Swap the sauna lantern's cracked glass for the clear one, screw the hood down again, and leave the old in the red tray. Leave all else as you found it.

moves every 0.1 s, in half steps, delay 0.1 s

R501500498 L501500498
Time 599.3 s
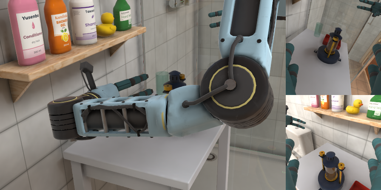C522 R561547518405515474474499597111t519434631i519566631m481566631r481434631e671545482 L484571434538513592589467468112t519566631i519434631m481434631r481566631e533545359

B498502505
B493507518
B487513534
B481518549
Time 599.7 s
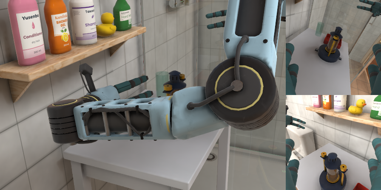C522 R556547513406515469469500595111t519434631i519566631m481566631r481434631e668545481 L483571425533514593590467473112t519566631i519434631m481434631r481566631e536545351

B476522560
R501496493 B474524566
L501498499 B474524566
B476522562
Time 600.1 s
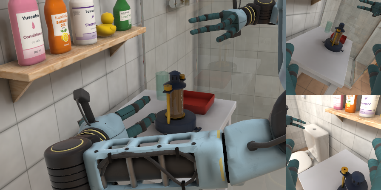C522 R540547486413516452452499588111t519434631i519566631m481566631r481434631e656545478 L485571387515513598594467490112t519566631i519434631m481434631r481566631e551545326

B480519552
B485514539
B491508522
hold
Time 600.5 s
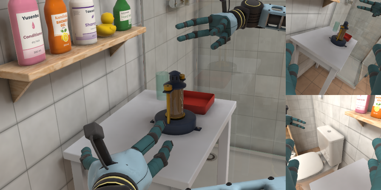C522 R533546469420516442441499581111t519434631i519566631m481566631r481434631e649545475 L491571363503513599594467502112t519566631i519434631m481434631r481566631e563545311

hold
hold
hold
hold
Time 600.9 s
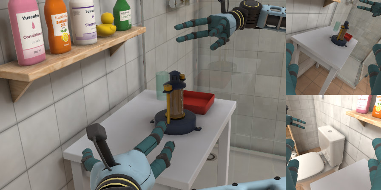C522 R533547470420515442441500581111t519434631i519566631m481566631r481434631e649545476 L491571365503513599594467502112t519566631i519434631m481434631r481566631e563545311

hold
hold
hold
hold
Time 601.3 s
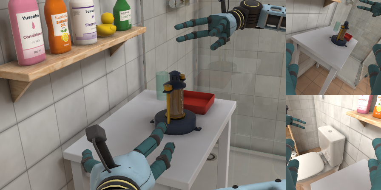C522 R533547470420515442441499581111t519434631i519566631m481566631r481434631e649545475 L491571364503513599594467502112t519566631i519434631m481434631r481566631e563545311

R491508505502502496500t500511500i500490500m500490500r500510500
R478516506506502490500t500512500i500488500m500488500r500512500
R461528508512502477500t500511500i500489500m500489500r500511500
R447534512519502464500t500510499i500490499m500490499r500510499
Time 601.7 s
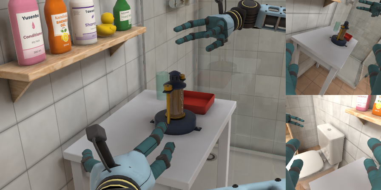C522 R530549470421521443442500581093t519446631i519555632m481555632r481445632e646545479 L491571364503513599594467502112t519566631i519434631m481434631r481566631e563545311

R438538517523504452500t500511500i500489500m500489500r500511500
R437534522527506443500t500511500i500489500m500489500r500511500
R446530531529510438500t500512500i500488500m500488500r500511500
R455524537530516435500t500512500i500489500m500489500r500511500
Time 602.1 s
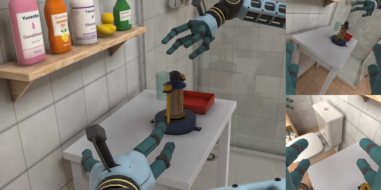C522 R520556473431551449444506583069t519458631i519544631m481544631r481456631e633542495 L491571364503513599594467502112t519566631i519434631m481434631r481566631e563545311

R466522545530524435500t500511500i500489500m500489500r500511500
R474522547531530437500t500506500i500489500m500489500r500511500
R484524553532534438500t500505500i500495500m500495500r500506500
R491526553531538441500t500504500i500495500m500495500r500505500
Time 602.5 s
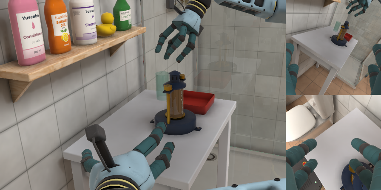C522 R515561482450581469460510591047t519469631i519532631m481532631r481468631e616538503 L491571364503513599594467502112t519566631i519434631m481434631r481566631e563545311

R498526549529540446500t500504499i500494499m500494499r500506499
R502526545527540455500t500514496i500478494m500478494r500521494
R505522534522532467500t500505499i500492498m500492498r500508498
R507516524517522477500t500498501i500502501m500502501r500498501
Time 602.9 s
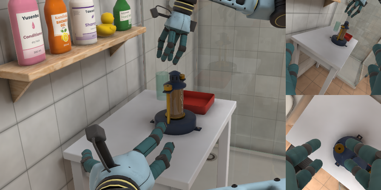C522 R515566490471595492484503599023t519479629i519519629m481519629r481481629e604536504 L491571364503513599594467502112t519566631i519434631m481434631r481566631e563545311

R507510512509512488500
R505504504
R503500501502502499500
Ri500502500m500502500
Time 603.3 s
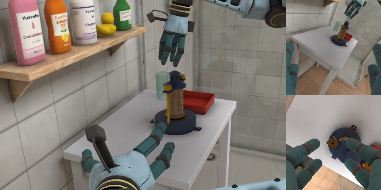C522 R516568492476597497489500599038t519472631i519527631m481527631r481473631e602535504 L491571364503513599594467502112t519566631i519434631m481434631r481566631e563545311

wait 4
R504500500
hold
R504500500
hold
hold
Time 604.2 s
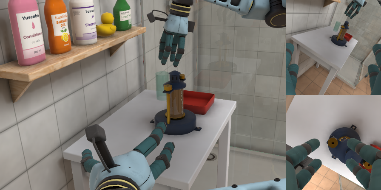C522 R516568492476597497489500599039t519472631i519528631m481528631r481473631e602535504 L491571364503513599594467502112t519566631i519434631m481434631r481566631e563545311

R497514499500500496500t500503499i500495499m500495499r500505499
R492530498500500488500t500511497i500483495m500483495r500517495
R486540496502500483500t500505499i500493498m500493498r500508498
R485542497504502482500t500512497i500482495m500482495r500518494
R484548496504502479500t500495501i500507502m500507502r500492502
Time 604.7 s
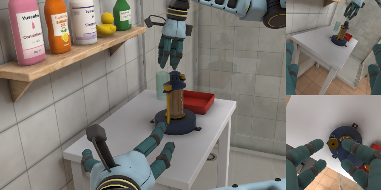C522 R514573491483598498489500599022t519480629i519518629m481518629r481483629e597536501 L491571364503513599594467502112t519566631i519434631m481434631r481566631e563545311

R484554496503502477500t500495502
R486558496503500477500
R489560497503500480500t500497501
R493554499502500487500
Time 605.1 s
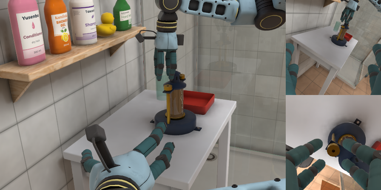C522 R511582491496600499490500600031t519476631i519523630m481523630r481476631e589536497 L491571364503513599594467502112t519566631i519434631m481434631r481566631e563545311

R497546499t500505500i500495501m500495501r500504501
R500530500t500505500i500491500m500491500r500510500
R503516501t500505500i500496500m500496500r500505500
Rt500505500i500495500m500495500r500505500
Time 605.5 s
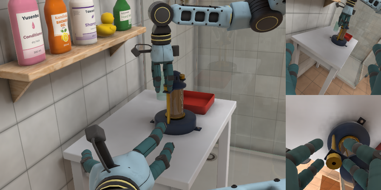C522 R510589491500600500490500600023t519480631i519519631m481520631r481480631e587537495 L491571364503513599594467502112t519566631i519434631m481434631r481566631e563545311

Rt500503500i500499500m500499500r500501500
Rt500507497i500487495m500487495r500514495
Rt500517492i500473486m500471486r500530485
Rt500525486i500462475m500459474r500541473
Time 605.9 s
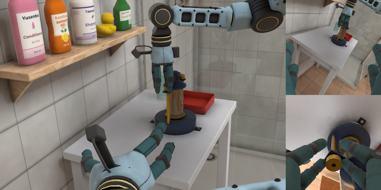C522 R511590491500600500490500600011t519486630i519513629m481519631r481482631e587537495 L491571364503513599594467502112t519566631i519434631m481434631r481566631e563545311

Rt500519489i500471480m500460474
Rt500512493i500482488m500464478r500536478
Rt500505497i500491495m500472486r500528486
R502498496500476500500t500499500i500500499m500481492r500520492
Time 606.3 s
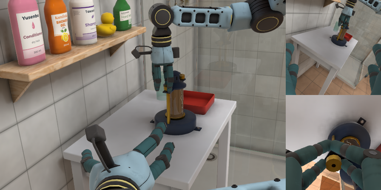C522 R511590491500600500490500600000t519492627i519502624m481518630r481483631e587537495 L491571364503513599594467502112t519566631i519434631m481434631r481566631e563545311

R503496489500432500500t500493503i500509504m500490497r500510497
R507496484500394500500t500490504i500514505m500496499r500504499
R512498481500372500500m500496499
R515498482500364500500t500505498i500494497m500481493r500519492
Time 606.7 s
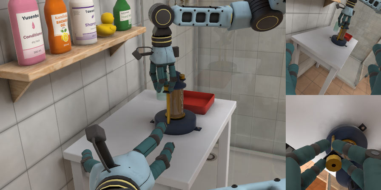C522 R511589489500600500453500588010t519484630i519511628m481519631r481481631e587535498 L491571364503513599594467502112t519566631i519434631m481434631r481566631e563545311

R519498485500362500500t500519490i500474485m500465481r500535481
R521498488498360501500t500528483i500463472m500455467r500545467
R524498493499360498500t500520488i500472479m500456468r500544468
R524498498499360498500t500512493i500482487m500461475r500538475
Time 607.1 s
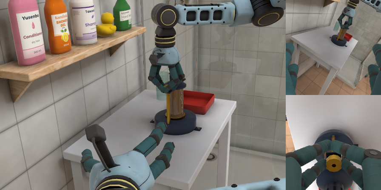C522 R514590487499600500404499527000t519492626i519502623m481518631r481484631e590532502 L491571364503513599594467502112t519566631i519434631m481434631r481566631e563545311

R523498501500362500500t500506497i500490494m500469483r500530483e511472531
R516498500500410500500t500503498i500494496m500472486r500527486
R503498498500496500500t500494502i500507502m500485493r500514493
R493498495499574498500t500484505i500522507m500501499r500498499
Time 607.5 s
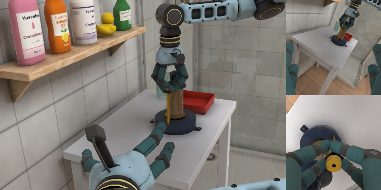C522 R517590487499600500408499461000t519491626i519502623m481518631r481483631e591529506 L491571364503513599594467502112t519566631i519434631m481434631r481566631e563545311

R484498496499620498500t500481505i500526507m500507500r500492500
R481498499500636500500t500486503m500507500r500492500
R481498504500640500500t500494501i500511502m500507501r500492501
R484500509500640500500t500509501i500495501m500496501r500503501
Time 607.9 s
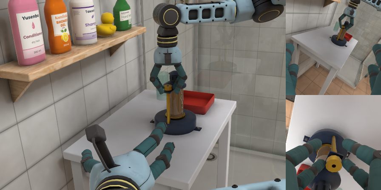C522 R514589486500600500403500524036t519473631i519525630m481524631r481476631e589532501 L491571364503513599594467502112t519566631i519434631m481434631r481566631e564545311

R485500513500640500500t500510500i500491500m500492500r500509500
R487500517500638500500t500510500i500490500m500495500r500510500e492516477
R490500519500638500500i500497500m500494500r500505500e493514479
R498498513501590502500i500497501m500499500r500500499
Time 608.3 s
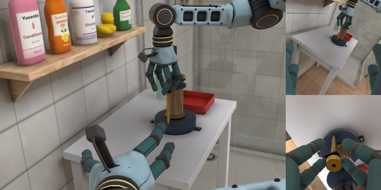C522 R511589489500600499451501587019t519483631i519518631m481521632r481481631e587535497 L491571364503513599594467502112t519566631i519434631m481434631r481566631e563545311

R503498501501506502500t500506497i500492497m500488496r500511496
R507500489501426502500t500513494i500480491m500476490r500523490
R512500484501380502500t500519491i500472485m500467483r500532484
R518498483500366500500t500514493i500478488m500469484
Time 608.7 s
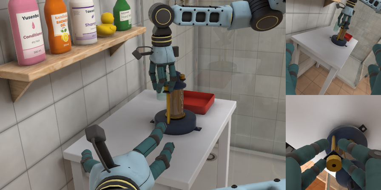C522 R511589489500600500452500588000t519492628i519507627m481519631r481483631e588535498 L491571364503513599594467502112t519566631i519434631m481434631r481566631e563545311

R520498486500362500500t500506497i500490495m500473487r500526488
R522498490500362500500t500499500i500500499m500482493r500516493
R524498493500360500500t500493503i500510504m500492498r500506498
R524498498500360500500t500491503i500512504m500495498r500504499
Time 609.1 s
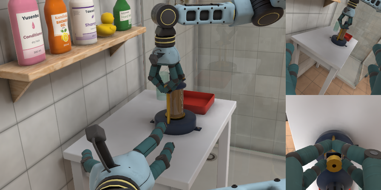C522 R514589487500600500404500527000t519492627i519505626m481519631r481483631e590532502 L491571364503513599594467502112t519566631i519434631m481434631r481566631e563545311

R524498502500360500500e511470531
R521500504500386500500i500507502m500496498r500504499
R514500504500430500500t500495501i500507501m500500499r500500499
Rt500491501i500509501m500504500r500495500
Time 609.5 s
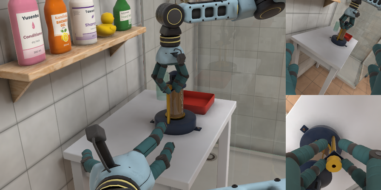C522 R517589487499600500411499455015t519484630i519516630m481520631r481482631e592528506 L491571364503513599594467502112t519566631i519434631m481434631r481566631e563545311

Rt500491501i500509501m500505500r500493500
Ri500506501m500505500r500493500
Ri500503501m500503500r500496500
hold
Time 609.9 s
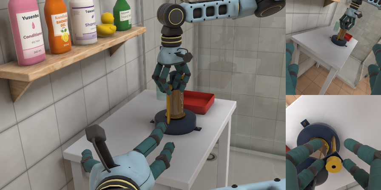C522 R517589487499600500415499448033t519475631i519525631m481524631r481476631e592528507 L491571364503513599594467502112t519566631i519434631m481434631r481566631e563545311

hold
R495498499500544500500
R487498498499588498500
R480498497499622498500
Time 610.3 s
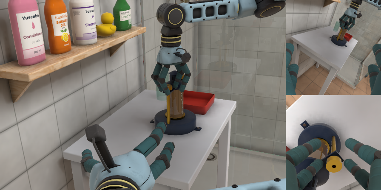C522 R516589487500600500406500466034t519475631i519525631m481525631r481475631e591529505 L491571364503513599594467502112t519566631i519434631m481434631r481566631e563545311

R479498500500634500500
R480500502500638500500
R483500507500640500500t500506500i500495500m500494500r500505500
R485500511500640500500t500510500m500490500r500510500
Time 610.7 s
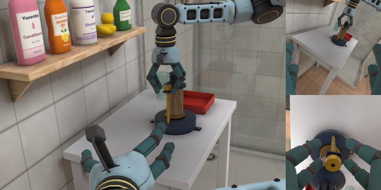C522 R513589487500600499410501543033t519476631i519525631m481524631r481475631e588533500 L491571364503513599594467502112t519566631i519434631m481434631r481566631e563545311

R487498514503638501500t500505500i500495500m500495500r500507500
R489500518502638499500t500505500i500495500m500495500r500505500e492514477
R494500517501624502500t500503500i500495500m500501500r500499500
R499500507501550502500t500501499i500498499m500498499r500502499
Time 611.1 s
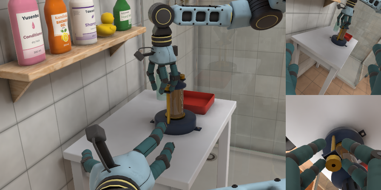C522 R510589490500600499468501595019t519483631i519519631m481519631r481480631e587536496 L491571364503513599594467502112t519566631i519434631m481434631r481566631e563545311

R504500495501464502500t500507497i500489496m500487495r500514495
R510498485500398500500t500514494i500478490m500474489r500526489
R513498483500370500500t500521489i500468481m500464480r500536480
R519498485500362500500t500519489i500471480m500461475r500540475
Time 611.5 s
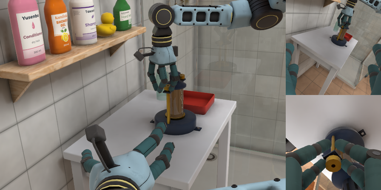C522 R511589488500600500436500577000t519493627i519504626m481518631r481482631e587534498 L491571364503513599594467502112t519566631i519434631m481434631r481566631e563545311

R521498488500362500500t500512494i500482489m500466481r500534481
R524498493500362500500t500504497i500492495m500474487r500526487
R524498498500360500500t500498500i500501500m500483493r500517493
R524498502500360500500t500492503i500510504m500493498r500507498e512472533
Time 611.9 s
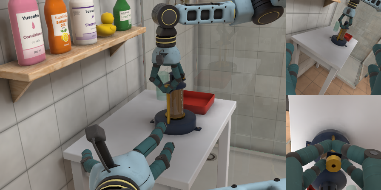C522 R514589487500600500400500507000t519492627i519504625m481518631r481482631e590531502 L491571364503513599594467502112t519566631i519434631m481434631r481566631e563545311

R524498505499376498500t500490504i500513505m500496499r500504499
R511498503499452498500t500490503i500513504m500498499r500502499
R497498499499538498500t500490502i500513503m500503500r500497500
R486498496500602500500t500490501i500511502m500505500r500494500
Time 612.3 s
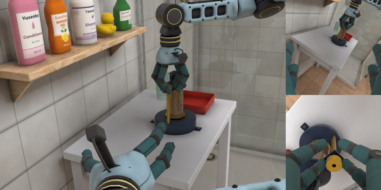C522 R516589487500600500405500469020t519481630i519518630m481520631r481481631e591529505 L491571364503513599594467502112t519566631i519434631m481434631r481566631e563545311

R481498499500628500500m500505500r500493500
R480500502500636500500m500504500r500495500
R481500506500638500500t500504500i500496500m500495500r500505500
R484500512500640500500t500511500m500495500r500505500
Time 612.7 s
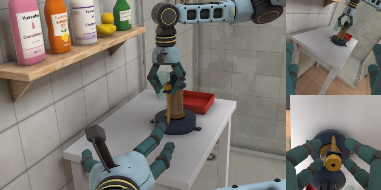C522 R513589487501600500410501543033t519475631i519524631m481524631r481476631e588533500 L491571364503513599594467502112t519566631i519434631m481434631r481566631e563545311

R487500514501640502500t500510500i500494500m500495500r500505500e492516477
R489498518501640502500t500505500i500495500m500495500
R494498517501624502500t500502500i500495500m500495500r500500499
R499500507500548500500t500506497i500490496m500489496r500511496
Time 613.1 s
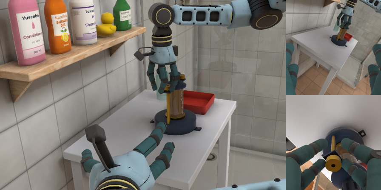C522 R510589490500600499468500595017t519484631i519518631m481519632r481479631e587535497 L491571364503513599594467502112t519566631i519434631m481434631r481566631e563545311

R506500494500462500500t500515493i500478489m500476489r500525489
R510500485501398502500t500521489i500470482m500466481r500535482
R515498482501372502500t500515492i500477486m500468482r500533483
R519498485500364500500t500508496i500488493m500472485r500528486
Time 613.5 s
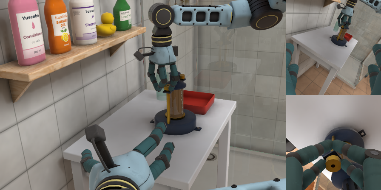C522 R511589488500600500436500577000t519494626i519504625m481517631r481482630e588534498 L491571364503513599594467502112t519566631i519434631m481434631r481566631e563545311

R521498488500362500500t500501500i500497499m500481492r500519493
R524498493500360500500t500495502i500506502m500491496r500509497e511474531
R526498497500360500500t500491503i500512504m500497499r500503499
R526498501500360500500t500492503r500503499
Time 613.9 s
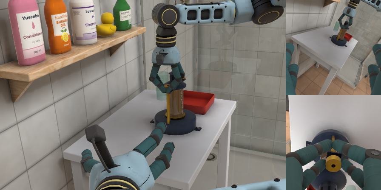C522 R514589487499600500400499507003t519490628i519509627m481519631r481482630e590531503 L491571364503513599594467502112t519566631i519434631m481434631r481566631e563545311

R524498505499368498500t500498501i500504501m500492497r500507498
R516500504499406498500t500498501i500502501m500494498r500504499
Rt500493501i500507502m500501500r500498500
Rt500488501i500511502m500505500r500494500
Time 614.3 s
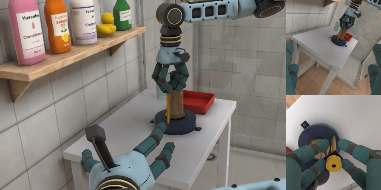C522 R517589487500600500414500449015t519484630i519515629m481520631r481481630e591528506 L491571364503513599594467502112t519566631i519434631m481434631r481566631e563545311

Rt500490501m500506500r500493501
R503498501
Rt500499500
Rm500501500
hold
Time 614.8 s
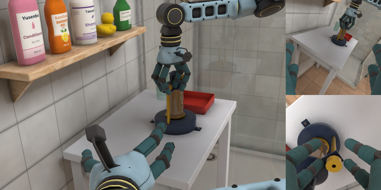C522 R517589487500600500415500448033t519475631i519525631m481525631r481476631e591528506 L491571364503513599594467502112t519566631i519434631m481434631r481566631e563545311

R497500499500524500500
R492500498500566500500
R486500496500606500500r500499500
R482498496501628502500
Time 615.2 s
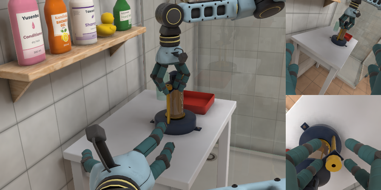C522 R516589487500600500403500476033t519475631i519525631m481525631r481475631e590529505 L491571364503513599594467502112t519566631i519434631m481434631r481566631e563545311

R481498499501636502500
R480498505500638500500e484516477
R483500510500640500500t500510500i500490500m500490500r500506500
R485500513500640500500
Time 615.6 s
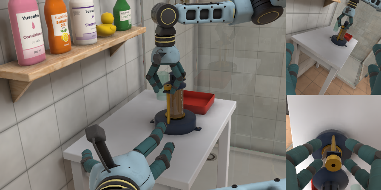C522 R512589487500600500415500552030t519477631i519524631m481524631r481475631e588533500 L491571364503513599594467502112t519566631i519434631m481434631r481566631e563545311

R488500516500638500500t500505500i500496500m500495500
R492500518501638502500t500503500i500496500m500498500r500506500
R498500513501590502500t500501500i500499500m500498499r500502499
R503498501503506501500t500507498i500489497m500488496r500512496
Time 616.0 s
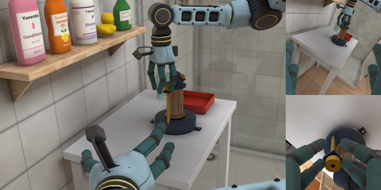C522 R510589490500600499473501596016t519484631i519517631m481519631r481480632e587536496 L491571364503513599594467502112t519566631i519434631m481434631r481566631e563545311

R507498489500426500500t500515494i500477490m500475489r500525489
R512498484500380500500t500521489i500469482m500465481r500534482
R516498484500364500500t500514493i500479488m500469484r500530485
R520498486500362500500t500492503i500511504m500497500r500504500e508476530
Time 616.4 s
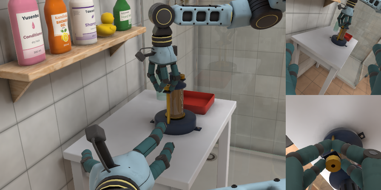C522 R511589488500600500429500570000t519494627i519504626m481517631r481482631e588534499 L491571364503513599594467502112t519566631i519434631m481434631r481566631e563545311

R522498490500362500500t500490504i500512505
R525498495500362500500r500505500
R525500500500362500500m500495499r500507499
R525500504499360498500m500494499
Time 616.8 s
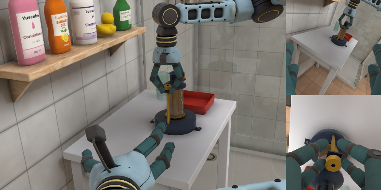C522 R515589487500600501400500497014t519484631i519515631m481519632r481481632e590530504 L491571364503513599594467502112t519566631i519434631m481434631r481566631e563545311

R516500504499408498500t500490500i500511500m500504499r500496499
R503500501499494498500m500505499r500495499
R490500499500574500500t500493500i500508500m500506498r500494498
R482498496500620500500r500495499
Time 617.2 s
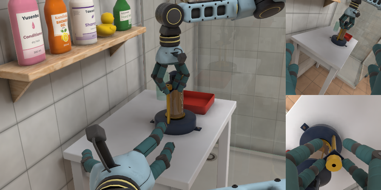C522 R516589487500600500403500476032t519475631i519524631m481523631r481478631e590529505 L491571364503513599594467502112t519566631i519434631m481434631r481566631e563545311

R481498499500636500500m500502500r500497500
R481500504500638500500e485518474
R483500510500638500500t500505500i500495500m500490501r500509501e488516475
R485500513501638502500m500490500r500510500e489516476
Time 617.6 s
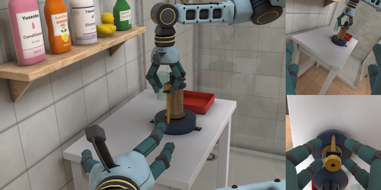C522 R512589487501600500415501552031t519476631i519524631m481524631r481476631e588533500 L491571364503513599594467502112t519566631i519434631m481434631r481566631e563545311

R488498516501640502500t500505500m500495500r500505500e493516476
R492498518501640502500t500505500i500495500r500500499
R496500514501592502500t500505500i500495500
R503500501500504500500t500501500i500499500m500497499r500504499
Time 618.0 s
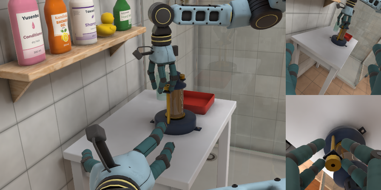C522 R510589490500600500474500597019t519483631i519518631m481519631r481479631e587535496 L491571364503513599594467502112t519566631i519434631m481434631r481566631e563545311

R507500489500424500500t500507497i500489496m500485495r500516495
R512498484500380500500t500516492i500476488m500471486r500529487
R516498484500366500500t500523488i500467480m500462478r500538478
R520498486500362500500t500516491i500476484m500464478r500536479
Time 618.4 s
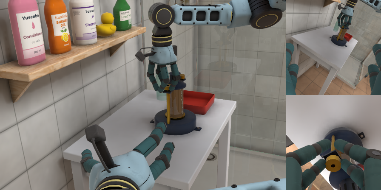C522 R511589488500600500429500570000t519493627i519504625m481517631r481482631e587534499 L491571364503513599594467502112t519566631i519434631m481434631r481566631e563545311

R522498490500362500500t500508496i500487492m500469483r500531484
R525498495500360500500t500501499i500496498m500478490r500523490
R525498500500360500500t500495502i500506502m500487495r500513495e513474532
R525498504500360500500t500489504i500514505m500496499r500505499e513472532
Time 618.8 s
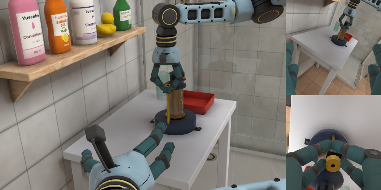C522 R515589487500600501400500497000t519491627i519505626m481517631r481482631e590530503 L491571364503513599594467502112t519566631i519434631m481434631r481566631e563545311

R522498506499386498500m500496499r500504499
R515500505499430498500t500490503i500513504m500500499r500500499
Rt500491501i500512502m500504499r500495500
R503500501t500492500i500510501m500505499r500494500
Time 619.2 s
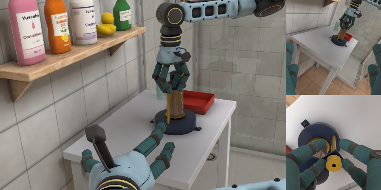C522 R517589487500600500414500449024t519479631i519519630m481520631r481480631e591527507 L491571364503513599594467502112t519566631i519434631m481434631r481566631e563545311

Rt500495500m500506500r500494500
Rm500504500
Ri500501500m500502500r500498500
hold
R502498499500508500500t500501500i500499500
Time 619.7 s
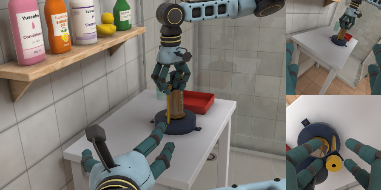C522 R517589487500600500415500448035t519474631i519526631m481525631r481475631e591527506 L491571364503513599594467502112t519566631i519434631m481434631r481566631e563545311

R496498498500544500500
R488498495500586500500
R484500496500618500500
R481500499500634500500
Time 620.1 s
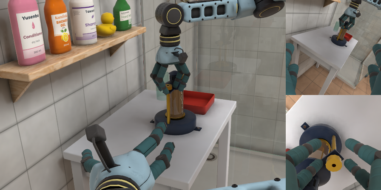C522 R516589487500600500403500475033t519475631i519525631m481525631r481475631e590529504 L491571364503513599594467502112t519566631i519434631m481434631r481566631e563545311

R480500502501638502500
R481498506501640502500t500505500i500495500m500495500r500506500
R484498512501638502500t500503499i500496499m500496499r500504499e490516478
R487498514500638500500t500513496i500480493m500479493r500521493e491514480
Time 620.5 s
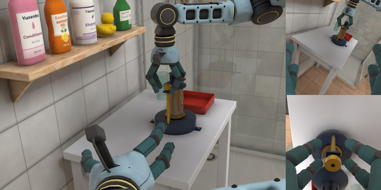C522 R512589487500600500415500552029t519477631i519523631m481524631r481477631e587533499 L491571364503513599594467502112t519566631i519434631m481434631r481566631e563545311

R490500519500638500500t500504500i500496500m500496500r500504500
R494500517501624502500i500498501m500503501r500498501
R499500507501550502500t500500502i500502503
R504498495501464502500t500506498i500491497m500488496r500513496
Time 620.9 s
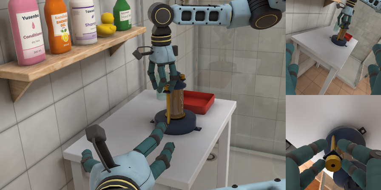C522 R510589490500600500474500596016t519483630i519516630m481520630r481479631e587536497 L491571364503513599594467502112t519566631i519434631m481434631r481566631e563545311

R510498485501398502500t500519491i500472485m500468485r500532484
R513498483500370500500t500528483i500460470m500456470r500545469
R517498486500362500500i500468475m500457470
R521498488500362500500t500514492i500479486m500463478r500538477
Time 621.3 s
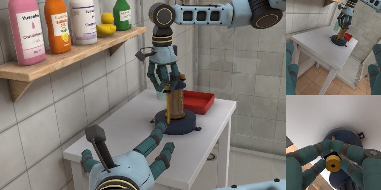C522 R511589488500600500429500570000t519493626i519502624m481517630r481482630e588533499 L491571364503513599594467502112t519566631i519434631m481434631r481566631e563545311

R524498493500362500500t500508496i500487492m500471485r500531484e511474531
R526498497500360500500t500502499i500496497m500479491r500522490
R526498501500360500500t500496502i500504502m500488496r500513496
R522498506499376498500t500493503i500509503m500493498r500508498
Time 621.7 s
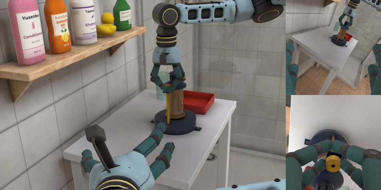C522 R515589487499600500400499497000t519492627i519503625m481517630r481482630e590529505 L491571364503513599594467502112t519566631i519434631m481434631r481566631e563545311

R511498503499452498500t500490503i500512504m500496499r500505499
R497500499499538498500t500488503i500516505m500502500r500498500
R486500499500602500500t500488502i500517504m500506500r500494500
R481500499500628500500t500491501m500506500r500493500
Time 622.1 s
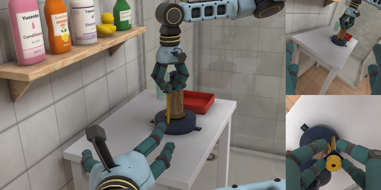C522 R516589487500600500403500476019t519480630i519516629m481520631r481480631e590529504 L491571364503513599594467502112t519566631i519434631m481434631r481566631e563545311

R480498502500636500500m500506500
R482498505500638500500t500504500i500497500m500496500r500504500
R484498512500640500500t500510500r500504500e487516477
R487500514500640500500t500502499i500495499m500495499r500505499e490514478
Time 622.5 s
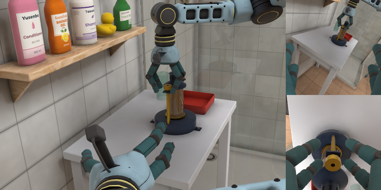C522 R512589487500600499415501552031t519476631i519524631m481523631r481477631e588533500 L491571364503513599594467502112t519566631i519434631m481434631r481566631e563545311

R489500518501640502500t500513495i500478492m500479492r500521492
R494500517501624502500t500504500i500496500m500499500r500499500
R499500507501548502500t500502501i500498501m500503501r500498501
R504498495500462500500t500498503m500501501r500500501
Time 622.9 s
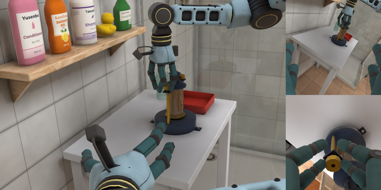C522 R510589490500600500474500597009t519486629i519512628m481519630r481480630e587535497 L491571364503513599594467502112t519566631i519434631m481434631r481566631e563545311

R510500485500398500500t500509496i500484493m500480492r500521492
R513498483500370500500t500523488i500465479m500462479r500539479
R517498486501364502500t500527483i500460470m500455469r500545469
R521498488500362500500t500516490i500475481m500460474r500540474
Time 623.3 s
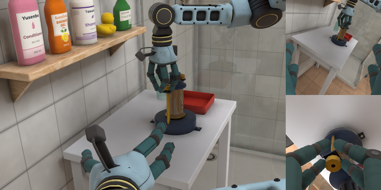C522 R511589488500600500429500570000t519492627i519502625m481517630r481482631e588533500 L491571364503513599594467502112t519566631i519434631m481434631r481566631e563545311

R524498493500362500500t500511494i500483488m500467481r500534481e511474531
R526498497500360500500t500504497i500492494m500475488r500526488
R526498501500360500500t500498501i500500499m500484494r500517494
R524498505500368500500t500495501i500506501m500489496r500512496
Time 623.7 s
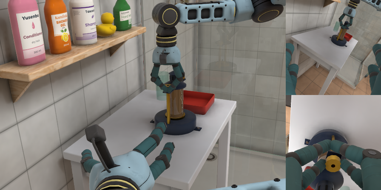C522 R515589487500600500400500497000t519491627i519502625m481517630r481482631e590529505 L491571364503513599594467502112t519566631i519434631m481434631r481566631e563545311

R517498506500406500500t500492502i500510503m500493497r500508497
Rt500487503i500517505m500501499r500500499
Rt500486503i500520505m500505500r500494500
Rm500506500r500493500
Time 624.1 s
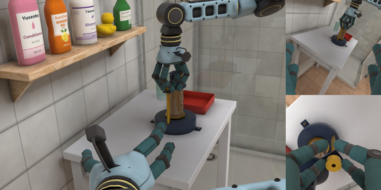C522 R517589487499600500414499449017t519481630i519514628m481520631r481480631e591527507 L491571364503513599594467502112t519566631i519434631m481434631r481566631e563545311

Rt500495501m500506501r500494501
Rm500503500r500497500
hold
Rt500501500
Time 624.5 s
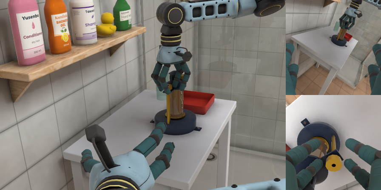C522 R517589487500600500415500448036t519473631i519526631m481525631r481475631e591527507 L491571364503513599594467502112t519566631i519434631m481434631r481566631e563545311

R499500498500524500500
R493500495500566500500i500499500
R485500495500606500500t500501500
R482498496500628500500
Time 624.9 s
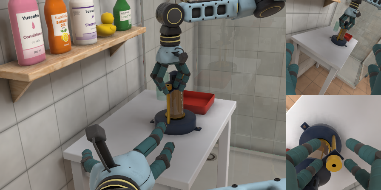C522 R516589487500600500403500476035t519474631i519526631m481525631r481475631e590529505 L491571364503513599594467502112t519566631i519434631m481434631r481566631e563545311

R480500502500636500500
R481500504500638500500
R483500510500638500500t500505500i500490500m500490500r500510500e484516477
R485500513500638500500
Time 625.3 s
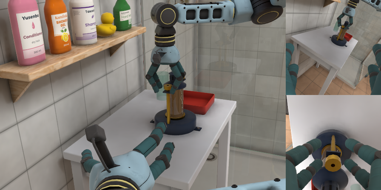C522 R512589487500600500415500552032t519476631i519524631m481524631r481476631e588533500 L491571364503513599594467502112t519566631i519434631m481434631r481566631e563545311

R488498516500638500500t500505500i500495500m500494500r500506500
R492498518501640502500t500505500i500496500r500499500
R495500512501592502500t500505500m500501500
R503500501501506502500t500504499i500494498m500493498r500508498
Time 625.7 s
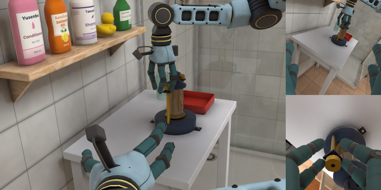C522 R510589490500600499474501597018t519482631i519517631m481520631r481478631e587535497 L491571364503513599594467502112t519566631i519434631m481434631r481566631e563545311

R507500489500426500500t500512495i500479491m500477491r500525491
R513498483500380500500t500521488i500467480m500463479r500538479
R516498484500364500500t500521488i500468478m500460475r500540475
R520498486500362500500t500512493i500482488m500464479r500535480e508474530
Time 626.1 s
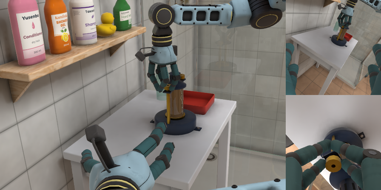C522 R511589488500600500429500570000t519492627i519502625m481518631r481482631e587534499 L491571364503513599594467502112t519566631i519434631m481434631r481566631e563545311

R523498492500362500500t500505498i500492495m500473487r500527487
R525498495500362500500t500498501i500501500m500482493r500518493
R525498500500360500500t500492503i500510504m500492498r500508498
R525498504500360500500t500490503i500513505m500495499r500504499
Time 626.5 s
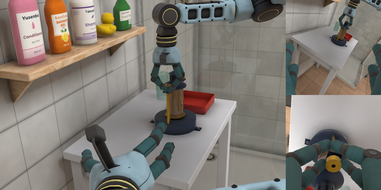C522 R515589487500600500400500497000t519489628i519504626m481519631r481481631e590530504 L491571364503513599594467502112t519566631i519434631m481434631r481566631e563545311

R516498504499408498500i500512504m500496498r500504498
R503498501499496498500t500493501i500511503m500500499r500500499
R489498497499574498500t500493501i500512502m500504499r500495500
R483498498500620500500t500493501i500511502m500505500r500494501
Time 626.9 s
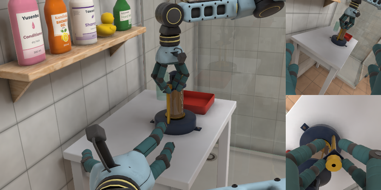C522 R516589487500600500403500476023t519479630i519518630m481521631r481480631e590529505 L491571364503513599594467502112t519566631i519434631m481434631r481566631e563545311

R481500499500634500500i500508501m500505500r500494500
R482500505500638500500m500503500r500497500
R484500509500638500500t500507500i500495500m500495500r500505500
R485500513501640502500t500511500i500495500m500495500r500505500e489516476
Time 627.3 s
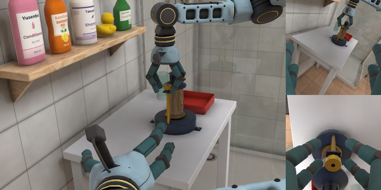C522 R512589487500600499415501552033t519475631i519525631m481524631r481476631e588533500 L491571364503513599594467502112t519566631i519434631m481434631r481566631e563545311

R488500516503640501500t500505500i500495500m500495500r500505500e491514480
R490498519503640501500t500505500i500495500m500495500r500505500
R495500512500590500500i500495500m500495500r500502500
R503500501500504500500t500504499i500495499m500495499r500505499
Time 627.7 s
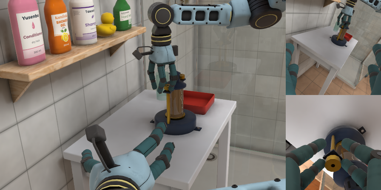C522 R510589490500600500474500597018t519484631i519518631m481519631r481480632e586535497 L491571364503513599594467502112t519566631i519434631m481434631r481566631e563545311

R507500489501426502500t500512495i500483492m500482492r500520492
R512498484501380502500t500519490i500472485m500470484r500532484
R516498484500366500500i500475486m500470484r500531484
R520498486500362500500t500507496i500488493m500474487r500527486
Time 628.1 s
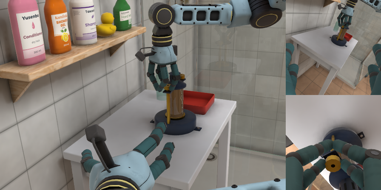C522 R511589488500600500429500570000t519494627i519505626m481517630r481482631e587533499 L491571364503513599594467502112t519566631i519434631m481434631r481566631e563545311

R522498490500360500500t500501500i500497499m500482493r500519492
R525498495500360500500t500494502i500507502m500492497r500509497
R525498500499360498500t500491503i500512504m500498499r500503499e511472531
R525498504499362498500m500497499
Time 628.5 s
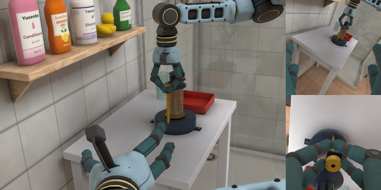C522 R515589487500600501400500497003t519489628i519509627m481519631r481482631e590530504 L491571364503513599594467502112t519566631i519434631m481434631r481566631e563545311

R519498505499386498500t500494502m500497499r500503499
R514498504499430498500t500494502i500507502m500501500r500499500
R508500502500468500500t500491501i500509502m500504500r500495500
Rt500491501i500509501m500505500r500494500
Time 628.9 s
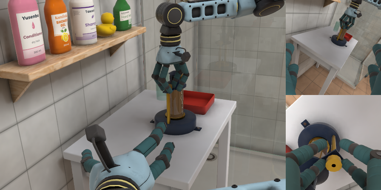C522 R517589487500600500414500449022t519481631i519519630m481521631r481480631e591527507 L491571364503513599594467502112t519566631i519434631m481434631r481566631e563545311

Rt500494500i500506501m500505500
Rm500503500
hold
hold
R494498497500544500500
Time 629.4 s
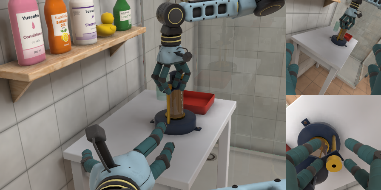C522 R517589487500600500415500448033t519475631i519525631m481525631r481475631e591527507 L491571364503513599594467502112t519566631i519434631m481434631r481566631e563545311

R487498494500590500500
R481498495500624500500
R481500499500634500500
R480498502500638500500
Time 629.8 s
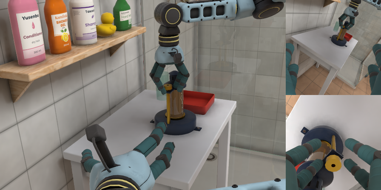C522 R515589487500600500400500495034t519475631i519525631m481525631r481475631e589530503 L491571364503513599594467502112t519566631i519434631m481434631r481566631e563545311

R483500507500638500500t500506500i500495500m500494500r500506500
R484498512501640502500t500510500m500490500r500510500e489514476
R487500514501640502500t500505500i500495500m500495500r500505500
R489500518501640502500t500505500i500495500m500495500r500499500
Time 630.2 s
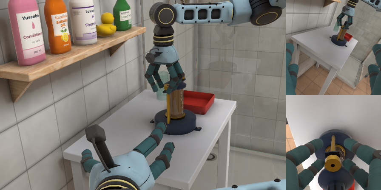C522 R512589488501600500427501568023t519481631i519521631m481520631r481479631e587533499 L491571364503513599594467502112t519566631i519434631m481434631r481566631e563545311

R494500517500624500500i500495500m500501500r500499500
R499500507500548500500t500504499i500494498m500493498r500508498
R506498494501462502500t500513495i500480492m500478491r500524491
R510498485501398502500t500521489i500469481m500465480r500537480
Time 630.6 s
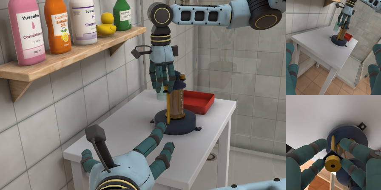C522 R510589490500600499473501596014t519485630i519515630m481519631r481480631e587535497 L491571364503513599594467502112t519566631i519434631m481434631r481566631e563545311

R513498483501370502500t500520489i500470481m500463478r500538478
R517498486500362500500t500492504i500510505m500497500r500503500
R521498488500360500500t500490504i500512505r500504500e508476530
R524498493499360498500i500512505m500497500
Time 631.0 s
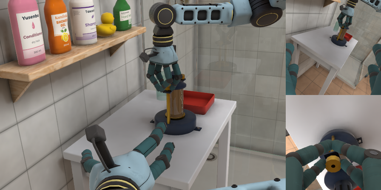C522 R512589487500600500416500554000t519491628i519506627m481518631r481481631e588532501 L491571364503513599594467502112t519566631i519434631m481434631r481566631e563545311

R524500498499362498500m500495500r500506500
R524500502499362498500m500494499r500507499
R521500504500376500500t500492501i500508501m500501499r500500499
R511500503500450500500t500490500i500510500m500505498r500496498
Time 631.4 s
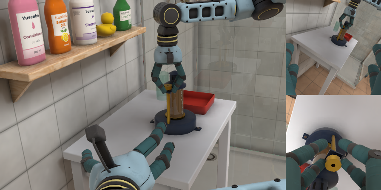C522 R516589487500600500403500477015t519484631i519516631m481519632r481481633e590528506 L491571364503513599594467502112t519566631i519434631m481434631r481566631e563545311

R497500499498536501500t500492500m500506498r500495498
R486498496497602499500i500505500m500506499r500495498
R481498499500630500500m500503500r500496500
R480498502500638500500e483516475
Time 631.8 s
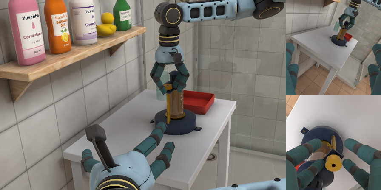C522 R515589487500600500400500495033t519475631i519525631m481524631r481476630e589530503 L491571364503513599594467502112t519566631i519434631m481434631r481566631e563545311

R482500505500638500500t500505500i500494500m500495500r500505500
R484498512500638500500t500503499i500495499m500496499r500504499
R486500515500638500500t500514496i500479493m500479493r500521493
R489500518500640500500t500504500i500495500m500496500r500504500
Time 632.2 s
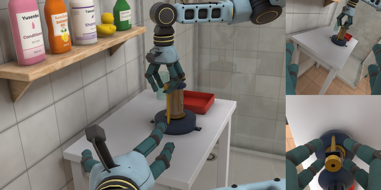C522 R511589488500600499427501568026t519478630i519521631m481521630r481479630e587533499 L491571364503513599594467502112t519566631i519434631m481434631r481566631e563545311

R494500517503624501500i500498501m500503501r500498501
R499500507503550501500t500500502i500503503
R504500495501462502500t500506498i500491497m500488496r500513496
R510498485500398500500t500519491i500471484m500468485r500532485
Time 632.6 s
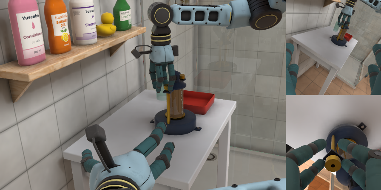C522 R510589490500600500473500596015t519483631i519515630m481521631r481479631e587535497 L491571364503513599594467502112t519566631i519434631m481434631r481566631e563545311

R515498482500370500500t500528483i500459469m500456470r500545470e504478528
R519498485500364500500t500523486i500467474m500457470r500544469
R521498488500362500500t500515492i500478484m500463478r500538477
R524498493500362500500t500509496i500486491m500471485r500530484
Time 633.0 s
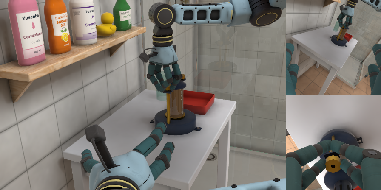C522 R512589487500600500416500555000t519492626i519502625m481517630r481482630e588532501 L491571364503513599594467502112t519566631i519434631m481434631r481566631e563545311

R524498498500360500500t500502499i500495497m500479491r500522491
R524498502499360498500t500496501i500504501m500488496r500512496
R524498505499368498500t500493502i500508503m500493498r500507498
R517498506499406498500t500491503i500512504m500496499r500504499
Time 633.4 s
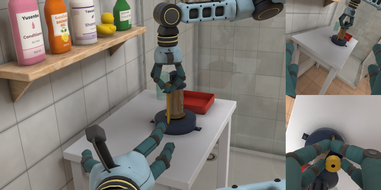C522 R516589487500600500403500477000t519489627i519504626m481518630r481481631e590528506 L491571364503513599594467502112t519566631i519434631m481434631r481566631e563545311

Rt500488503i500517505m500502500r500499500
Rt500488502i500518503m500506500r500494500
Ri500514502m500506500r500494500
Ri500508501m500505501r500494500
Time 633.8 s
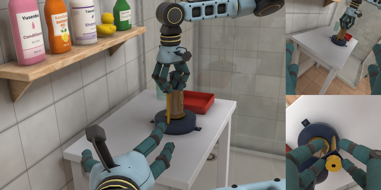C522 R517589487500600500415500448028t519476631i519521630m481522631r481478631e591527507 L491571364503513599594467502112t519566631i519434631m481434631r481566631e563545311

Rr500497500
Rt500500501m500501500r500499500
Rt500501500
R499498498498524501500t500501500i500499500
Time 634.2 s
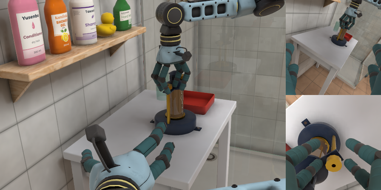C522 R517589487501600500414500448036t519474631i519526631m481525631r481474631e591527507 L491571364503513599594467502112t519566631i519434631m481434631r481566631e563545311

R491498496498566501500t500501500
R486498496500604500500
R482498496500628500500
R482498501500636500500e484516477
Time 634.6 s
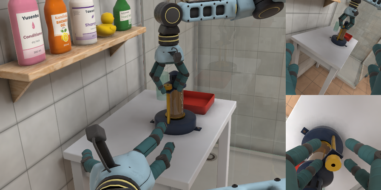C522 R515588487500600499400500494034t519475631i519525631m481525631r481474631e589530504 L491571364503513599594467502112t519566631i519434631m481434631r481566631e563545311

R482498505500638500500e484516477
R483498510502638499500t500505500i500495500m500495500r500505500e487516477
R485498513503640501500e488518475
R487500517503640501500t500505500i500495500e492518477
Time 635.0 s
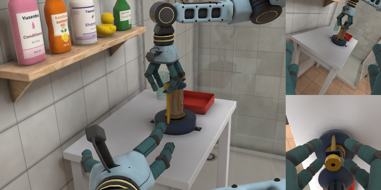C522 R511588488500600500427501568028t519478631i519522631m481522631r481477631e587532500 L491571364503513599594467502112t519566631i519434631m481434631r481566631e563545311

R492500518501640502500t500505500i500495500m500496500r500505500
R496500516500614500500t500501500i500499500m500499500r500501500
R499500510500570500500t500509497i500487496m500487496r500514496
Rt500517492i500474488m500474488r500527488
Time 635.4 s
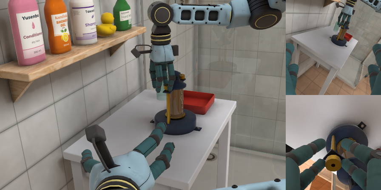C522 R510588491501600499486501599018t519483631i519518631m481519631r481480631e586535497 L491571364503513599594467502112t519566631i519434631m481434631r481566631e563545311

R501498502501510502500t500521489i500468482m500467482r500534482
R502498496501478502500t500512494i500480489m500472486r500529485
R504498491501434502500t500490505i500513506m500500501r500501501
R507498484500394500500t500489505i500515506m500500501
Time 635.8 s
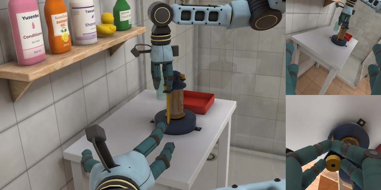C522 R510589490500600500477500597000t519492627i519504626m481518630r481482631e587535497 L491571364503513599594467502112t519566631i519434631m481434631r481566631e563545311

R513498483500370500500m500499501
R517500486500362500500r500503500
R520500486500362500500i500503501m500497500r500504499
R523500492500362500500r500505499
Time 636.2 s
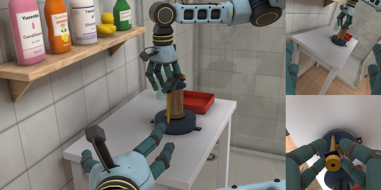C522 R512588487500600500416499554019t519482631i519517631m481519632r481480632e588532501 L491571364503513599594467502112t519566631i519434631m481434631r481566631e563545311

R525500495499362498500t500501500e510474529
R525500500499360498500i500499500m500496499r500506498
R524498505499360498500
R520496507500384500500m500495499r500506498
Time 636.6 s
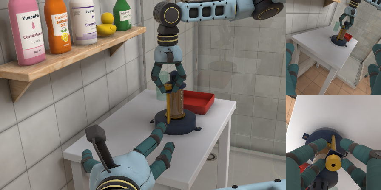C522 R516588487500600500403500477018t519483631i519517631m481519632r481481632e590528505 L491571364503513599594467502112t519566631i519434631m481434631r481566631e563545311

R514492504500428500500r500506498
R508492502m500494498r500507498
hold
R503496501r500507498
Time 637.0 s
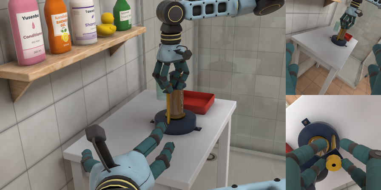C522 R517587487500600500415500447017t519483631i519517631m481519632r481481632e591526507 L491571364503513599594467502112t519566631i519434631m481434631r481566631e563545311

Rm500493497
Rr500507497
Rm500492497r500508497
hold
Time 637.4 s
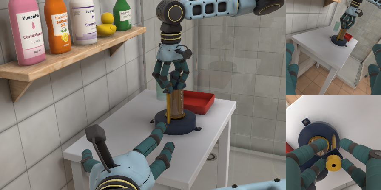C522 R517587487500600500415500448017t519483631i519517631m481519631r481482631e591526507 L491571364503513599594467502112t519566631i519434631m481434631r481566631e563545311

hold
R502486499m500491497
R502476496r500509497
R505476485500506500500
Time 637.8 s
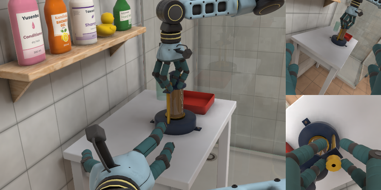C522 R517586487500600500415500448017t519483631i519517631m481519631r481482631e591526508 L491571364503513599594467502112t519566631i519434631m481434631r481566631e563545311

R508484470500512500500
R509494460500516500500m500490497
R509500456500518500500
R509508458499524498500r500510497
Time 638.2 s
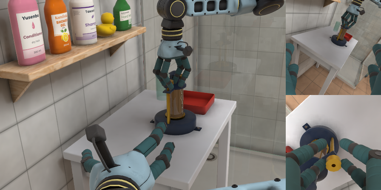C522 R518584482500600500411500455017t519483631i519517631m481519631r481482631e591527507 L491571364503513599594467502112t519566631i519434631m481434631r481566631e563545311

R508514461498530501500m500489497
R508522466498536501500
R509530467500540500500
R509538472500544500500m500489497r500511497
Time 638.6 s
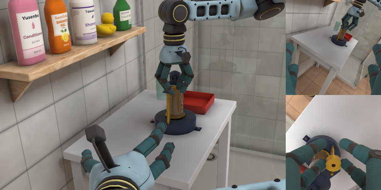C522 R519587475500600500404500473017t519483631i519517631m481518631r481482631e590530504 L491571364503513599594467502112t519566631i519434631m481434631r481566631e563545311

R508546474500546500500
R507554480500546500500m500488496
R504562484500544500500r500512496
R505570488500544500500
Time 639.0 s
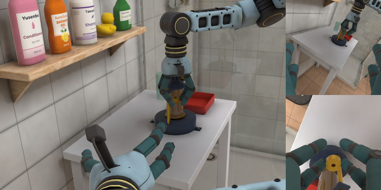C522 R520596471501600500400501499017t519483631i519517631m481518632r481482632e591535499 L491571364503513599594467502112t519566631i519434631m481434631r481566631e563545311

R503574494501542502500
R504572495501540502500m500487496
R503568498499536503500r500513496
R503570498499536503500r500513495e498516476
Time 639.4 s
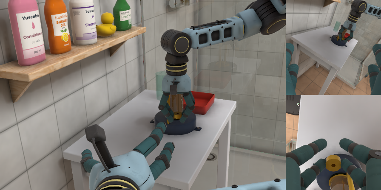C522 R520609470500600500403500523017t519483631i519517631m481518632r481482632e591540495 L491571364503513599594467502112t519566631i519434631m481434631r481566631e563545311

R503576501500538500500m500487495
R503576501500534500500
R503568501500526500500r500514495
R503554501501516502500
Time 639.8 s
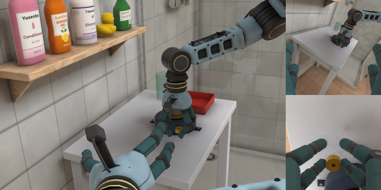C522 R520621470501600500409501542017t519483631i519517631m481518631r481482631e590542489 L491571364503513599594467502112t519566631i519434631m481434631r481566631e563545311

R503538501t500494500i500506500m500493496r500508496
R503522501t500490500i500510500m500498496r500502496
R503512501m500499497r500501497
Rm500500498r500499498
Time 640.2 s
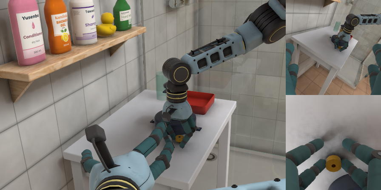C522 R520627470500600500411500545033t519475631i519524631m481519629r481481629e589543487 L491571364503513599594467502112t519566631i519434631m481434631r481566631e563545311

Rm500502499r500498499
Rm500503500r500497500
Rm500504500r500496500
Rm500505502r500495502
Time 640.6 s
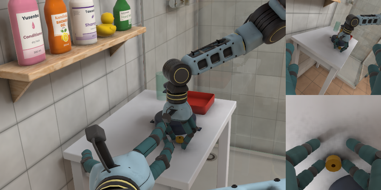C522 R520627470500600500411500545037t519473631i519527631m481522629r481478629e589543487 L491571364503513599594467502112t519566631i519434631m481434631r481566631e563545311

Rm500505502r500495502
R502488499
R503470501500504500500
R506452503500510500500t500503500i500496500m500497500r500503500
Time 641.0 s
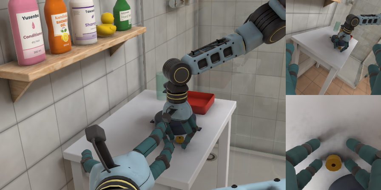C522 R520625470500600500411500545037t519473631i519527631m481526631r481474631e590543488 L491571364503513599594467502112t519566631i519434631m481434631r481566631e563545311

R514440508500516500500t500509498i500487497m500487497r500513497
R529428515500522500500t500504499i500493499m500494499r500506499
R546412524500528500500t500499500i500502500m500502500r500498500
R562398532500534500500
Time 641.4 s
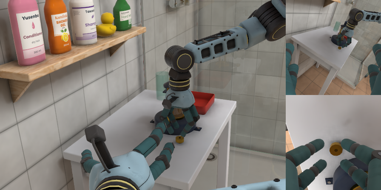C522 R524614472500600500416500555025t519478630i519519630m481520630r481480630e596542494 L491571364503513599594467502112t519566631i519434631m481434631r481566631e563545311

R569390537499540498500t500497501m500506501r500495501
R573386539499544498500m500503501e568468558
R572386542499544498500r500499501
R567392545499546498500
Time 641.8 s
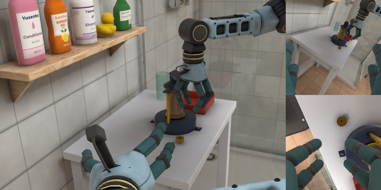C522 R535595478499600500432499573033t519475631i519525631m481525631r481475631e608537503 L491571364503513599594467502112t519566631i519434631m481434631r481566631e563545311

R558402550501546497500
R545420555501546497500
R526442559501546497500
R510464559499542498500
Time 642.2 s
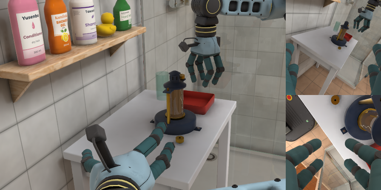C522 R543581487499600500453500589033t519475631i519525631m481525631r481475631e616531509 L491571364503513599594467502112t519566631i519434631m481434631r481566631e563545311

R497482555499536498500
R485496559500530500500
R473504573500530500500
R464512590500530500500
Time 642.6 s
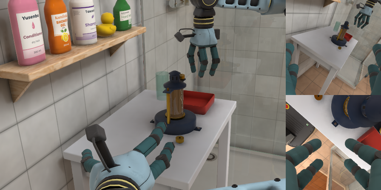C522 R541579497500600499472501596033t519475631i519525631m481525631r481475631e616530510 L491571364503513599594467502112t519566631i519434631m481434631r481566631e563545311

R458516604500530500500
R459522602503526501500
R467530583503520501500
R479538556503512501500
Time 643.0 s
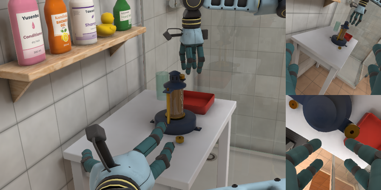C522 R534582514501600499487501599033t519475631i519525631m481525631r481475631e610530510 L491571364503513599594467502112t519566631i519434631m481434631r481566631e563545311

R491544528
R499538510t500505500i500496500m500495500r500505500
R501526502
Rt500505500i500496500m500495500r500505500
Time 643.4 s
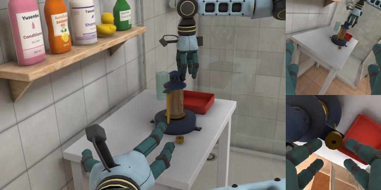C522 R533589517500600499490501599028t519478631i519523631m481523631r481478631e609531509 L491571364503513599594467502112t519566631i519434631m481434631r481566631e563545311

Rt500505500i500496500m500495500r500505500
Ri500496500m500495500r500504500
Rt500499500i500496500
Rt500506498i500492498m500492497r500509497
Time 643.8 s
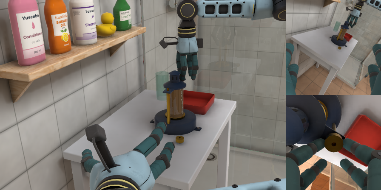C522 R533589517500600500490500599023t519481631i519520631m481517631r481483631e609531509 L491571364503513599594467502112t519566631i519434631m481434631r481566631e563545311

Rt500517493i500476490m500478490r500523489
R502500499500494500500t500525488i500466481m500468481r500533480
R499500507500456500500t500522490i500469484m500476486r500524486
R496498514500412500500t500520492i500472486m500484492r500516492
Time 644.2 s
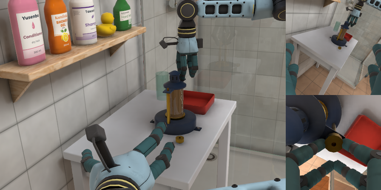C522 R533590518500600500483500599018t519483630i519518631m481506626r481495626e608531509 L491571364503513599594467502112t519566631i519434631m481434631r481566631e563545311

R492498518500380500500t500517493i500474488m500487493r500513493
R489500518498366501500t500516494i500476489m500489494r500511494
R486500515498362501500t500514495i500478491m500491496r500509496
R483498510500362500500t500513496i500480492m500493497r500507497
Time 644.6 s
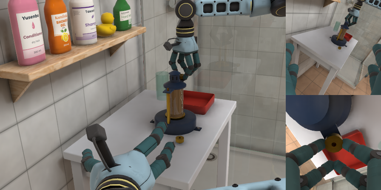C522 R531590521500600500422500563019t519483630i519518631m481506627r481495627e606528511 L491571364503513599594467502112t519566631i519434631m481434631r481566631e563545311

R481498506501360502500t500512496i500482493m500494497r500506497
R480500502500360500500t500511497i500483494m500495498r500505498
R479500496500360500500t500510497i500485495m500497499r500503499
R482500492500368500500t500507498i500489496m500498499r500502499e478482506
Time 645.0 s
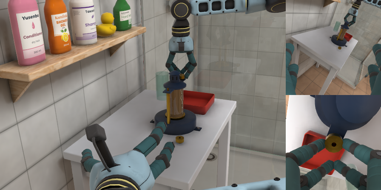C522 R527590522500600500401500487019t519483631i519519631m481507627r481494627e603525512 L491571364503513599594467502112t519566631i519434631m481434631r481566631e563545311

R489500493500406500500t500502499i500496499m500499499r500501499
R497498495500456500500t500499500i500501500m500501500r500499500
R508498498500526500500t500497500i500503500m500503500r500497500
R516500500500582500500t500495500i500505500m500505500r500495500
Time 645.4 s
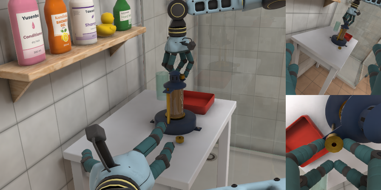C522 R526589521500600500411500454023t518481631i519521631m481508628r481493628e601523513 L491571364503513599594467502112t519566631i519434631m481434631r481566631e563545311

R522500502500620500500t500493500i500507500m500512502r500487502
R523500501500634500500t500496500i500504500m500513503r500487503
R524498498500638500500i500501500m500511503r500488503
R522498494500638500500m500507502r500492502
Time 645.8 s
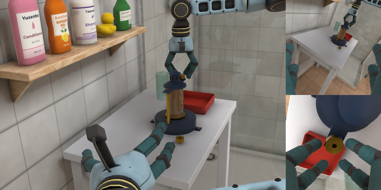C522 R529590522500600500403500524034t518475631i519526631m481520630r481481630e605526512 L491571364503513599594467502112t519566631i519434631m481434631r481566631e563545311

R521500488500640500500m500504501
R519500485500640500500t500505500i500495500m500496501r500504501
R514500480500640500500i500495500m500496500r500504500
R511498482500632500500i500495500m500495500r500505500e509518488
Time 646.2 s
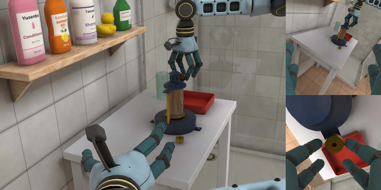C522 R532590519500600500451500587027t518479631i519523631m481520631r481480631e608529510 L491571364503513599594467502112t519566631i519434631m481434631r481566631e563545311

R508500486500594500500t500505500i500495500m500496500r500504500
R503498494500542500500t500503500i500495499m500495499r500505499
R499500503500472500500t500513495i500480492m500480492r500520492
R498500513500418500500t500522489i500465481m500467481r500533481
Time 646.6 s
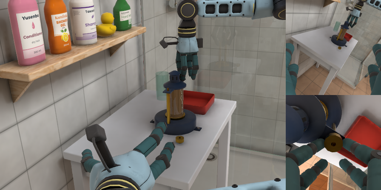C522 R532589518500600500483500598021t518482631i519519631m481513630r481487630e609530509 L491571364503513599594467502112t519566631i519434631m481434631r481566631e563545311

R494500517500382500500t500523488i500464480m500470481r500530481
R489498518500366500500t500520491i500468484m500481489r500519489
R486498515500362500500t500517493i500472487m500485492r500515492
R484498512501360502500t500516494i500474488m500487493r500513493
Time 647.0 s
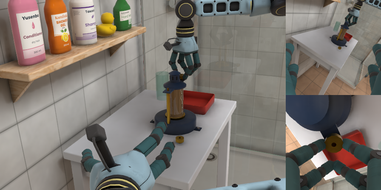C522 R531590521500600500422500563018t518484630i519518631m481505627r481495626e606527511 L491571364503513599594467502112t519566631i519434631m481434631r481566631e563545311

R481498506501360502500t500514494i500475489m500488494r500511494
R480498502500360500500t500513495i500477490m500490495r500510495
R479498496500360500500t500512496i500479491m500491496r500508496
R482498492500368500500t500509497i500484494m500494497r500506497
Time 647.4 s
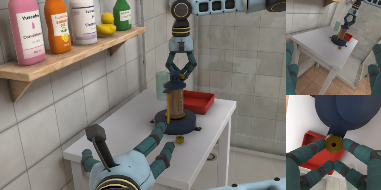C522 R527590522500600500401500487019t518483630i519519631m481506627r481494627e603525512 L491571364503513599594467502112t519566631i519434631m481434631r481566631e563545311

R489498493500406500500t500503499i500494498m500498499r500502499
Rt500499500i500501500m500501500r500499500
Rt500497500i500503500m500503500r500497500
Rt500495500i500505500m500505500r500495500
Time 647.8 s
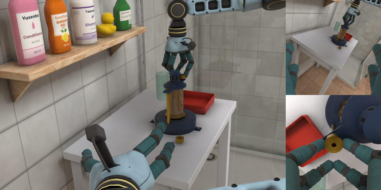C522 R525590521500600500414500448023t518481630i519521631m481508627r481493627e601524512 L491571364503513599594467502112t519566631i519434631m481434631r481566631e564545311

Rt500493500i500506500m500512502r500488502
Rt500496500i500504500m500513503r500487503
Ri500501500m500512503r500488503
Rm500508502r500492502
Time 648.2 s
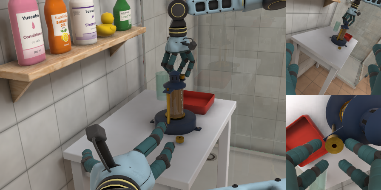C522 R526589521500600500415500448032t518476630i519525631m481519630r481481629e601524512 L491571364503513599594467502112t519566631i519434631m481434631r481566631e563545311

hold
R505498501500524500500t500500501r500497501
R511498503500566500500
R516498504500604500500e513504499
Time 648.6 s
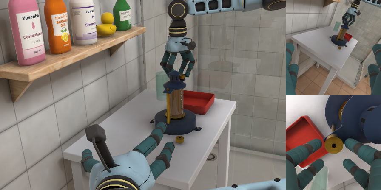C522 R526589521500600500408500460032t518476631i519524631m481523631r481476631e601524512 L491571364503513599594467502112t519566631i519434631m481434631r481566631e563545311

R521500504500628500500m500501500e518506499
R523500501500636500500
R525500495500638500500
R522498490500638500500
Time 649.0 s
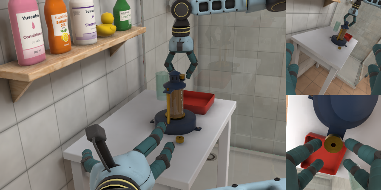C522 R529590522500600500406500534032t518476631i519524631m481524631r481476631e605526512 L491571364503513599594467502112t519566631i519434631m481434631r481566631e563545311

R520498486500640500500
R515500482500640500500t500506500i500496500m500496500r500505500
R512500481500640500500
R509500483500614500500i500496500m500496500
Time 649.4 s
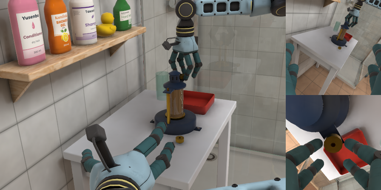C522 R532589519500600500460500592026t518480631i519522631m481522631r481479631e608529510 L491571364503513599594467502112t519566631i519434631m481434631r481566631e563545311

R507500489500572500500t500501499i500496500m500496500r500505500
R501500497500508500500t500501499i500496500m500496500
R496498509500444500500t500507498i500493498m500493498r500507498
R493498516500396500500t500517494i500479491m500480491r500521491
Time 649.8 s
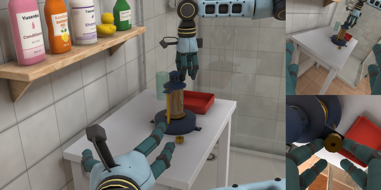C522 R532589518500600500477500597023t518480631i519520631m481517630r481484631e608531509 L491571364503513599594467502112t519566631i519434631m481434631r481566631e563545311

R492498518500372500500t500524489i500468483m500470484r500530483
R489498518501364502500t500526487i500465479m500471482r500529481
R486498515501360502500t500526488i500465480m500478487r500522486
R483498510500360500500t500524489i500466482m500480489r500520488e477476513
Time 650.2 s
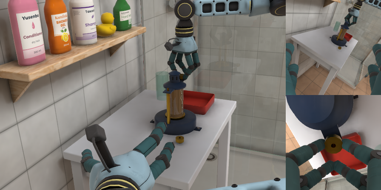C522 R530590521500600500416500555018t518483630i519518630m481506626r481496626e606527511 L491571364503513599594467502112t519566631i519434631m481434631r481566631e563545311

R481498506500360500500t500522491i500469484m500483491r500517490
R479498503500362500500t500520492i500471486m500485492r500516491
R480498497500362500500t500518493i500473488m500487493r500513493
R484498496500386500500t500510497i500486495m500493497r500507497
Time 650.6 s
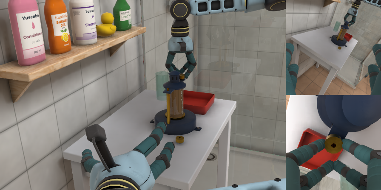C522 R527590522500600500403500477019t519483630i519518630m481506626r481495627e602524513 L491571364503513599594467502112t519566631i519434631m481434631r481566631e563545311

R491498496500428500500t500500499i500499500m500499500r500501500
R500498500500492500500t500498500i500502500m500502500r500498500
R511498503500556500500t500496500i500504500m500504500r500496500
R518498504500604500500t500494500i500506500m500510501r500489501
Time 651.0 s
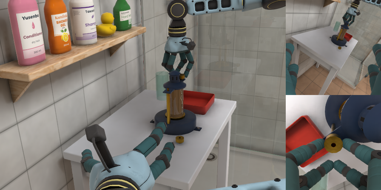C522 R526589522500600500409500460024t519480631i519521631m481508627r481493627e601524513 L491571364503513599594467502112t519566631i519434631m481434631r481566631e563545311

R523498503500628500500t500493500i500507500m500512503r500487503
R525500500500636500500t500496500i500503500m500512503r500487503
R525500495500638500500t500499500i500499500m500509502r500491502
R522500490500640500500i500498500m500506501r500494501e522512494
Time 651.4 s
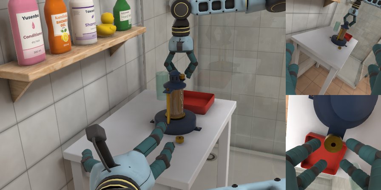C522 R529589522500600500406500534035t519474631i519526631m481520630r481479630e605526512 L491571364503513599594467502112t519566631i519434631m481434631r481566631e563545311

R520498486500640500500m500504501
R515498482500640500500t500504500i500496500m500497501r500503501
R513500479500638500500i500496500m500497501r500503501
R509500483500614500500t500504500i500496500
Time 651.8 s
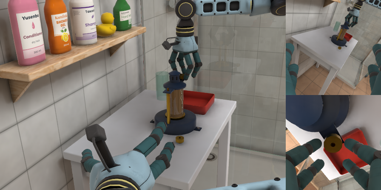C522 R532589519500600500460500592028t519477631i519522631m481521631r481479631e608529510 L491571364503513599594467502112t519566631i519434631m481434631r481566631e563545311

R507500489500572500500t500504500i500496500m500496500r500505500
R502498499500508500500t500504500i500496500m500496500r500504500
R499500507500442500500t500502500i500496499m500495499r500505499
R496500516500396500500t500514494i500477490m500478490r500522490
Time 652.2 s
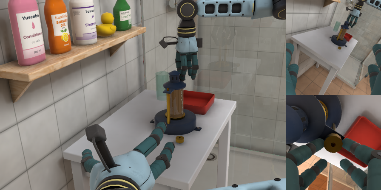C522 R532589518500600500477500597023t519480631i519520631m481517631r481483631e608530509 L491571364503513599594467502112t519566631i519434631m481434631r481566631e563545311

R492500518500372500500t500525487i500462477m500464477r500536477
R487498517501364502500t500528485i500459472m500464474r500536474
R485498513501362502500t500527487i500460475m500473482r500527482
R483496510501360502500t500525488i500462476m500475483r500525483
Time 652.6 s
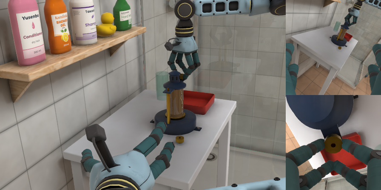C522 R530590521500600500416500555018t519483629i519517630m481505626r481495626e606527511 L491571364503513599594467502112t519566631i519434631m481434631r481566631e563545311

R480496505500360500500i500463477m500476484
R479498500500360500500t500523490i500464479m500477485r500523485
R479498496500362500500t500522490i500465480m500478486r500522486
R485498495500386500500t500512496i500481492m500488494r500512494
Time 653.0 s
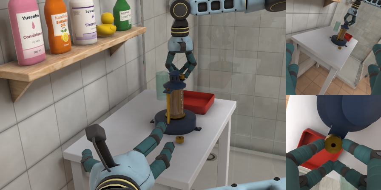C522 R526590522500600500403500477018t519482630i519517630m481505626r481495626e602524512 L491571364503513599594467502112t519566631i519434631m481434631r481566631e563545311

R493498495500428500500t500501500i500501500m500500499r500501500
Rt500498500i500502500m500502500r500498500
Rt500496500i500504500m500504500r500496500
Rt500496500i500503500m500503500r500496500
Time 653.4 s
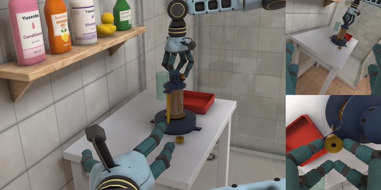C522 R525589521500600500415500448025t519480630i519521631m481508627r481492627e601524512 L491571364503513599594467502112t519566631i519434631m481434631r481566631e563545311

Rt500497500
Rt500501500m500503501r500497501
Rt500500501m500510502r500490502
R503498501500508500500t500499501i500501500m500512503r500488503
R508498502500546500500m500511503r500489503e504498502
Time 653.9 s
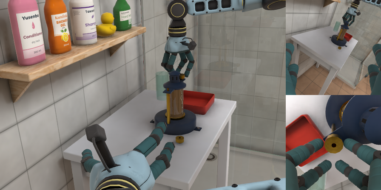C522 R525589521500600500415500448028t519478630i519523631m481514628r481486628e601524512 L491571364503513599594467502112t519566631i519434631m481434631r481566631e563545311

R514498504500588500500t500498500m500508502r500493502
R521498504500620500500r500496501
R524498502500634500500m500503501
R524498498500638500500i500501501
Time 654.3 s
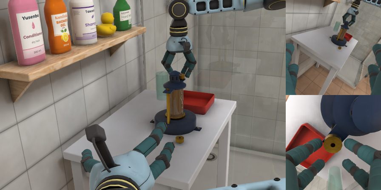C522 R527589522500600500400500495031t519476631i519524631m481523630r481477631e603525512 L491571364503513599594467502112t519566631i519434631m481434631r481566631e563545311

R523500492500638500500r500498500
R521500488500638500500
R517500486500638500500t500504500i500495500m500495500r500504500
R514500480500640500500r500504500e513518490
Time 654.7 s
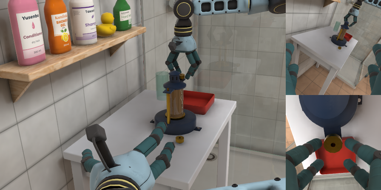C522 R531589521500600500427500568032t519476631i519525631m481524631r481476631e607528511 L491571364503513599594467502112t519566631i519434631m481434631r481566631e563545311

R511500480500632500500t500504500i500494499
R508498486500594500500t500504500i500495500m500495500r500504500
R506498494500542500500t499504500r500504500
R500498504500474500500t499511496i500482493m500483493r500517494
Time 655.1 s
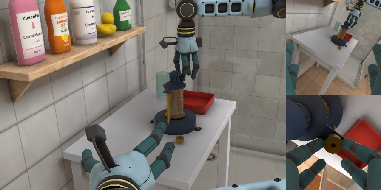C522 R532589518500600500486500599023t519480631i519519631m481519631r481480631e608530510 L491571364503513599594467502112t519566631i519434631m481434631r481566631e563545311

R496500514500418500500t500523489i500465480m500467481r500533482
R492500518500382500500t500528484i500458471m500463474r500537474
R489498518500366500500t500524488i500463477m500477485r500523485
R486498515501362502500t500523489i500464479m500480487r500521487
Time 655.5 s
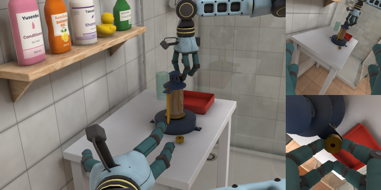C522 R531589520500600500444500583018t519483630i519517630m481504625r481495626e607528511 L491571364503513599594467502112t519566631i519434631m481434631r481566631e563545311

R482498513501360502500t500522490i500466481m500481489r500519489
R482498508500360500500t500521491i500467482m500482490r500518490
R480498505500360500500m500483490
R478498498500362500500t500520492i500469484m500484491r500517491
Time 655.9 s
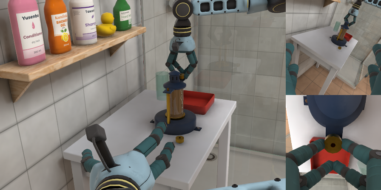C522 R528589522500600500401500517018t519483630i519517631m481504626r481494626e603525512 L491571364503513599594467502112t519566631i519434631m481434631r481566631e563545311

R481498495500370500500t500515495i500476490m500488494r500512494
R488498495500406500500t500505498i500492497m500496498r500504498
R496498498500456500500t500499500i500501500m500501500r500499500
R505498501500526500500t500497500i500503500m500503500r500497500
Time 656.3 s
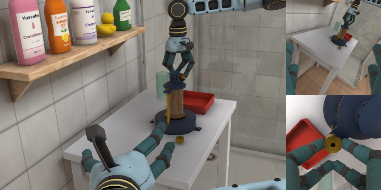C522 R525589521500600500412500452020t519482630i519518631m481505626r481493627e600524513 L491571364503513599594467502112t519566631i519434631m481434631r481566631e563545311

R515498505500584500500t500495500i500504500m500505500r500495500e513500502
R521498504500620500500t500494500i500505500m500512502r500489502
R526500501500634500500t500494500m500514503r500487503
R525500495500638500500t500498501m500512504r500489503
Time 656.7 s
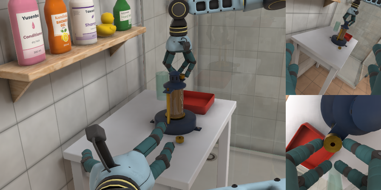C522 R527589522500600500400500495030t519476630i519523631m481513627r481486628e603524513 L491571364503513599594467502112t519566631i519434631m481434631r481566631e563545311

R523500492500638500500t500501501m500509503r500492502
R521498488500638500500
R517498486500638500500t500505500i500495500m500497501r500503501
R515498482500640500500t500505500r500503501
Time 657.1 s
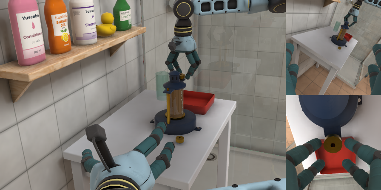C522 R531589521500600500427500568032t519476631i519524631m481523631r481477630e607527511 L491571364503513599594467502112t519566631i519434631m481434631r481566631e563545311

R511500480500632500500t500505500i500495500r500504501
R507500484500594500500t500505500i500495500m500496500r500504500
R505500493500542500500t500508497i500488496m500488496r500512496
R500500504500474500500t500519492i500472487m500473487r500527487
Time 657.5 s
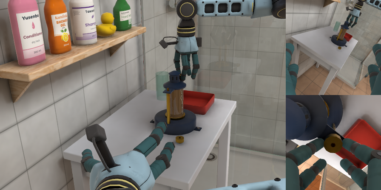C522 R532589518500600500486500599023t519480632i519520631m481518631r481482631e608531509 L491571364503513599594467502112t519566631i519434631m481434631r481566631e563545311

R496500514500418500500t500526486i500462477m500465478r500534478
R492498518500382500500t500522490i500466481m500477486r500523486
R488498519501366502500i500468484m500482490r500518490
R486498515501362502500t500520492i500470485m500484491r500516492
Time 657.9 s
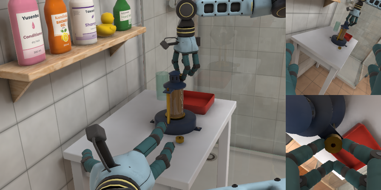C522 R532589520500600500444500583019t519482630i519518630m481505626r481495626e607528511 L491571364503513599594467502112t519566631i519434631m481434631r481566631e563545311

R482498513501360502500t500519493i500471486m500485492r500515492
R480498509500362500500t499518493i500472487m500486492r500514492
R479498503500360500500t499517493i500474488m500487493r500513493e474478508
R478498498500360500500t499516494i500476489m500489494r500511494
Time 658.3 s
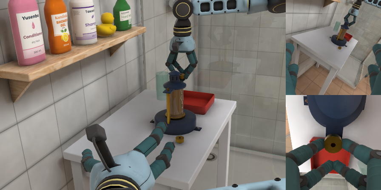C522 R528589522500600500401500517019t519482630i519518631m481505627r481494627e603525512 L491571364503513599594467502112t519566631i519434631m481434631r481566631e563545311

R481498495500368500500t500512496i500482493m500492496r500508496
R488498495500406500500t500504499i500494498m500497499r500503499
Rt500499500i500501500m500501500r500499500
Rt500497500i500503500m500503500r500497500
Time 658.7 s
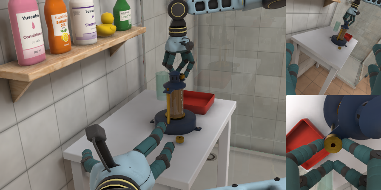C522 R525589521500600500413500451021t519481631i519519631m481506627r481494627e600523513 L491571364503513599594467502112t519566631i519434631m481434631r481566631e563545311

Rt500495500i500504500m500505500r500495500
Rt500493500i500506500m500512502r500488502
Rt500496500i500504500m500514503r500487503
Rt500499500i500502500m500512503r500488503
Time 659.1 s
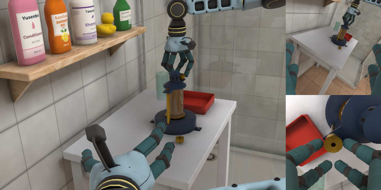C522 R525589521500600500415500448032t519475631i519524631m481513628r481486628e600523513 L491571364503513599594467502112t519566631i519434631m481434631r481566631e563545311

Rm500508502
R505498501500524500500r500495501
R512498505500566500500m500503501r500497501
R519498505500606500500
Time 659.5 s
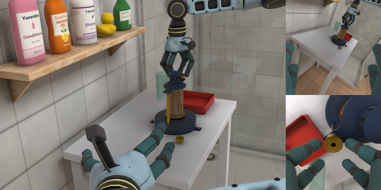C522 R525589522500600500411500454033t519475631i519525631m481523631r481477630e601523513 L491571364503513599594467502112t519566631i519434631m481434631r481566631e563545311

R523498503501628502500
R524500498500636500500
R524500493500638500500
R522500490500640500500
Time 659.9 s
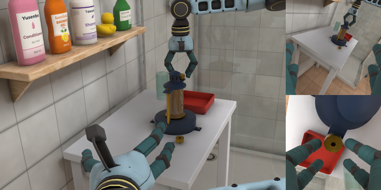C522 R529589522500600500403500524033t519475631i519525631m481524631r481476631e605526512 L491571364503513599594467502112t519566631i519434631m481434631r481566631e563545311

R518498487500640500500e518514495
R516498484500638500500t500504500i500495500m500495500r500505500
R514500480500638500500
R508500482500614500500t500504500m500495500r500505500
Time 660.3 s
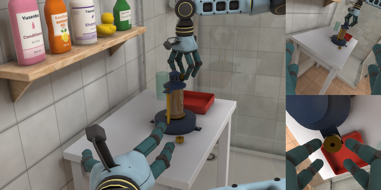C522 R532589520500600500451500587029t519477631i519523631m481522631r481477631e608528511 L491571364503513599594467502112t519566631i519434631m481434631r481566631e563545311

R505500488500572500500i500495500m500495500r500505500
R502498499500508500500t500503500i500496499m500495499r500505499
R498498508500444500500t500513495i500480491m500480491r500520491
R495500515500396500500t500525488i500464479m500465479r500535479
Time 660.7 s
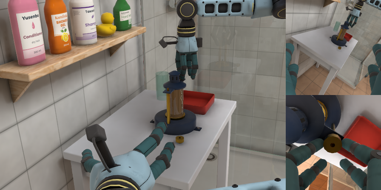C522 R532589518500600500483500599023t519480631i519519631m481516631r481483631e608530510 L491571364503513599594467502112t519566631i519434631m481434631r481566631e563545311

R492498518500372500500t500529483i500458471m500462472r500538472
R489498518500364500500t500526487i500461475m500474482r500526482
R485498513501362502500t500526487
R483496510501360502500t500525488i500462476m500475483r500524484
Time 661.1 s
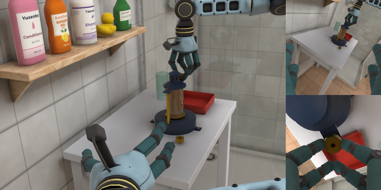C522 R530589521500600500422500563018t519482629i519517630m481505626r481495626e606526512 L491571364503513599594467502112t519566631i519434631m481434631r481566631e563545311

R481498506500360500500i500463477m500476484
R480498502500360500500t500524489i500463478r500523485
R480498497500362500500i500464479m500478485
R484498496500386500500t500512496i500480492m500488494r500512494
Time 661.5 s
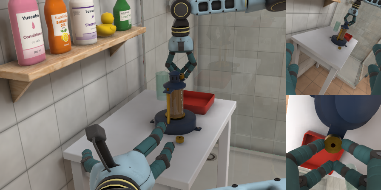C522 R527589522500600500401500487018t519482630i519517630m481505626r481495626e602524513 L491571364503513599594467502112t519566631i519434631m481434631r481566631e563545311

R491496496500428500500t500500499i500499500m500500499r500500499
R500498500500492500500t500498500i500502500m500502500r500498500
R512498505500556500500t500496500i500504500m500504500r500496500e506498503
R519498505500604500500t500497500
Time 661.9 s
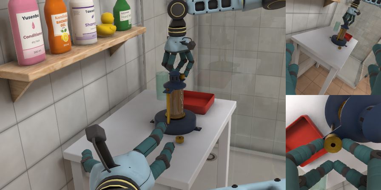C522 R525589521500600500411500454023t519480630i519519631m481507626r481492626e601524513 L491571364503513599594467502112t519566631i519434631m481434631r481566631e563545311

R523498503500628500500
R524500498500636500500i500502500m500509502r500492502
R524500493500638500500t500499501i500502500m500512503r500489503
R522500490500640500500m500512504r500488504
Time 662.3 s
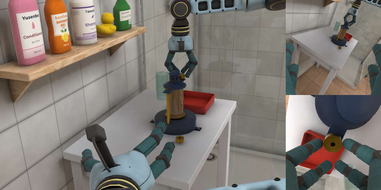C522 R529589522500600500403500524028t519477630i519522630m481512627r481488627e605525512 L491571364503513599594467502112t519566631i519434631m481434631r481566631e563545311

R520500486500640500500t499499501i500502501m500509503r500491503
R516500484500640500500t499504501i500496501m500499502r500501502
R514498480500638500500m500497501r500503501
R509498483500614500500t500505500i500495500e508514491
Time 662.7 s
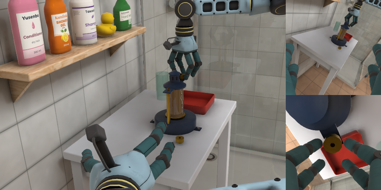C522 R531589520500600500451500587028t518478631i519522631m481520631r481480631e608529510 L491571364503513599594467502112t519566631i519434631m481434631r481566631e563545311

R507498489500572500500t500504499i500495499m500496499r500504499
R502500499500508500500t500513495i500481493m500482493r500518493
R498500508500444500500t500520491i500470485m500472485r500528485
R493498516500396500500t500521490i500468483m500472485r500528485
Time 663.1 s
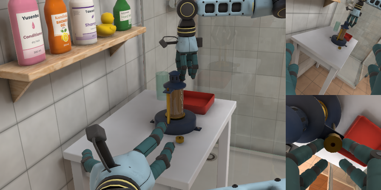C522 R532589518500600500483500599020t518482631i519518631m481510628r481490628e608529510 L491571364503513599594467502112t519566631i519434631m481434631r481566631e563545311

R490498519501372502500t500521491i500470484m500482490r500518490
R487498517501364502500t500519492i500472486m500485492r500515492
R485498513500362500500t500518493i500473487m500486493r500513493
R481498511500360500500t500517494i500475488m500488494r500512494
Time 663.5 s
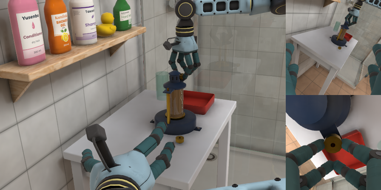C522 R531589521500600500422500563018t518482630i519517631m481505626r481495626e606526512 L491571364503513599594467502112t519566631i519434631m481434631r481566631e563545311

R480498505500360500500t500516494i500476489m500489495r500511495
R479498500500360500500t500515494i500477490m500490495r500510495
R480498497500362500500t500514495i500479491m500491496r500508496
R484498496500386500500t500507498i500489496m500496498r500504498
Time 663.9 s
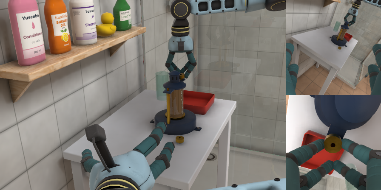C522 R527589522500600500401500487019t518482630i519517631m481506627r481494627e602524513 L491571364503513599594467502112t519566631i519434631m481434631r481566631e563545311

R491498496500428500500t500499500i500499500m500500499r500500499
Rt500498500i500502500m500502500r500498500
Rt500496500i500504500m500504500r500496500
Rt500494500i500506500m500511502r500490502
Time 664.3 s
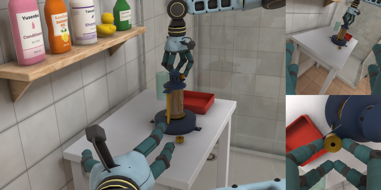C522 R525589521500600500415500448023t518480631i519520631m481507627r481492627e600523513 L491571364503513599594467502112t519566631i519434631m481434631r481566631e563545311

Rt500494500i500506500m500513503r500487503
Rt500498500i500503500m500512503r500488503
Rm500509502r500491502
R504498500500508500500
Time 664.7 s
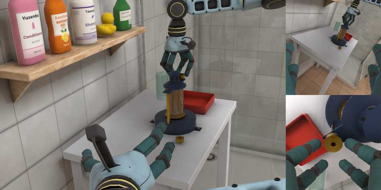C522 R525589521500600500415500448033t518475631i519525631m481520630r481480630e600523513 L491571364503513599594467502112t519566631i519434631m481434631r481566631e563545311

R510498501500546500500m500504501r500496501
R516498504500588500500
R521498504498620501500e519506501
R524500502500632500500e523506501
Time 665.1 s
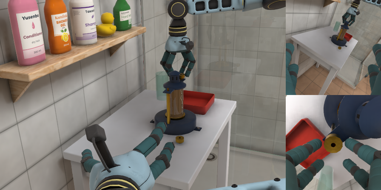C522 R526589522500600500403500476033t518476631i519525631m481524631r481476631e602524513 L491571364503513599594467502112t519566631i519434631m481434631r481566631e563545311

R524500498500638500500
R523500492500638500500
R521498488500640500500
R519498485500640500500t500504500i500495500m500495500r500504500
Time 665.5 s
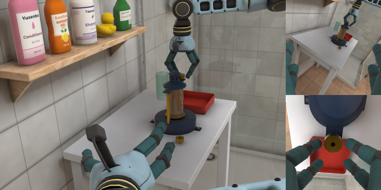C522 R530589521500600500415500552033t518476631i519525631m481524631r481476631e606526512 L491571364503513599594467502112t519566631i519434631m481434631r481566631e563545311

R515500482500640500500
R511500480500632500500t500504500i500495500m500495500r500504500
R507500484500594500500t500504500i500495500m500495500r500504500
R503498494500542500500t500499500i500498500m500499500r500502500
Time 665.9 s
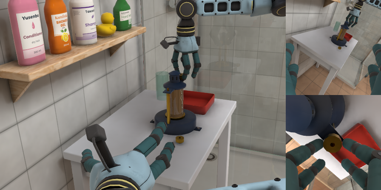C522 R532589518500600500477500597025t518479631i519520631m481520631r481479631e608530510 L491571364503513599594467502112t519566631i519434631m481434631r481566631e563545311

R500498504500472500500t500511496i500481492m500482493r500518493
R496500514500416500500t500524489i500465480m500466480r500534481
R491500517500382500500t500532482i500455468m500458469r500542470
R488498516501366502500t500530483i500458470m500471477r500529478
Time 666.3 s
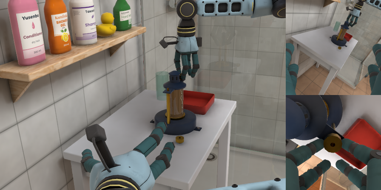C522 R532589519500600500461500592019t518481630i519517630m481505626r481494626e608528511 L491571364503513599594467502112t519566631i519434631m481434631r481566631e563545311

R485496513501362502500t501529485i500459472m500473480r500527481
R480496509501360502500t501527487i500460473m500474481r500526482
R479496503500360500500i500460474m500474482r500525482e475478509
R477496499500360500500t500526488m500475483r500525483
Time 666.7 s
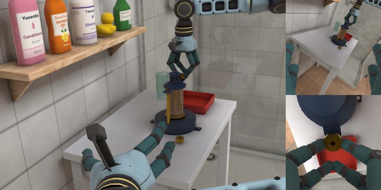C522 R530589522500600500407500537017t519483629i519517630m481505626r481495626e605525512 L491571365503513599594467502112t519566631i519434631m481434631r481566631e563545311

R478496494500358500500t500525488i500461475r500524483
R481496490500366500500t500519492i500469484m500481488r500519489
R488496491500404500500t500507498i500489496m500493497r500507497
R498496492500456500500t500499500i500501500m500501500r500499500
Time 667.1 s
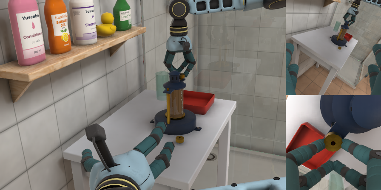C522 R525589522500600500408500461018t519483629i519517630m481505626r481494626e601523513 L491571364503513599594467502112t519566631i519434631m481434631r481566631e564545311

R508498498500526500500t500497500i500503500m500503500r500497500
R516498500500582500500t500496500i500503500m500504500r500496500
R522500502500618500500
R523498501498632501500
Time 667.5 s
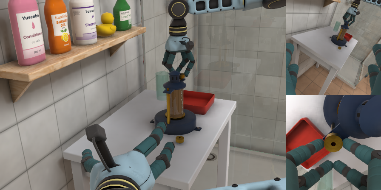C522 R526589522500600500403500476026t519479630i519521631m481508627r481491627e603524513 L491571364503513599594467502112t519566631i519434631m481434631r481566631e563545311

R523500496498638501500i500502500m500509502r500492502
R524500493499640498500t500499501i500502500m500512503r500489503e520512495
R521500488499640498500i500502500m500512504r500489504e518512495
R519500485500638500500t500503501i500495500m500502503r500498503
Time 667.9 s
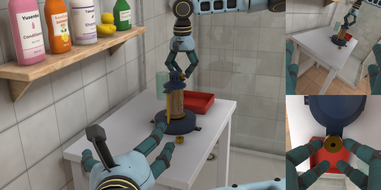C522 R530589521500600500415500553029t519477630i519523631m481517629r481483629e606526512 L491571364503513599594467502112t519566631i519434631m481434631r481566631e563545311

R515498482500638500500i500495500m500499502r500501502
R511500480500632500500t500504500m500497501r500503501
R508500486500594500500t500501500i500499500m500499500r500500501
R503500494500544500500t500513496i500481493m500482493r500518493
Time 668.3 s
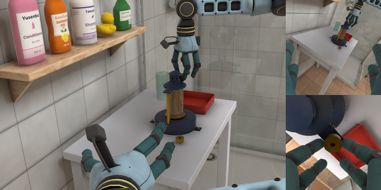C522 R532589518500600500476500597023t519480631i519519631m481518631r481482631e608529510 L491571364503513599594467502112t519566631i519434631m481434631r481566631e563545311

R500498504500474500500t500523489i500465481m500466481r500534481
R496498514500418500500t500528485i500460474m500462474r500538474
R494498517500380500500t500523488i500466479m500478485r500522485
R489498518501366502500t500521491i500468483m500481489r500519489
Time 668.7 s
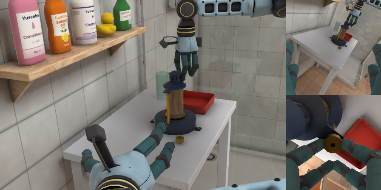C522 R532589519500600500462500592018t519482630i519517630m481505626r481495626e608528511 L491571364503513599594467502112t519566631i519434631m481434631r481566631e563545311

R486498515501362502500t500519493i500471486m500484491r500516491
R484498512500360500500t500517493i500473487m500486492r500514492
R482498508500360500500t500516494i500475488m500487493r500513493
R479498503500360500500t500515495i500477490m500489495r500511495
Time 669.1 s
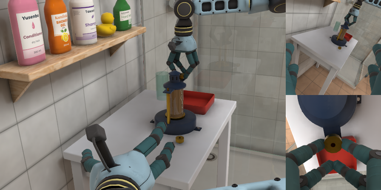C522 R529589522500600500407500537018t519482630i519517631m481505627r481494627e604525512 L491571364503513599594467502112t519566631i519434631m481434631r481566631e563545311

R480498497500362500500t500514496i500478491m500491496r500510496
R481498495500368500500t500510497i500484494m500493497r500507497
R488498495500406500500t500504499i500494499m500497499r500503499
Rt500499500i500501500m500501500r500499500
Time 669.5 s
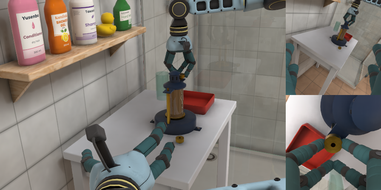C522 R526589522500600500408500460019t519482631i519518631m481506627r481494628e601523513 L491571364503513599594467502112t519566631i519434631m481434631r481566631e563545311

Rt500497500i500503500m500503500r500497500
Rt500495499i500504499m500505499r500495499
Rt500493500i500506500m500512502r500488502
Rt500496500i500505500m500513503r500487503
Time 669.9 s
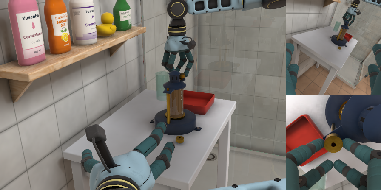C522 R525589521500600500414500448027t519478630i519521631m481509627r481490628e600523513 L491571364503513599594467502112t519566631i519434631m481434631r481566631e563545311

Rt500499501i500502500m500512503r500488503
Rm500508502
R505498501500522500500m500505501r500495501e502496503
R511496503500566500500
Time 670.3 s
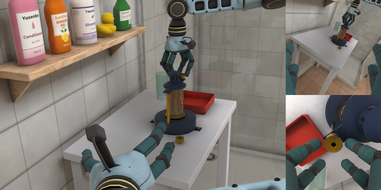C522 R525589521500600500414500449032t519476631i519524631m481522630r481478631e601523513 L491571364503513599594467502112t519566631i519434631m481434631r481566631e563545311

R518496504500604500500
R524498502500628500500
R525498500500636500500m500501500
R524500493500638500500
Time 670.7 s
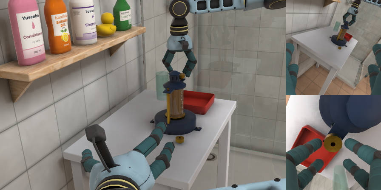C522 R528588522500600500400500504032t519476631i519524631m481524631r481476631e604524513 L491571364503513599594467502112t519566631i519434631m481434631r481566631e563545311

R522500490500640500500
R520500486500640500500
R516498484500640500500t500506500i500495500m500496500r500505500e516514491
R514498480500638500500
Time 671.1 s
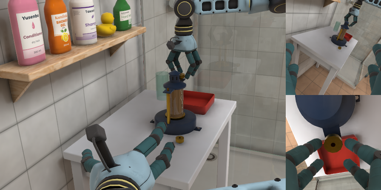C522 R531589520500600500434500576032t519476631i519524631m481524631r481476631e607527511 L491571364503513599594467502112t519566631i519434631m481434631r481566631e563545311

R509498483500614500500t500506500i500495500m500496500r500505500
R505500488500570500500t500501500i500495500m500496500r500505500
R502500499500508500500m500496500
R498500508500444500500t500511496i500485495m500486496r500514495
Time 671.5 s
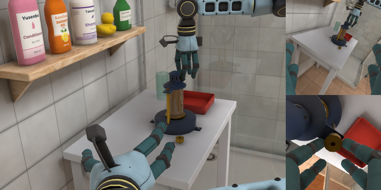C522 R532588518500600500487500599023t519480632i519520631m481519631r481482631e608529510 L491571364503513599594467502112t519566631i519434631m481434631r481566631e563545311

R496500516500396500500t500521490i500472486m500474487r500527486
R491500517500372500500t500524489i500469483m500473485r500528484
R487498517500364500500i500470484m500481489r500519489
R485498513501362502500t500520492i500473486m500487493r500513493
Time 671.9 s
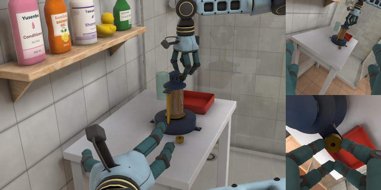C522 R531589520500600500436500577018t519483630i519518631m481506626r481495626e606526512 L491571364503513599594467502112t519566631i519434631m481434631r481566631e563545311

R483498510501360502500t500518493i500475488m500489495r500511495
R481498506501360502500t500517494i500476489m500490496r500510496
R480498502500360500500t500516494i500477490m500491496r500508496
R479496496500362500500t500515495i500478491m500493497r500507497
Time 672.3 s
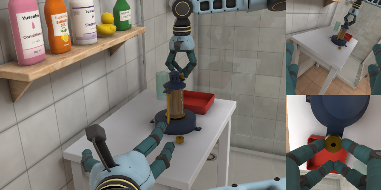C522 R528589522500600500400500507019t519483630i519518631m481507627r481495627e603524513 L491571364503513599594467502112t519566631i519434631m481434631r481566631e563545311

R484494496500386500500t500513495i500481492m500495497r500505497
R491490496500428500500t500512496i500483493m500497498r500503498
R498490497t500511497i500484494m500498499r500502499
Rt500510498i500485495m500499500r500501500
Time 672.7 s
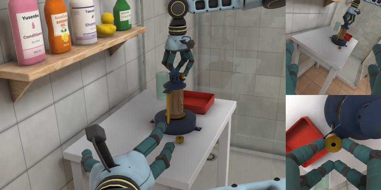C522 R525588521500600500414500449019t519483631i519518631m481507627r481495627e601522513 L491571364503513599594467502112t519566631i519434631m481434631r481566631e563545311

Rt500507498i500489496m500503501r500497501
Rt500504499i500494498m500507503r500493503
hold
hold
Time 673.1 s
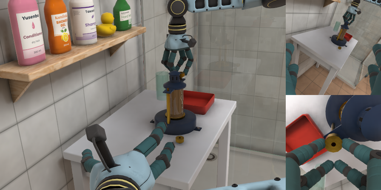C522 R525587521500600500415500448020t519482631i519519631m481511629r481491628e601522513 L491571364503513599594467502112t519566631i519434631m481434631r481566631e563545311

R503486501
R505476497m500501500
R519472489500504500500
R536478475500508500500e537486516
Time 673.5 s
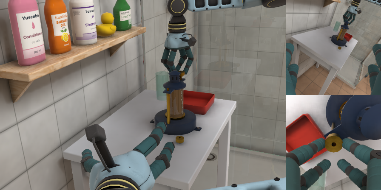C522 R525585521500600500415500448021t519482631i519519631m481514630r481488630e602522514 L491571364503513599594467502112t519566631i519434631m481434631r481566631e563545311

R563488457500514500500
R582494442500520500500
R588500432500528500500i500492498m500499500r500501500
R578506426497534499500t500506498i500490497m500498499r500502499
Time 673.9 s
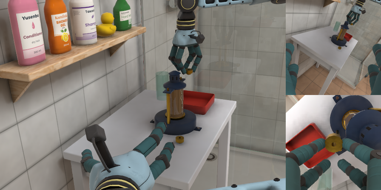C522 R535583514500600501410500455021t519482631i519519631m481514630r481488630e613519517 L491571364503513599594467502112t519566631i519434631m481434631r481566631e563545311

R550514418497538499500i500489497m500497499r500503499
R518522409497542499500t500507498m500497499
R481532402499544498500i500488496m500497499r500503499
R454540399500546500500i500489496r500502499
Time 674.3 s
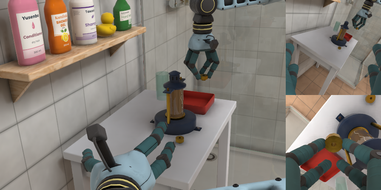C522 R543586500500600500403500476020t519482631i519519631m481512629r481490629e616522515 L491571364503513599594467502112t519566631i519434631m481434631r481566631e563545311

R435544399500546500500t500506498i500490497m500500499r500500499
R427544399498546501500t500505498i500492497m500502500r500498500
R425548400498546501500t500505499m500503501r500497501
R427554404498546501500i500490497m500501501r500499501
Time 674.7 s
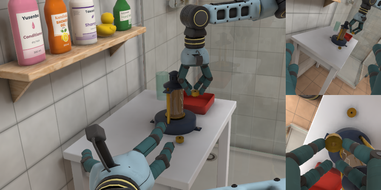C522 R532593484500600500400500503020t519482631i519519631m481512628r481490628e602533506 L491571364503513599594467502112t519566631i519434631m481434631r481566631e563545311

R434570413501544502500t500509497i501486495m500496499r500504499
R444586426501544502500t500510496i501484494m500493497r500507497
R461602448501540502500t500509497i501486495m500495498r500504498
R478610469499534503500t500507498i501489496m500501500r500499500
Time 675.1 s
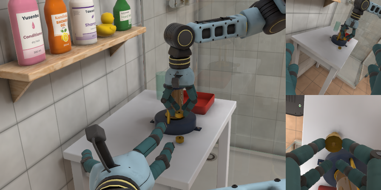C522 R520606470501600500404501529020t519483631i519519631m481509627r481493627e591541492 L491571364503513599594467502112t519566631i519434631m481434631r481566631e563545311

R492602486499526503500t500506499i501490497m500503502r500497502
R501584497499518503500t500505499i501491498m500504502r500496502
R503562501
R504544502501504502500t500504499i501494499
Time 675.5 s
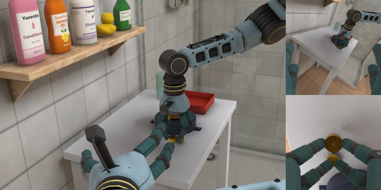C522 R518622467501600500410501543020t519482632i519519631m481511629r481491629e588544485 L491571364503513599594467502112t519566631i519434631m481434631r481566631e563545311

R503526501t500501500i500498499m500499500r500501500
Rt500499500i500501499m500500499r500501499
R501504502t500497499i500503499m500502499r500498499
Rt500495500i500505500m500505500r500496500
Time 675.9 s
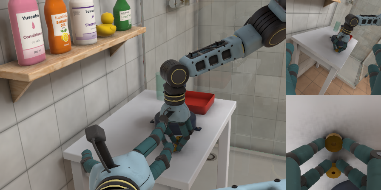C522 R518627466500600500410500544023t519481632i519521631m481511629r481490629e588545483 L491571364503513599594467502112t519566631i519434631m481434631r481566631e563545311

Rt500490500i500510500m500512502r500486502
Rt500493500i500506500m500512502r500486502
R503500501i500503500m500510502r500488502
Rm500507501r500493501
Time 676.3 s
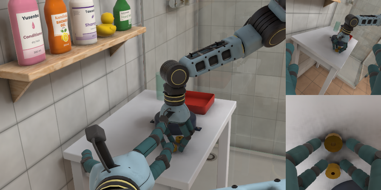C522 R518627467500600500410500544039t519473632i519528631m481522630r481479630e588545483 L491571364503513599594467502112t519566631i519434631m481434631r481566631e563545311

R503490501499504503500i500499500r500496501
R504472502497510506500e516496521
R506456503495516512500t500498500i500502500m500504501r500495501e531496531
R510448506494524517500m500504500r500496500e546498536
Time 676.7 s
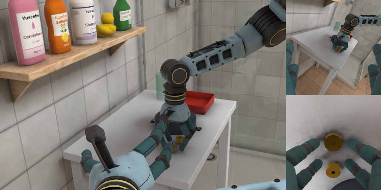C522 R518624467498600499412498547039t519472631i519527631m481526631r481474631e590545486 L491571364503513599594467502112t519566631i519434631m481434631r481566631e563545311

R517440509492532523500m500503500e561500539
R524428514492538526500e576498544
R530420517490542527500i500501500
R531422519489546529500
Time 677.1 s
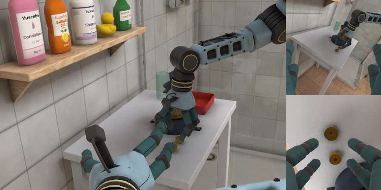C522 R520614468485599497423490562042t519471631i519529631m481530631r481470631e602544493 L491571364503513599594467502112t519566631i519434631m481434631r481566631e563545311

R531426519488548532500
R531428522488548532500
R532424523488552535500
R532420528487558537500
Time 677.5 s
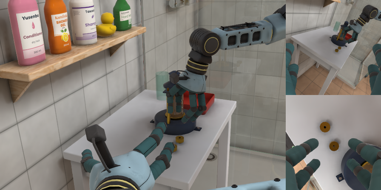C522 R525601471466594497445483582043t519471631i519530631m481530631r481470631e618542498 L491571364503513599594467502112t519566631i519434631m481434631r481566631e563545311

R531422535484562541500
R529428539484566544500
R523438544485566546500
R517448550486566545500
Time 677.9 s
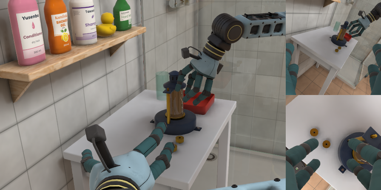C522 R529588477445584506482482597043t519471631i519530631m481530631r481470631e633539497 L491571364503513599594467502112t519566631i519434631m481434631r481566631e563545311

R512462553487562542500e565502461
R508474551489554536500e551508457
R503484554490546531500e536512459
R499490558492540526500e525514463
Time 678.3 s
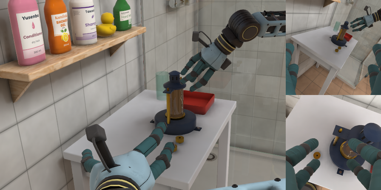C522 R530581486432570521519490598043t519471631i519530631m481530631r481470631e643540491 L491571364503513599594467502112t519566631i519434631m481434631r481566631e563545311

R491496565492536523500
R483498572494534522500
R474502568496526516500
R467504556497516511500
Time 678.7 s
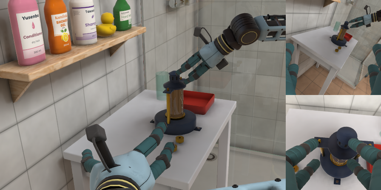C522 R528580497429562532540498592043t519471631i519530631m481530631r481470631e643543486 L491571364503513599594467502112t519566631i519434631m481434631r481566631e563545311

R461508541
R461510529e459512509
R467508519t500506500i500495500m500495500r500505500e466508508
R481504511e478504506
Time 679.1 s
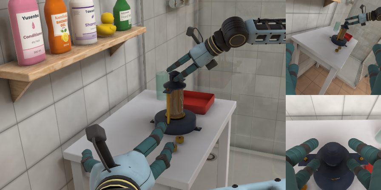C522 R522582504428560535544501590043t519471631i519530631m481530631r481470631e637545487 L491571364503513599594467502112t519566631i519434631m481434631r481566631e563545311

Rt500506500i500495500r500505500e489502501
Rt500505500i500495500m500495500r500505500
Ri500495500m500495500r500505500
Rt500504499i500495499m500495499r500505499
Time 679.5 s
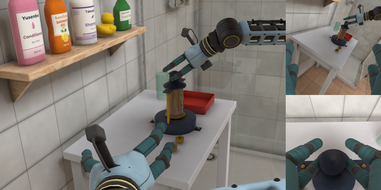C522 R520582505428560535544500590029t519478631i519524631m481524631r481475631e636546487 L491571364503513599594467502112t519566631i519434631m481434631r481566631e563545311

Rt500510496i500485495m500484495r500516495
Rt500499500i500499500m500497500r500503500
Rt500497501m500497500r500503500
Rr500503500
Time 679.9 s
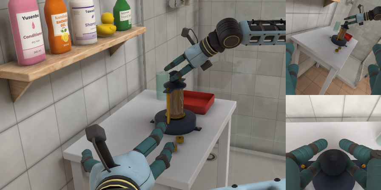C522 R520582505428560535544500590016t519483630i519516629m481523631r481477631e636546487 L491571364503513599594467502112t519566631i519434631m481434631r481566631e563545311

Rm500496500r500505500
Rr500505499
R500498500m500495499r500506499
R500496500m500494499
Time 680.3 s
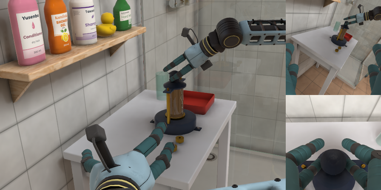C522 R520582505428560535544500590025t519479631i519520631m481524632r481477632e636546487 L491571364503513599594467502112t519566631i519434631m481434631r481566631e563545311

Rr500506499
R503494501m500493499r500507498
R503494501
Rm500492498r500508498
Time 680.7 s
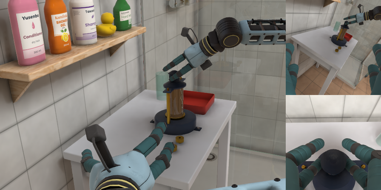C522 R520582505428560535544500590025t519479631i519520631m481523632r481477632e636546487 L491571364503513599594467502112t519566631i519434631m481434631r481566631e563545311

hold
hold
R502486499m500491497r500509497
R502474499
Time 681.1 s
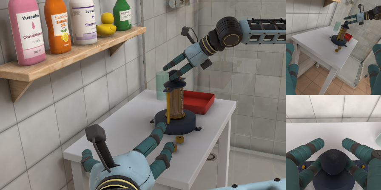C522 R520581505428560535544500590025t519479631i519520631m481523632r481477632e636545487 L491571364503513599594467502112t519566631i519434631m481434631r481566631e563545311

R500466496m500491497
R494466490m500490497r500510497
R480474472e474512494
R463482452r500511497e457524481
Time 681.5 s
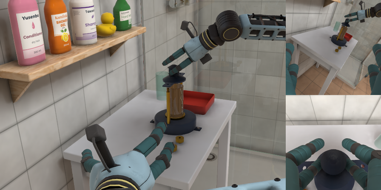C522 R518576503428560535544500590025t519479631i519520631m481523632r481477631e634546488 L491571364503513599594467502112t519566631i519434631m481434631r481566631e563545311

R444490430m500489497e436534465
R430494413e421538450
R422498404m500488496e412536442
R420500400r500512496e412530438
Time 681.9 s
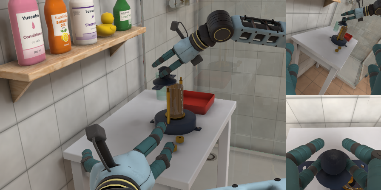C522 R507575491428560535544500590025t519479631i519520631m481523632r481477631e622552481 L491571364503513599594467502112t519566631i519434631m481434631r481566631e563545311

R429516407e421522439
R437534418m500488496r500513496e433516444
R453564437m500487496e452510452
R465590455r500513496e467506459
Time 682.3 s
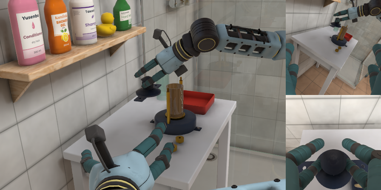C522 R495580477428560535544500590025t519479631i519520631m481523631r481477631e610555471 L491571364503513599594467502112t519566631i519434631m481434631r481566631e563545311

R482612473e482504469
R494624485m500486496r500514496e488504475
R501626495e487502477
R504622500e484502479
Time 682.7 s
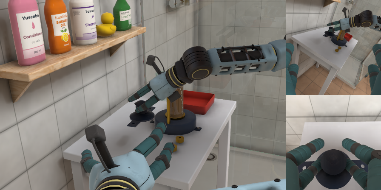C522 R492599473428560535544500590025t519479631i519520631m481523631r481477631e607556466 L491571364503513599594467502112t519566631i519434631m481434631r481566631e563545311

R505604501m500485496r500515496e482500480
R507584501m500485495e481500483
R506560503e486500483
R505542501t500494500i500507500m500491496r500509496e488500484
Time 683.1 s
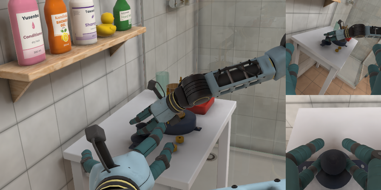C522 R492615473428560535544500590025t519479631i519520631m481523631r481478631e603556462 L491571364503513599594467502112t519566631i519434631m481434631r481566631e563545311

R505524501t500489500i500512500m500497497r500503497
R504512500m500499497r500501497
Ri500507500m500500498r500500498
Rm500501499r500498499
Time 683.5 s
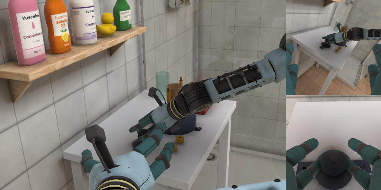C522 R493618473428560535544500590046t519469631i519531631m481524629r481476630e603556461 L491571364503513599594467502112t519566631i519434631m481434631r481566631e563545311

Rm500503500r500497500
Rm500504501r500496501
Rm500506501r500494501
Rm500506502r500494502
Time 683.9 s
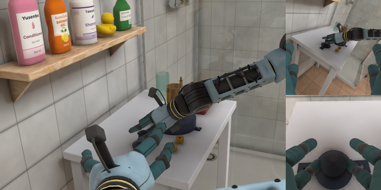C522 R493618473428560535544500590047t519468631i519532631m481527630r481472630e603556461 L491571364503513599594467502112t519566631i519434631m481434631r481566631e563545311

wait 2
Rr500499500
hold
R501490502
R501470502
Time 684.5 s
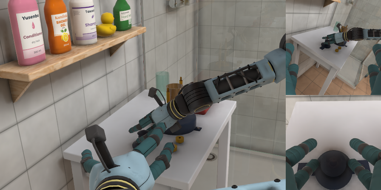C522 R493618473428560535544500590047t519468631i519532631m481532631r481468631e603556461 L491571364503513599594467502112t519566631i519434631m481434631r481566631e563545311

R505454501t500492500i500508500m500508500r500492500
R514444501
R532440505
R557432507
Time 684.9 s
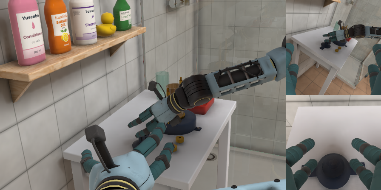C522 R494611473428560535544500590059t519462631i519538631m481538631r481462631e607556463 L491571364503513599594467502112t519566631i519434631m481434631r481566631e563545311

R579426510e588498528
R595420513e599492533
R603422520e603484540
R607428531e605474544
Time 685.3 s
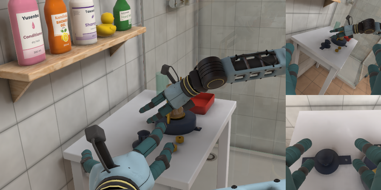C522 R506598474428560534544501590062t519461631i519539631m481539631r481461631e623555468 L491571364503513599594467502112t519566631i519434631m481434631r481566631e563545311

R602444550e600466551
R592464569e590456557
R576490585e573454560
R560512597e554456559
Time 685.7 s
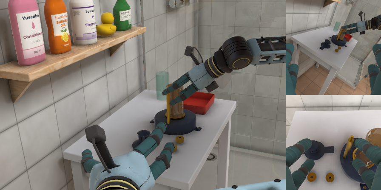C522 R523590483428560534544501590062t519460631i519539631m481540631r481460631e639549477 L491571364503513599594467502112t519566631i519434631m481434631r481566631e563545311

R542524594e535464549
R528526578e521472537
R519520554e510482522
Re504492511
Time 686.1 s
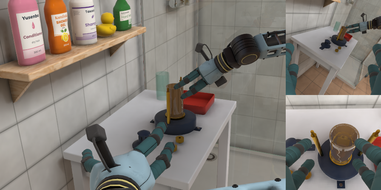C522 R530593497428560534544501590062t519460631i519540631m481540631r481460631e644543484 L491571364503513599594467502112t519566631i519434631m481434631r481566631e563545311

hold
hold
hold
R491508505
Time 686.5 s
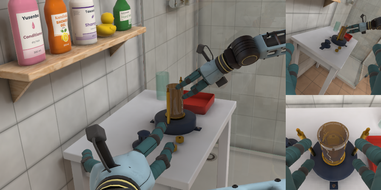C522 R531594500428560535544500590062t519460631i519540631m481540631r481460631e644543485 L491571364503513599594467502112t519566631i519434631m481434631r481566631e563545311

R480518509
R471526514
R468530516
R469528515
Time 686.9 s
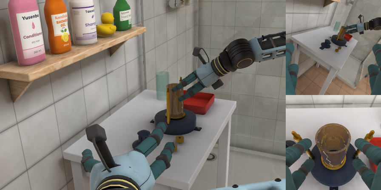C522 R526598502428560535544500590062t519460631i519540631m481540631r481460631e640546484 L491571364503513599594467502112t519566631i519434631m481434631r481566631e563545311

R473524513
R482514508
R493508504
hold
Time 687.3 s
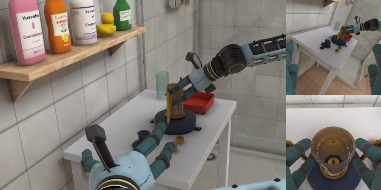C522 R523601503428560535544500590062t519461631i519539631m481540631r481460631e636547484 L491571364503513599594467502112t519566631i519434631m481434631r481566631e563545311

Rt500506500i500494500m500494500r500506500
Rt500502500i500497500m500497500r500503500
R500500500t500507499i500488499m500488499r500512499
Rt500513498i500480497m500481497r500520497
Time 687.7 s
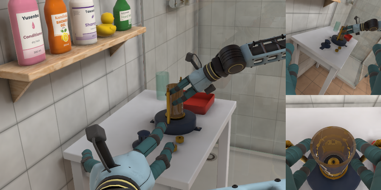C522 R523601503428560535544500590054t519464631i519535631m481535631r481465631e636547484 L491571364503513599594467502112t519566631i519434631m481434631r481566631e563545311

Rt500505500i500495500m500495500r500505500
Rt500502500i500497500m500497500r500503500
Rt500507499i500488498m500489498r500511498
Rt500512498i500480496m500481496r500519496
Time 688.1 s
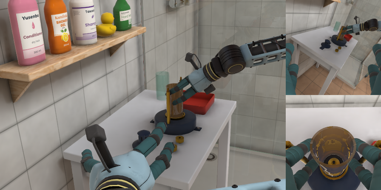C522 R522602503428560535544500590049t519467631i519533631m481532631r481468631e636548484 L491571364503513599594467502112t519566631i519434631m481434631r481566631e563545311

Rt500514498i500478495m500479495r500521495
hold
hold
R503488501t500513497
R501474502e503490514
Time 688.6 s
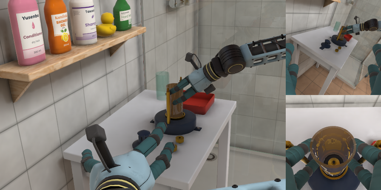C522 R523601503428560535544500590047t519468631i519532631m481531631r481469631e636547484 L491571364503513599594467502112t519566631i519434631m481434631r481566631e563545311

R501462502e505488518
R500460500e505488518
R502460499e506490515
R503462498e505490513
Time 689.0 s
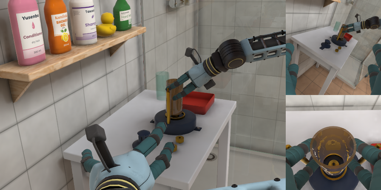C522 R522596504428560535544500590047t519468631i519532631m481531631r481469631e637545487 L491571364503513599594467502112t519566631i519434631m481434631r481566631e563545311

R503474498e503494510
Re501496506
hold
hold
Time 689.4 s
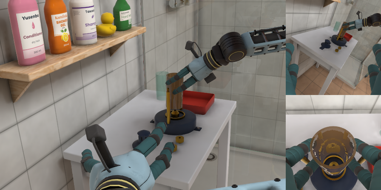C522 R523592503428560535544500590047t519468631i519532631m481531631r481469631e637545488 L491571364503513599594467502112t519566631i519434631m481434631r481566631e563545311

hold
R519498494
R538498490500502500500
R560498489500504500500
R573498495501506502500
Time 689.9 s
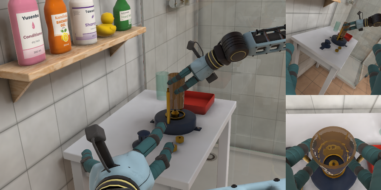C522 R526592502428560535544500590047t519468631i519532631m481531631r481469631e642543487 L491571364503513599594467502112t519566631i519434631m481434631r481566631e563545311

R576500517501508502500e560468496
R571500545500508500500
R563500575502510499500e545460514
R557500596500510500500e535466510
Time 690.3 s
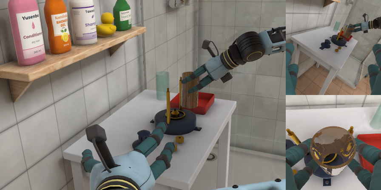C522 R538592506430560538548501588047t519468631i519532631m481531631r481469631e651537488 L491571364503513599594467502112t519566631i519434631m481434631r481566631e563545311

R551498609502512499500e527466515
R545498615500512500500e516466528
R538498619502512499500e504464539
R531502618500510500500e496468541
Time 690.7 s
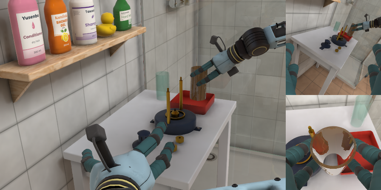C522 R547592524432560542553501585047t519468631i519532631m481531631r481469631e655531492 L491571364503513599594467502112t519566631i519434631m481434631r481566631e563545311

R524506611500510500500
R519514595500508500500e485498518
R513524567503508501500e482514501
R507532537e483522491
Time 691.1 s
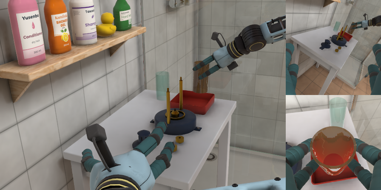C522 R551594542434560545557501582047t519468631i519532631m481531631r481469631e653529496 L491571364503513599594467502112t519566631i519434631m481434631r481566631e563545311

R503524514e488518491
R502514503500502500500e494512494
Re499504498
R502500499
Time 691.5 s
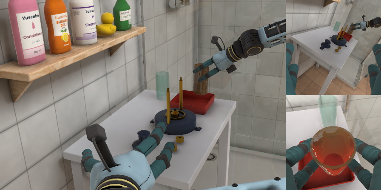C522 R551598546435560547559500581047t519468631i519532631m481531631r481469631e651531495 L491571364503513599594467502112t519566631i519434631m481434631r481566631e563545311

hold
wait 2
R499516498499500498500
R496534498498500497500
R495546499497500495500
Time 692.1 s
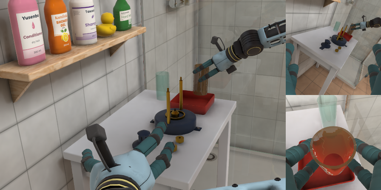C522 R551599546436561547559500581047t519468631i519532631m481531631r481469631e650533495 L491571364503513599594467502112t519566631i519434631m481434631r481566631e563545311

R495548499
R497542499
R501534497499500498500t499509499i501484497m501485497r501515497
R501520497t500503499i500494499m500495499r500505499
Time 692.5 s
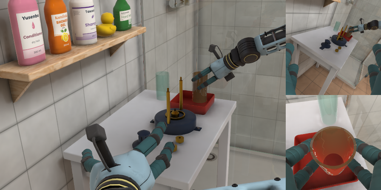C522 R550607546437562546559500581047t519468631i519532631m481531631r481469631e646536494 L491571364503513599594467502112t519566631i519434631m481434631r481566631e563545311

Rt500499500i500501500m500501500r500499500
R502502499t500497500i500503500m500503500r500497500
Rt500495500i500505500m500505500r500495500
Rt500488500i500512500m500513500r500487500
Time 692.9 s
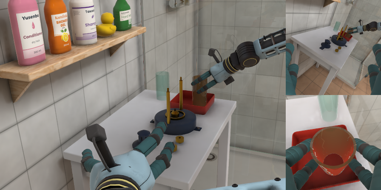C522 R550609546437563546559500581052t519465631i519534631m481533631r481467631e645537493 L491571364503513599594467502112t519566631i519434631m481434631r481566631e563545311

Rt500491500i500510500m500511500r500489500
Ri500507500m500508500r500492500
Rr500497500
Rm500501500
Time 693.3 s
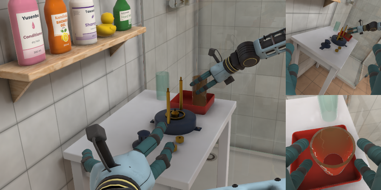C522 R550609546437563546559500581072t519456631i519544631m481544631r481456631e645537493 L491571364503513599594467502112t519566631i519434631m481434631r481566631e563545311

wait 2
R502480499t500498500i500502500m500502500r500498500
R503462498
R505440497
R504432495
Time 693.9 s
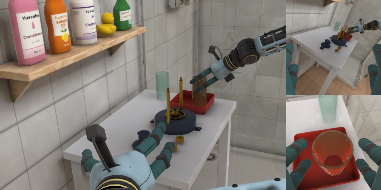C522 R550604546437563546559500581075t519454631i519545631m481545631r481454631e648534495 L491571364503513599594467502112t519566631i519434631m481434631r481566631e563545311

R499434498e519460526
R490444503500502500500e508468526
R468458516501508502500e482492522
R445472529501514502500e454522512
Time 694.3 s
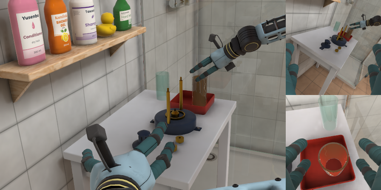C522 R549595546438563547560500580075t519454631i519546631m481546631r481454631e649529499 L491571364503513599594467502112t519566631i519434631m481434631r481566631e563545311

R420484541502522503500e422552501
R403494548502528503500e395568489
R397504549504532502500e376570481
R401512545504530502500
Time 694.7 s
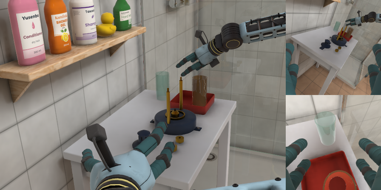C522 R535593555445561556571500570075t519454631i519546631m481546631r481454631e634539498 L491571364503513599594467502112t519566631i519434631m481434631r481566631e563545311

R417516536503524501500
R439514526501516502500
R464510514
hold
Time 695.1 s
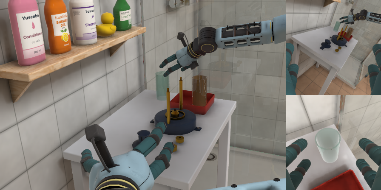C522 R523596560451560563579500562075t519454631i519546631m481546631r481454631e618544495 L491571364503513599594467502112t519566631i519434631m481434631r481566631e563545311

hold
hold
hold
hold
R491518505
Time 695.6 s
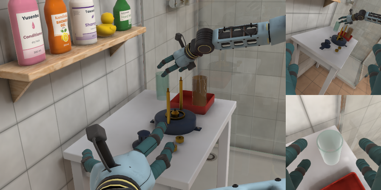C522 R522596560451560563579500561075t519454631i519546631m481546631r481454631e617545495 L491571364503513599594467502112t519566631i519434631m481434631r481566631e563545311

R481536511
R471554519
R468560525
R472558527
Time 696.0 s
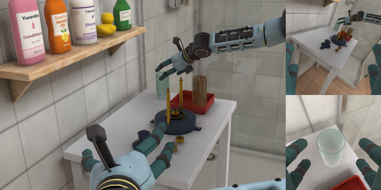C522 R519602563451560563579500561075t519454631i519546631m481546631r481454631e608545493 L491571364503513599594467502112t519566631i519434631m481434631r481566631e563545311

R477550525
R486530515
R495514507
hold
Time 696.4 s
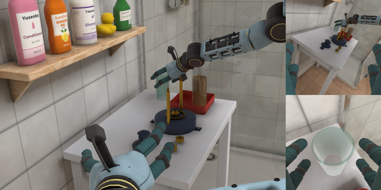C522 R515610566451560563579500561075t519454631i519546631m481546631r481454631e598544493 L491571364503513599594467502112t519566631i519434631m481434631r481566631e563545311

Rt500507500i500495500m500495500r500506500
R502500499t500513500i500489500m500489500r500512500
Rt500513500i500489500m500488500
Rt500512500i500489500m500489500r500512500
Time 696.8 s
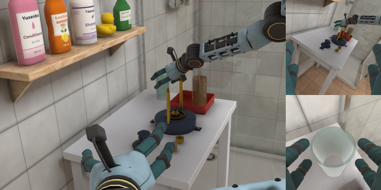C522 R515610567451560563579500561061t519462631i519540631m481540631r481461631e598544493 L491571364503513599594467502112t519566631i519434631m481434631r481566631e563545311

Rt500505500i500495500m500495500r500505500
Rt500499500i500499500m500495500r500505500
Rt500502499i500496499m500496499
Rt500508499i500488498m500488498r500511498
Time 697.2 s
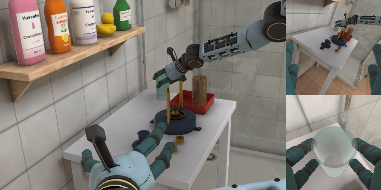C522 R514611567451560563579500561052t519467631i519535631m481533631r481468631e598544493 L491571364503513599594467502112t519566631i519434631m481434631r481566631e563545311

Rt500514498i500481496m500482496r500518496
Rt500515497i500480495m500480495r500520494
Rr500519495
hold
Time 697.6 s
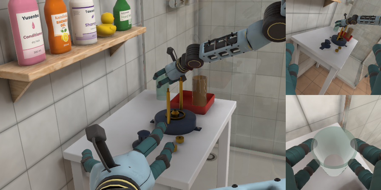C522 R514610567451560563579500561047t519469631i519533631m481532631r481470631e598544493 L491571364503513599594467502112t519566631i519434631m481434631r481566631e563545311

Ri500480495
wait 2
R503478501
R503456501
R501428502e543494524
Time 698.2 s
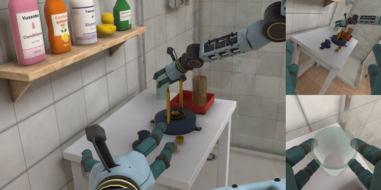C522 R515609567451560563579500561047t519470630i519533631m481532631r481470631e600544493 L491571364503513599594467502112t519566631i519434631m481434631r481566631e563545311

R502412499e545490527
R501416497e538488527
R501428497e528488521
R501454497
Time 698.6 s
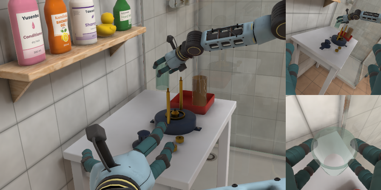C522 R515596567451560563579500561047t519470630i519533631m481532631r481470631e607542497 L491571364503513599594467502112t519566631i519434631m481434631r481566631e563545311

hold
R502492499
hold
hold
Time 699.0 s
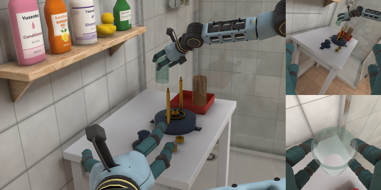C522 R515592567451560563579500561047t519470630i519533631m481532631r481470631e608542498 L491571364503513599594467502112t519566631i519434631m481434631r481566631e563545311

hold
R504492482500498500500
R503488461500494500500
R504480431500488500500
R507474406500480500500
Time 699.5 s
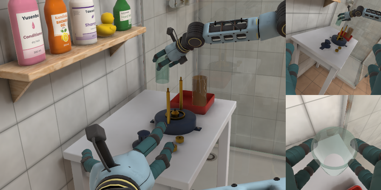C522 R515590561449560561577500564047t519470630i519533631m481532631r481470631e612543497 L491571364503513599594467502112t519566631i519434631m481434631r481566631e563545311

R507468388499474498500e562500499
R506468377499468498500e562494504
R503468372498466497500e557490507
R499472369498464497500e546492504
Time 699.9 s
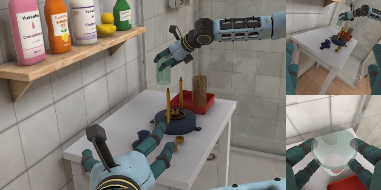C522 R515585542441561552566499575047t519470630i519533631m481532631r481470631e622542497 L491571364503513599594467502112t519566631i519434631m481434631r481566631e563545311

R490476370498462497500e529494502
R482482372499464498500e516498500
R486490379497470499500
R498496391497476499500
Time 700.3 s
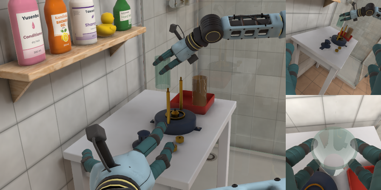C522 R513582520433562540550499587047t519470630i519533631m481532631r481470631e626542497 L491571364503513599594467502112t519566631i519434631m481434631r481566631e563545311

R524500408
R545504426
R554520446
R548538463e539500480
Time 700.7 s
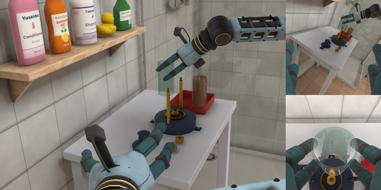C522 R518583507430563535544500590047t519470630i519533631m481532631r481470631e632543493 L491571364503513599594467502112t519566631i519434631m481434631r481566631e563545311

R534550478
R523552487
R512538493
hold
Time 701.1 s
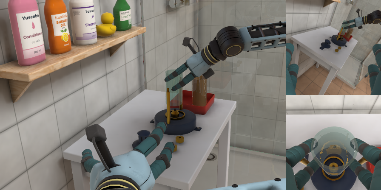C522 R522591504430563535544500590047t519470630i519533631m481532631r481470631e636544490 L491571364503513599594467502112t519566631i519434631m481434631r481566631e563545311

hold
hold
hold
R503512498
R503526498
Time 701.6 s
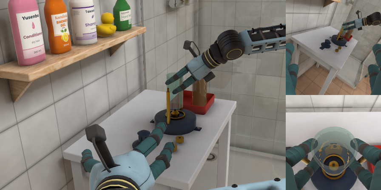C522 R522593503430563535544500590047t519470630i519533631m481532631r481470631e636544489 L491571364503513599594467502112t519566631i519434631m481434631r481566631e563545311

R505534497
R505532497
R503526498
R503522498
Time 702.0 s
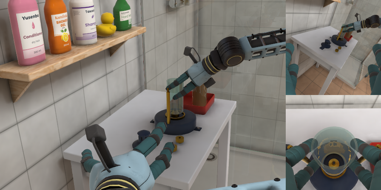C522 R523598503430563535544500590047t519470630i519533631m481532631r481470631e635546486 L491571364503513599594467502112t519566631i519434631m481434631r481566631e563545311

R502520499
R503518501
R502512499
hold
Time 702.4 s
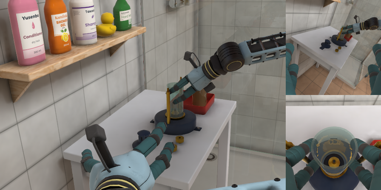C522 R523601503430563535544500590047t519470630i519533631m481532631r481470631e635547485 L491571364503513599594467502112t519566631i519434631m481434631r481566631e563545311

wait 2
Rt499510498i500485497m500485497r500514497
R503498501t500503499i500495499m500495499r500505499
Rt500499500i500501500m500501500r500499500
R506496499t500497500i500503500m500503500r500497500
R517484493t500495500i500505500m500505500r500495500e516490507
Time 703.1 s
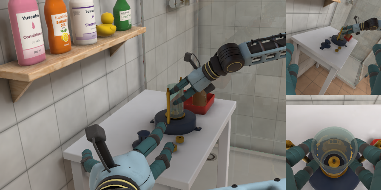C522 R523602503430563535544500590050t519468630i519535631m481533631r481469631e635547485 L491571364503513599594467502112t519566631i519434631m481434631r481566631e563545311

R531472485t500491500i500508500m500508500r500490500e531484510
R545460479t500493500i500506500m500506500r500492500
R551456473i500502500m500503500
R539460467
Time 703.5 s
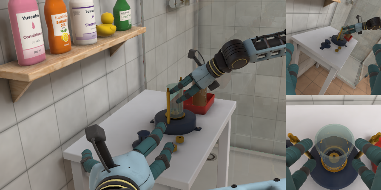C522 R528597500430563534544500590065t519460630i519541631m481540631r481461631e641544486 L491571364503513599594467502112t519566631i519434631m481434631r481566631e563545311

R519472457
R489486440501498502500
R464502421e467536454
R440512407501498502500e446548441
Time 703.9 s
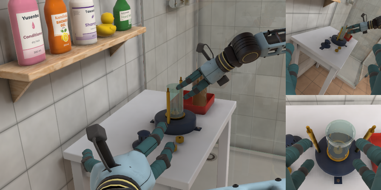C522 R530593492430563534544500590065t519460630i519541631m481540631r481460631e642546481 L491571364503513599594467502112t519566631i519434631m481434631r481566631e563545311

R427522401501498502500t499506500i500495500m500495500r500505500e429550432
R420534403502496503500e420546428
R416546412500496504500i500495500m500495500r500505500e416538433
R417560430500496504500t500504500i500495500m500495500r500505500
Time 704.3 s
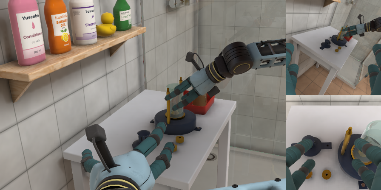C522 R517597477429561534543499590056t518464630i519537631m481537631r481464631e629554470 L491571364503513599594467502112t519566631i519434631m481434631r481566631e563545311

R421568450499496503500t500503500i500494500m500495500r500506500
R438566471499496503500t500515498i500478496m500478496r500522496
R454554485t500506500i500492499m500491499r500508499
R476536495t500498501i500502501m500502501r500497501
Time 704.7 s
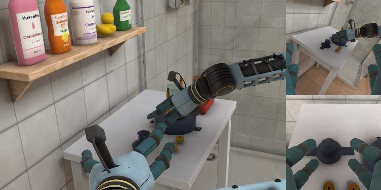C522 R504608468427560533541499591035t518473630i519525630m481525630r481475630e617557462 L491571364503513599594467502112t519566631i519434631m481434631r481566631e563545311

Rm500510502r500490502
Ri500508501
Rm500504500
hold
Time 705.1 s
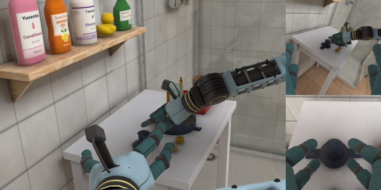C522 R502611468427560533541500591046t518468631i519531631m481531631r481469631e615557462 L491571364503513599594467502112t519566631i519434631m481434631r481566631e563545311

hold
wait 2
R502498503
hold
hold
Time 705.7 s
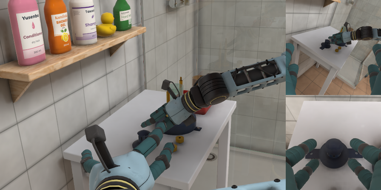C522 R502611468427560533541500591048t518468631i519532631m481532631r481468631e615557462 L491571364503513599594467502112t519566631i519434631m481434631r481566631e563545311

hold
R491510505
R479520512
R469528515
R466532517
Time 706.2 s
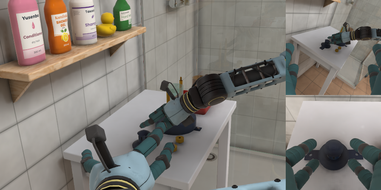C522 R500613469427560533541500591048t518468631i519532631m481532631r481468631e611557462 L491571364503513599594467502112t519566631i519434631m481434631r481566631e563545311

R468532516
R469528515e455494502
R481518511
hold
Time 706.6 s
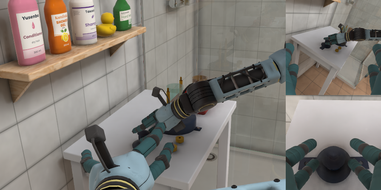C522 R494618472427560533541500591048t518468631i519532631m481532631r481468631e604556461 L491571364503513599594467502112t519566631i519434631m481434631r481566631e563545311

hold
Rt500506500i500494500m500494500r500506500
Rt500503499i500495499m500495499r500505499
R501500502t500515496i500478495m500478494r500522494
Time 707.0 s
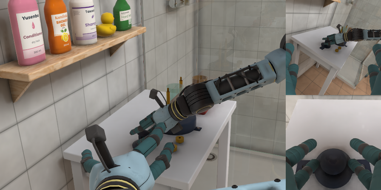C522 R493619472427560533541500591044t518470631i519530631m481530631r481470631e603556462 L491571364503513599594467502112t519566631i519434631m481434631r481566631e563545311

Rt500505500i500495500m500495500r500505500
Rt500503501i500497501m500497501r500504501
R501498502t500499502i500503502m500501501r500500501
Rt500512496i500482494m500480493r500520493
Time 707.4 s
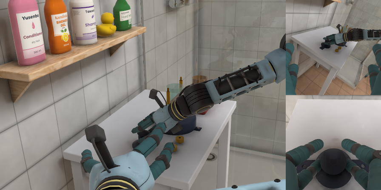C522 R493619473427560533541500591028t518477631i519521630m481524631r481476631e603556462 L491571364503513599594467502112t519566631i519434631m481434631r481566631e563545311

Rt500524489i500464481m500463481r500537481
Rt500526487i500461476m500458476r500542475
Rt500491504i500513505m500499501r500501501
Ri500520508m500499501
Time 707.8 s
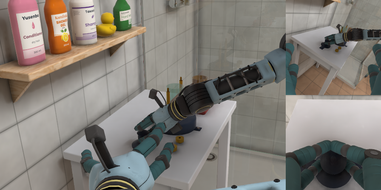C522 R493619473427560533541500591000t518491625i519501623m481522630r481479630e603556462 L491571364503513599594467502112t519566631i519434631m481434631r481566631e563545311

Rt500488505
Rm500497500r500503500e500500488
Rm500496500
Ri500501501r500504499
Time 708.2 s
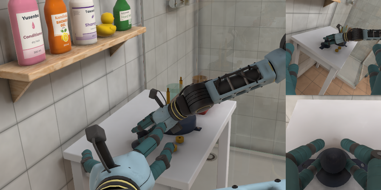C522 R493619473427560533541500591025t518479631i519520631m481523632r481477632e603556461 L491571364503513599594467502112t519566631i519434631m481434631r481566631e563545311

R503496501m500495499r500505499
R503490501
R503486501m500494499r500506499
R503484501r500506498
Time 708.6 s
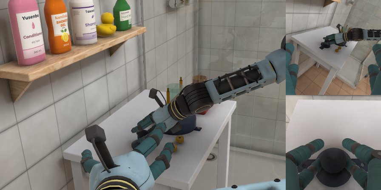C522 R493618473427560533541500591025t518479631i519521631m481523632r481477632e604556460 L491571364503513599594467502112t519566631i519434631m481434631r481566631e563545311

Rm500493498
Rr500507498
hold
Rm500493498
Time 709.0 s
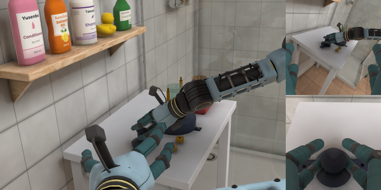C522 R493617473427560533541500591025t518479631i519521631m481523632r481477632e604556461 L491571364503513599594467502112t519566631i519434631m481434631r481566631e563545311

Rm500492498r500508498
hold
R503486501m500491497
R503464501r500509497
R503434501500502500500
R502404499m500491497r500510497
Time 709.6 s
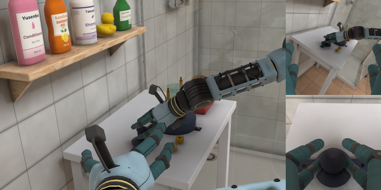C522 R493614473427560533541500591025t518479631i519521631m481522631r481477632e606556461 L491571364503513599594467502112t519566631i519434631m481434631r481566631e563545311

R504382502
R506370506501502502500m500490497r500510497
R513366515e520500523
R526372529r500511497e524498530
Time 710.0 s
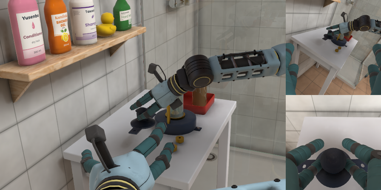C522 R493594473427560534542500591025t518479631i519521631m481522631r481477631e610556464 L491571364503513599594467502112t519566631i519434631m481434631r481566631e563545311

R544388549501502502500m500489497e535496542
R561414571501504502500e551492549
R576442588r500512497e569486557
R584470599e583478561
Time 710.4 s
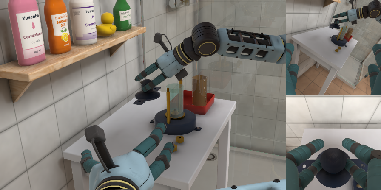C522 R501577481427559535543500590025t518479631i519521631m481522631r481477631e618555472 L491571364503513599594467502112t519566631i519434631m481434631r481566631e563545311

R588490602501502502500m500488496e590470561
R585500601r500513496e590462557
R575508586501502502500e577464546
R555516565503502501500m500487496e556470530
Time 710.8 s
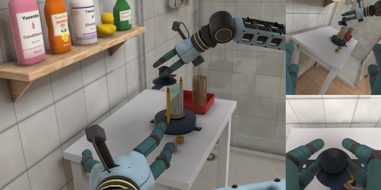C522 R515575498427559535544500590025t518479631i519521631m481522631r481478631e633549481 L491571364503513599594467502112t519566631i519434631m481434631r481566631e563545311

R534518540
R518512520r500514496
hold
Rm500486496
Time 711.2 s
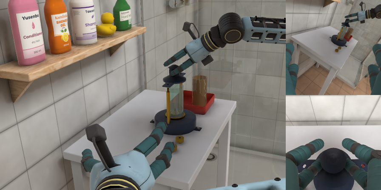C522 R521578505427558536544500590025t518479631i519521631m481522631r481478631e637547483 L491571364503513599594467502112t519566631i519434631m481434631r481566631e563545311

Rr500515495
hold
Rm500485496
hold
Rr500515495
R501500497r500516495
Rm500484495
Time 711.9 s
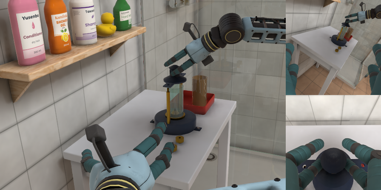C522 R521578505427558536544499590025t518479631i519521631m481522632r481478631e637547483 L491571364503513599594467502112t519566631i519434631m481434631r481566631e563545311

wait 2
Rr500517495
Rm500483495
hold
R503504498501502502500m500483494r500517494
R503508498
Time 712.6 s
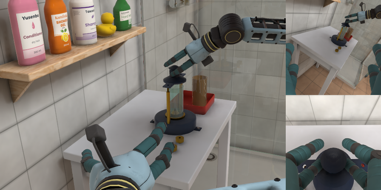C522 R520578505427558536545499590025t518479631i519521631m481522632r481478631e637547483 L491571364503513599594467502112t519566631i519434631m481434631r481566631e563545311

R503514498m500482494r500518494
R503516498
R503518501
R503518501
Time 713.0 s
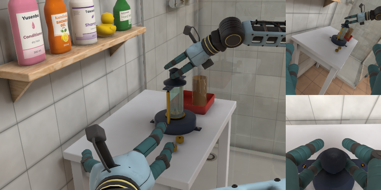C522 R521581504427558537545499589025t518479631i519521631m481522631r481478631e637548481 L491571364503513599594467502112t519566631i519434631m481434631r481566631e563545311

hold
Rm500481493r500519493
hold
R502500499
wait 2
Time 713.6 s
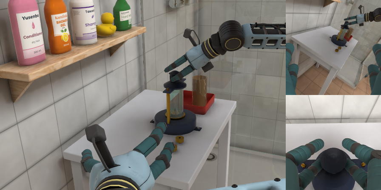C522 R521582504427558537545499589025t518479631i519521631m481522631r481478631e637548480 L491571364503513599594467502112t519566631i519434631m481434631r481566631e563545311

Rt500491500i500509500m500490495r500510495
R503498501498500501500m500492495r500508495
R504498500m500493495r500507495
R508496498m500494496r500506496
R522496490m500495498r500504498
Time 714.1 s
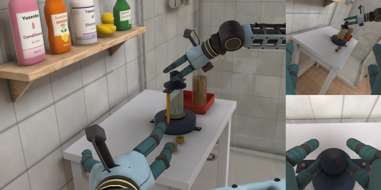C522 R521582504427558537545500589042t518470631i519529632m481523629r481477629e637548480 L491571364503513599594467502112t519566631i519434631m481434631r481566631e563545311

R539496480m500497499r500503499e534490492
R547496469501500497500m500498500r500502500e541488488
R542492456500498496500m500505502r500495502
R520490431498496488500m500508502r500492502
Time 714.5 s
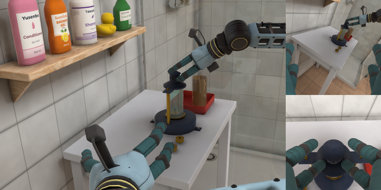C522 R526582501427558537545500589043t518470631i519529631m481520628r481479628e643547479 L491571364503513599594467502112t519566631i519434631m481434631r481566631e563545311

R501488405493494479500m500509502r500491502
R483486385488492467500e440534475
R473488375485488458500i500499500m500501501r500499501e407540475
R469504377481484446500t500507499i500489498m500489499r500511499e380540472
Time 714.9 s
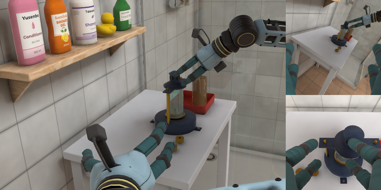C522 R526580485435569532542498591043t518470631i519530631m481529631r481471631e636551474 L491571364503513599594467502112t519566631i519434631m481434631r481566631e563545311

R470524386479482438500t500503500i500498499m500498500r500502500e364534467
R474556406476480433500t500511497i500483495m500485496r500515496e365522469
R479584427475480431500t500499501i500503501m500504501r500496501
R487608452476480438500i500504501
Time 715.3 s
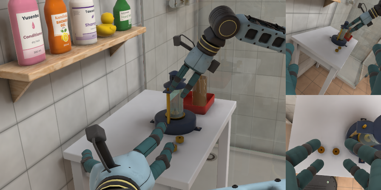C522 R522587467460590517532496595027t518477630i519520629m481520629r481480629e614556469 L491571364503513599594467502112t519566631i519434631m481434631r481566631e563545311

R491620473480484445500
R498622488483486454500
R501616497486490464500
R503596501491492475500
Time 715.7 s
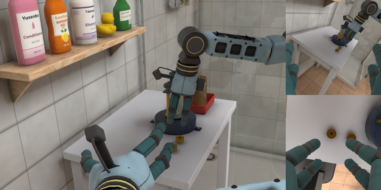C522 R520607461490599504522498598037t518473631i519526631m481527631r481473631e601555466 L491571364503513599594467502112t519566631i519434631m481434631r481566631e563545311

R503572501494496485500
R503542501496498493500
hold
hold
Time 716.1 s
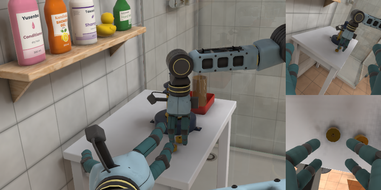C522 R521619461500600500519500598037t518473631i519527631m481527631r481473631e597554465 L491571364503513599594467502112t519566631i519434631m481434631r481566631e563545311

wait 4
R501500502
hold
hold
hold
R503514501
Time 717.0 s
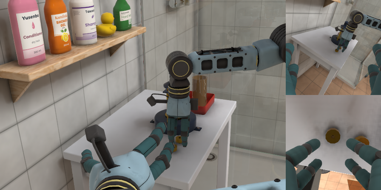C522 R521619462500600500519500598037t518473631i519527631m481527631r481473631e597554465 L491571364503513599594467502112t519566631i519434631m481434631r481566631e563545311

R503528501
R504540500
R504538500
R503528501
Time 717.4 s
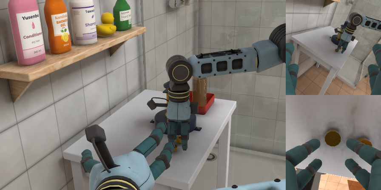C522 R521624461500600500519500598037t518473631i519527631m481527631r481473631e596554464 L491571364503513599594467502112t519566631i519434631m481434631r481566631e563545311

hold
hold
Rt500506500i500494500m500494500r500506500
R503500501i500490500
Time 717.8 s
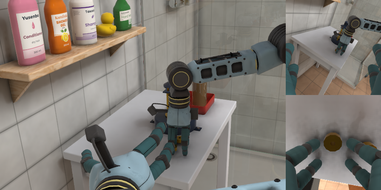C522 R521627461500600500519500598037t518473631i519527631m481527631r481473631e595554464 L491571364503513599594467502112t519566631i519434631m481434631r481566631e563545311

Rt500506500i500495500
Rt500506500i500495500m500494500r500506500
Rt500502500i500499500m500498500r500502500
Rt500513494i500480492m500480492r500520492
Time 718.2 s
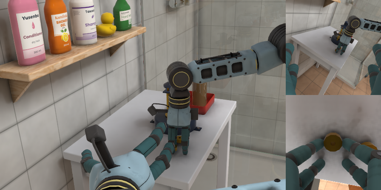C522 R521627461500600500519500598023t518480632i519520631m481520631r481480631e595554464 L491571364503513599594467502112t519566631i519434631m481434631r481566631e563545311

Rt500524488i500464480m500465481r500534481
Rt500526486i500460475m500464477r500536477
R502500499t500522489i500463478m500479486r500521486
Rt501521491i500465481m500481489r500519489
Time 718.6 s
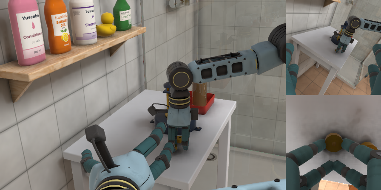C522 R521627461500600500519500598018t518484629i519518631m481505626r481495625e595554464 L491571364503513599594467502112t519566631i519434631m481434631r481566631e563545311

Rt501520492i500466482m500483490r500517490
Rt500519492i500467483m500484491r500516491
Ri500468484r500515492
Rt500518493i500470485m500486492r500514493
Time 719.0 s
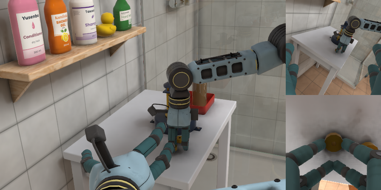C522 R521627461500600500519500598018t518483630i519518631m481505626r481495626e595554464 L491571364503513599594467502112t519566631i519434631m481434631r481566631e563545311

Rt500517493i500471486m500487493r500513493
R503486501500496500500t500516494i500473487m500489494r500512494
R503466501500488500500i500474488m500490495r500511495e504500516
R504440502500476500500t500515495r500510495
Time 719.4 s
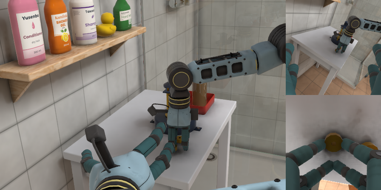C522 R521626461500600500518500598019t518483630i519518631m481505626r481494626e596554465 L491571364503513599594467502112t519566631i519434631m481434631r481566631e563545311

R505420504500464500500i500475489m500491495
R507408508500454500500t500514495i500476489r500509495
R512406516501444502500t500513495i500477490m500493496r500508496
R520414528501438502500t500512496i500479491m500494497r500506497
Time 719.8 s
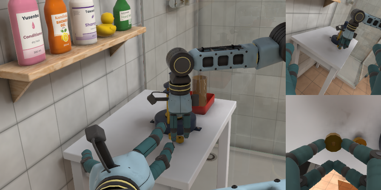C522 R521613462499600500498500600019t518482630i519518631m481506626r481494627e598553470 L491571364503513599594467502112t519566631i519434631m481434631r481566631e563545311

R527424540500434500500i500480492m500495498r500505498
R533434550500432500500t501511496
R538444559500432500500i500481492m500495498r500504498
R544454565500432500500t500511497i500481493m500496498
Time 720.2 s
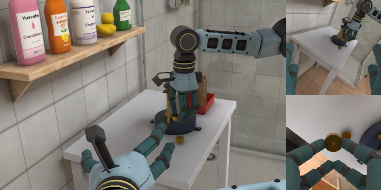C522 R525600468498600500461499592019t518482631i519518631m481506627r481494627e603551480 L491571364503513599594467502112t519566631i519434631m481434631r481566631e563545311

R547462570500432500500t500510497i500482493r500503498
R548466572500432500500r500503499
R548466572500434500500i500483494m500497499r500502499e544460574
R548468572500434500500t500510497i500484494m500498499
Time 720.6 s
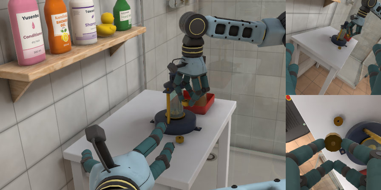C522 R533594480498600499428499570019t519482631i519518631m481506627r481493627e611546492 L491571364503513599594467502112t519566631i519434631m481434631r481566631e563545311

R547468570500434500500t500509497r500502499
R545468571500434500500i500485494m500499499r500501499
R543468575500434500500i500485495m500499500r500501500
R535470574500432500500
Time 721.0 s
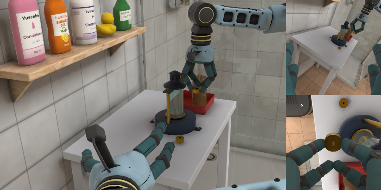C522 R540588492497600499407498537020t519482631i519518631m481507627r481493627e619538503 L491571364503513599594467502112t519566631i519434631m481434631r481566631e563545311

R524474574501432502500i500484494m500498499r500502499
R507478569501432502500
R490482568501434502500
R473486561500438500500i500485495m500499500r500501500
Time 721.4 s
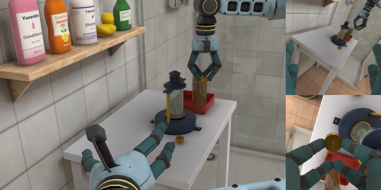C522 R544584504497600498400497498020t519482631i519518631m481507627r481493627e621531509 L491571364503513599594467502112t519566631i519434631m481434631r481566631e563545311

R460492555500444500500
R445496552501448502500
R428500555501452502500
R425504554501456502500t500508498i501486495m500499500r500501500
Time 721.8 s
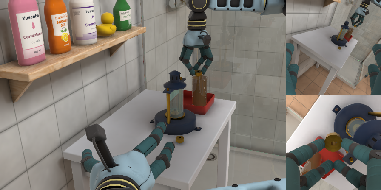C522 R536583514498600497406497466020t519482631i519518631m481507628r481493627e612529510 L491571364503513599594467502112t519566631i519434631m481434631r481566631e563545311

R433510545501464502500t500507498m500501500r500499500
R453510531503476501500i501487495
R475508517t500506498i501489496m500502500r500498500
Ri501489496
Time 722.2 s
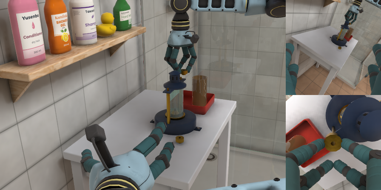C522 R526585521499600496414497448020t519481631i519518631m481508628r481492628e602529509 L491571364503513599594467502112t519566631i519434631m481434631r481566631e563545311

R500500500501498502500t500507498i501487495m500500499r500500501
Rt500510497i501484494m500496499r500504499
Rt500511497i501482493m500494498r500506498
Rt500511496i501482493
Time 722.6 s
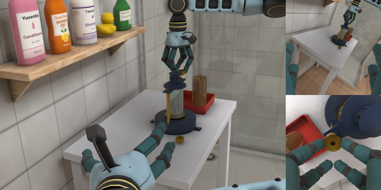C522 R525585522498600497415497447020t519481631i519518631m481507627r481492628e601529509 L491571364503513599594467502112t519566631i519434631m481434631r481566631e563545311

R500502500501500497500t500510497i501484494m500498499r500503499
R499504498502500496500t500508498i501486495m500501500r500500499
R499508498502500496500t500506498i501488496m500502501r500498500
R501512497i501490496m500503501r500497501
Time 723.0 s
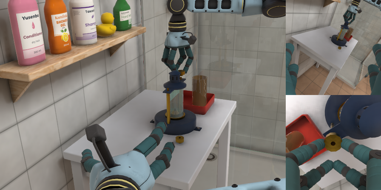C522 R525586522500600497415498447020t518481631i519518631m481507627r481493627e600529509 L491571364503513599594467502112t519566631i519434631m481434631r481566631e563545311

R502514499t500506498i501490496m500503501r500497501
R503514498t500507498i501488496m500501500r500500501
Rt500509497i501485494m500497498r500504498
Rt500511496i501483493m500494497r500507497
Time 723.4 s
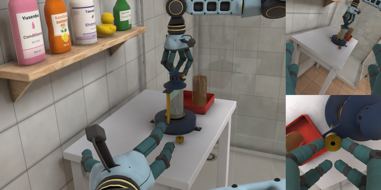C522 R525588521500600498415499447020t518481631i519518631m481509628r481491628e600530508 L491571364503513599594467502112t519566631i519434631m481434631r481566631e563545311

R503500501i501483493r500505497
Ri501483494m500496499r500503499
Ri501482493r500503499
Ri501481492m500495498r500504498
R505500501500524500500i501481492m500496498
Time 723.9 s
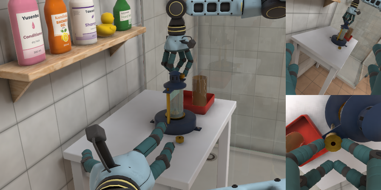C522 R525589522500600498415499447019t518482631i519518631m481506627r481493627e600530508 L491571364503513599594467502112t519566631i519434631m481434631r481566631e563545311

R514500504503568501500i501482493m500497499
R521500504504606500500t500510497i501483493r500503499
R524500502504628500500
R524500498502636499500i501483493
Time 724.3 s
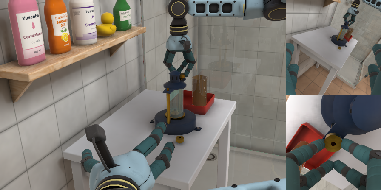C522 R527589522500600500400500494019t518482631i519518631m481506627r481493627e603532507 L491571364503513599594467502112t519566631i519434631m481434631r481566631e563545311

R524500493500638500500t500509497i501483494m500498499r500502499
R522500490500640500500i501484494
R520500486500640500500i501485494m500499499r500501499
R516500484500640500500i501485494
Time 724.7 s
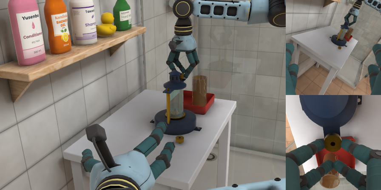C522 R531589521500600500427500568019t518481631i519517631m481507627r481493627e605536504 L491571364503513599594467502112t519566631i519434631m481434631r481566631e563545311

R512500481500640500500i501485494m500498499r500502499
R508500482500616500500t500505499i501492498m500499500r500501500
R505500488500572500500t500501500i500501500m500500501r500500501
R500502500500508500500t500498500i500502500m500502500r500498500
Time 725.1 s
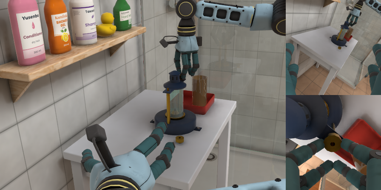C522 R532589518500600500486500599021t518481631i519518631m481507627r481492628e606541498 L491571364503513599594467502112t519566631i519434631m481434631r481566631e563545311

R499502510500442500500t500496500i500504500m500504500r500496500
R496502516500396500500t500494500i500506500m500511501r500490501
R492498518500372500500t501494500i500506500m500513503r500488503
R488498516500364500500t501498500i500503500m500512503r500488503
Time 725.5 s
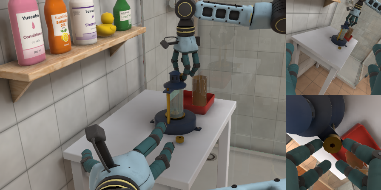C522 R531589520500600500444500583032t518475631i519523631m481515628r481485629e606538502 L491571364503513599594467502112t519566631i519434631m481434631r481566631e563545311

R485498513501362502500m500508502
R483498510501360502500m500505501r500495501
R481498506500360500500t500501500m500503501r500497501
R480498502500362500500t500505500i500495500m500497501r500504501
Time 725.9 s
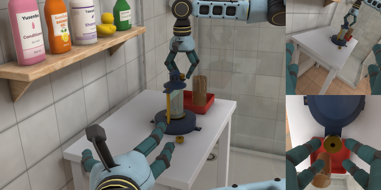C522 R528589522500600500401500516033t519475631i519524631m481523630r481477631e603533506 L491571364503513599594467502112t519566631i519434631m481434631r481566631e563545311

R480498497500362500500t500505500r500504500
R484498496500386500500t500506500m500496500r500505500
R491498496500428500500t500505500i500495500m500495500r500504500
R502498499500492500500t500507498i500490497m500490497r500510497
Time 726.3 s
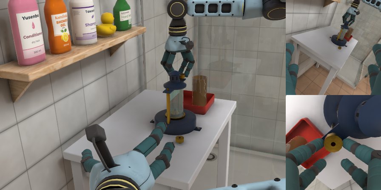C522 R525589522500600500413500451024t519480632i519521631m481519631r481482631e600530508 L491571364503513599594467502112t519566631i519434631m481434631r481566631e563545311

R513498502500556500500t500518492i500473487m500474487r500527487
R520500503500604500500t500524487i500464479m500467480r500534479
R523498501500628500500t500521490i500468482m500477486r500523486
R525498495500638500500i500468484m500482490r500518490
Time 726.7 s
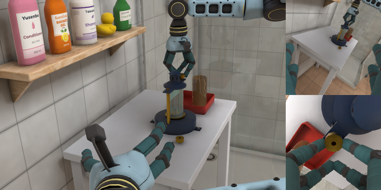C522 R527589523500600500400500493018t519483630i519518630m481506626r481495626e602532507 L491571365503513599594467502112t519566631i519434631m481434631r481566631e563545311

R523496492501640502500t500519493i500470486m500484492r500516492
R520498486500642500500t500518493i500471486m500485492r500515492
R518498483500642500500t500517493i500472487m500486493r500514492
R514498480500642500500t500517493i500476489m500488494r500512494e509528472
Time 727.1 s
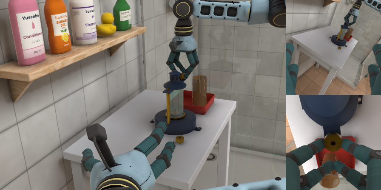C522 R531589521500600500426500567019t518482631i519517630m481506626r481495627e605537503 L491571364503513599594467502112t519566631i519434631m481434631r481566631e563545311

R510498478500642500500t500515495i500479491m500491496r500509496
R505498481500616500500t500508498i500489496m500495498r500505498
R503498489500574500500t501500500i500499500m500500499r500500499
R500498496t500498500i500502500m500502500r500498500
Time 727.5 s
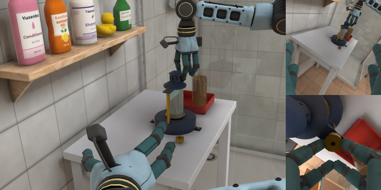C522 R533589518500600500484500599021t518481631i519518631m481507627r481494627e606541499 L491571364503513599594467502112t519566631i519434631m481434631r481566631e563545311

Rt500496500i500504500m500504500r500496500
Rt500495500i500506500m500510502r500489502
Rt501495500i500507500m500512503r500487503
Ri500503500m500512503r500487503
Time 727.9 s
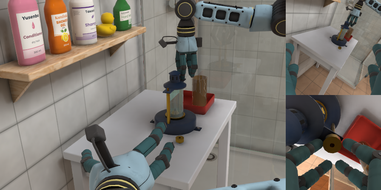C522 R532589518500600500489500599032t518475631i519524631m481515628r481486629e606541498 L491571364503513599594467502112t519566631i519434631m481434631r481566631e563545311

Rt501500500m500509502r500491502
Rr500494501
Rm500504501
R500500504501476502500
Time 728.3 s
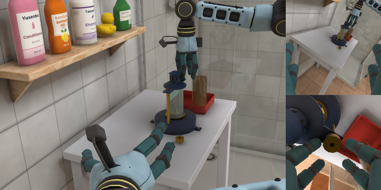C522 R532589518500600500490500599033t519475631i519525631m481523630r481477631e606541498 L491571364503513599594467502112t519566631i519434631m481434631r481566631e563545311

R499500510501434502500
R495500515501394502500
R492500518500372500500
R488500516500364500500
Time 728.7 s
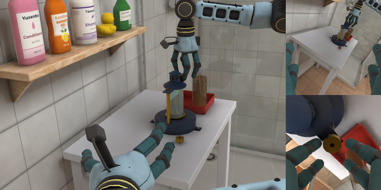C522 R531589520500600500444499583033t519475631i519525631m481524631r481476631e606538502 L491571364503513599594467502112t519566631i519434631m481434631r481566631e563545311

R486498515500362500500
R483498510500362500500
R482498505500360500500
R480498502500360500500t500505500i500495500m500495500r500504501
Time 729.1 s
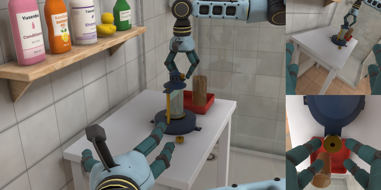C522 R528589522500600500401500517033t519475631i519525631m481524631r481476631e603533506 L491571364503513599594467502112t519566631i519434631m481434631r481566631e563545311

R480498497500360500500
R484498496500386500500t500506500r500504500
R491498496500430500500t500505500i500495500m500495500r500505500
R502498499500492500500t500506498i500492498m500492498r500509497
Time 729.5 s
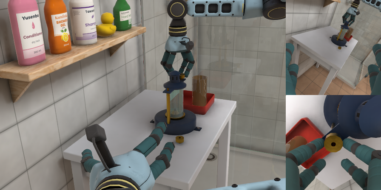C522 R525589522500600500413500451023t519481631i519521631m481519631r481480631e601530508 L491571364503513599594467502112t519566631i519434631m481434631r481566631e563545311

R511498503498558501500t500518492i500473488m500474488r500527487
R518498504498604501500t499527485i500461476m500463476r500538476
R523498501500628500500t500523488i500465480m500473483r500527483
R524498498500636500500t500519491i500471484m500485491r500515491
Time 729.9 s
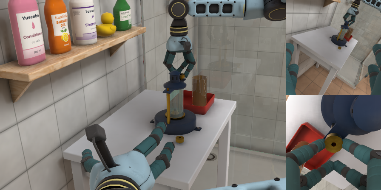C522 R527589522500600500400500494018t518484630i519518631m481505626r481496625e603532507 L491571364503513599594467502112t519566631i519434631m481434631r481566631e563545311

R522498494500640500500t500516493i500474487m500488494r500512494
R520498491500640500500t500515494i500476489m500490495r500510495
R518498487500640500500t500515494i500477489m500490495r500509495
R515498482500640500500t500515494i500478490m500490495r500509495
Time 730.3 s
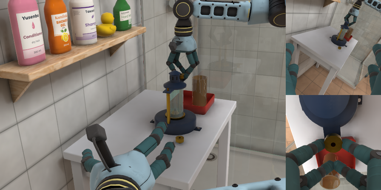C522 R531589521500600500426500568019t519483630i519518630m481506626r481495626e606536503 L491571364503513599594467502112t519566631i519434631m481434631r481566631e563545311

R511498480500640500500m500491495
R507498484500616500500t500508498i500489496m500495498r500505498e501524474
R504498491500572500500t501500500i500501500m500499500r500501500
R500498500500508500500t500498500i500502500m500502500r500498500
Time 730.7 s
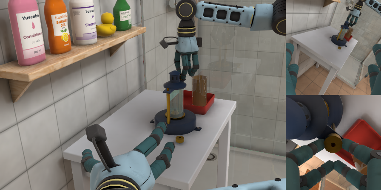C522 R532589518500600500485500599020t518481631i519518630m481507627r481494626e606541499 L491571364503513599594467502112t519566631i519434631m481434631r481566631e563545311

R497498511500444500500t500497500i500504500m500504500r500496500
R494498517500396500500t500495499i500506500m500510501r500490501
R492498518500372500500t500494500i500504500m500512503r500487503
R488500516500364500500t500495500m500512503r500487503
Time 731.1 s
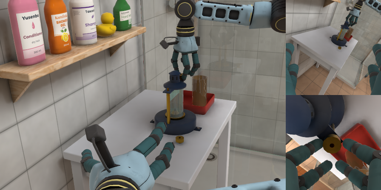C522 R531589520500600500444500583031t519476630i519523631m481515628r481486628e606537503 L491571364503513599594467502112t519566631i519434631m481434631r481566631e563545311

R486498512500362500500t500499501m500509503r500490503
R484498509501360502500
R482498505500360500500
R480500502500360500500t500505500i500496501m500496501r500503501
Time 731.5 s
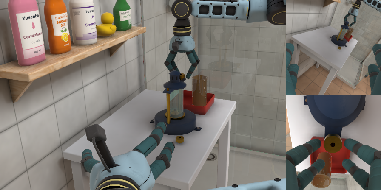C522 R528589522500600500401500516032t519475631i519524630m481523631r481477630e604533507 L491571364503513599594467502112t519566631i519434631m481434631r481566631e563545311

R480498497500362500500t500506500
R484498496498386501500
R491498496500430500500t500505500i500495500m500496500r500504500
R502498499500492500500t500509497i500486495m500486495r500513496
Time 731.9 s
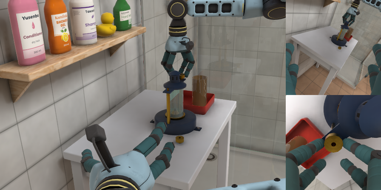C522 R525589522500600500413500451024t519480631i519521632m481518631r481481631e601530508 L491571364503513599594467502112t519566631i519434631m481434631r481566631e563545311

R511498503501556502500t500520491i500469485m500470485r500529486
R518498504501604502500t500526486i500461476m500464477r500536478
R522498502500628500500t500521490i500467482m500478487r500522487
R524498498498638501500t500517493i500473487m500487493r500513493
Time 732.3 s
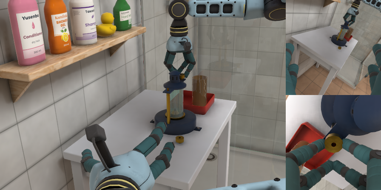C522 R527589522500600500400500494018t518483630i519518631m481504626r481494626e603532507 L491571364503513599594467502112t519566631i519434631m481434631r481566631e563545311

R522498494498638501500i500474488m500488494r500512494
R520498491500640500500t500515494i500476489m500490495r500510495
R518498487500640500500t500514495i500478491m500491496r500509496
R516498484500640500500t500513496i500479492m500492497r500508497
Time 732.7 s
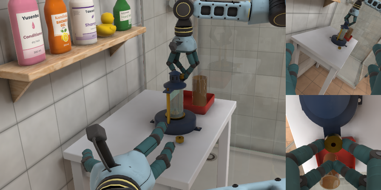C522 R531589521500600500426500568019t518482630i519518631m481505627r481494627e606536504 L491571364503513599594467502112t519566631i519434631m481434631r481566631e563545311

R512498481500640500500i500481493m500493497r500507497
R509498483500616500500t500507498i500490497m500496498r500504498e501522474
R503498489500572500500t500501500i500501500m500500499r500500499
R501498495t500498500i500503500m500502500r500498500
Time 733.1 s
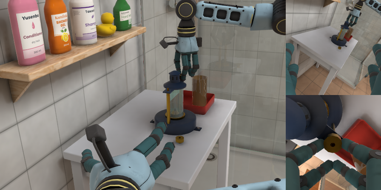C522 R532589518500600500485500599021t518481631i519518631m481506627r481493627e606540499 L491571364503513599594467502112t519566631i519434631m481434631r481566631e563545311

Rt500496500i500504500m500504500r500496500
Rt501494499i500506499m500511501r500490501
Rt501494500i500504500m500514503r500488503
Rt501498500i500503500m500513503r500488503
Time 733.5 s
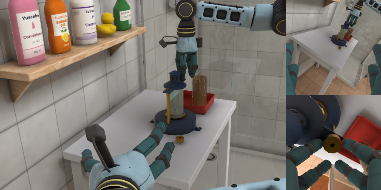C522 R532589518500600500489500599032t518475631i519523631m481514628r481485628e606541499 L491571364503513599594467502112t519566631i519434631m481434631r481566631e563545311

Rm500509502
Rm500506501r500495501
Rr500497501
R500500504500476500500m500502501
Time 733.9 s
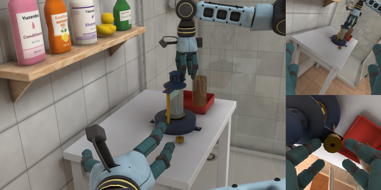C522 R532589518500600500489500599032t519475631i519524631m481523630r481477631e606541499 L491571364503513599594467502112t519566631i519434631m481434631r481566631e563545311

R499500510500434500500
R496500516500394500500r500499500
R492498518500372500500
R489498518500364500500
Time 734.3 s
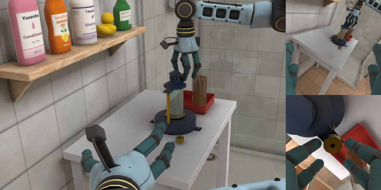C522 R531589520500600500443500582032t519475631i519524631m481524631r481476631e606537503 L491571364503513599594467502112t519566631i519434631m481434631r481566631e563545311

R485498513500362500500
R483500510498362501500
R481498506498362501500
R482498501500362500500t500505500i500495500m500495500r500505500
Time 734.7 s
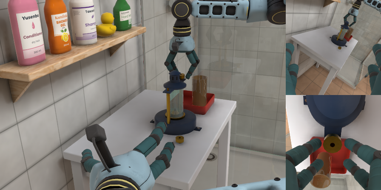C522 R528589522500600500401500517033t519475631i519524631m481524631r481476631e603532507 L491571364503513599594467502112t519566631i519434631m481434631r481566631e563545311

R482498496501360502500
R485498495501384502500t500505500i500495500m500495500
R491498496500428500500t500505500i500495500m500495500r500505500
R502498499500492500500t500508497i500486495m500487495r500513495
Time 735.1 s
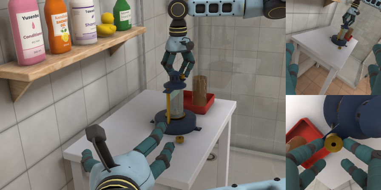C522 R525589522500600500413500451024t519480631i519521631m481519631r481481631e601529508 L491571364503513599594467502112t519566631i519434631m481434631r481566631e563545311

R511498503500558500500t500519491i500469484m500471485r500529485
R518498504500604500500t500524487i500462477m500466479r500534479
R524498502500628500500t500522489i500464479m500476485r500524485
R526498497500636500500t500524489i500463479m500478487r500522487
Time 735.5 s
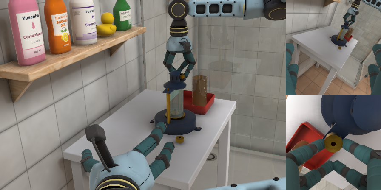C522 R527589523500600500400500493018t519483630i519518630m481505626r481495625e603531507 L491571365503513599594467502112t519566631i519434631m481434631r481566631e563545311

R525496491500640500500t500523490i500465480m500479488r500520488
R520496486500640500500t500522490i500466481m500480488r500519489
R518496483498640501500t500521491i500468483m500482489r500518490
R514496480498640501500t500519492i500470485m500484491r500516491
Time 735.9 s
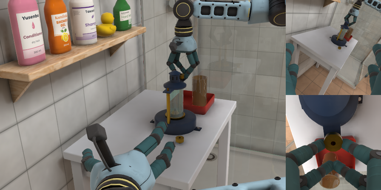C522 R531589521500600500426500567018t518483630i519517630m481505626r481495626e606536504 L491571364503513599594467502112t519566631i519434631m481434631r481566631e563545311

R510496478498642501500t500518493i500472487m500486492r500514492
R505498481500618500500t500510496i500485494m500493496r500508496
R500498488500574500500t500501500i500500499m500499500r500500499
R497498499500510500500t500498500i500502500m500502500r500498500
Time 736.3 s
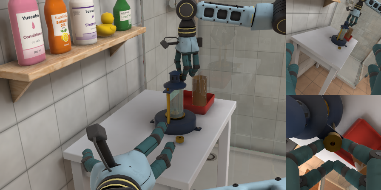C522 R533589518500600500485500599020t518481630i519518631m481506627r481494627e606541499 L491571364503513599594467502112t519566631i519434631m481434631r481566631e563545311

R494498510500444500500t501497500i500504500m500504500r500496500
R493498516501396502500t501495500i500505500m500511502r500490502
R489498518501372502500t501494500i500506500m500513503r500488503
R488498516500364500500t500495500i500503500m500513503r500488503
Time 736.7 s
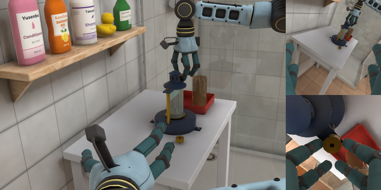C522 R531589520500600500444500583030t519476631i519523631m481514628r481486628e606538502 L491571364503513599594467502112t519566631i519434631m481434631r481566631e563545311

R486498512500362500500t500499500m500509502r500491502
R484498509500362500500m500506502r500494502
R482498505500360500500t500502500
R480498502500360500500t500507500i500496500m500497501r500503501
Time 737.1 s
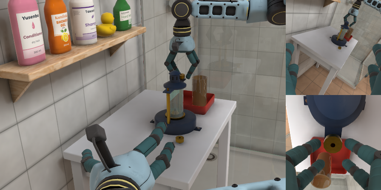C522 R528589522500600500401500516033t519475631i519524631m481523631r481477631e603533506 L491571364503513599594467502112t519566631i519434631m481434631r481566631e563545311

R480498497500360500500t500504500
R484498496499386503500t500504500i500496500m500495500
R492498498500430500500t500504500i500496500m500496500r500504500
R502498499500492500500i500496500m500497500
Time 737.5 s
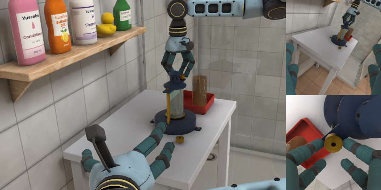C522 R525589522500600500413500451024t519480631i519521631m481519631r481481631e601530508 L491571364503513599594467502112t519566631i519434631m481434631r481566631e563545311

R511498503500558500500t500502500i500496499m500495499r500504499
R518500504500604500500t500513495i500478491m500478490r500521491
R523500503500628500500t500523488i500464479m500465478r500534479
R525500500500636500500t500524488i500464479m500468479r500532480e520518491
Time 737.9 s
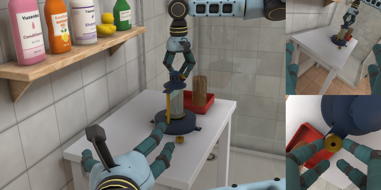C522 R527589522500600500400500494019t518483630i519518630m481505626r481494626e602532507 L491571364503513599594467502112t519566631i519434631m481434631r481566631e563545311

R524498493500638500500t500522490i500467482m500479487r500521487
R522498490500640500500t500520492i500469485m500482490r500519490
R518498487500640500500t500519492i500471486m500483491r500517491
R516498484500640500500t500518493i500472487m500484492r500516492
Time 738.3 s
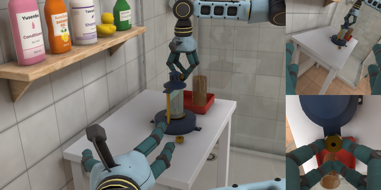C522 R531589521500600500426500568018t518483630i519517630m481505627r481494627e606536504 L491571364503513599594467502112t519566631i519434631m481434631r481566631e563545311

R512498481500640500500t500516494i500475489m500486493r500514493
R509498483500616500500t500509497i500487495m500493496r500507496
R503498489500572500500t500501500i500501500m500500499r500500499
Rt500498500i500502500m500502500r500498500
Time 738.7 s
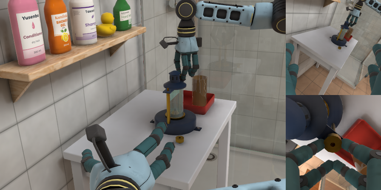C522 R532589518500600500485500599020t518481631i519518631m481505627r481493627e606540500 L491571364503513599594467502112t519566631i519434631m481434631r481566631e563545311

Rt500496500i500504500m500504500r500496500
Rt500494500i500506500m500511502r500490502
R503500501t501494500m500514503r500487503
Rt501497500i500503500m500513503r500488503
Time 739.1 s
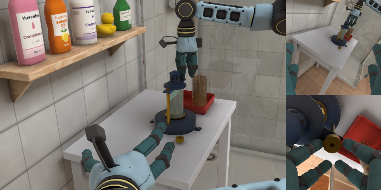C522 R532589518500600500489500599031t518475631i519523631m481514629r481485629e606540499 L491571364503513599594467502112t519566631i519434631m481434631r481566631e563545311

Rt501500500m500509502r500491502
Rt500501500m500506501
Rr500497501
R499500503500476500500
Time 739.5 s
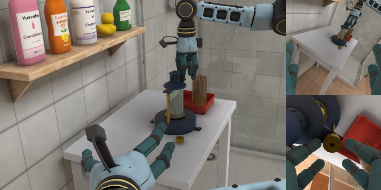C522 R532589518500600500489500599033t519475631i519524631m481523631r481477631e606540499 L491571364503513599594467502112t519566631i519434631m481434631r481566631e563545311

R499500510500434500500
R495498515500394500500r500499500
R492498518500372500500
R488498516501364502500
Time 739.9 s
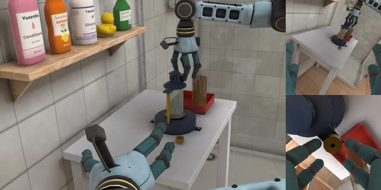C522 R531589520500600500444500583033t519475631i519524631m481524631r481476631e606537503 L491571364503513599594467502112t519566631i519434631m481434631r481566631e563545311

R485500513501362502500
R483500510500362500500
R481498506500362500500
R480498502500360500500t500505500i500496500m500496500r500505500
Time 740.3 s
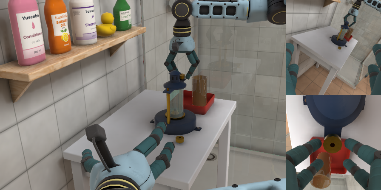C522 R528589522500600500401500517033t519475631i519524631m481524631r481476631e603532507 L491571364503513599594467502112t519566631i519434631m481434631r481566631e563545311

R482498496500360500500
R485498495500386500500i500496500r500505500
R491498496500430500500t500505500i500496500m500496500r500505500
R502498499500492500500i500496500m500496500
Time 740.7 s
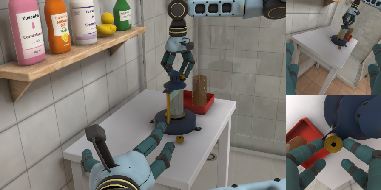C522 R525589522500600500413500451024t519480631i519521631m481520631r481481631e601529509 L491571364503513599594467502112t519566631i519434631m481434631r481566631e563545311

R511498503500556500500t500505498i500492498m500492498r500509497
R518500504498604501500t500517492i500473487m500475488r500526487
R522500502498628501500t500527485i500460474m500463476r500538474
R524498498500638500500t500524488i500463478m500471482r500529481
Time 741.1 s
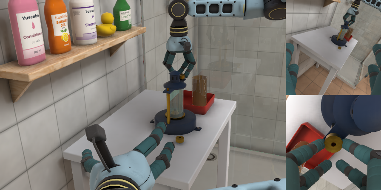C522 R527589522500600500400500494018t519483630i519518630m481506626r481496626e603531507 L491571364503513599594467502112t519566631i519434631m481434631r481566631e563545311

R524498493500638500500t500524489i500465480m500478487r500521487
R522498490500640500500t500522490i500467482m500480489r500519489
R518498487500640500500t500521491i500468483m500482490r500518490
R516498484500640500500t500520491i500469484m500483490r500517490e509526476
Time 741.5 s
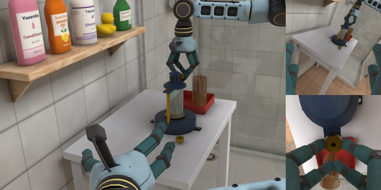C522 R531590521500600500427500568018t519483630i519517630m481506627r481495626e606536504 L491571364503513599594467502112t519566631i519434631m481434631r481566631e563545311

R512498481500640500500t500519492i500471486m500485491r500516491
R507498484500614500500t500510497i500485495m500492496r500508496
R503498489500572500500t500501500i500501500m500499500r500500499
R500498500500508500500t500498500i500502500m500502500r500498500
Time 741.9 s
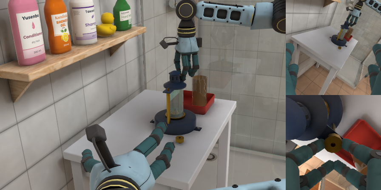C522 R532589518500600500485500599020t518482631i519518631m481507627r481495627e607540500 L491571364503513599594467502112t519566631i519434631m481434631r481566631e563545311

R497498511500444500500t500497500i500504500m500504500r500496500
R494500517500396500500t500494500i500506500m500510502r500489502
R492500518500372500500t500494500m500513503r500487503
R488500516500364500500t500494500i500503500m500512503r500487503
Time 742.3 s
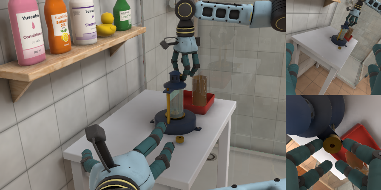C522 R531590520500600500444500583031t518476631i519523631m481514629r481486628e606537503 L491571364503513599594467502112t519566631i519434631m481434631r481566631e563545311

R486498512500362500500t500499500m500509502r500491502
R484498509500362500500t500501500m500506501r500494501
R481498506500360500500t500502500r500496501
R480498502500360500500t500509500i500496500m500497501r500503501
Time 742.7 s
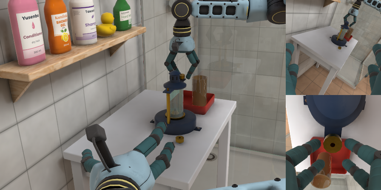C522 R528589522500600500401500517033t518475631i519524631m481523630r481477630e603532507 L491571364503513599594467502112t519566631i519434631m481434631r481566631e563545311

R480498497500360500500t500504501r500503501
R485498495500386500500t500504500i500496500
R491498496499430503500t500504500i500496500m500495500r500504500
R500498500499492503500t500501500i500499500r500504500
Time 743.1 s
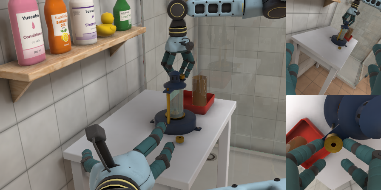C522 R525589522500600500413500451024t518480631i519521631m481519631r481480631e601529509 L491571364503513599594467502112t519566631i519434631m481434631r481566631e563545311

R511500503500558500500t500512496i500482494m500482493r500518493
R520500503500604500500t500521490i500468484m500470484r500530484
R523500501500628500500t500522489i500468483m500472483r500528483
R525498495498636501500t501523490i500468483m500480488r500520489
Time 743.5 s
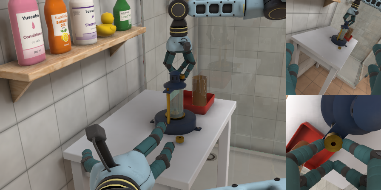C522 R527590523500600500400500494018t518483630i519518630m481505626r481495626e603531508 L491571365503513599594467502112t519566631i519434631m481434631r481566631e563545311

R523498492500640500500t501522491r500518490
R521498488500640500500t501521491i500469484m500482490
R518498483500640500500t500520492i500471486m500484491r500516491
R514498480500640500500t500518493i500474488m500486493r500514493e509526476
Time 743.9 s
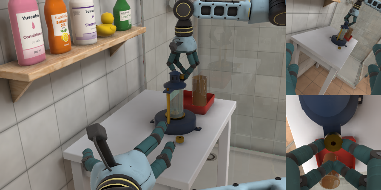C522 R531590521500600500426500567018t518483630i519517630m481505627r481494626e606536504 L491571364503513599594467502112t519566631i519434631m481434631r481566631e563545311

R509498479500642500500t500516494i500476490m500488494r500511495
R505498481500618500500t500509497i500488496m500494497r500506497
R502498487498574501500t500501500i500501500m500500499r500500499
Rt501498500i500502500m500502500r500498500
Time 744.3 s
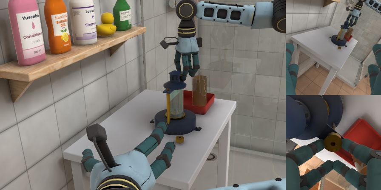C522 R533589518500600500485500599021t518481631i519518631m481506627r481494627e607540500 L491571364503513599594467502112t519566631i519434631m481434631r481566631e563545311

Rt501497500i500504500m500504500r500496500
Rt501495500i500506500m500511502r500490502
Rt500494500i500507500m500513503r500488503
Ri500503500m500513503r500488503
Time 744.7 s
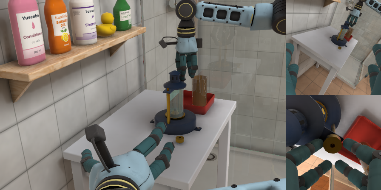C522 R532589518500600499489501599031t518476631i519524631m481514628r481486628e607540500 L491571364503513599594467502112t519566631i519434631m481434631r481566631e563545311

Rt500499500m500509502r500491502
Rm500506501
Rr500496501
R500500504502476499500m500502501
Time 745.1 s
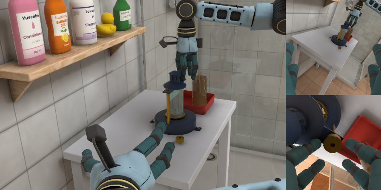C522 R532589518500600499489500599034t518475631i519525631m481523630r481477630e607540500 L491571364503513599594467502112t519566631i519434631m481434631r481566631e563545311

R497500511502434499500
R496498516502394499500
R492498518500372500500
R489498518500364500500
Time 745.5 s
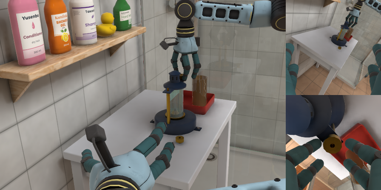C522 R531590520500600500444500583033t518475631i519525631m481524631r481476631e606537503 L491571364503513599594467502112t519566631i519434631m481434631r481566631e563545311

R485498513498362501500
R483498510500362500500
R481498506500360500500
R480500502500360500500t500505500i500495500m500495500r500505500
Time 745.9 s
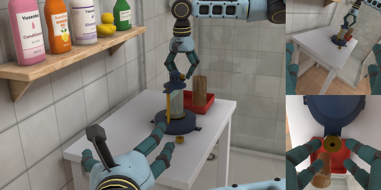C522 R528589522500600500401500516033t518475631i519525631m481524631r481476631e603532507 L491571364503513599594467502112t519566631i519434631m481434631r481566631e563545311

R482500496500360500500
R485498495500386500500t500505500m500495500
R491498496498430501500t500505500i500496500m500495500r500505500
R500498500498492501500i500495500
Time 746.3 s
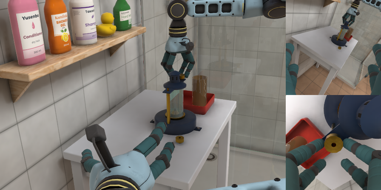C522 R525589522500600500413500451023t518481631i519521631m481519631r481481631e601529509 L491571364503513599594467502112t519566631i519434631m481434631r481566631e563545311

R511498503500558500500t500509497i500486495m500486495r500513495
R520498503500604500500t500520491i500470485m500471485r500528485
R523500501500628500500t500525487i500463478m500466478r500533479
R524498498501636502500t500520490i500469484m500480488r500519489
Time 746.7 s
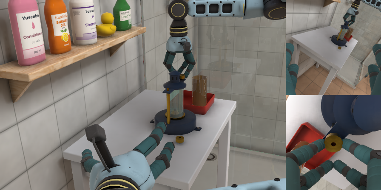C522 R527590522500600500400500494018t518483630i519518630m481505626r481495626e603531508 L491571364503513599594467502112t519566631i519434631m481434631r481566631e563545311

R524498493500638500500t500518492i500472487m500485492r500515493
R520498491500640500500t500516494i500474489m500488494r500512495
R517498486500640500500t501515494i500476489m500489494r500511495
R513498483500640500500t501514495i500477491m500490496r500510496e509526476
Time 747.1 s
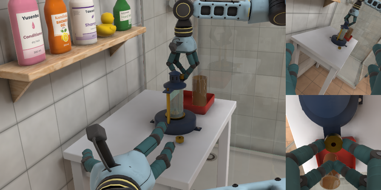C522 R531590521500600500426500568019t518483630i519518631m481505627r481494627e606536504 L491571364503513599594467502112t519566631i519434631m481434631r481566631e563545311

R511498480500640500500t501513496i500481493m500492497r500507497
R506498483500616500500t500507498i500490497m500496498r500504498
R503498489500572500500t499501500i500501500m500500499r500500499
R500500500500508500500t499498500i500502500m500502500r500498500
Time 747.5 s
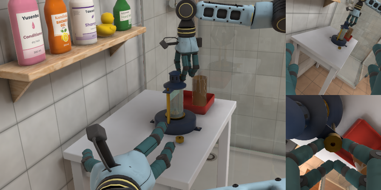C522 R532589518500600500485500599020t518481631i519518631m481506627r481494627e607540500 L491571364503513599594467502112t519566631i519434631m481434631r481566631e563545311

R496500509501442502500t500497500i500504500m500504500r500496500
R494500517501396502500t501494500i500507500m500511502r500489502
R492498518500372500500t501494500i500505500m500513503r500487503
R489498518500364500500i500503500m500512503r500488503
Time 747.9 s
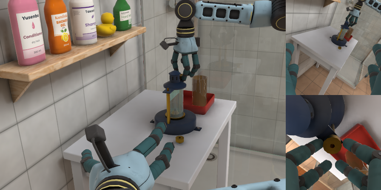C522 R531590520500600500444500583032t518476631i519524631m481515629r481485629e606536504 L491571364503513599594467502112t519566631i519434631m481434631r481566631e563545311

R485498513500362500500t500500499m500509502r500491502
R483498510500362500500t500501500
R482498505500360500500
R482498501500360500500t500504500i500495500m500496500r500503501
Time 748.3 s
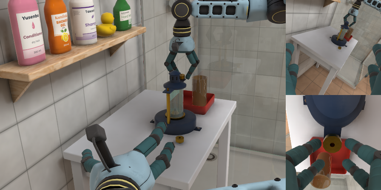C522 R528590522500600500401500516033t519475631i519525631m481523631r481477630e603532507 L491571364503513599594467502112t519566631i519434631m481434631r481566631e563545311

R482498496500360500500t500505500
R484498496500386500500t500505500i500495500
R491498496500430500500t500505500i500495500m500496500r500505500
R500498500500492500500t500503499i500495498m500496499r500505498
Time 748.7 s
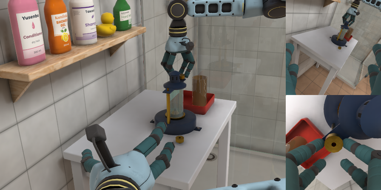C522 R525589522500600500413500451023t519480631i519520631m481518631r481481631e601529509 L491571364503513599594467502112t519566631i519434631m481434631r481566631e563545311

R513500502500558500500t500514494i500477490m500478491r500523490
R518500504501604502500t500525487i500462477m500465478r500536478
R523500501501628502500t500526486i500460475m500466477r500534477
R524498498501636502500t500525488i500462477m500476484r500524484
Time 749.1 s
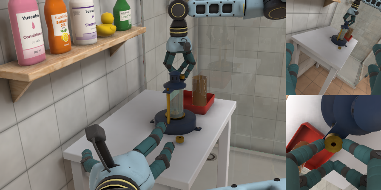C522 R527590522500600500400500494018t518483630i519517630m481505626r481495626e603531508 L491571364503513599594467502112t519566631i519434631m481434631r481566631e563545311

R524498493498638501500t500523489i500464479m500478486r500522486
R522498490498640501500t500522490i500465481m500479488r500520488
R517498486500640500500t500521491i500467482m500481489r500519489e512522481
R513498483500640500500t500520491i500468483r500518489
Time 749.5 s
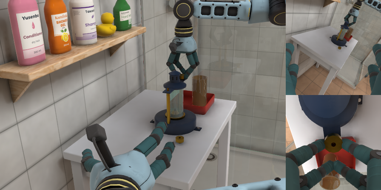C522 R531590521500600500426500568018t518483630i519517630m481505626r481495626e606535505 L491571364503513599594467502112t519566631i519434631m481434631r481566631e563545311

R510498481500640500500t500519492i500470484m500483490r500517490
R507498484500616500500t500510497i500484494m500491496r500509496
R504498491500572500500t500501500i500501500m500499500r500500499
Rt500498500i500503500m500502500r500498500
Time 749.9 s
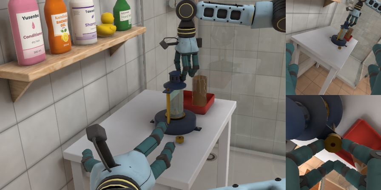C522 R532590518500600500485500599020t518481630i519518630m481506627r481494627e607539501 L491571364503513599594467502112t519566631i519434631m481434631r481566631e563545311

Rt500497500i500504500m500504500r500496500
Rt501495500i500506500m500511501r500490502
Rt501494500i500504500m500513503r500487503
Rt501495500m500513503r500487503
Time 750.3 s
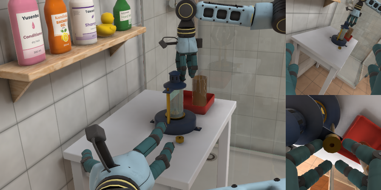C522 R532590518500600500490500599031t518476631i519523631m481514628r481486628e607539500 L491571364503513599594467502112t519566631i519434631m481434631r481566631e563545311

Rt500499500i500501500
Rt500501501m500506502r500494502
hold
R501500497
hold
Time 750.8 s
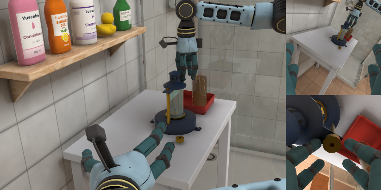C522 R532589518500600500489500599031t518476631i519524631m481524631r481476631e607539500 L491571364503513599594467502112t519566631i519434631m481434631r481566631e563545311

Rm500501500r500499500
R502500499
hold
Rt500499500
hold
R502500499500492500500
R500500504500456500500
R498500513500414500500
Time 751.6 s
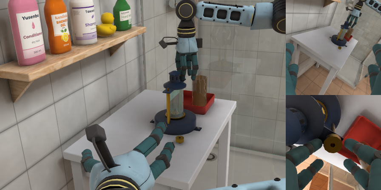C522 R532590518500600500482500598031t518476631i519524631m481524631r481476631e607539501 L491571364503513599594467502112t519566631i519434631m481434631r481566631e563545311

R494500517500382500500
R490498519500366500500
R487498517500362500500
R484498512500362500500
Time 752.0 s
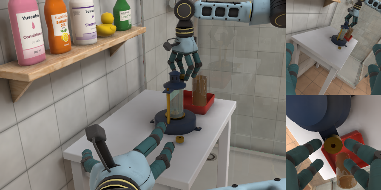C522 R530590521500600500422500562032t518475631i519524631m481525631r481476631e605534505 L491571364503513599594467502112t519566631i519434631m481434631r481566631e563545311

R481498506500362500500
R481498504500362500500t500505500i500496501m500495500r500505500
R479498500500360500500
R482498496500368500500t500506500i500496500m500495500r500505500
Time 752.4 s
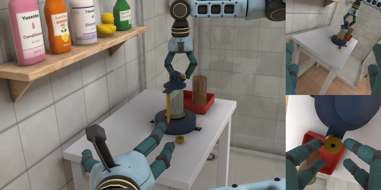C522 R527590522500600500401500486026t518479631i519522631m481522631r481478631e602530508 L491571364503513599594467502112t519566631i519434631m481434631r481566631e563545311

R488498495498406501500t500505500i500495500m500495500r500505500
R496498498498456501500t500509496i500486495m500486495r500513495
R504498500500520500500t500521490i500468484m500470484r500530485
R513498502500570500500t500523489i500464480m500469482r500531482
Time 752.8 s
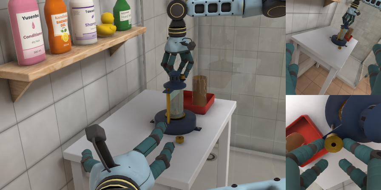C522 R525590522500600500412500453020t518482630i519519631m481508627r481491627e601529509 L491571364503513599594467502112t519566631i519434631m481434631r481566631e563545311

R517498502500600500500t500515494i500473488m500486493r500514493
R521496500500612500500t500510496i500481492m500496498r500504498
R522496494500618500500t501512495i500479491m500494497r500505497
R521496493500620500500t501513495i500478490m500492496r500508496
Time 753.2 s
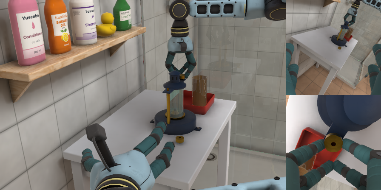C522 R528590522500600500401500511020t518482630i519518631m481506626r481494626e603531508 L491571364503513599594467502112t519566631i519434631m481434631r481566631e563545311

R519498489500620500500t501516494i500475489m500490495r500510495
R518498487500620500500t501517493i500473487m500487493r500513493
R515498487500620500500t501515494i500476489m500490495r500510495
R513498486500612500500t501516493i500474487m500488494r500512494e509520483
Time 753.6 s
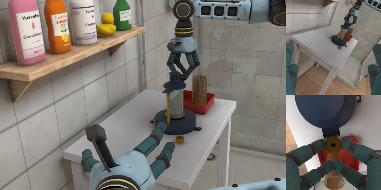C522 R531590520500600500430500572019t518483630i519518631m481505626r481494626e606535504 L491571364503513599594467502112t519566631i519434631m481434631r481566631e563545311

R510498490500580500500t501517493m500488493r500512493
R506498494500544500500
Rt500516493
hold
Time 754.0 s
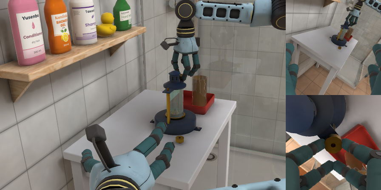C522 R532590519500600500459500591018t518483630i519518631m481505626r481494626e607537503 L491571364503513599594467502112t519566631i519434631m481434631r481566631e563545311

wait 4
R503496501
hold
hold
R504496495501536502500
R505496493501564502500
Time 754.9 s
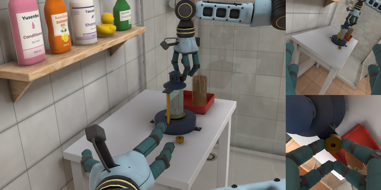C522 R532590519500600500463500593018t518482630i519517630m481505626r481494626e607537503 L491571364503513599594467502112t519566631i519434631m481434631r481566631e563545311

R505496493500562500500
R504496495t501513495i499480491m500491495r500509495
Rt500505499i500493498m500497499r500503499
Rt500499500i500501500m500501500r500499500
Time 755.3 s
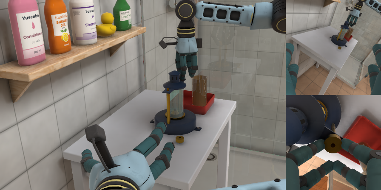C522 R532590518500600500489500599019t518482630i519518631m481506626r481494626e607539501 L491571364503513599594467502112t519566631i519434631m481434631r481566631e563545311

Rt500497500i500503500m500503500r500497500
Rt500496500i500505500m500505500r500495500
Rt501493500i500508500m500513503r500487503
Rt501493500i500506500m500515504r500486504
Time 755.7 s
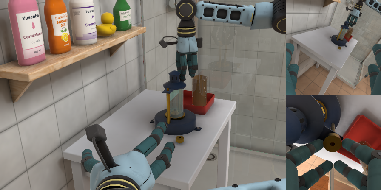C522 R532589518500600500489500599029t518477631i519522631m481511627r481489627e607539501 L491571364503513599594467502112t519566631i519434631m481434631r481566631e563545311

Rt501497500m500513504r500487504
Rm500509502r500491502
Rr500495501
R502500499m500503501
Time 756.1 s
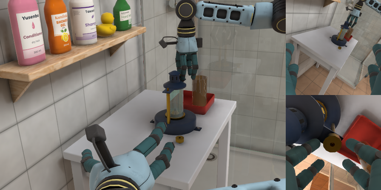C522 R532589518500600500489500599036t519474631i519526631m481524630r481476631e607539501 L491571364503513599594467502112t519566631i519434631m481434631r481566631e563545311

hold
Rr500499500
R502500499m500501500
Rt500500501
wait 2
R502500503500474500500
R499500507500446500500t500505500i500495500m500495500r500504500
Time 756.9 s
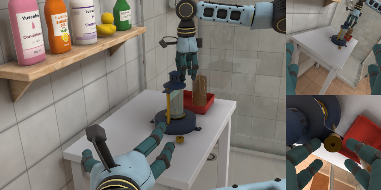C522 R532589518500600500486500599035t519475631i519526631m481526631r481474631e607539501 L491571364503513599594467502112t519566631i519434631m481434631r481566631e563545311

R497500511501426502500i500491500
R495500512501424502500t500506499i500496500m500495500
R498498508500446500500t500506500i500496500m500495500r500504500
Ri500496500m500495500r500504500
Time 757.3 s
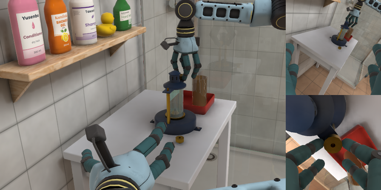C522 R532590520500600500448500586024t519480631i519520631m481521631r481478631e607536504 L491571364503513599594467502112t519566631i519434631m481434631r481566631e563545311

R501498502500490500500t500499500
Rt500502499i500499500m500499500r500501500
R503500501t500514495i500482493m500483493r500516494
R503500498500504500500t500525489i500468483m500469483r500530484
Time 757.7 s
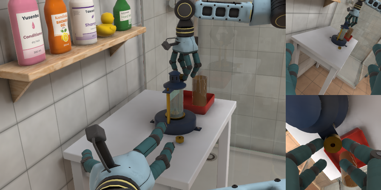C522 R531590520500600500444500583022t519480631i519519631m481515630r481483630e606536504 L491571364503513599594467502112t519566631i519434631m481434631r481566631e563545311

R504498495500526500500t500530484i500460475m500463476r500536477
R505498493500552500500t499526487i500464478m500478485r500522486
R506498490500572500500t499523490i500467482m500483490r500518490
R506498490501576502500t500521491i500470484m500485491r500515492
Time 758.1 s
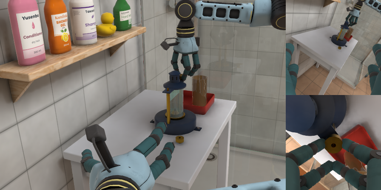C522 R532590519500600500465500594018t518483630i519518630m481504626r481494626e607538502 L491571364503513599594467502112t519566631i519434631m481434631r481566631e563545311

R505498493500556500500t501520492i500472486m500487493r500514493
Rt501518493i500473488m500488494r500512494
R502498499500512500500t501517494i500475489m500490495r500511495
Rt501513496i500481493m500492497r500508497
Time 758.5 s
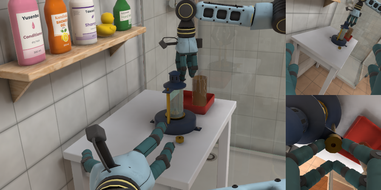C522 R532590518500600500489500599018t518483630i519518631m481505626r481493626e607540500 L491571364503513599594467502112t519566631i519434631m481434631r481566631e563545311

Rt500505499i500494498m500497499r500503499
Rt500499500i500501500m500501500r500499500
Rt500497500i500503500m500503500r500497500
Rt500495500i500505500m500505500r500495500
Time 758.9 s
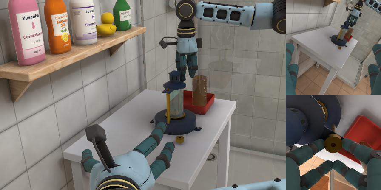C522 R532589518500600500489500599023t518480631i519520631m481506627r481492627e607540500 L491571364503513599594467502112t519566631i519434631m481434631r481566631e563545311

Rt501492499i500508499m500514502r500488502
Rt501493500i500505500m500515503r500486503
Rt501497500m500514503r500488503
Rm500509502r500492502
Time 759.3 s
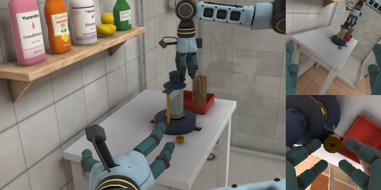C522 R532589518500600500489500599035t519474631i519526631m481520629r481479629e607540500 L491571364503513599594467502112t519566631i519434631m481434631r481566631e563545311

R503490498500498500500r500495501
R502474499500496500500m500503501r500497501
R510464497500492500500m500502501
R522464490500488500500
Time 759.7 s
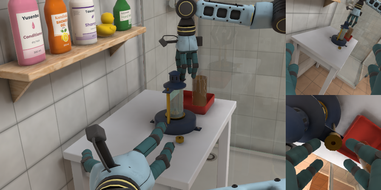C522 R532586518500600500487500599035t519474631i519526631m481525631r481475631e607539501 L491571364503513599594467502112t519566631i519434631m481434631r481566631e563545311

R541472479500484500500
R556484466500480500500
R556492449500476500500
R540500433499472498500
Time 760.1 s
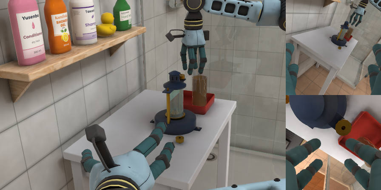C522 R540583513500600501477499597035t519474631i519526631m481526631r481474631e615539502 L491571364503513599594467502112t519566631i519434631m481434631r481566631e563545311

R513502417497468499500
R483504401497464499500
R460504389500462500500
R449504382500458500500
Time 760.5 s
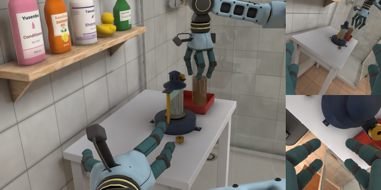C522 R539584497500600500458500591035t519474631i519526631m481526631r481474631e614541499 L491571364503513599594467502112t519566631i519434631m481434631r481566631e563545311

R448502385500458500500
R452502392498458501500
R458506406498460501500t500499500i500501500m500501500r500499500
R462516421498462501500
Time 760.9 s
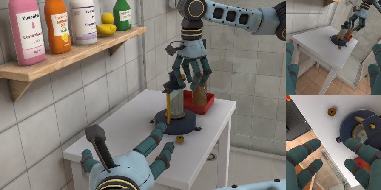C522 R530584479500600501437500578035t519474631i519526631m481526631r481474631e604544494 L491571364503513599594467502112t519566631i519434631m481434631r481566631e563545311

R467534438498464501500
R471558452498464501500r500499500e470502483
R474584471498464501500
R479606487498464501500
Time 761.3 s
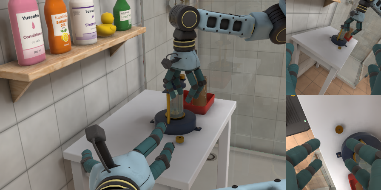C522 R524593470500600500422500563037t519473631i519527631m481527631r481473631e597545490 L491571364503513599594467502112t519566631i519434631m481434631r481566631e563545311

R484618500499466503500
R487618505499472503500
R491604508501478502500
R492582507501484502500
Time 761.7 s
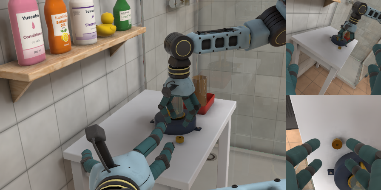C522 R521612470501600500412501548037t519473631i519527631m481527631r481473631e595546487 L491571364503513599594467502112t519566631i519434631m481434631r481566631e563545311

R497554506
R500528504
R502510503499498503500
hold
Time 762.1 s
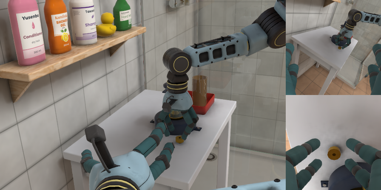C522 R520619470500600500410500544037t519473631i519527631m481527631r481473631e593546485 L491571364503513599594467502112t519566631i519434631m481434631r481566631e563545311

hold
R503500501500500500500
hold
R502502499
R501514502
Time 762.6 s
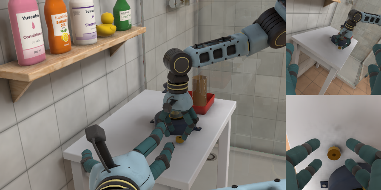C522 R520619470500600500410500544037t519473631i519527631m481527631r481473631e594546485 L491571364503513599594467502112t519566631i519434631m481434631r481566631e563545311

R501528502
R502538503
R501538502
R503526501
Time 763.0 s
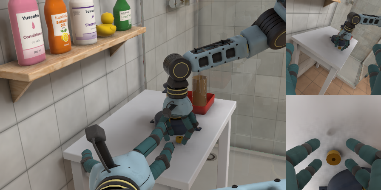C522 R520625471500600500410500544037t519473631i519527631m481527631r481473631e592547483 L491571364503513599594467502112t519566631i519434631m481434631r481566631e563545311

hold
R503504501
Rt500505500i500495500m500495500r500506500
Rt500510500r500510500
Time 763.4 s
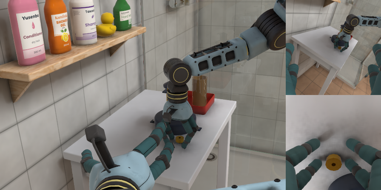C522 R520627471500600500410500544036t519474631i519526631m481526631r481474631e592547483 L491571364503513599594467502112t519566631i519434631m481434631r481566631e563545311

Rt500505500m500495500r500505500
R503500501t500505500i500495500m500495500r500505500
Rt500503500i500496500m500495500r500503500
Ri500495500
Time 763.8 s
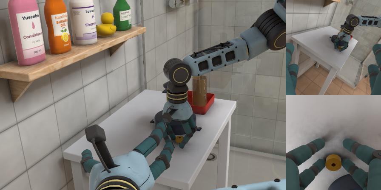C522 R520627471500600500410500544022t519482631i519520631m481520631r481481631e592547483 L491571364503513599594467502112t519566631i519434631m481434631r481566631e563545311

Rt500506498i500490497m500489496r500511496
Rt500513494i500479491m500477490r500523490
Rt500499501i500500501m500498500r500502500
Rt500495502m500498500
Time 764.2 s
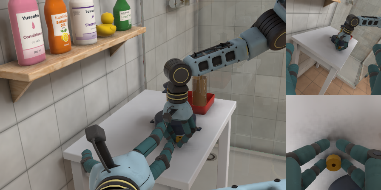C522 R520627471500600500410500544000t519491628i519506627m481518631r481482631e592547483 L491571364503513599594467502112t519566631i519434631m481434631r481566631e563545311

hold
Ri500506502r500503500
Rm500496499
hold
Rm500495499r500504499
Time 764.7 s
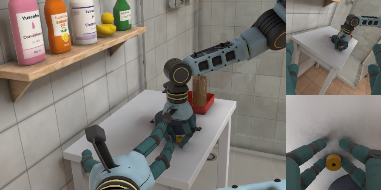C522 R520627471500600500410500544017t519483631i519517631m481519631r481481632e592547483 L491571364503513599594467502112t519566631i519434631m481434631r481566631e563545311

hold
Rm500494499r500505499
R501500502
Rm500494499r500505498
Rr500506498
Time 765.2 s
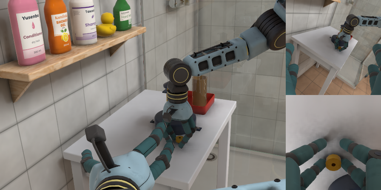C522 R520627471500600500410500544018t519483631i519517631m481518632r481481632e592547483 L491571364503513599594467502112t519566631i519434631m481434631r481566631e563545311

Rm500493498
hold
Rr500507498
Rm500493498
R503490501500496500500
R503472501500490500500m500492498r500508498
R503450501500480500500
R503430501500472500500m500492497r500508497
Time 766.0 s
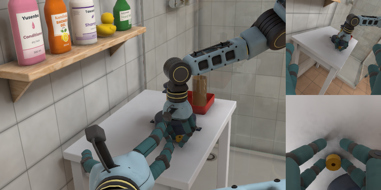C522 R520624471500600500409500541018t519483631i519517631m481518632r481481632e593547484 L491571364503513599594467502112t519566631i519434631m481434631r481566631e563545311

R503422501500464500500r500509497
R503422501500462500500m500491497
R501426502500460500500m500491497
R501426502499460498500r500509497e494476533
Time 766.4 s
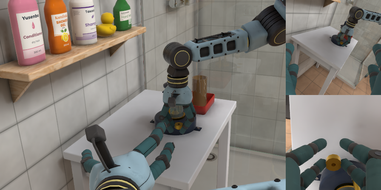C522 R520612471499600500402499522018t519483631i519517631m481518632r481481631e594544490 L491571364503513599594467502112t519566631i519434631m481434631r481566631e563545311

R501426506499458498500
R500428509499456498500m500490497r500510497
R499434514500456500500
R499440519500456500500m500490496
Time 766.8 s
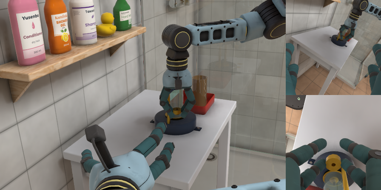C522 R520600472500600500400500497018t519483631i519517631m481518632r481482631e593540495 L491571364503513599594467502112t519566631i519434631m481434631r481566631e563545311

R497444523500456500500r500511496
R497450527500456500500m500489496
R497456532500458500500
R496464534500462500500
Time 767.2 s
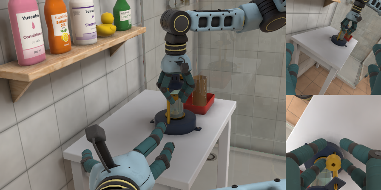C522 R519590476499600500404499472018t519483631i519517631m481518631r481482631e593536500 L491571364503513599594467502112t519566631i519434631m481434631r481566631e563545311

R496470537502466499500r500511496
R493476541502474499500r500512496
R494484542500478500500m500488496
R493492541500482500500
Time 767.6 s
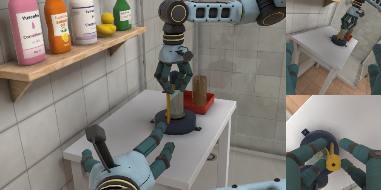C522 R518586482500600500411500454018t519483631i519517631m481518631r481482631e592532503 L491571364503513599594467502112t519566631i519434631m481434631r481566631e563545311

R496496534500486500500
R498498522
R500498509500496500500r500513496
Rm500487496
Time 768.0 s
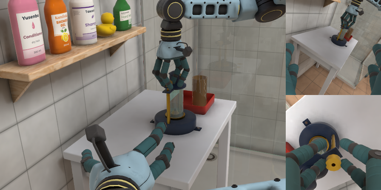C522 R517585487500600500415500448018t519483631i519517631m481518631r481482631e592531504 L491571364503513599594467502112t519566631i519434631m481434631r481566631e563545311

hold
Rr500513495
R503500501
R503504501m500486495
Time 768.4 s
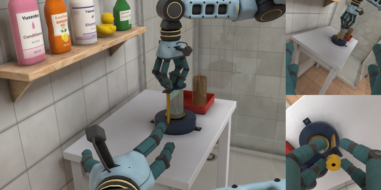C522 R517585487500600500415500447018t519483631i519517631m481518631r481482631e592531504 L491571364503513599594467502112t519566631i519434631m481434631r481566631e563545311

R503508501501500497500r500514495
R500510500
R500512500
R503512501m500485495
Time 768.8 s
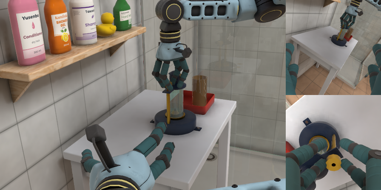C522 R517587487501600500415501447018t519483631i519517631m481518631r481482631e591531503 L491571364503513599594467502112t519566631i519434631m481434631r481566631e563545311

R503512501
R503508501
hold
Rr500515495
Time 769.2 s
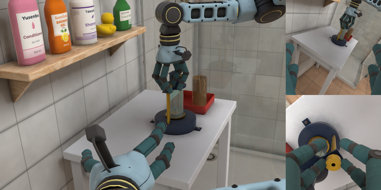C522 R517588487501600500415501447018t519483631i519517631m481518631r481482631e591532503 L491571364503513599594467502112t519566631i519434631m481434631r481566631e563545311

Rm500485494
Rm500484494
Rr500515494
R499500498498524501500
R494500497499568503500r500516494
R488500495499606503500
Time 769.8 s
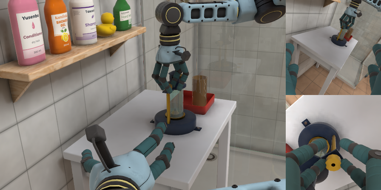C522 R517588487501600500409501459018t519483631i519517631m481518631r481482631e591532502 L491571364503513599594467502112t519566631i519434631m481434631r481566631e563545311

R482500496501628502500
R480500502501636502500m500484494r500516494
R481500506501640502500
R483500510501640502500r500517494
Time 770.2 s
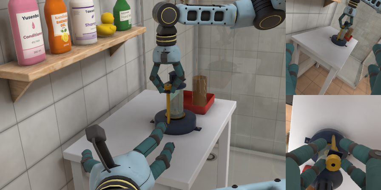C522 R513588487500600500406500533018t519483631i519517631m481518631r481482631e589536497 L491571364503513599594467502112t519566631i519434631m481434631r481566631e563545311

R485500513501640502500m500484494
R487500517500638500500r500517493e489514472
R490500519500638500500e490514474
R496500514501590502500t500492500i500508500m500492495r500509495e496508484
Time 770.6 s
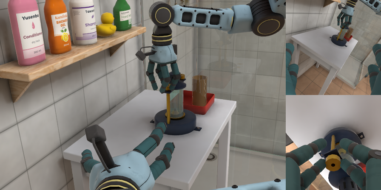C522 R511588489500600500459500591018t519483631i519517631m481517631r481481631e587539492 L491571364503513599594467502112t519566631i519434631m481434631r481566631e563545311

R503502501501504502500m500494496r500508495
R507502489501426502500m500495496r500507495
R512500484500382500500m500496497r500506496
R516500484500366500500m500497497r500505497
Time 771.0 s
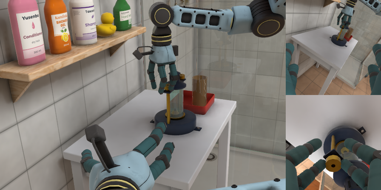C522 R511589489500600500444500583033t519475631i519525631m481518629r481481629e587539493 L491571364503513599594467502112t519566631i519434631m481434631r481566631e563545311

R520500486500360500500m500498498r500504498
R522498490500360500500t500510500i500494499m500502501r500498501
R523498496500360500500i500494500m500504502r500496502
R525498500499360498500t500505500m500504502r500496502
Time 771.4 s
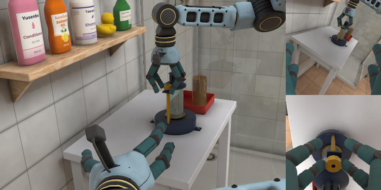C522 R514589487499600501401499516023t519482631i519522631m481521630r481479630e590536498 L491571364503513599594467502112t519566631i519434631m481434631r481566631e563545311

R525500504499360498500t500503500i500495500
R516500504499410498500t499500500i500497500
R503500501500496500500t500509497i500488496m500488497r500512497
R489498497500574500500t500501500i500497500m500496500r500504500
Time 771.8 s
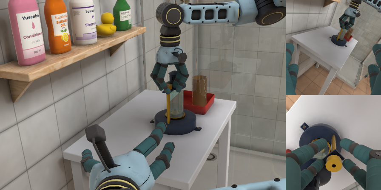C522 R517589487500600500407500463015t518485631i519516631m481521630r481478630e592533502 L491571364503513599594467502112t519566631i519434631m481434631r481566631e563545311

R484498496500618500500m500497501r500503501e483516475
R481498499498634501500t500503499i500493498m500491498r500508498
R481500504498640501500t500516492i500476487m500474488r500526488
R482500508498640501500t500524486i500466477m500463478r500537478
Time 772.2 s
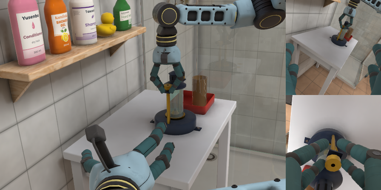C522 R513589487500600500406500533000t519491628i519507628m481518631r481481631e589536497 L491571364503513599594467502112t519566631i519434631m481434631r481566631e563545311

R485500513500640500500t500515492i500477485m500469483r500532483
R488498516500638500500t500491504i500512505m500497501r500504501
R490498519503638501500t500490504i500513505
R496498516503614501500t500481503i500522504m500508501r500494501
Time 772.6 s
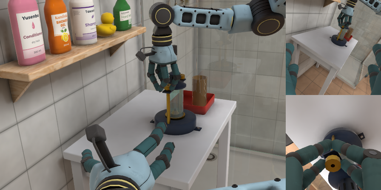C522 R511589490500600500459500591004t519488630i519509629m481518631r481480632e587539492 L491571364503513599594467502112t519566631i519434631m481434631r481566631e563545311

R499500510501572502500i500517502m500508500r500494499
Rm500509500r500494499
Rt500497500m500504499
Rm500500499r500499499
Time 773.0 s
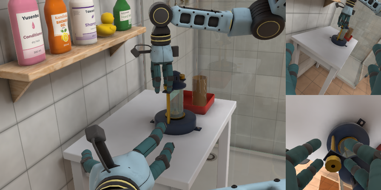C522 R510589491500600500489500599034t519474631i519525631m481526631r481474631e587541490 L491571364503513599594467502112t519566631i519434631m481434631r481566631e563545311

R503500501i500500501r500501500
Rt500501500i500499500m500499500r500501500
hold
R502498499500492500500
R503498494500456500500
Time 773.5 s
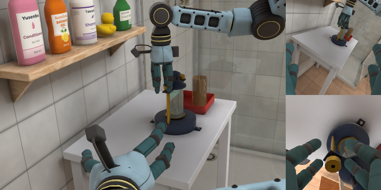C522 R510589491499600500489500599033t519475631i519525631m481525631r481475631e587541490 L491571364503513599594467502112t519566631i519434631m481434631r481566631e563545311

R506498487500412500500
R512500484500380500500e504480532
R516500484500366500500
R520500486500364500500
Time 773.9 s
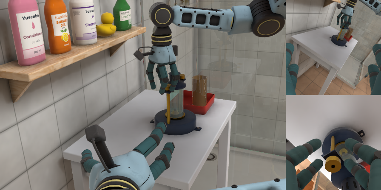C522 R511589488500600500435499576033t519475631i519525631m481525631r481475631e588538494 L491571364503513599594467502112t519566631i519434631m481434631r481566631e563545311

R521498488499362498500t500505500i500495500m500494500r500506500
R524498493499362498500t500510500m500490500r500510500
R524500498499362498500t500507500i500495500m500495500r500505500
R524500502500362500500i500495500m500495500r500505500
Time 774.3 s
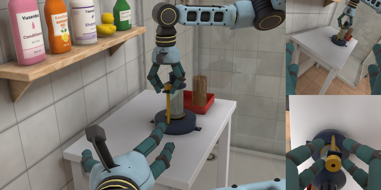C522 R514589487500600500400500506021t519483631i519520631m481519631r481480631e590535499 L491571364503513599594467502112t519566631i519434631m481434631r481566631e563545311

R521500504500376500500t500502500i500495500m500501500r500500499
R510500501500450500500t499500500i500499500m500498499r500503499
R496498498499536498500t500508498i500488496m500485495r500515495
R486498496499602498500t500517492i500474487m500470486r500530486
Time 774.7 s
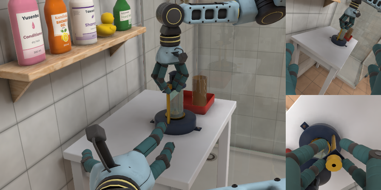C522 R516589487500600500405500468015t518485630i519516631m481519631r481481631e591533502 L491571364503513599594467502112t519566631i519434631m481434631r481566631e563545311

R480498497500630500500t500526486i500463476m500459474r500541474
R480498502501638502500t500518489i500474482m500462476r500538476
R481498506501638502500t500509495i500486491m500469483r500532483e483518470
R484498512501638502500t500502499i500495497m500478490r500523490e484516472
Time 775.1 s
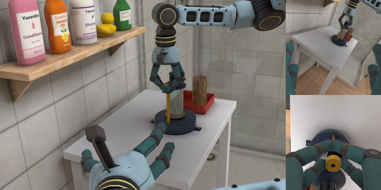C522 R513589487500600500410500543000t518494627i519504625m481517631r481482631e589537496 L491571364503513599594467502112t519566631i519434631m481434631r481566631e563545311

R486498515501638502500t500496502i500505502m500488496r500514495e486514471
R488498519501640502500t500490503i500513504m500497499r500505498e489516469
R491498517501624502500t500491503i500513504r500505498e491514473
R498500508500550500500t500491502i500512503m500499499r500503499
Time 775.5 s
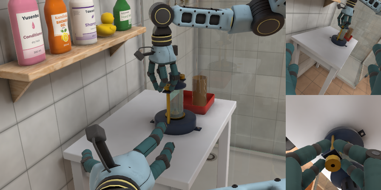C522 R510589490500600500467500594011t518485629i519513629m481518631r481480631e587539492 L491571364503513599594467502112t519566631i519434631m481434631r481566631e563545311

R504500495500462500500t500491502i500511502m500503500r500498500
R510500485501398502500t500491501i500510502m500506500r500495500
R516500484501370502500m500507500r500495500
R520500486500362500500m500505500r500496500
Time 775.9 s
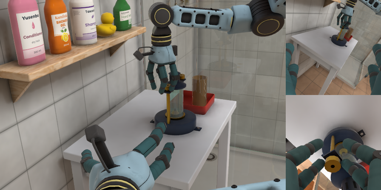C522 R511589488500600500436499577032t518476631i519524631m481523631r481477631e588538494 L491571364503513599594467502112t519566631i519434631m481434631r481566631e563545311

R521498488500362500500t500504500i500496500m500495500r500505500
R524498493499362498500t500510500m500495500r500505500
R525500495499362498500t500507500i500495500r500505500
R523500501499360498500t500505500i500495500m500495500r500505500
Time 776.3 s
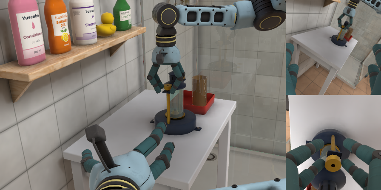C522 R514589487500600500400500506022t518482631i519521631m481521631r481479631e590535499 L491571364503513599594467502112t519566631i519434631m481434631r481566631e563545311

R521500504500376500500t500503500i500495500m500499500r500500499
R511498503500450500500t500501500i500499500m500499500r500502500
R497498499500538500500t500507497i500489496m500488496r500513495
R486498496498602501500t500515493i500477489m500475489r500526489e485514478
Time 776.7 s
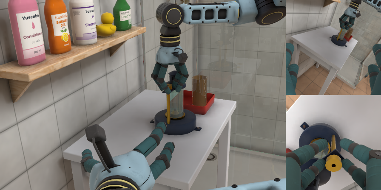C522 R516589487500600500405500468015t518485631i519516631m481519631r481481631e592533502 L491571364503513599594467502112t519566631i519434631m481434631r481566631e563545311

R480498497500630500500t500521488i500468481m500465480r500535480e481516471
R480498502500638500500t500515492i500477486m500467482r500533482
R481498506500638500500t500507497i500488493m500473486r500528486
R484498512501638502500t501500500i500498498m500482492r500519492
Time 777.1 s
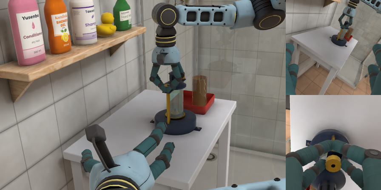C522 R513589487501600500410501543000t518494626i519504625m481517630r481482631e589536497 L491571364503513599594467502112t519566631i519434631m481434631r481566631e563545311

R486498515501638502500t500494503i500507503m500492497r500510497
R488498519501640502500t500491503i500513504m500498499r500504499
R492498518501632502500t500492503i500511504
R496498514501594502500t500493502i500510503m500499500r500502499
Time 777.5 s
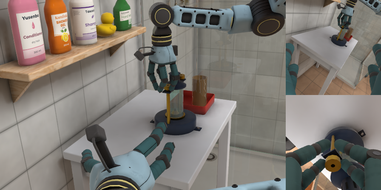C522 R510589490500600500468500595011t519486630i519514629m481518631r481481631e587539491 L491571364503513599594467502112t519566631i519434631m481434631r481566631e563545311

Rt500491501i500509502m500503500r500498499
Rt500490501i500510502m500506501r500495500
R503500501500504500500i500508501m500506500r500495500
R503500501
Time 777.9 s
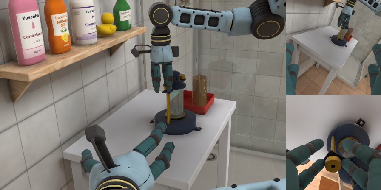C522 R510589491500600500489500599031t519476631i519524631m481523631r481477631e587540490 L491571364503513599594467502112t519566631i519434631m481434631r481566631e563545311

Rt500499500i500502500
hold
hold
R506500494500456500500
R506500487500410500500
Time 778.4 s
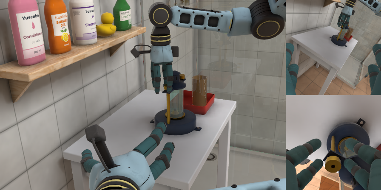C522 R510589491500600500488500599034t519475631i519525631m481525631r481475631e587540490 L491571364503513599594467502112t519566631i519434631m481434631r481566631e563545311

R512498484500376500500e505480534
R513498483500366500500
R520498486500362500500
R521500488500362500500t500506500i500494500m500494500r500505500
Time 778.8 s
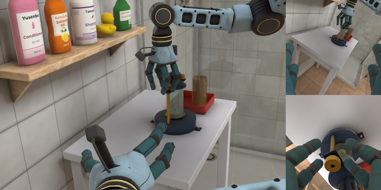C522 R511589488500600501428500570034t519475631i519525631m481525631r481475631e588537495 L491571364503513599594467502112t519566631i519434631m481434631r481566631e563545311

R524500493500362500500t500510500i500490500m500490500
R525500495499362498500t500505500i500495500m500495500r500505500
R524498502499362498500t500505500i500495500m500495500r500505500
R523498503499376498500t500503500i500496500m500500499r500505500
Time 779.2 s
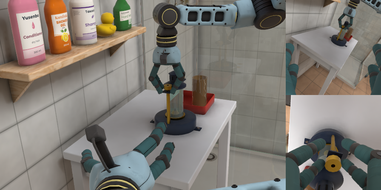C522 R515589487500600501400500496020t519482631i519519631m481520631r481479631e591534501 L491571364503513599594467502112t519566631i519434631m481434631r481566631e563545311

R510498501499450498500m500500499r500505500
R497500499500536500500t500506497i500490496m500488496r500511496
R485500497500602500500t500513494i500479490m500475490r500522490
R480500497500630500500t500517491i500474485m500469485r500529484
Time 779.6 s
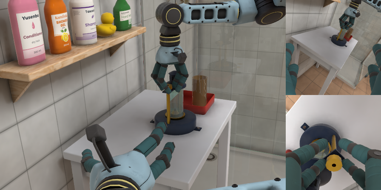C522 R516589487500600500403500475008t519487630i519512630m481519631r481482631e591534501 L491571364503513599594467502112t519566631i519434631m481434631r481566631e563545311

R480498502500638500500t500511494i500482489m500471486r500527486
R481498506501638502500t500505497i500491495m500477489r500523489e484516472
R484498512501638502500t500498501i500501501m500486495r500514495
R486498515501638502500t500492503i500511504m500496499r500504498
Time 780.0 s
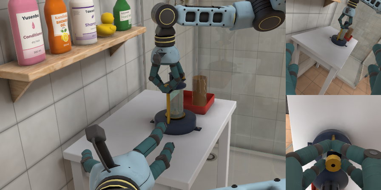C522 R512589488501600500414500552000t519492627i519504626m481517630r481482631e588537496 L491571364503513599594467502112t519566631i519434631m481434631r481566631e563545311

R489498518501640502500t500492503i500511504m500497499r500504499
R491498517501624502500
R499500505501550502500t500495501i500507502m500499499r500503499
R503500494500462500500t500493501i500509501m500504500r500499499
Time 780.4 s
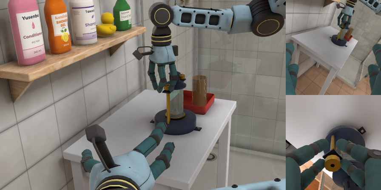C522 R510589490500600500473500596013t519484630i519514629m481518631r481480631e587540491 L491571364503513599594467502112t519566631i519434631m481434631r481566631e563545311

R510500485500398500500t500491501i500511501m500507500r500495499
R514500485500370500500r500495500
R520500486500364500500r500495500
R522498490500362500500t500504500i500496500m500496500r500504500
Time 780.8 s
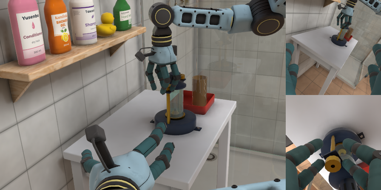C522 R511589488500600500428500570031t519476631i519524631m481524631r481476631e588538495 L491571364503513599594467502112t519566631i519434631m481434631r481566631e563545311

R524498493500362500500i500492500m500496500r500504500
R525500495499360498500i500494500m500496500r500509500
R523500501499360498500t500504500i500496500m500496500r500504500e512470537
R521500504499376498500t500504500i500497500m500496500r500499500
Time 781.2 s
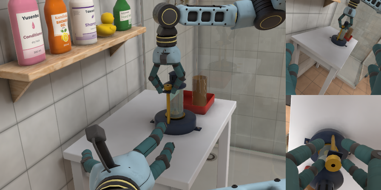C522 R515589487500600501400500496022t519480631i519518631m481521631r481480631e591534501 L491571364503513599594467502112t519566631i519434631m481434631r481566631e563545311

R509498504500452500500t500504500m500496500
R497498499498538501500t500503499i500495498m500495498r500507498
R486500496498602501500t500512495i500481492m500479491r500524491
R483500498500630500500t500521489i500467481m500465480r500537480
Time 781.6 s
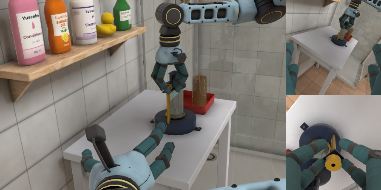C522 R516589487500600500403500476013t519485630i519514630m481519631r481481631e591533501 L491571364503513599594467502112t519566631i519434631m481434631r481566631e563545311

R480498502500638500500t500523486i500466476m500460474r500541473
R481498506500638500500t500513492i500479486m500464479r500537478
R483498510500638500500t500506496i500489493m500472486r500529485
R486498515501638502500t500500499i500498498m500481492r500521491
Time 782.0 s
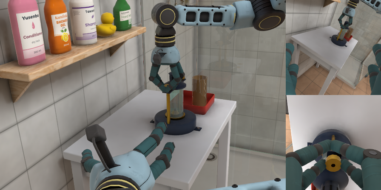C522 R512589488501600500414500552000t519492626i519502625m481517630r481482630e588537495 L491571364503513599594467502112t519566631i519434631m481434631r481566631e563545311

R489498518501640502500t500494502i500507502m500491496r500511496
R492498518501632502500t500491503i500512504m500496498r500506498
R495498515501594502500t500490504i500514505m500499499r500504499e493508483
Rt500489503i500516504m500503500r500498500
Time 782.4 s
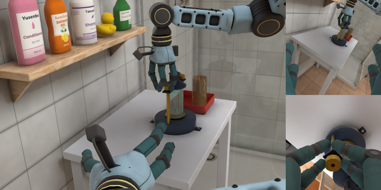C522 R510589490500600500476500597008t519485629i519509627m481518630r481481631e587540490 L491571364503513599594467502112t519566631i519434631m481434631r481566631e563545311

Rt500490502i500514503m500506501r500494500
R501500502i500510502m500506501r500494500
Ri500506501r500495500
R503500501500500500500t500499500r500498500
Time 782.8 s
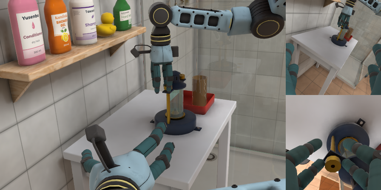C522 R510589491500600500489500599033t519474631i519524631m481523631r481476631e587540491 L491571364503513599594467502112t519566631i519434631m481434631r481566631e563545311

Ri500501500
hold
Rt500501500
R505498497500476500500m500502500
R506498490500434500500
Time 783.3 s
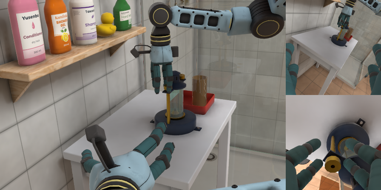C522 R510589491500600500487500599034t519475631i519526631m481524631r481475631e586540491 L491571364503513599594467502112t519566631i519434631m481434631r481566631e563545311

R510500485500394500500m500501500
R513500483500372500500
R519500485500364500500
R520500486500362500500
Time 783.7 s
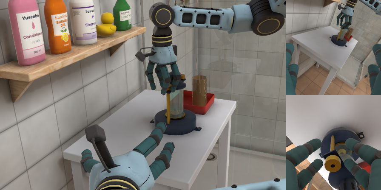C522 R512589488500600501428499570034t519475631i519526631m481526631r481475631e588538495 L491571364503513599594467502112t519566631i519434631m481434631r481566631e563545311

R522498490499360498500t500505500i500490500m500490500r500510500
R524498493499360498500
R525500500499362498500t500505500i500495500m500494500r500505500
R524500505499362498500t500505500i500495500m500499500r500499500
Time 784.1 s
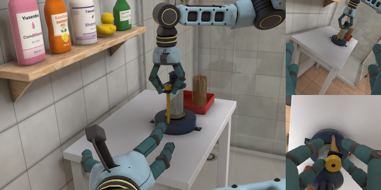C522 R515589487500600501400500496022t519480631i519518631m481520632r481480632e591534500 L491571364503513599594467502112t519566631i519434631m481434631r481566631e563545311

R516500504499410498500t500505500
R503498501500496500500t500507497i500487496m500485495r500514495
R491498496498574501500t500516492i500473486m500470485r500531486e490508487
R484498496498620501500t500522487i500465477m500459475r500540476
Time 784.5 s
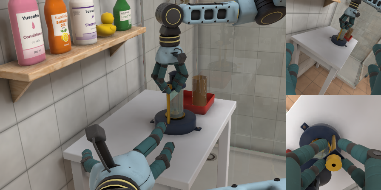C522 R516589487500600500403500476001t519489628i519507628m481518631r481482631e591533501 L491571364503513599594467502112t519566631i519434631m481434631r481566631e563545311

R481498499500634500500t500516492i500476484m500463478r500536479
R481498504500638500500t500508496i500487492m500468483r500531484
R482498508501638502500t500502499i500496497m500477489r500523490
R485498513501640502500t500495502i500505502m500487495r500513496
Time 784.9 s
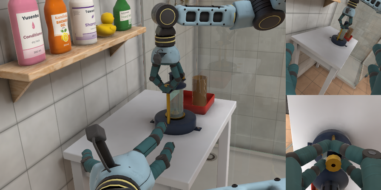C522 R512589488500600500414501552000t519491627i519502625m481517631r481482631e588537496 L491571364503513599594467502112t519566631i519434631m481434631r481566631e563545311

R487498517501640502500t500490503i500513504m500495498r500505498
R490498519500640500500t500491503
R494500513500590500500i500510503m500496498r500505498
R500500500503504501500t500495501i500509502m500500499r500501499
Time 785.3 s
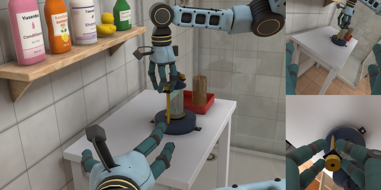C522 R510589490500600499473501596015t519482630i519513629m481518631r481480631e587540491 L491571364503513599594467502112t519566631i519434631m481434631r481566631e563545311

R507498489503426501500t500493501i500511502m500505500r500496500
R512498484501380502500t500493501i500511502m500507500r500495500e507480533
R517500486500366500500m500507500r500495500
R521500488500362500500m500504500
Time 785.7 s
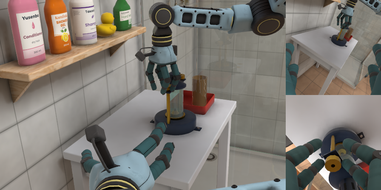C522 R511589488500600501428499570033t519475631i519524631m481524631r481476631e588537495 L491571364503513599594467502112t519566631i519434631m481434631r481566631e563545311

R523500492499360498500t500510500i500495500m500495500r500505500
R524500493499360498500i500495500m500490500r500505500
R524498498499362498500t500505500i500495500m500493500r500505500
R524498502499362498500t500504500i500495500m500495500r500505500
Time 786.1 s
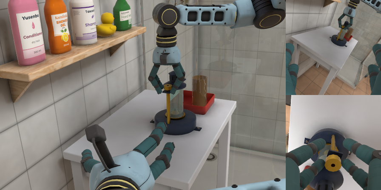C522 R515589487500600501400500496021t519483631i519521631m481519631r481479631e590534500 L491571364503513599594467502112t519566631i519434631m481434631r481566631e563545311

R518500504499410498500t500502500i500495500m500501500r500505500
R505500501500496500500t500501499i500498499m500498499r500502499
R492500498498574501500t500506497i500490496m500487496r500511496
R482500496498618501500t500513494i500481491m500476490r500521490
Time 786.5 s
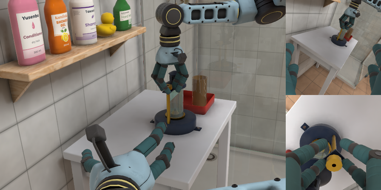C522 R516589487500600500403500476014t519485630i519516630m481520631r481482631e591533502 L491571364503513599594467502112t519566631i519434631m481434631r481566631e563545311

R479498500500634500500t500519491i500472485m500467483r500531484
R480498505500638500500t500518490i500473483m500463478r500535479
R483498510500640500500t500510495i500484491m500468483r500531484
R485498513501640502500t500503499i500494497m500477490r500522490e487514473
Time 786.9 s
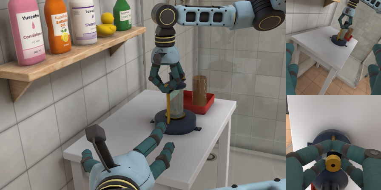C522 R512589488500600500414501552000t519494626i519504625m481517631r481482631e588537496 L491571364503513599594467502112t519566631i519434631m481434631r481566631e563545311

R488498516501640502500t500496502i500503501m500487495r500513495
R490498519501638502500t500490504i500512504m500496499r500503499
R494498517500614500500t500490503i500513504m500497499r500503499
R497498511500570500500t500489503i500514504m500501500r500500499
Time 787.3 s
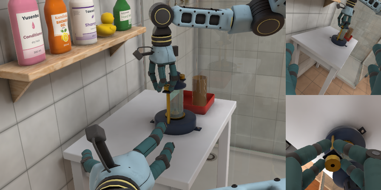C522 R510589490500600499476501597010t519486630i519512628m481517631r481480631e587539492 L491571364503513599594467502112t519566631i519434631m481434631r481566631e563545311

Rt500489501i500513502m500506500r500497500
Rt500491501i500510502m500507500r500495500
Rm500507500
Rm500504500
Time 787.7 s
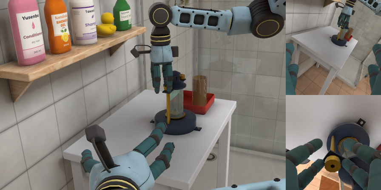C522 R510589491500600500489500599033t519475631i519525631m481523631r481476631e586540491 L491571364503513599594467502112t519566631i519434631m481434631r481566631e563545311

Ri500501500r500499500
Rt500501500
R504500500500494500500
R506500494500456500500
R508500486500414500500
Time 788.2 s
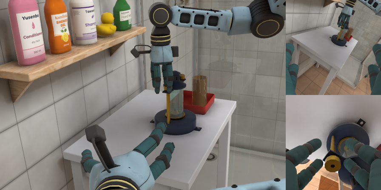C522 R510589491500600500482500598034t519475631i519526631m481525631r481475631e587540491 L491571364503513599594467502112t519566631i519434631m481434631r481566631e563545311

R511500482500380500500
R515500482500366500500
R519500485500362500500
R522500490500362500500t500506500i500494500m500495500r500506500
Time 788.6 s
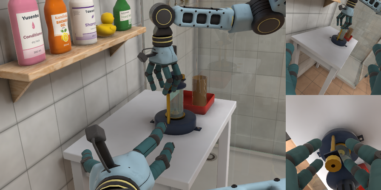C522 R512589488500600500421500562034t519475631i519526631m481525631r481475631e588537495 L491571364503513599594467502112t519566631i519434631m481434631r481566631e563545311

R524500493500362500500i500490500r500510500
R524500498500362500500t500506500i500495500m500495500r500505500
R524498502499362498500t500505500i500495500m500495500r500505500
R521498504499376498500t500504499i500495499m500495499r500505499e510472534
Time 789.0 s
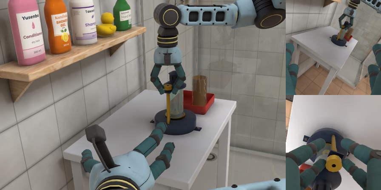C522 R515589487499600501401500486020t519482631i519519631m481521631r481481631e591534501 L491571364503513599594467502112t519566631i519434631m481434631r481566631e563545311

R510500501499450498500t500513495i500480492m500480492r500521492
R497500499500538500500t500521489i500467482m500466482r500534481
R485500497498602501500t500520488i500469480m500464479r500536478
R481498499498630501500t500510495i500484490m500469484r500531483
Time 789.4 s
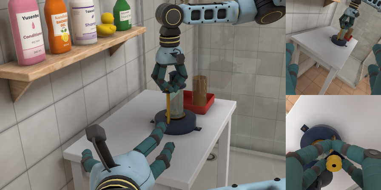C522 R516589487500600500401500485000t519493627i519503626m481518631r481483631e591533501 L491571364503513599594467502112t519566631i519434631m481434631r481566631e563545311

R479498503500636500500t500491504i500513505m500496500r500502500
R481498506500638500500t500490505m500496501
R482498513501638502500i500513505m500495501r500503500
R486500515501640502500i500507503m500494500r500505500
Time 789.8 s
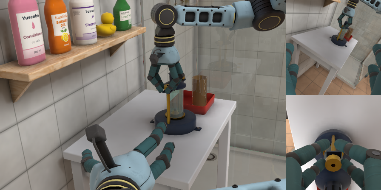C522 R512589488500600500420500560012t519484631i519513630m481518632r481480632e588537496 L491571364503513599594467502112t519566631i519434631m481434631r481566631e563545311

R489500518501640502500t500499500m500494499r500507499
R494500517500624500500t500494500i500507501m500501499r500501499
R499502507500548500500t500491500i500510500m500506498r500497498e497502495
R504502495500462500500m500507498r500496498
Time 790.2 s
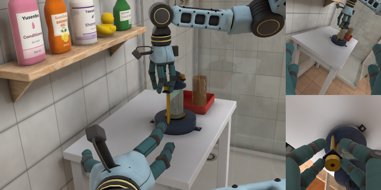C522 R510589490500600500475500597025t519479631i519520631m481519632r481479632e587539491 L491571364503513599594467502112t519566631i519434631m481434631r481566631e563545311

R510500485501398502500t500496500i500505500m500507499r500496498
R516498484501372502500m500504500
R519498485500364500500r500498500
R521498488500362500500t500506500i500495500m500494500r500505501
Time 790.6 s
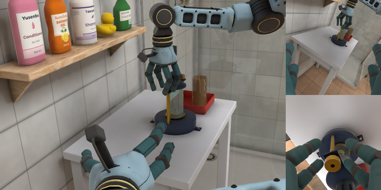C522 R512589488500600501422499562034t519475631i519525631m481525631r481476630e588537496 L491571364503513599594467502112t519566631i519434631m481434631r481566631e563545311

R523500492499360498500m500490500r500509501
R524500498499360498500t500506500i500494500m500495500r500506501
R524500502499360498500t500506500i500494500m500495500r500505500
R521500504500376500500i500495500m500501500r500500499
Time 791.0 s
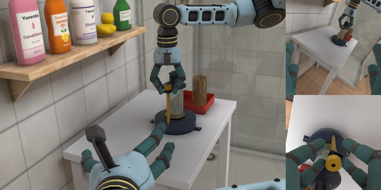C522 R515589487500600501401500486021t519482631i519519631m481520631r481480632e591533501 L491571364503513599594467502112t519566631i519434631m481434631r481566631e563545311

R510500501500452500500t500504498i500494498m500493498r500509497
R496498498500538500500t500510495i500484493m500480492r500520492
R486498496500602500500t500516492i500475487m500470486r500529486
R481498499498630501500t500514493i500477488m500469485r500530485e482518473
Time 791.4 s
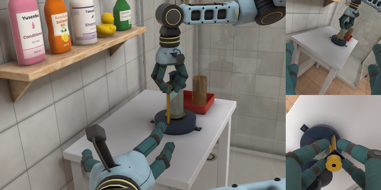C522 R515590487500600501401500484000t519492627i519505626m481518631r481483631e591534501 L491571364503513599594467502112t519566631i519434631m481434631r481566631e563545311

R480498502498638501500t500508496i500487492m500471485r500529485e482516473
R481498506500638500500t500502499i500496498m500479491r500521491
R483498510500638500500t500495502i500506502m500489496r500512496
R486498515501638502500t500491503i500512504m500496498r500505498
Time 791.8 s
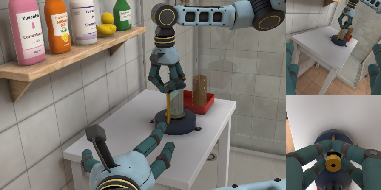C522 R512589488501600500420501560000t519492627i519505626m481518631r481482631e588536496 L491571364503513599594467502112t519566631i519434631m481434631r481566631e563545311

R489498518501640502500t500492503m500496499
R492498518501632502500t500497501i500505502m500492498r500510497
R496498514503594501500t500498500i500503501m500495498r500507498
Rt500494501i500507501m500502499r500500499
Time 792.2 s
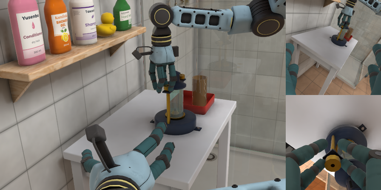C522 R510589491500600500482500598013t519485630i519514629m481518631r481481631e587540491 L491571364503513599594467502112t519566631i519434631m481434631r481566631e563545311

Rt500490502i500511502m500506500r500495500
R501498502500504500500m500507500r500494500
R501500502r500494500
Rt500498500m500503500r500497500
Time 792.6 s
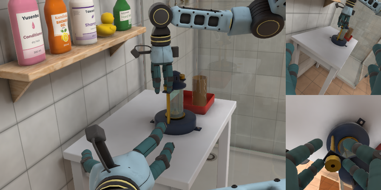C522 R510589491500600500490500599032t519476631i519524631m481523631r481476631e586540491 L491571364503513599594467502112t519566631i519434631m481434631r481566631e563545311

R503500501r500499500
Rm500503501
R503500498500476500500
R506500490500434500500
R510500485500394500500m500503501
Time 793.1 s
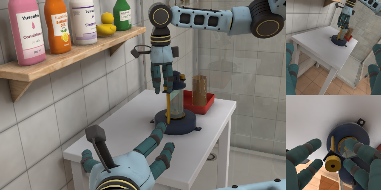C522 R510589491500600500483500598033t519475631i519525631m481524631r481474631e587539491 L491571364503513599594467502112t519566631i519434631m481434631r481566631e563545311

R513500483500372500500m500501500
R518498483500364500500
R520498486498362501500m500499500
R522498490497360499500t500506500i500495500m500489500r500511500e512474537
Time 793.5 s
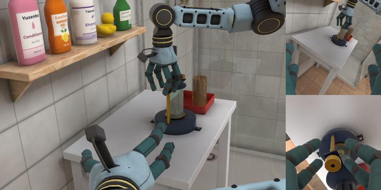C522 R512589488500600501422499562033t519475631i519525631m481526631r481474631e589537496 L491571364503513599594467502112t519566631i519434631m481434631r481566631e563545311

R523500496499360498500
R525500500499362498500t500506500i500495500m500494500r500506500
R525500504500362500500t500506500i500495500r500500499
R518500504500410500500i500495500m500499499
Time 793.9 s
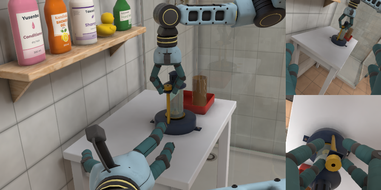C522 R515589487500600501401500486023t519481631i519520631m481520632r481481632e591533502 L491571364503513599594467502112t519566631i519434631m481434631r481566631e563545311

R503500501500496500500t500503499i500495499m500492498r500507498
R491500496499574498500t500509496i500485494m500480492r500520493
R484498496499618498500t500516492i500475487m500469485r500530486
R481498499498634501500t500515492i500477487m500468484r500530485
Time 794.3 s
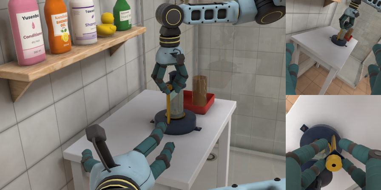C522 R516590487500600500401500484005t519489629i519510629m481518631r481482631e590534501 L491571364503513599594467502112t519566631i519434631m481434631r481566631e563545311

R480498505501638502500t500508496i500487493m500471486r500528487
R482498508501640502500t500492505i500511506m500497500r500503501
R485498513501640502500t500491505i500512506
R487498517501640502500m500496500r500504500e488514475
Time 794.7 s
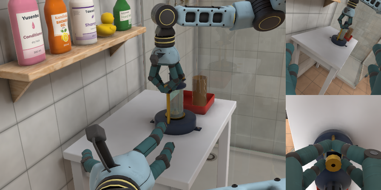C522 R512589488500600500420500560000t519490629i519507628m481518632r481481632e588537495 L491571364503513599594467502112t519566631i519434631m481434631r481566631e563545311

R490500519500638500500t500496501m500495499r500506499
Rt500490500i500512501m500505499r500496499
R501500502501504502500m500507498r500495498
R507500489501426502500m500508498r500495498
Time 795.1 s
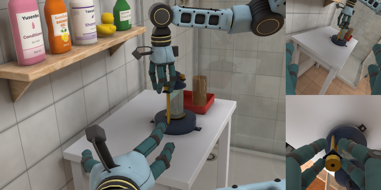C522 R510589490500600500475500597022t519480632i519519631m481520632r481479632e587539492 L491571364503513599594467502112t519566631i519434631m481434631r481566631e563545311

R513500483501380502500m500505500
R516500484500366500500m500502500r500498500
R521500488500362500500
R523500492500362500500t500506499i500494499m500489500r500510500
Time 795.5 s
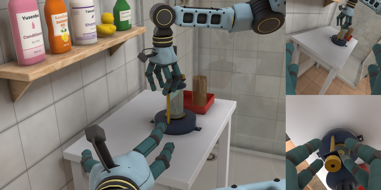C522 R512589488500600501422499562033t519475631i519525632m481526631r481475631e589537496 L491571364503513599594467502112t519566631i519434631m481434631r481566631e563545311

R525500495499360498500r500510500
R525498500499360498500t500505500m500495500r500505500
R523498503499360498500t500504500i500495500r500499500
R515500503500410500500t500504500i500496500m500500499r500500499
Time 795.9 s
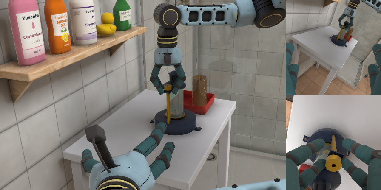C522 R515590487500600500401500486022t519481631i519520631m481520632r481480632e591533502 L491571364503513599594467502112t519566631i519434631m481434631r481566631e563545311

R503498498500496500500t500501500i500499500m500497499r500502499
R491498496500574500500t500507497i500489496m500485495r500515495e489508485
R485498497500620500500t500517492i500474487m500469486r500530486
R480500502500636500500t500526485i500462474m500457472r500542473
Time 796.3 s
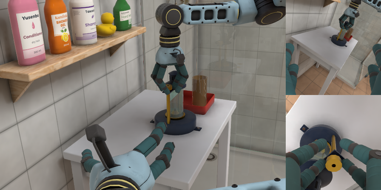C522 R515590487500600500401500484010t519486629i519513629m481519631r481482631e590533501 L491571364503513599594467502112t519566631i519434631m481434631r481566631e563545311

R481498506500638500500t500520489i500471479
R483498510500638500500t500511493i500482487m500464478r500536478
R485498513501638502500t500505497i500491494m500472485r500529485
R487498517501640502500t500499500i500499499m500481492r500520492
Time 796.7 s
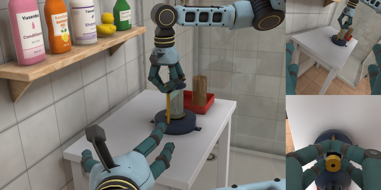C522 R512590488501600500420501560000t519493626i519503625m481517631r481482631e588537495 L491571364503513599594467502112t519566631i519434631m481434631r481566631e563545311

R490498519501640502500t500493503i500509503m500490497r500511497
R494498517501616502500t500492503i500510503m500492497r500509497
R497500511501570502500t500489503i500514504m500498498r500504498
Rt500487503i500516504m500505500r500497500
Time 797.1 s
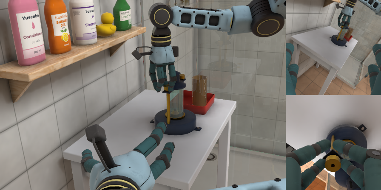C522 R510589491500600500482500598008t519486629i519511627m481518631r481481631e587540491 L491571364503513599594467502112t519566631i519434631m481434631r481566631e563545311

R501500502t500489502i500514503m500507500r500494500
Rm500507500r500494500
R503498501500500500500
Rm500505501r500498500
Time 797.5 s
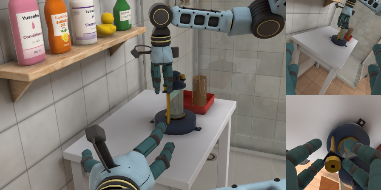C522 R510590491500600500489500599034t519474631i519525631m481523630r481476631e587540490 L491571364503513599594467502112t519566631i519434631m481434631r481566631e563545311

hold
Rt500501500i500500501m500504501
hold
R503502498500476500500i500499500r500501500e500492512
R507502492500434500500i500499500m500504501
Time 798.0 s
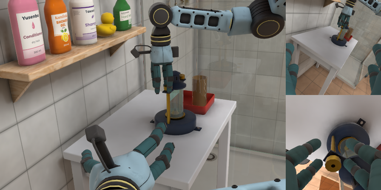C522 R510589491500600500486500599035t519475631i519526631m481524631r481474631e587540491 L491571364503513599594467502112t519566631i519434631m481434631r481566631e563545311

R510502485500394500500
R513500483500372500500
R516498484500364500500m500499500
R521498488500362500500m500498500
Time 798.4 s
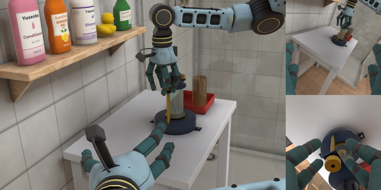C522 R512590488500600501428499570034t519475631i519525631m481528632r481475631e588537495 L491571364503513599594467502112t519566631i519434631m481434631r481566631e563545311

R523500492499362498500t500510500i500495500m500488500r500505500
R524500493499362498500
R524500498499360498500t500505500i500495500m500494500r500505500
R524498502499360498500t500503500i500495500m500498499r500505500
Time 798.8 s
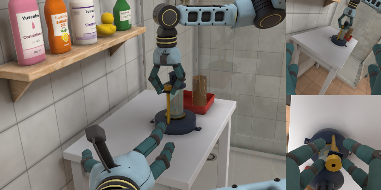C522 R515590487500600501400500496021t519483631i519521631m481520632r481479631e590534501 L491571364503513599594467502112t519566631i519434631m481434631r481566631e563545311

R518498504499410498500i500495500r500505500
R503498501498496501500i500499500m500496499r500502500
R490500499498574501500t500506497i500491496m500486495r500510496
R483500498500620500500t500513494i500481492m500476490r500520491e483516475
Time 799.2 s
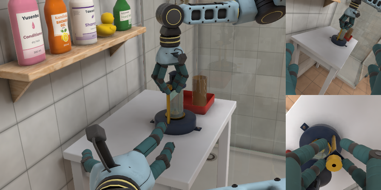C522 R516590487500600500403500475015t519485631i519517631m481519631r481482631e591533502 L491571364503513599594467502112t519566631i519434631m481434631r481566631e563545311

R479500500500634500500t500516492i500476488m500471486r500526487
R480498505500638500500m500471486r500526487
R483498510501638502500t500504498i500492496m500476489r500522490
R485498513501640502500t500497501i500502501m500486495r500513495
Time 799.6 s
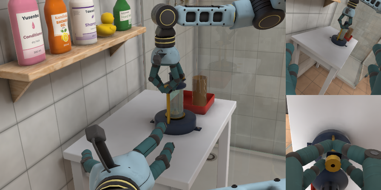C522 R512590488500600500414500551000t519494627i519505626m481517631r481482631e588536497 L491571364503513599594467502112t519566631i519434631m481434631r481566631e563545311

R488498516501640502500t500491504i500511504m500495499r500504499
R490498519501640502500
R496498514500590500500i500510503m500496499r500504499
R502500499500504500500t500493501i500509502m500500499r500501499
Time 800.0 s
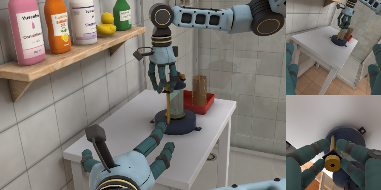C522 R510590490500600500473500596012t519486630i519514629m481517631r481480632e587539492 L491571364503513599594467502112t519566631i519434631m481434631r481566631e563545311

R507500489500426500500t500490501i500510502m500506500r500497500
R512498484501382502500m500507500r500495500e506482531
R516498484501366502500t500494500i500506501m500507500r500495500
R521498488500362500500i500503500m500504500r500497500
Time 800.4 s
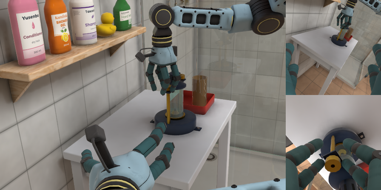C522 R511589488500600500429499570031t519476631i519523631m481523631r481476631e588537495 L491571364503513599594467502112t519566631i519434631m481434631r481566631e563545311

R523500492500360500500t500505500i500495500m500495500r500506500
R525500495499360498500t500505500m500495500r500506500
R525500500499360498500t500505500m500495500r500506500
R524500502499362498500t500505500i500495500m500494500r500506500
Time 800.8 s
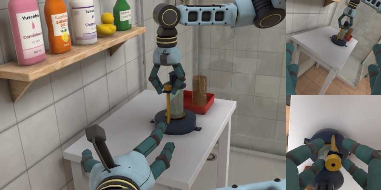C522 R515590487500600500400500496023t519480631i519519631m481521631r481480632e591534501 L491571364503513599594467502112t519566631i519434631m481434631r481566631e563545311

Rt500501500i500499500m500498500r500502500
R503498501500496500500t500508497i500487495m500486495r500514495
R492500498500574500500t500517492i500473486m500471485r500529485
R483500498500620500500t500525487i500463476m500460475r500539475
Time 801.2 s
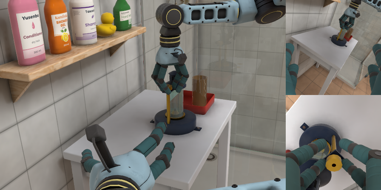C522 R516590487500600500403500475003t519489628i519508628m481519631r481483631e591533502 L491571364503513599594467502112t519566631i519434631m481434631r481566631e563545311

R479498500500634500500t500517490i500474482m500462476r500537476
R480498505500638500500t500510494i500485490m500467481r500532481e483516470
R482498508501640502500t500503498i500494496m500476488r500524488
R483498514501640502500t500497501i500503501m500485494r500515493
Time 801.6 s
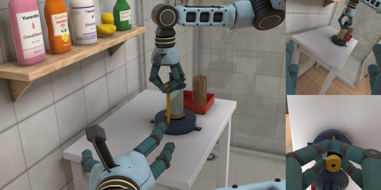C522 R513590488501600500414501551000t519492626i519502625m481517631r481483631e588536497 L491571364503513599594467502112t519566631i519434631m481434631r481566631e563545311

R487498517501640502500t500491504i500512505m500495499r500506498
R490498519501640502500t500490504i500514505m500497499r500504499
R496498516501614502500m500498499r500504499
R496498509501572502500t500493501i500510502m500502499r500501499
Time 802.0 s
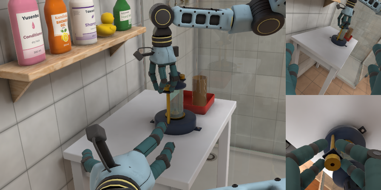C522 R511590491500600500476500597015t519482630i519514629m481518631r481479632e587539492 L491571364503513599594467502112t519566631i519434631m481434631r481566631e563545311

R498500504t500493501i500511502m500506500r500497499
Rt500493501i500510502m500507501r500495500
Ri500507501r500495500
Rt500498500r500497500
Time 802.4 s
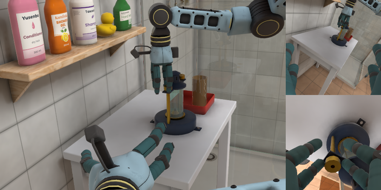C522 R510590491500600500490500599033t519475631i519524631m481522631r481476631e587540491 L490571364503513599594467502112t519566631i519434631m481434631r481566631e563545311

Rt500500499i500501500m500504501r500499500
Rt500501500m500505501
R503500501500494500500
R505500497500466500500m500506500
R507500492500434500500m500506501
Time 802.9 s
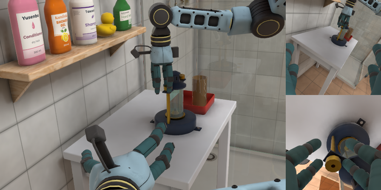C522 R510589491500600500488500599034t519475631i519526631m481523631r481475631e587539491 L491571364503513599594467502112t519566631i519434631m481434631r481566631e563545311

R507500489500410500500
R509500488500400500500
R511498487498396501500m500499500e506482527
R514498488500396500500t500506500i500495500m500494500r500505500e507482528
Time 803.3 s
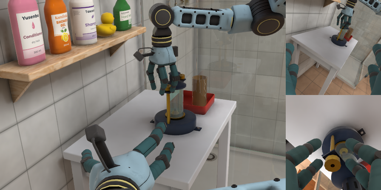C522 R511590489500600501441499581034t519475631i519526631m481528632r481475631e588538495 L491571364503513599594467502112t519566631i519434631m481434631r481566631e563545311

R517498490500396500500
R518500492499396498500t500506500i500495500m500494500r500505500
R519500496499396498500t500504500i500495500m500494500r500505500
R517500497499400498500t500504499i500495499m500494498r500505499
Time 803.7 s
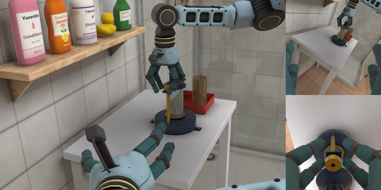C522 R513590487500600501405499532023t519481631i519521631m481522632r481479631e589535499 L491571364503513599594467502112t519566631i519434631m481434631r481566631e563545311

R513500499500430500500t500511496i500483494m500482494r500517494
R509498500500462500500t500518492i500474488m500472487r500527487
R504498500t500498501i500501501m500498500r500502500
Ri500510504m500498500
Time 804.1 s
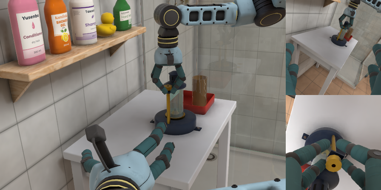C522 R515590487500600501400500495000t519493627i519505626m481518631r481483630e591533501 L491571364503513599594467502112t519566631i519434631m481434631r481566631e563545311

Rr500501501
R500498500500508500500
R494500501500544500500m500496500r500503500
R488500502498588501500t500499500r500504499
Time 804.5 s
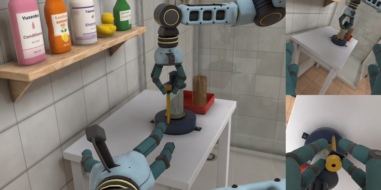C522 R515589487500600501400500497016t519484631i519516631m481519631r481481632e590534500 L491571364503513599594467502112t519566631i519434631m481434631r481566631e563545311

R485500506498620501500m500495499
R484500509500634500500r500505499
R485500511500638500500m500495498
R486498512501632502500m500495498r500506498e488514475
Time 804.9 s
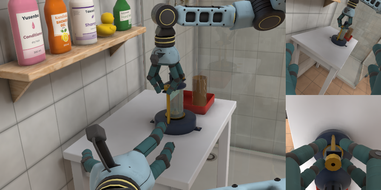C522 R512590488500600500419500559017t519483631i519517631m481518632r481480632e588537495 L491571364503513599594467502112t519566631i519434631m481434631r481566631e563545311

R492500509501594502500r500507498
hold
Rm500494498r500508497
Rm500493498r500509497
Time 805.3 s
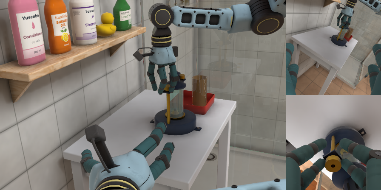C522 R511590489500600500458500591017t519483631i519517631m481519632r481480632e587538493 L491571364503513599594467502112t519566631i519434631m481434631r481566631e563545311

R501498502500502500500
Rm500492498r500510497
hold
R500498504500518500500r500511497
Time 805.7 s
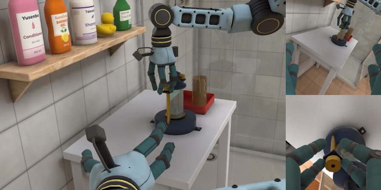C522 R510590489500600500460500591017t519483631i519517631m481519632r481480632e587538493 L491571364503513599594467502112t519566631i519434631m481434631r481566631e563545311

R500498509500550500500m500491497r500511496
R500500512500562500500r500512496
R500500509501548502500
Rt500491500i500509500m500502498r500503497
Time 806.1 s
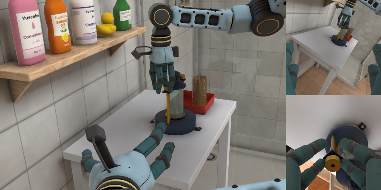C522 R510590491500600500483500599017t519483631i519517631m481518631r481481632e587539492 L491571364503513599594467502112t519566631i519434631m481434631r481566631e563545311

Rm500504498r500501497
Rm500505498r500500497
Rm500505500r500499498
Rm500505501r500499499
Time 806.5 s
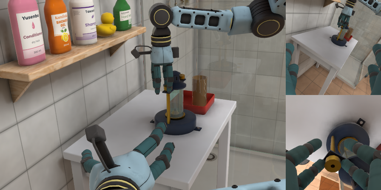C522 R510590491500600501490499599034t519474631i519525631m481521629r481479630e587540491 L491571364503513599594467502112t519566631i519434631m481434631r481566631e563545311

Rr500498500
Rm500504502r500497501
Rm500505502r500496502
R503496501
R503482501m500506502
R503466501t500494500i500506500m500512501r500493501
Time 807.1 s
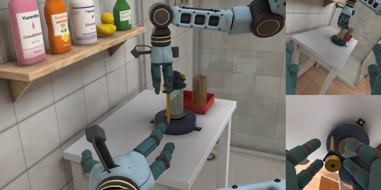C522 R510589491500600501489499599035t519474631i519526631m481524631r481475631e587539492 L491571364503513599594467502112t519566631i519434631m481434631r481566631e563545311

R510458497499500503500t500482500i500518500m500520500r500482500
R519460494499502507500t500479500i500521500m500520499r500478500
R536468486499504514500i500517500
R548474479498506522500
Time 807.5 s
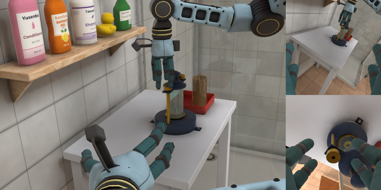C522 R511583490497600501490499599068t519457632i519542631m481543632r481458631e590540493 L491571364503513599594467502112t519566631i519434631m481434631r481566631e563545311

R555482480499508523500
R560486484501510522500m500507499
R558486485500510525500m500510499
R555490483500510528500m500511499
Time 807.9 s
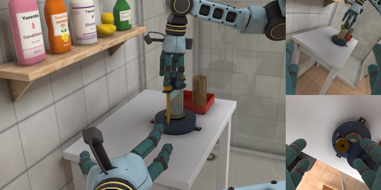C522 R519580486483599501494498600079t519452631i519547631m481544631r481452631e604544494 L491571364503513599594467502112t519566631i519434631m481434631r481566631e564545311

R553496476499512535500m500505499e606506504
R556496473499512539500m500499500
R563494469499512542500
R569494468499512542500
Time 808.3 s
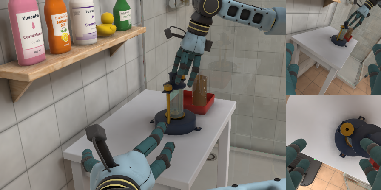C522 R527579483464593503501498600079t519452631i519547631m481550631r481452631e624544494 L490571364503513599594467502112t519566631i519434631m481434631r481566631e563545311

R573494467499512542500
R572494468499512539500
R564496471500510532500
R554496474500506525500
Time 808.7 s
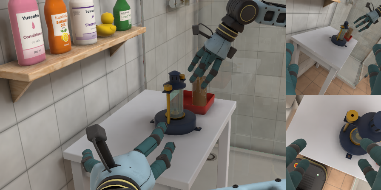C522 R539578477443582506508499600079t519452631i519548631m481549631r481452631e647539490 L491571364503513599594467502112t519566631i519434631m481434631r481566631e563545311

R536498482
hold
hold
hold
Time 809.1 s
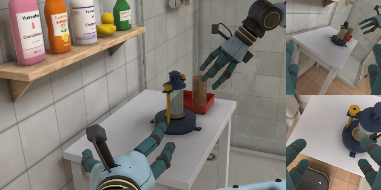C522 R544577474436577507510500599079t519452631i519548631m481549631r481452631e654535488 L491571364503513599594467502112t519566631i519434631m481434631r481566631e563545311

hold
hold
hold
hold
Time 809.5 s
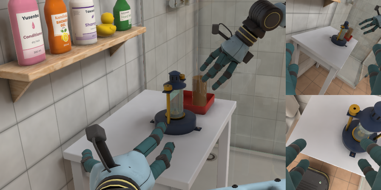C522 R544577474436577507510500599079t519452631i519548631m481549631r481452631e654535487 L491571364503513599594467502112t519566631i519434631m481434631r481566631e563545311

hold
hold
hold
hold
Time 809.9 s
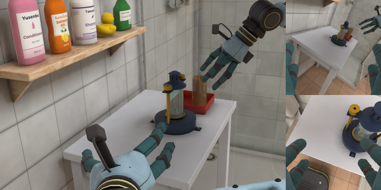C522 R544577474436577507510500599079t519452631i519548631m481549631r481452631e654535487 L491571364503513599594467502112t519566631i519434631m481434631r481566631e563545311

hold
hold
hold
hold
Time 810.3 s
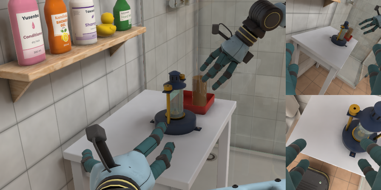C522 R544577474436577507510500599079t519452631i519548631m481549631r481452631e654535487 L491571364503513599594467502112t519566631i519434631m481434631r481566631e563545311

done
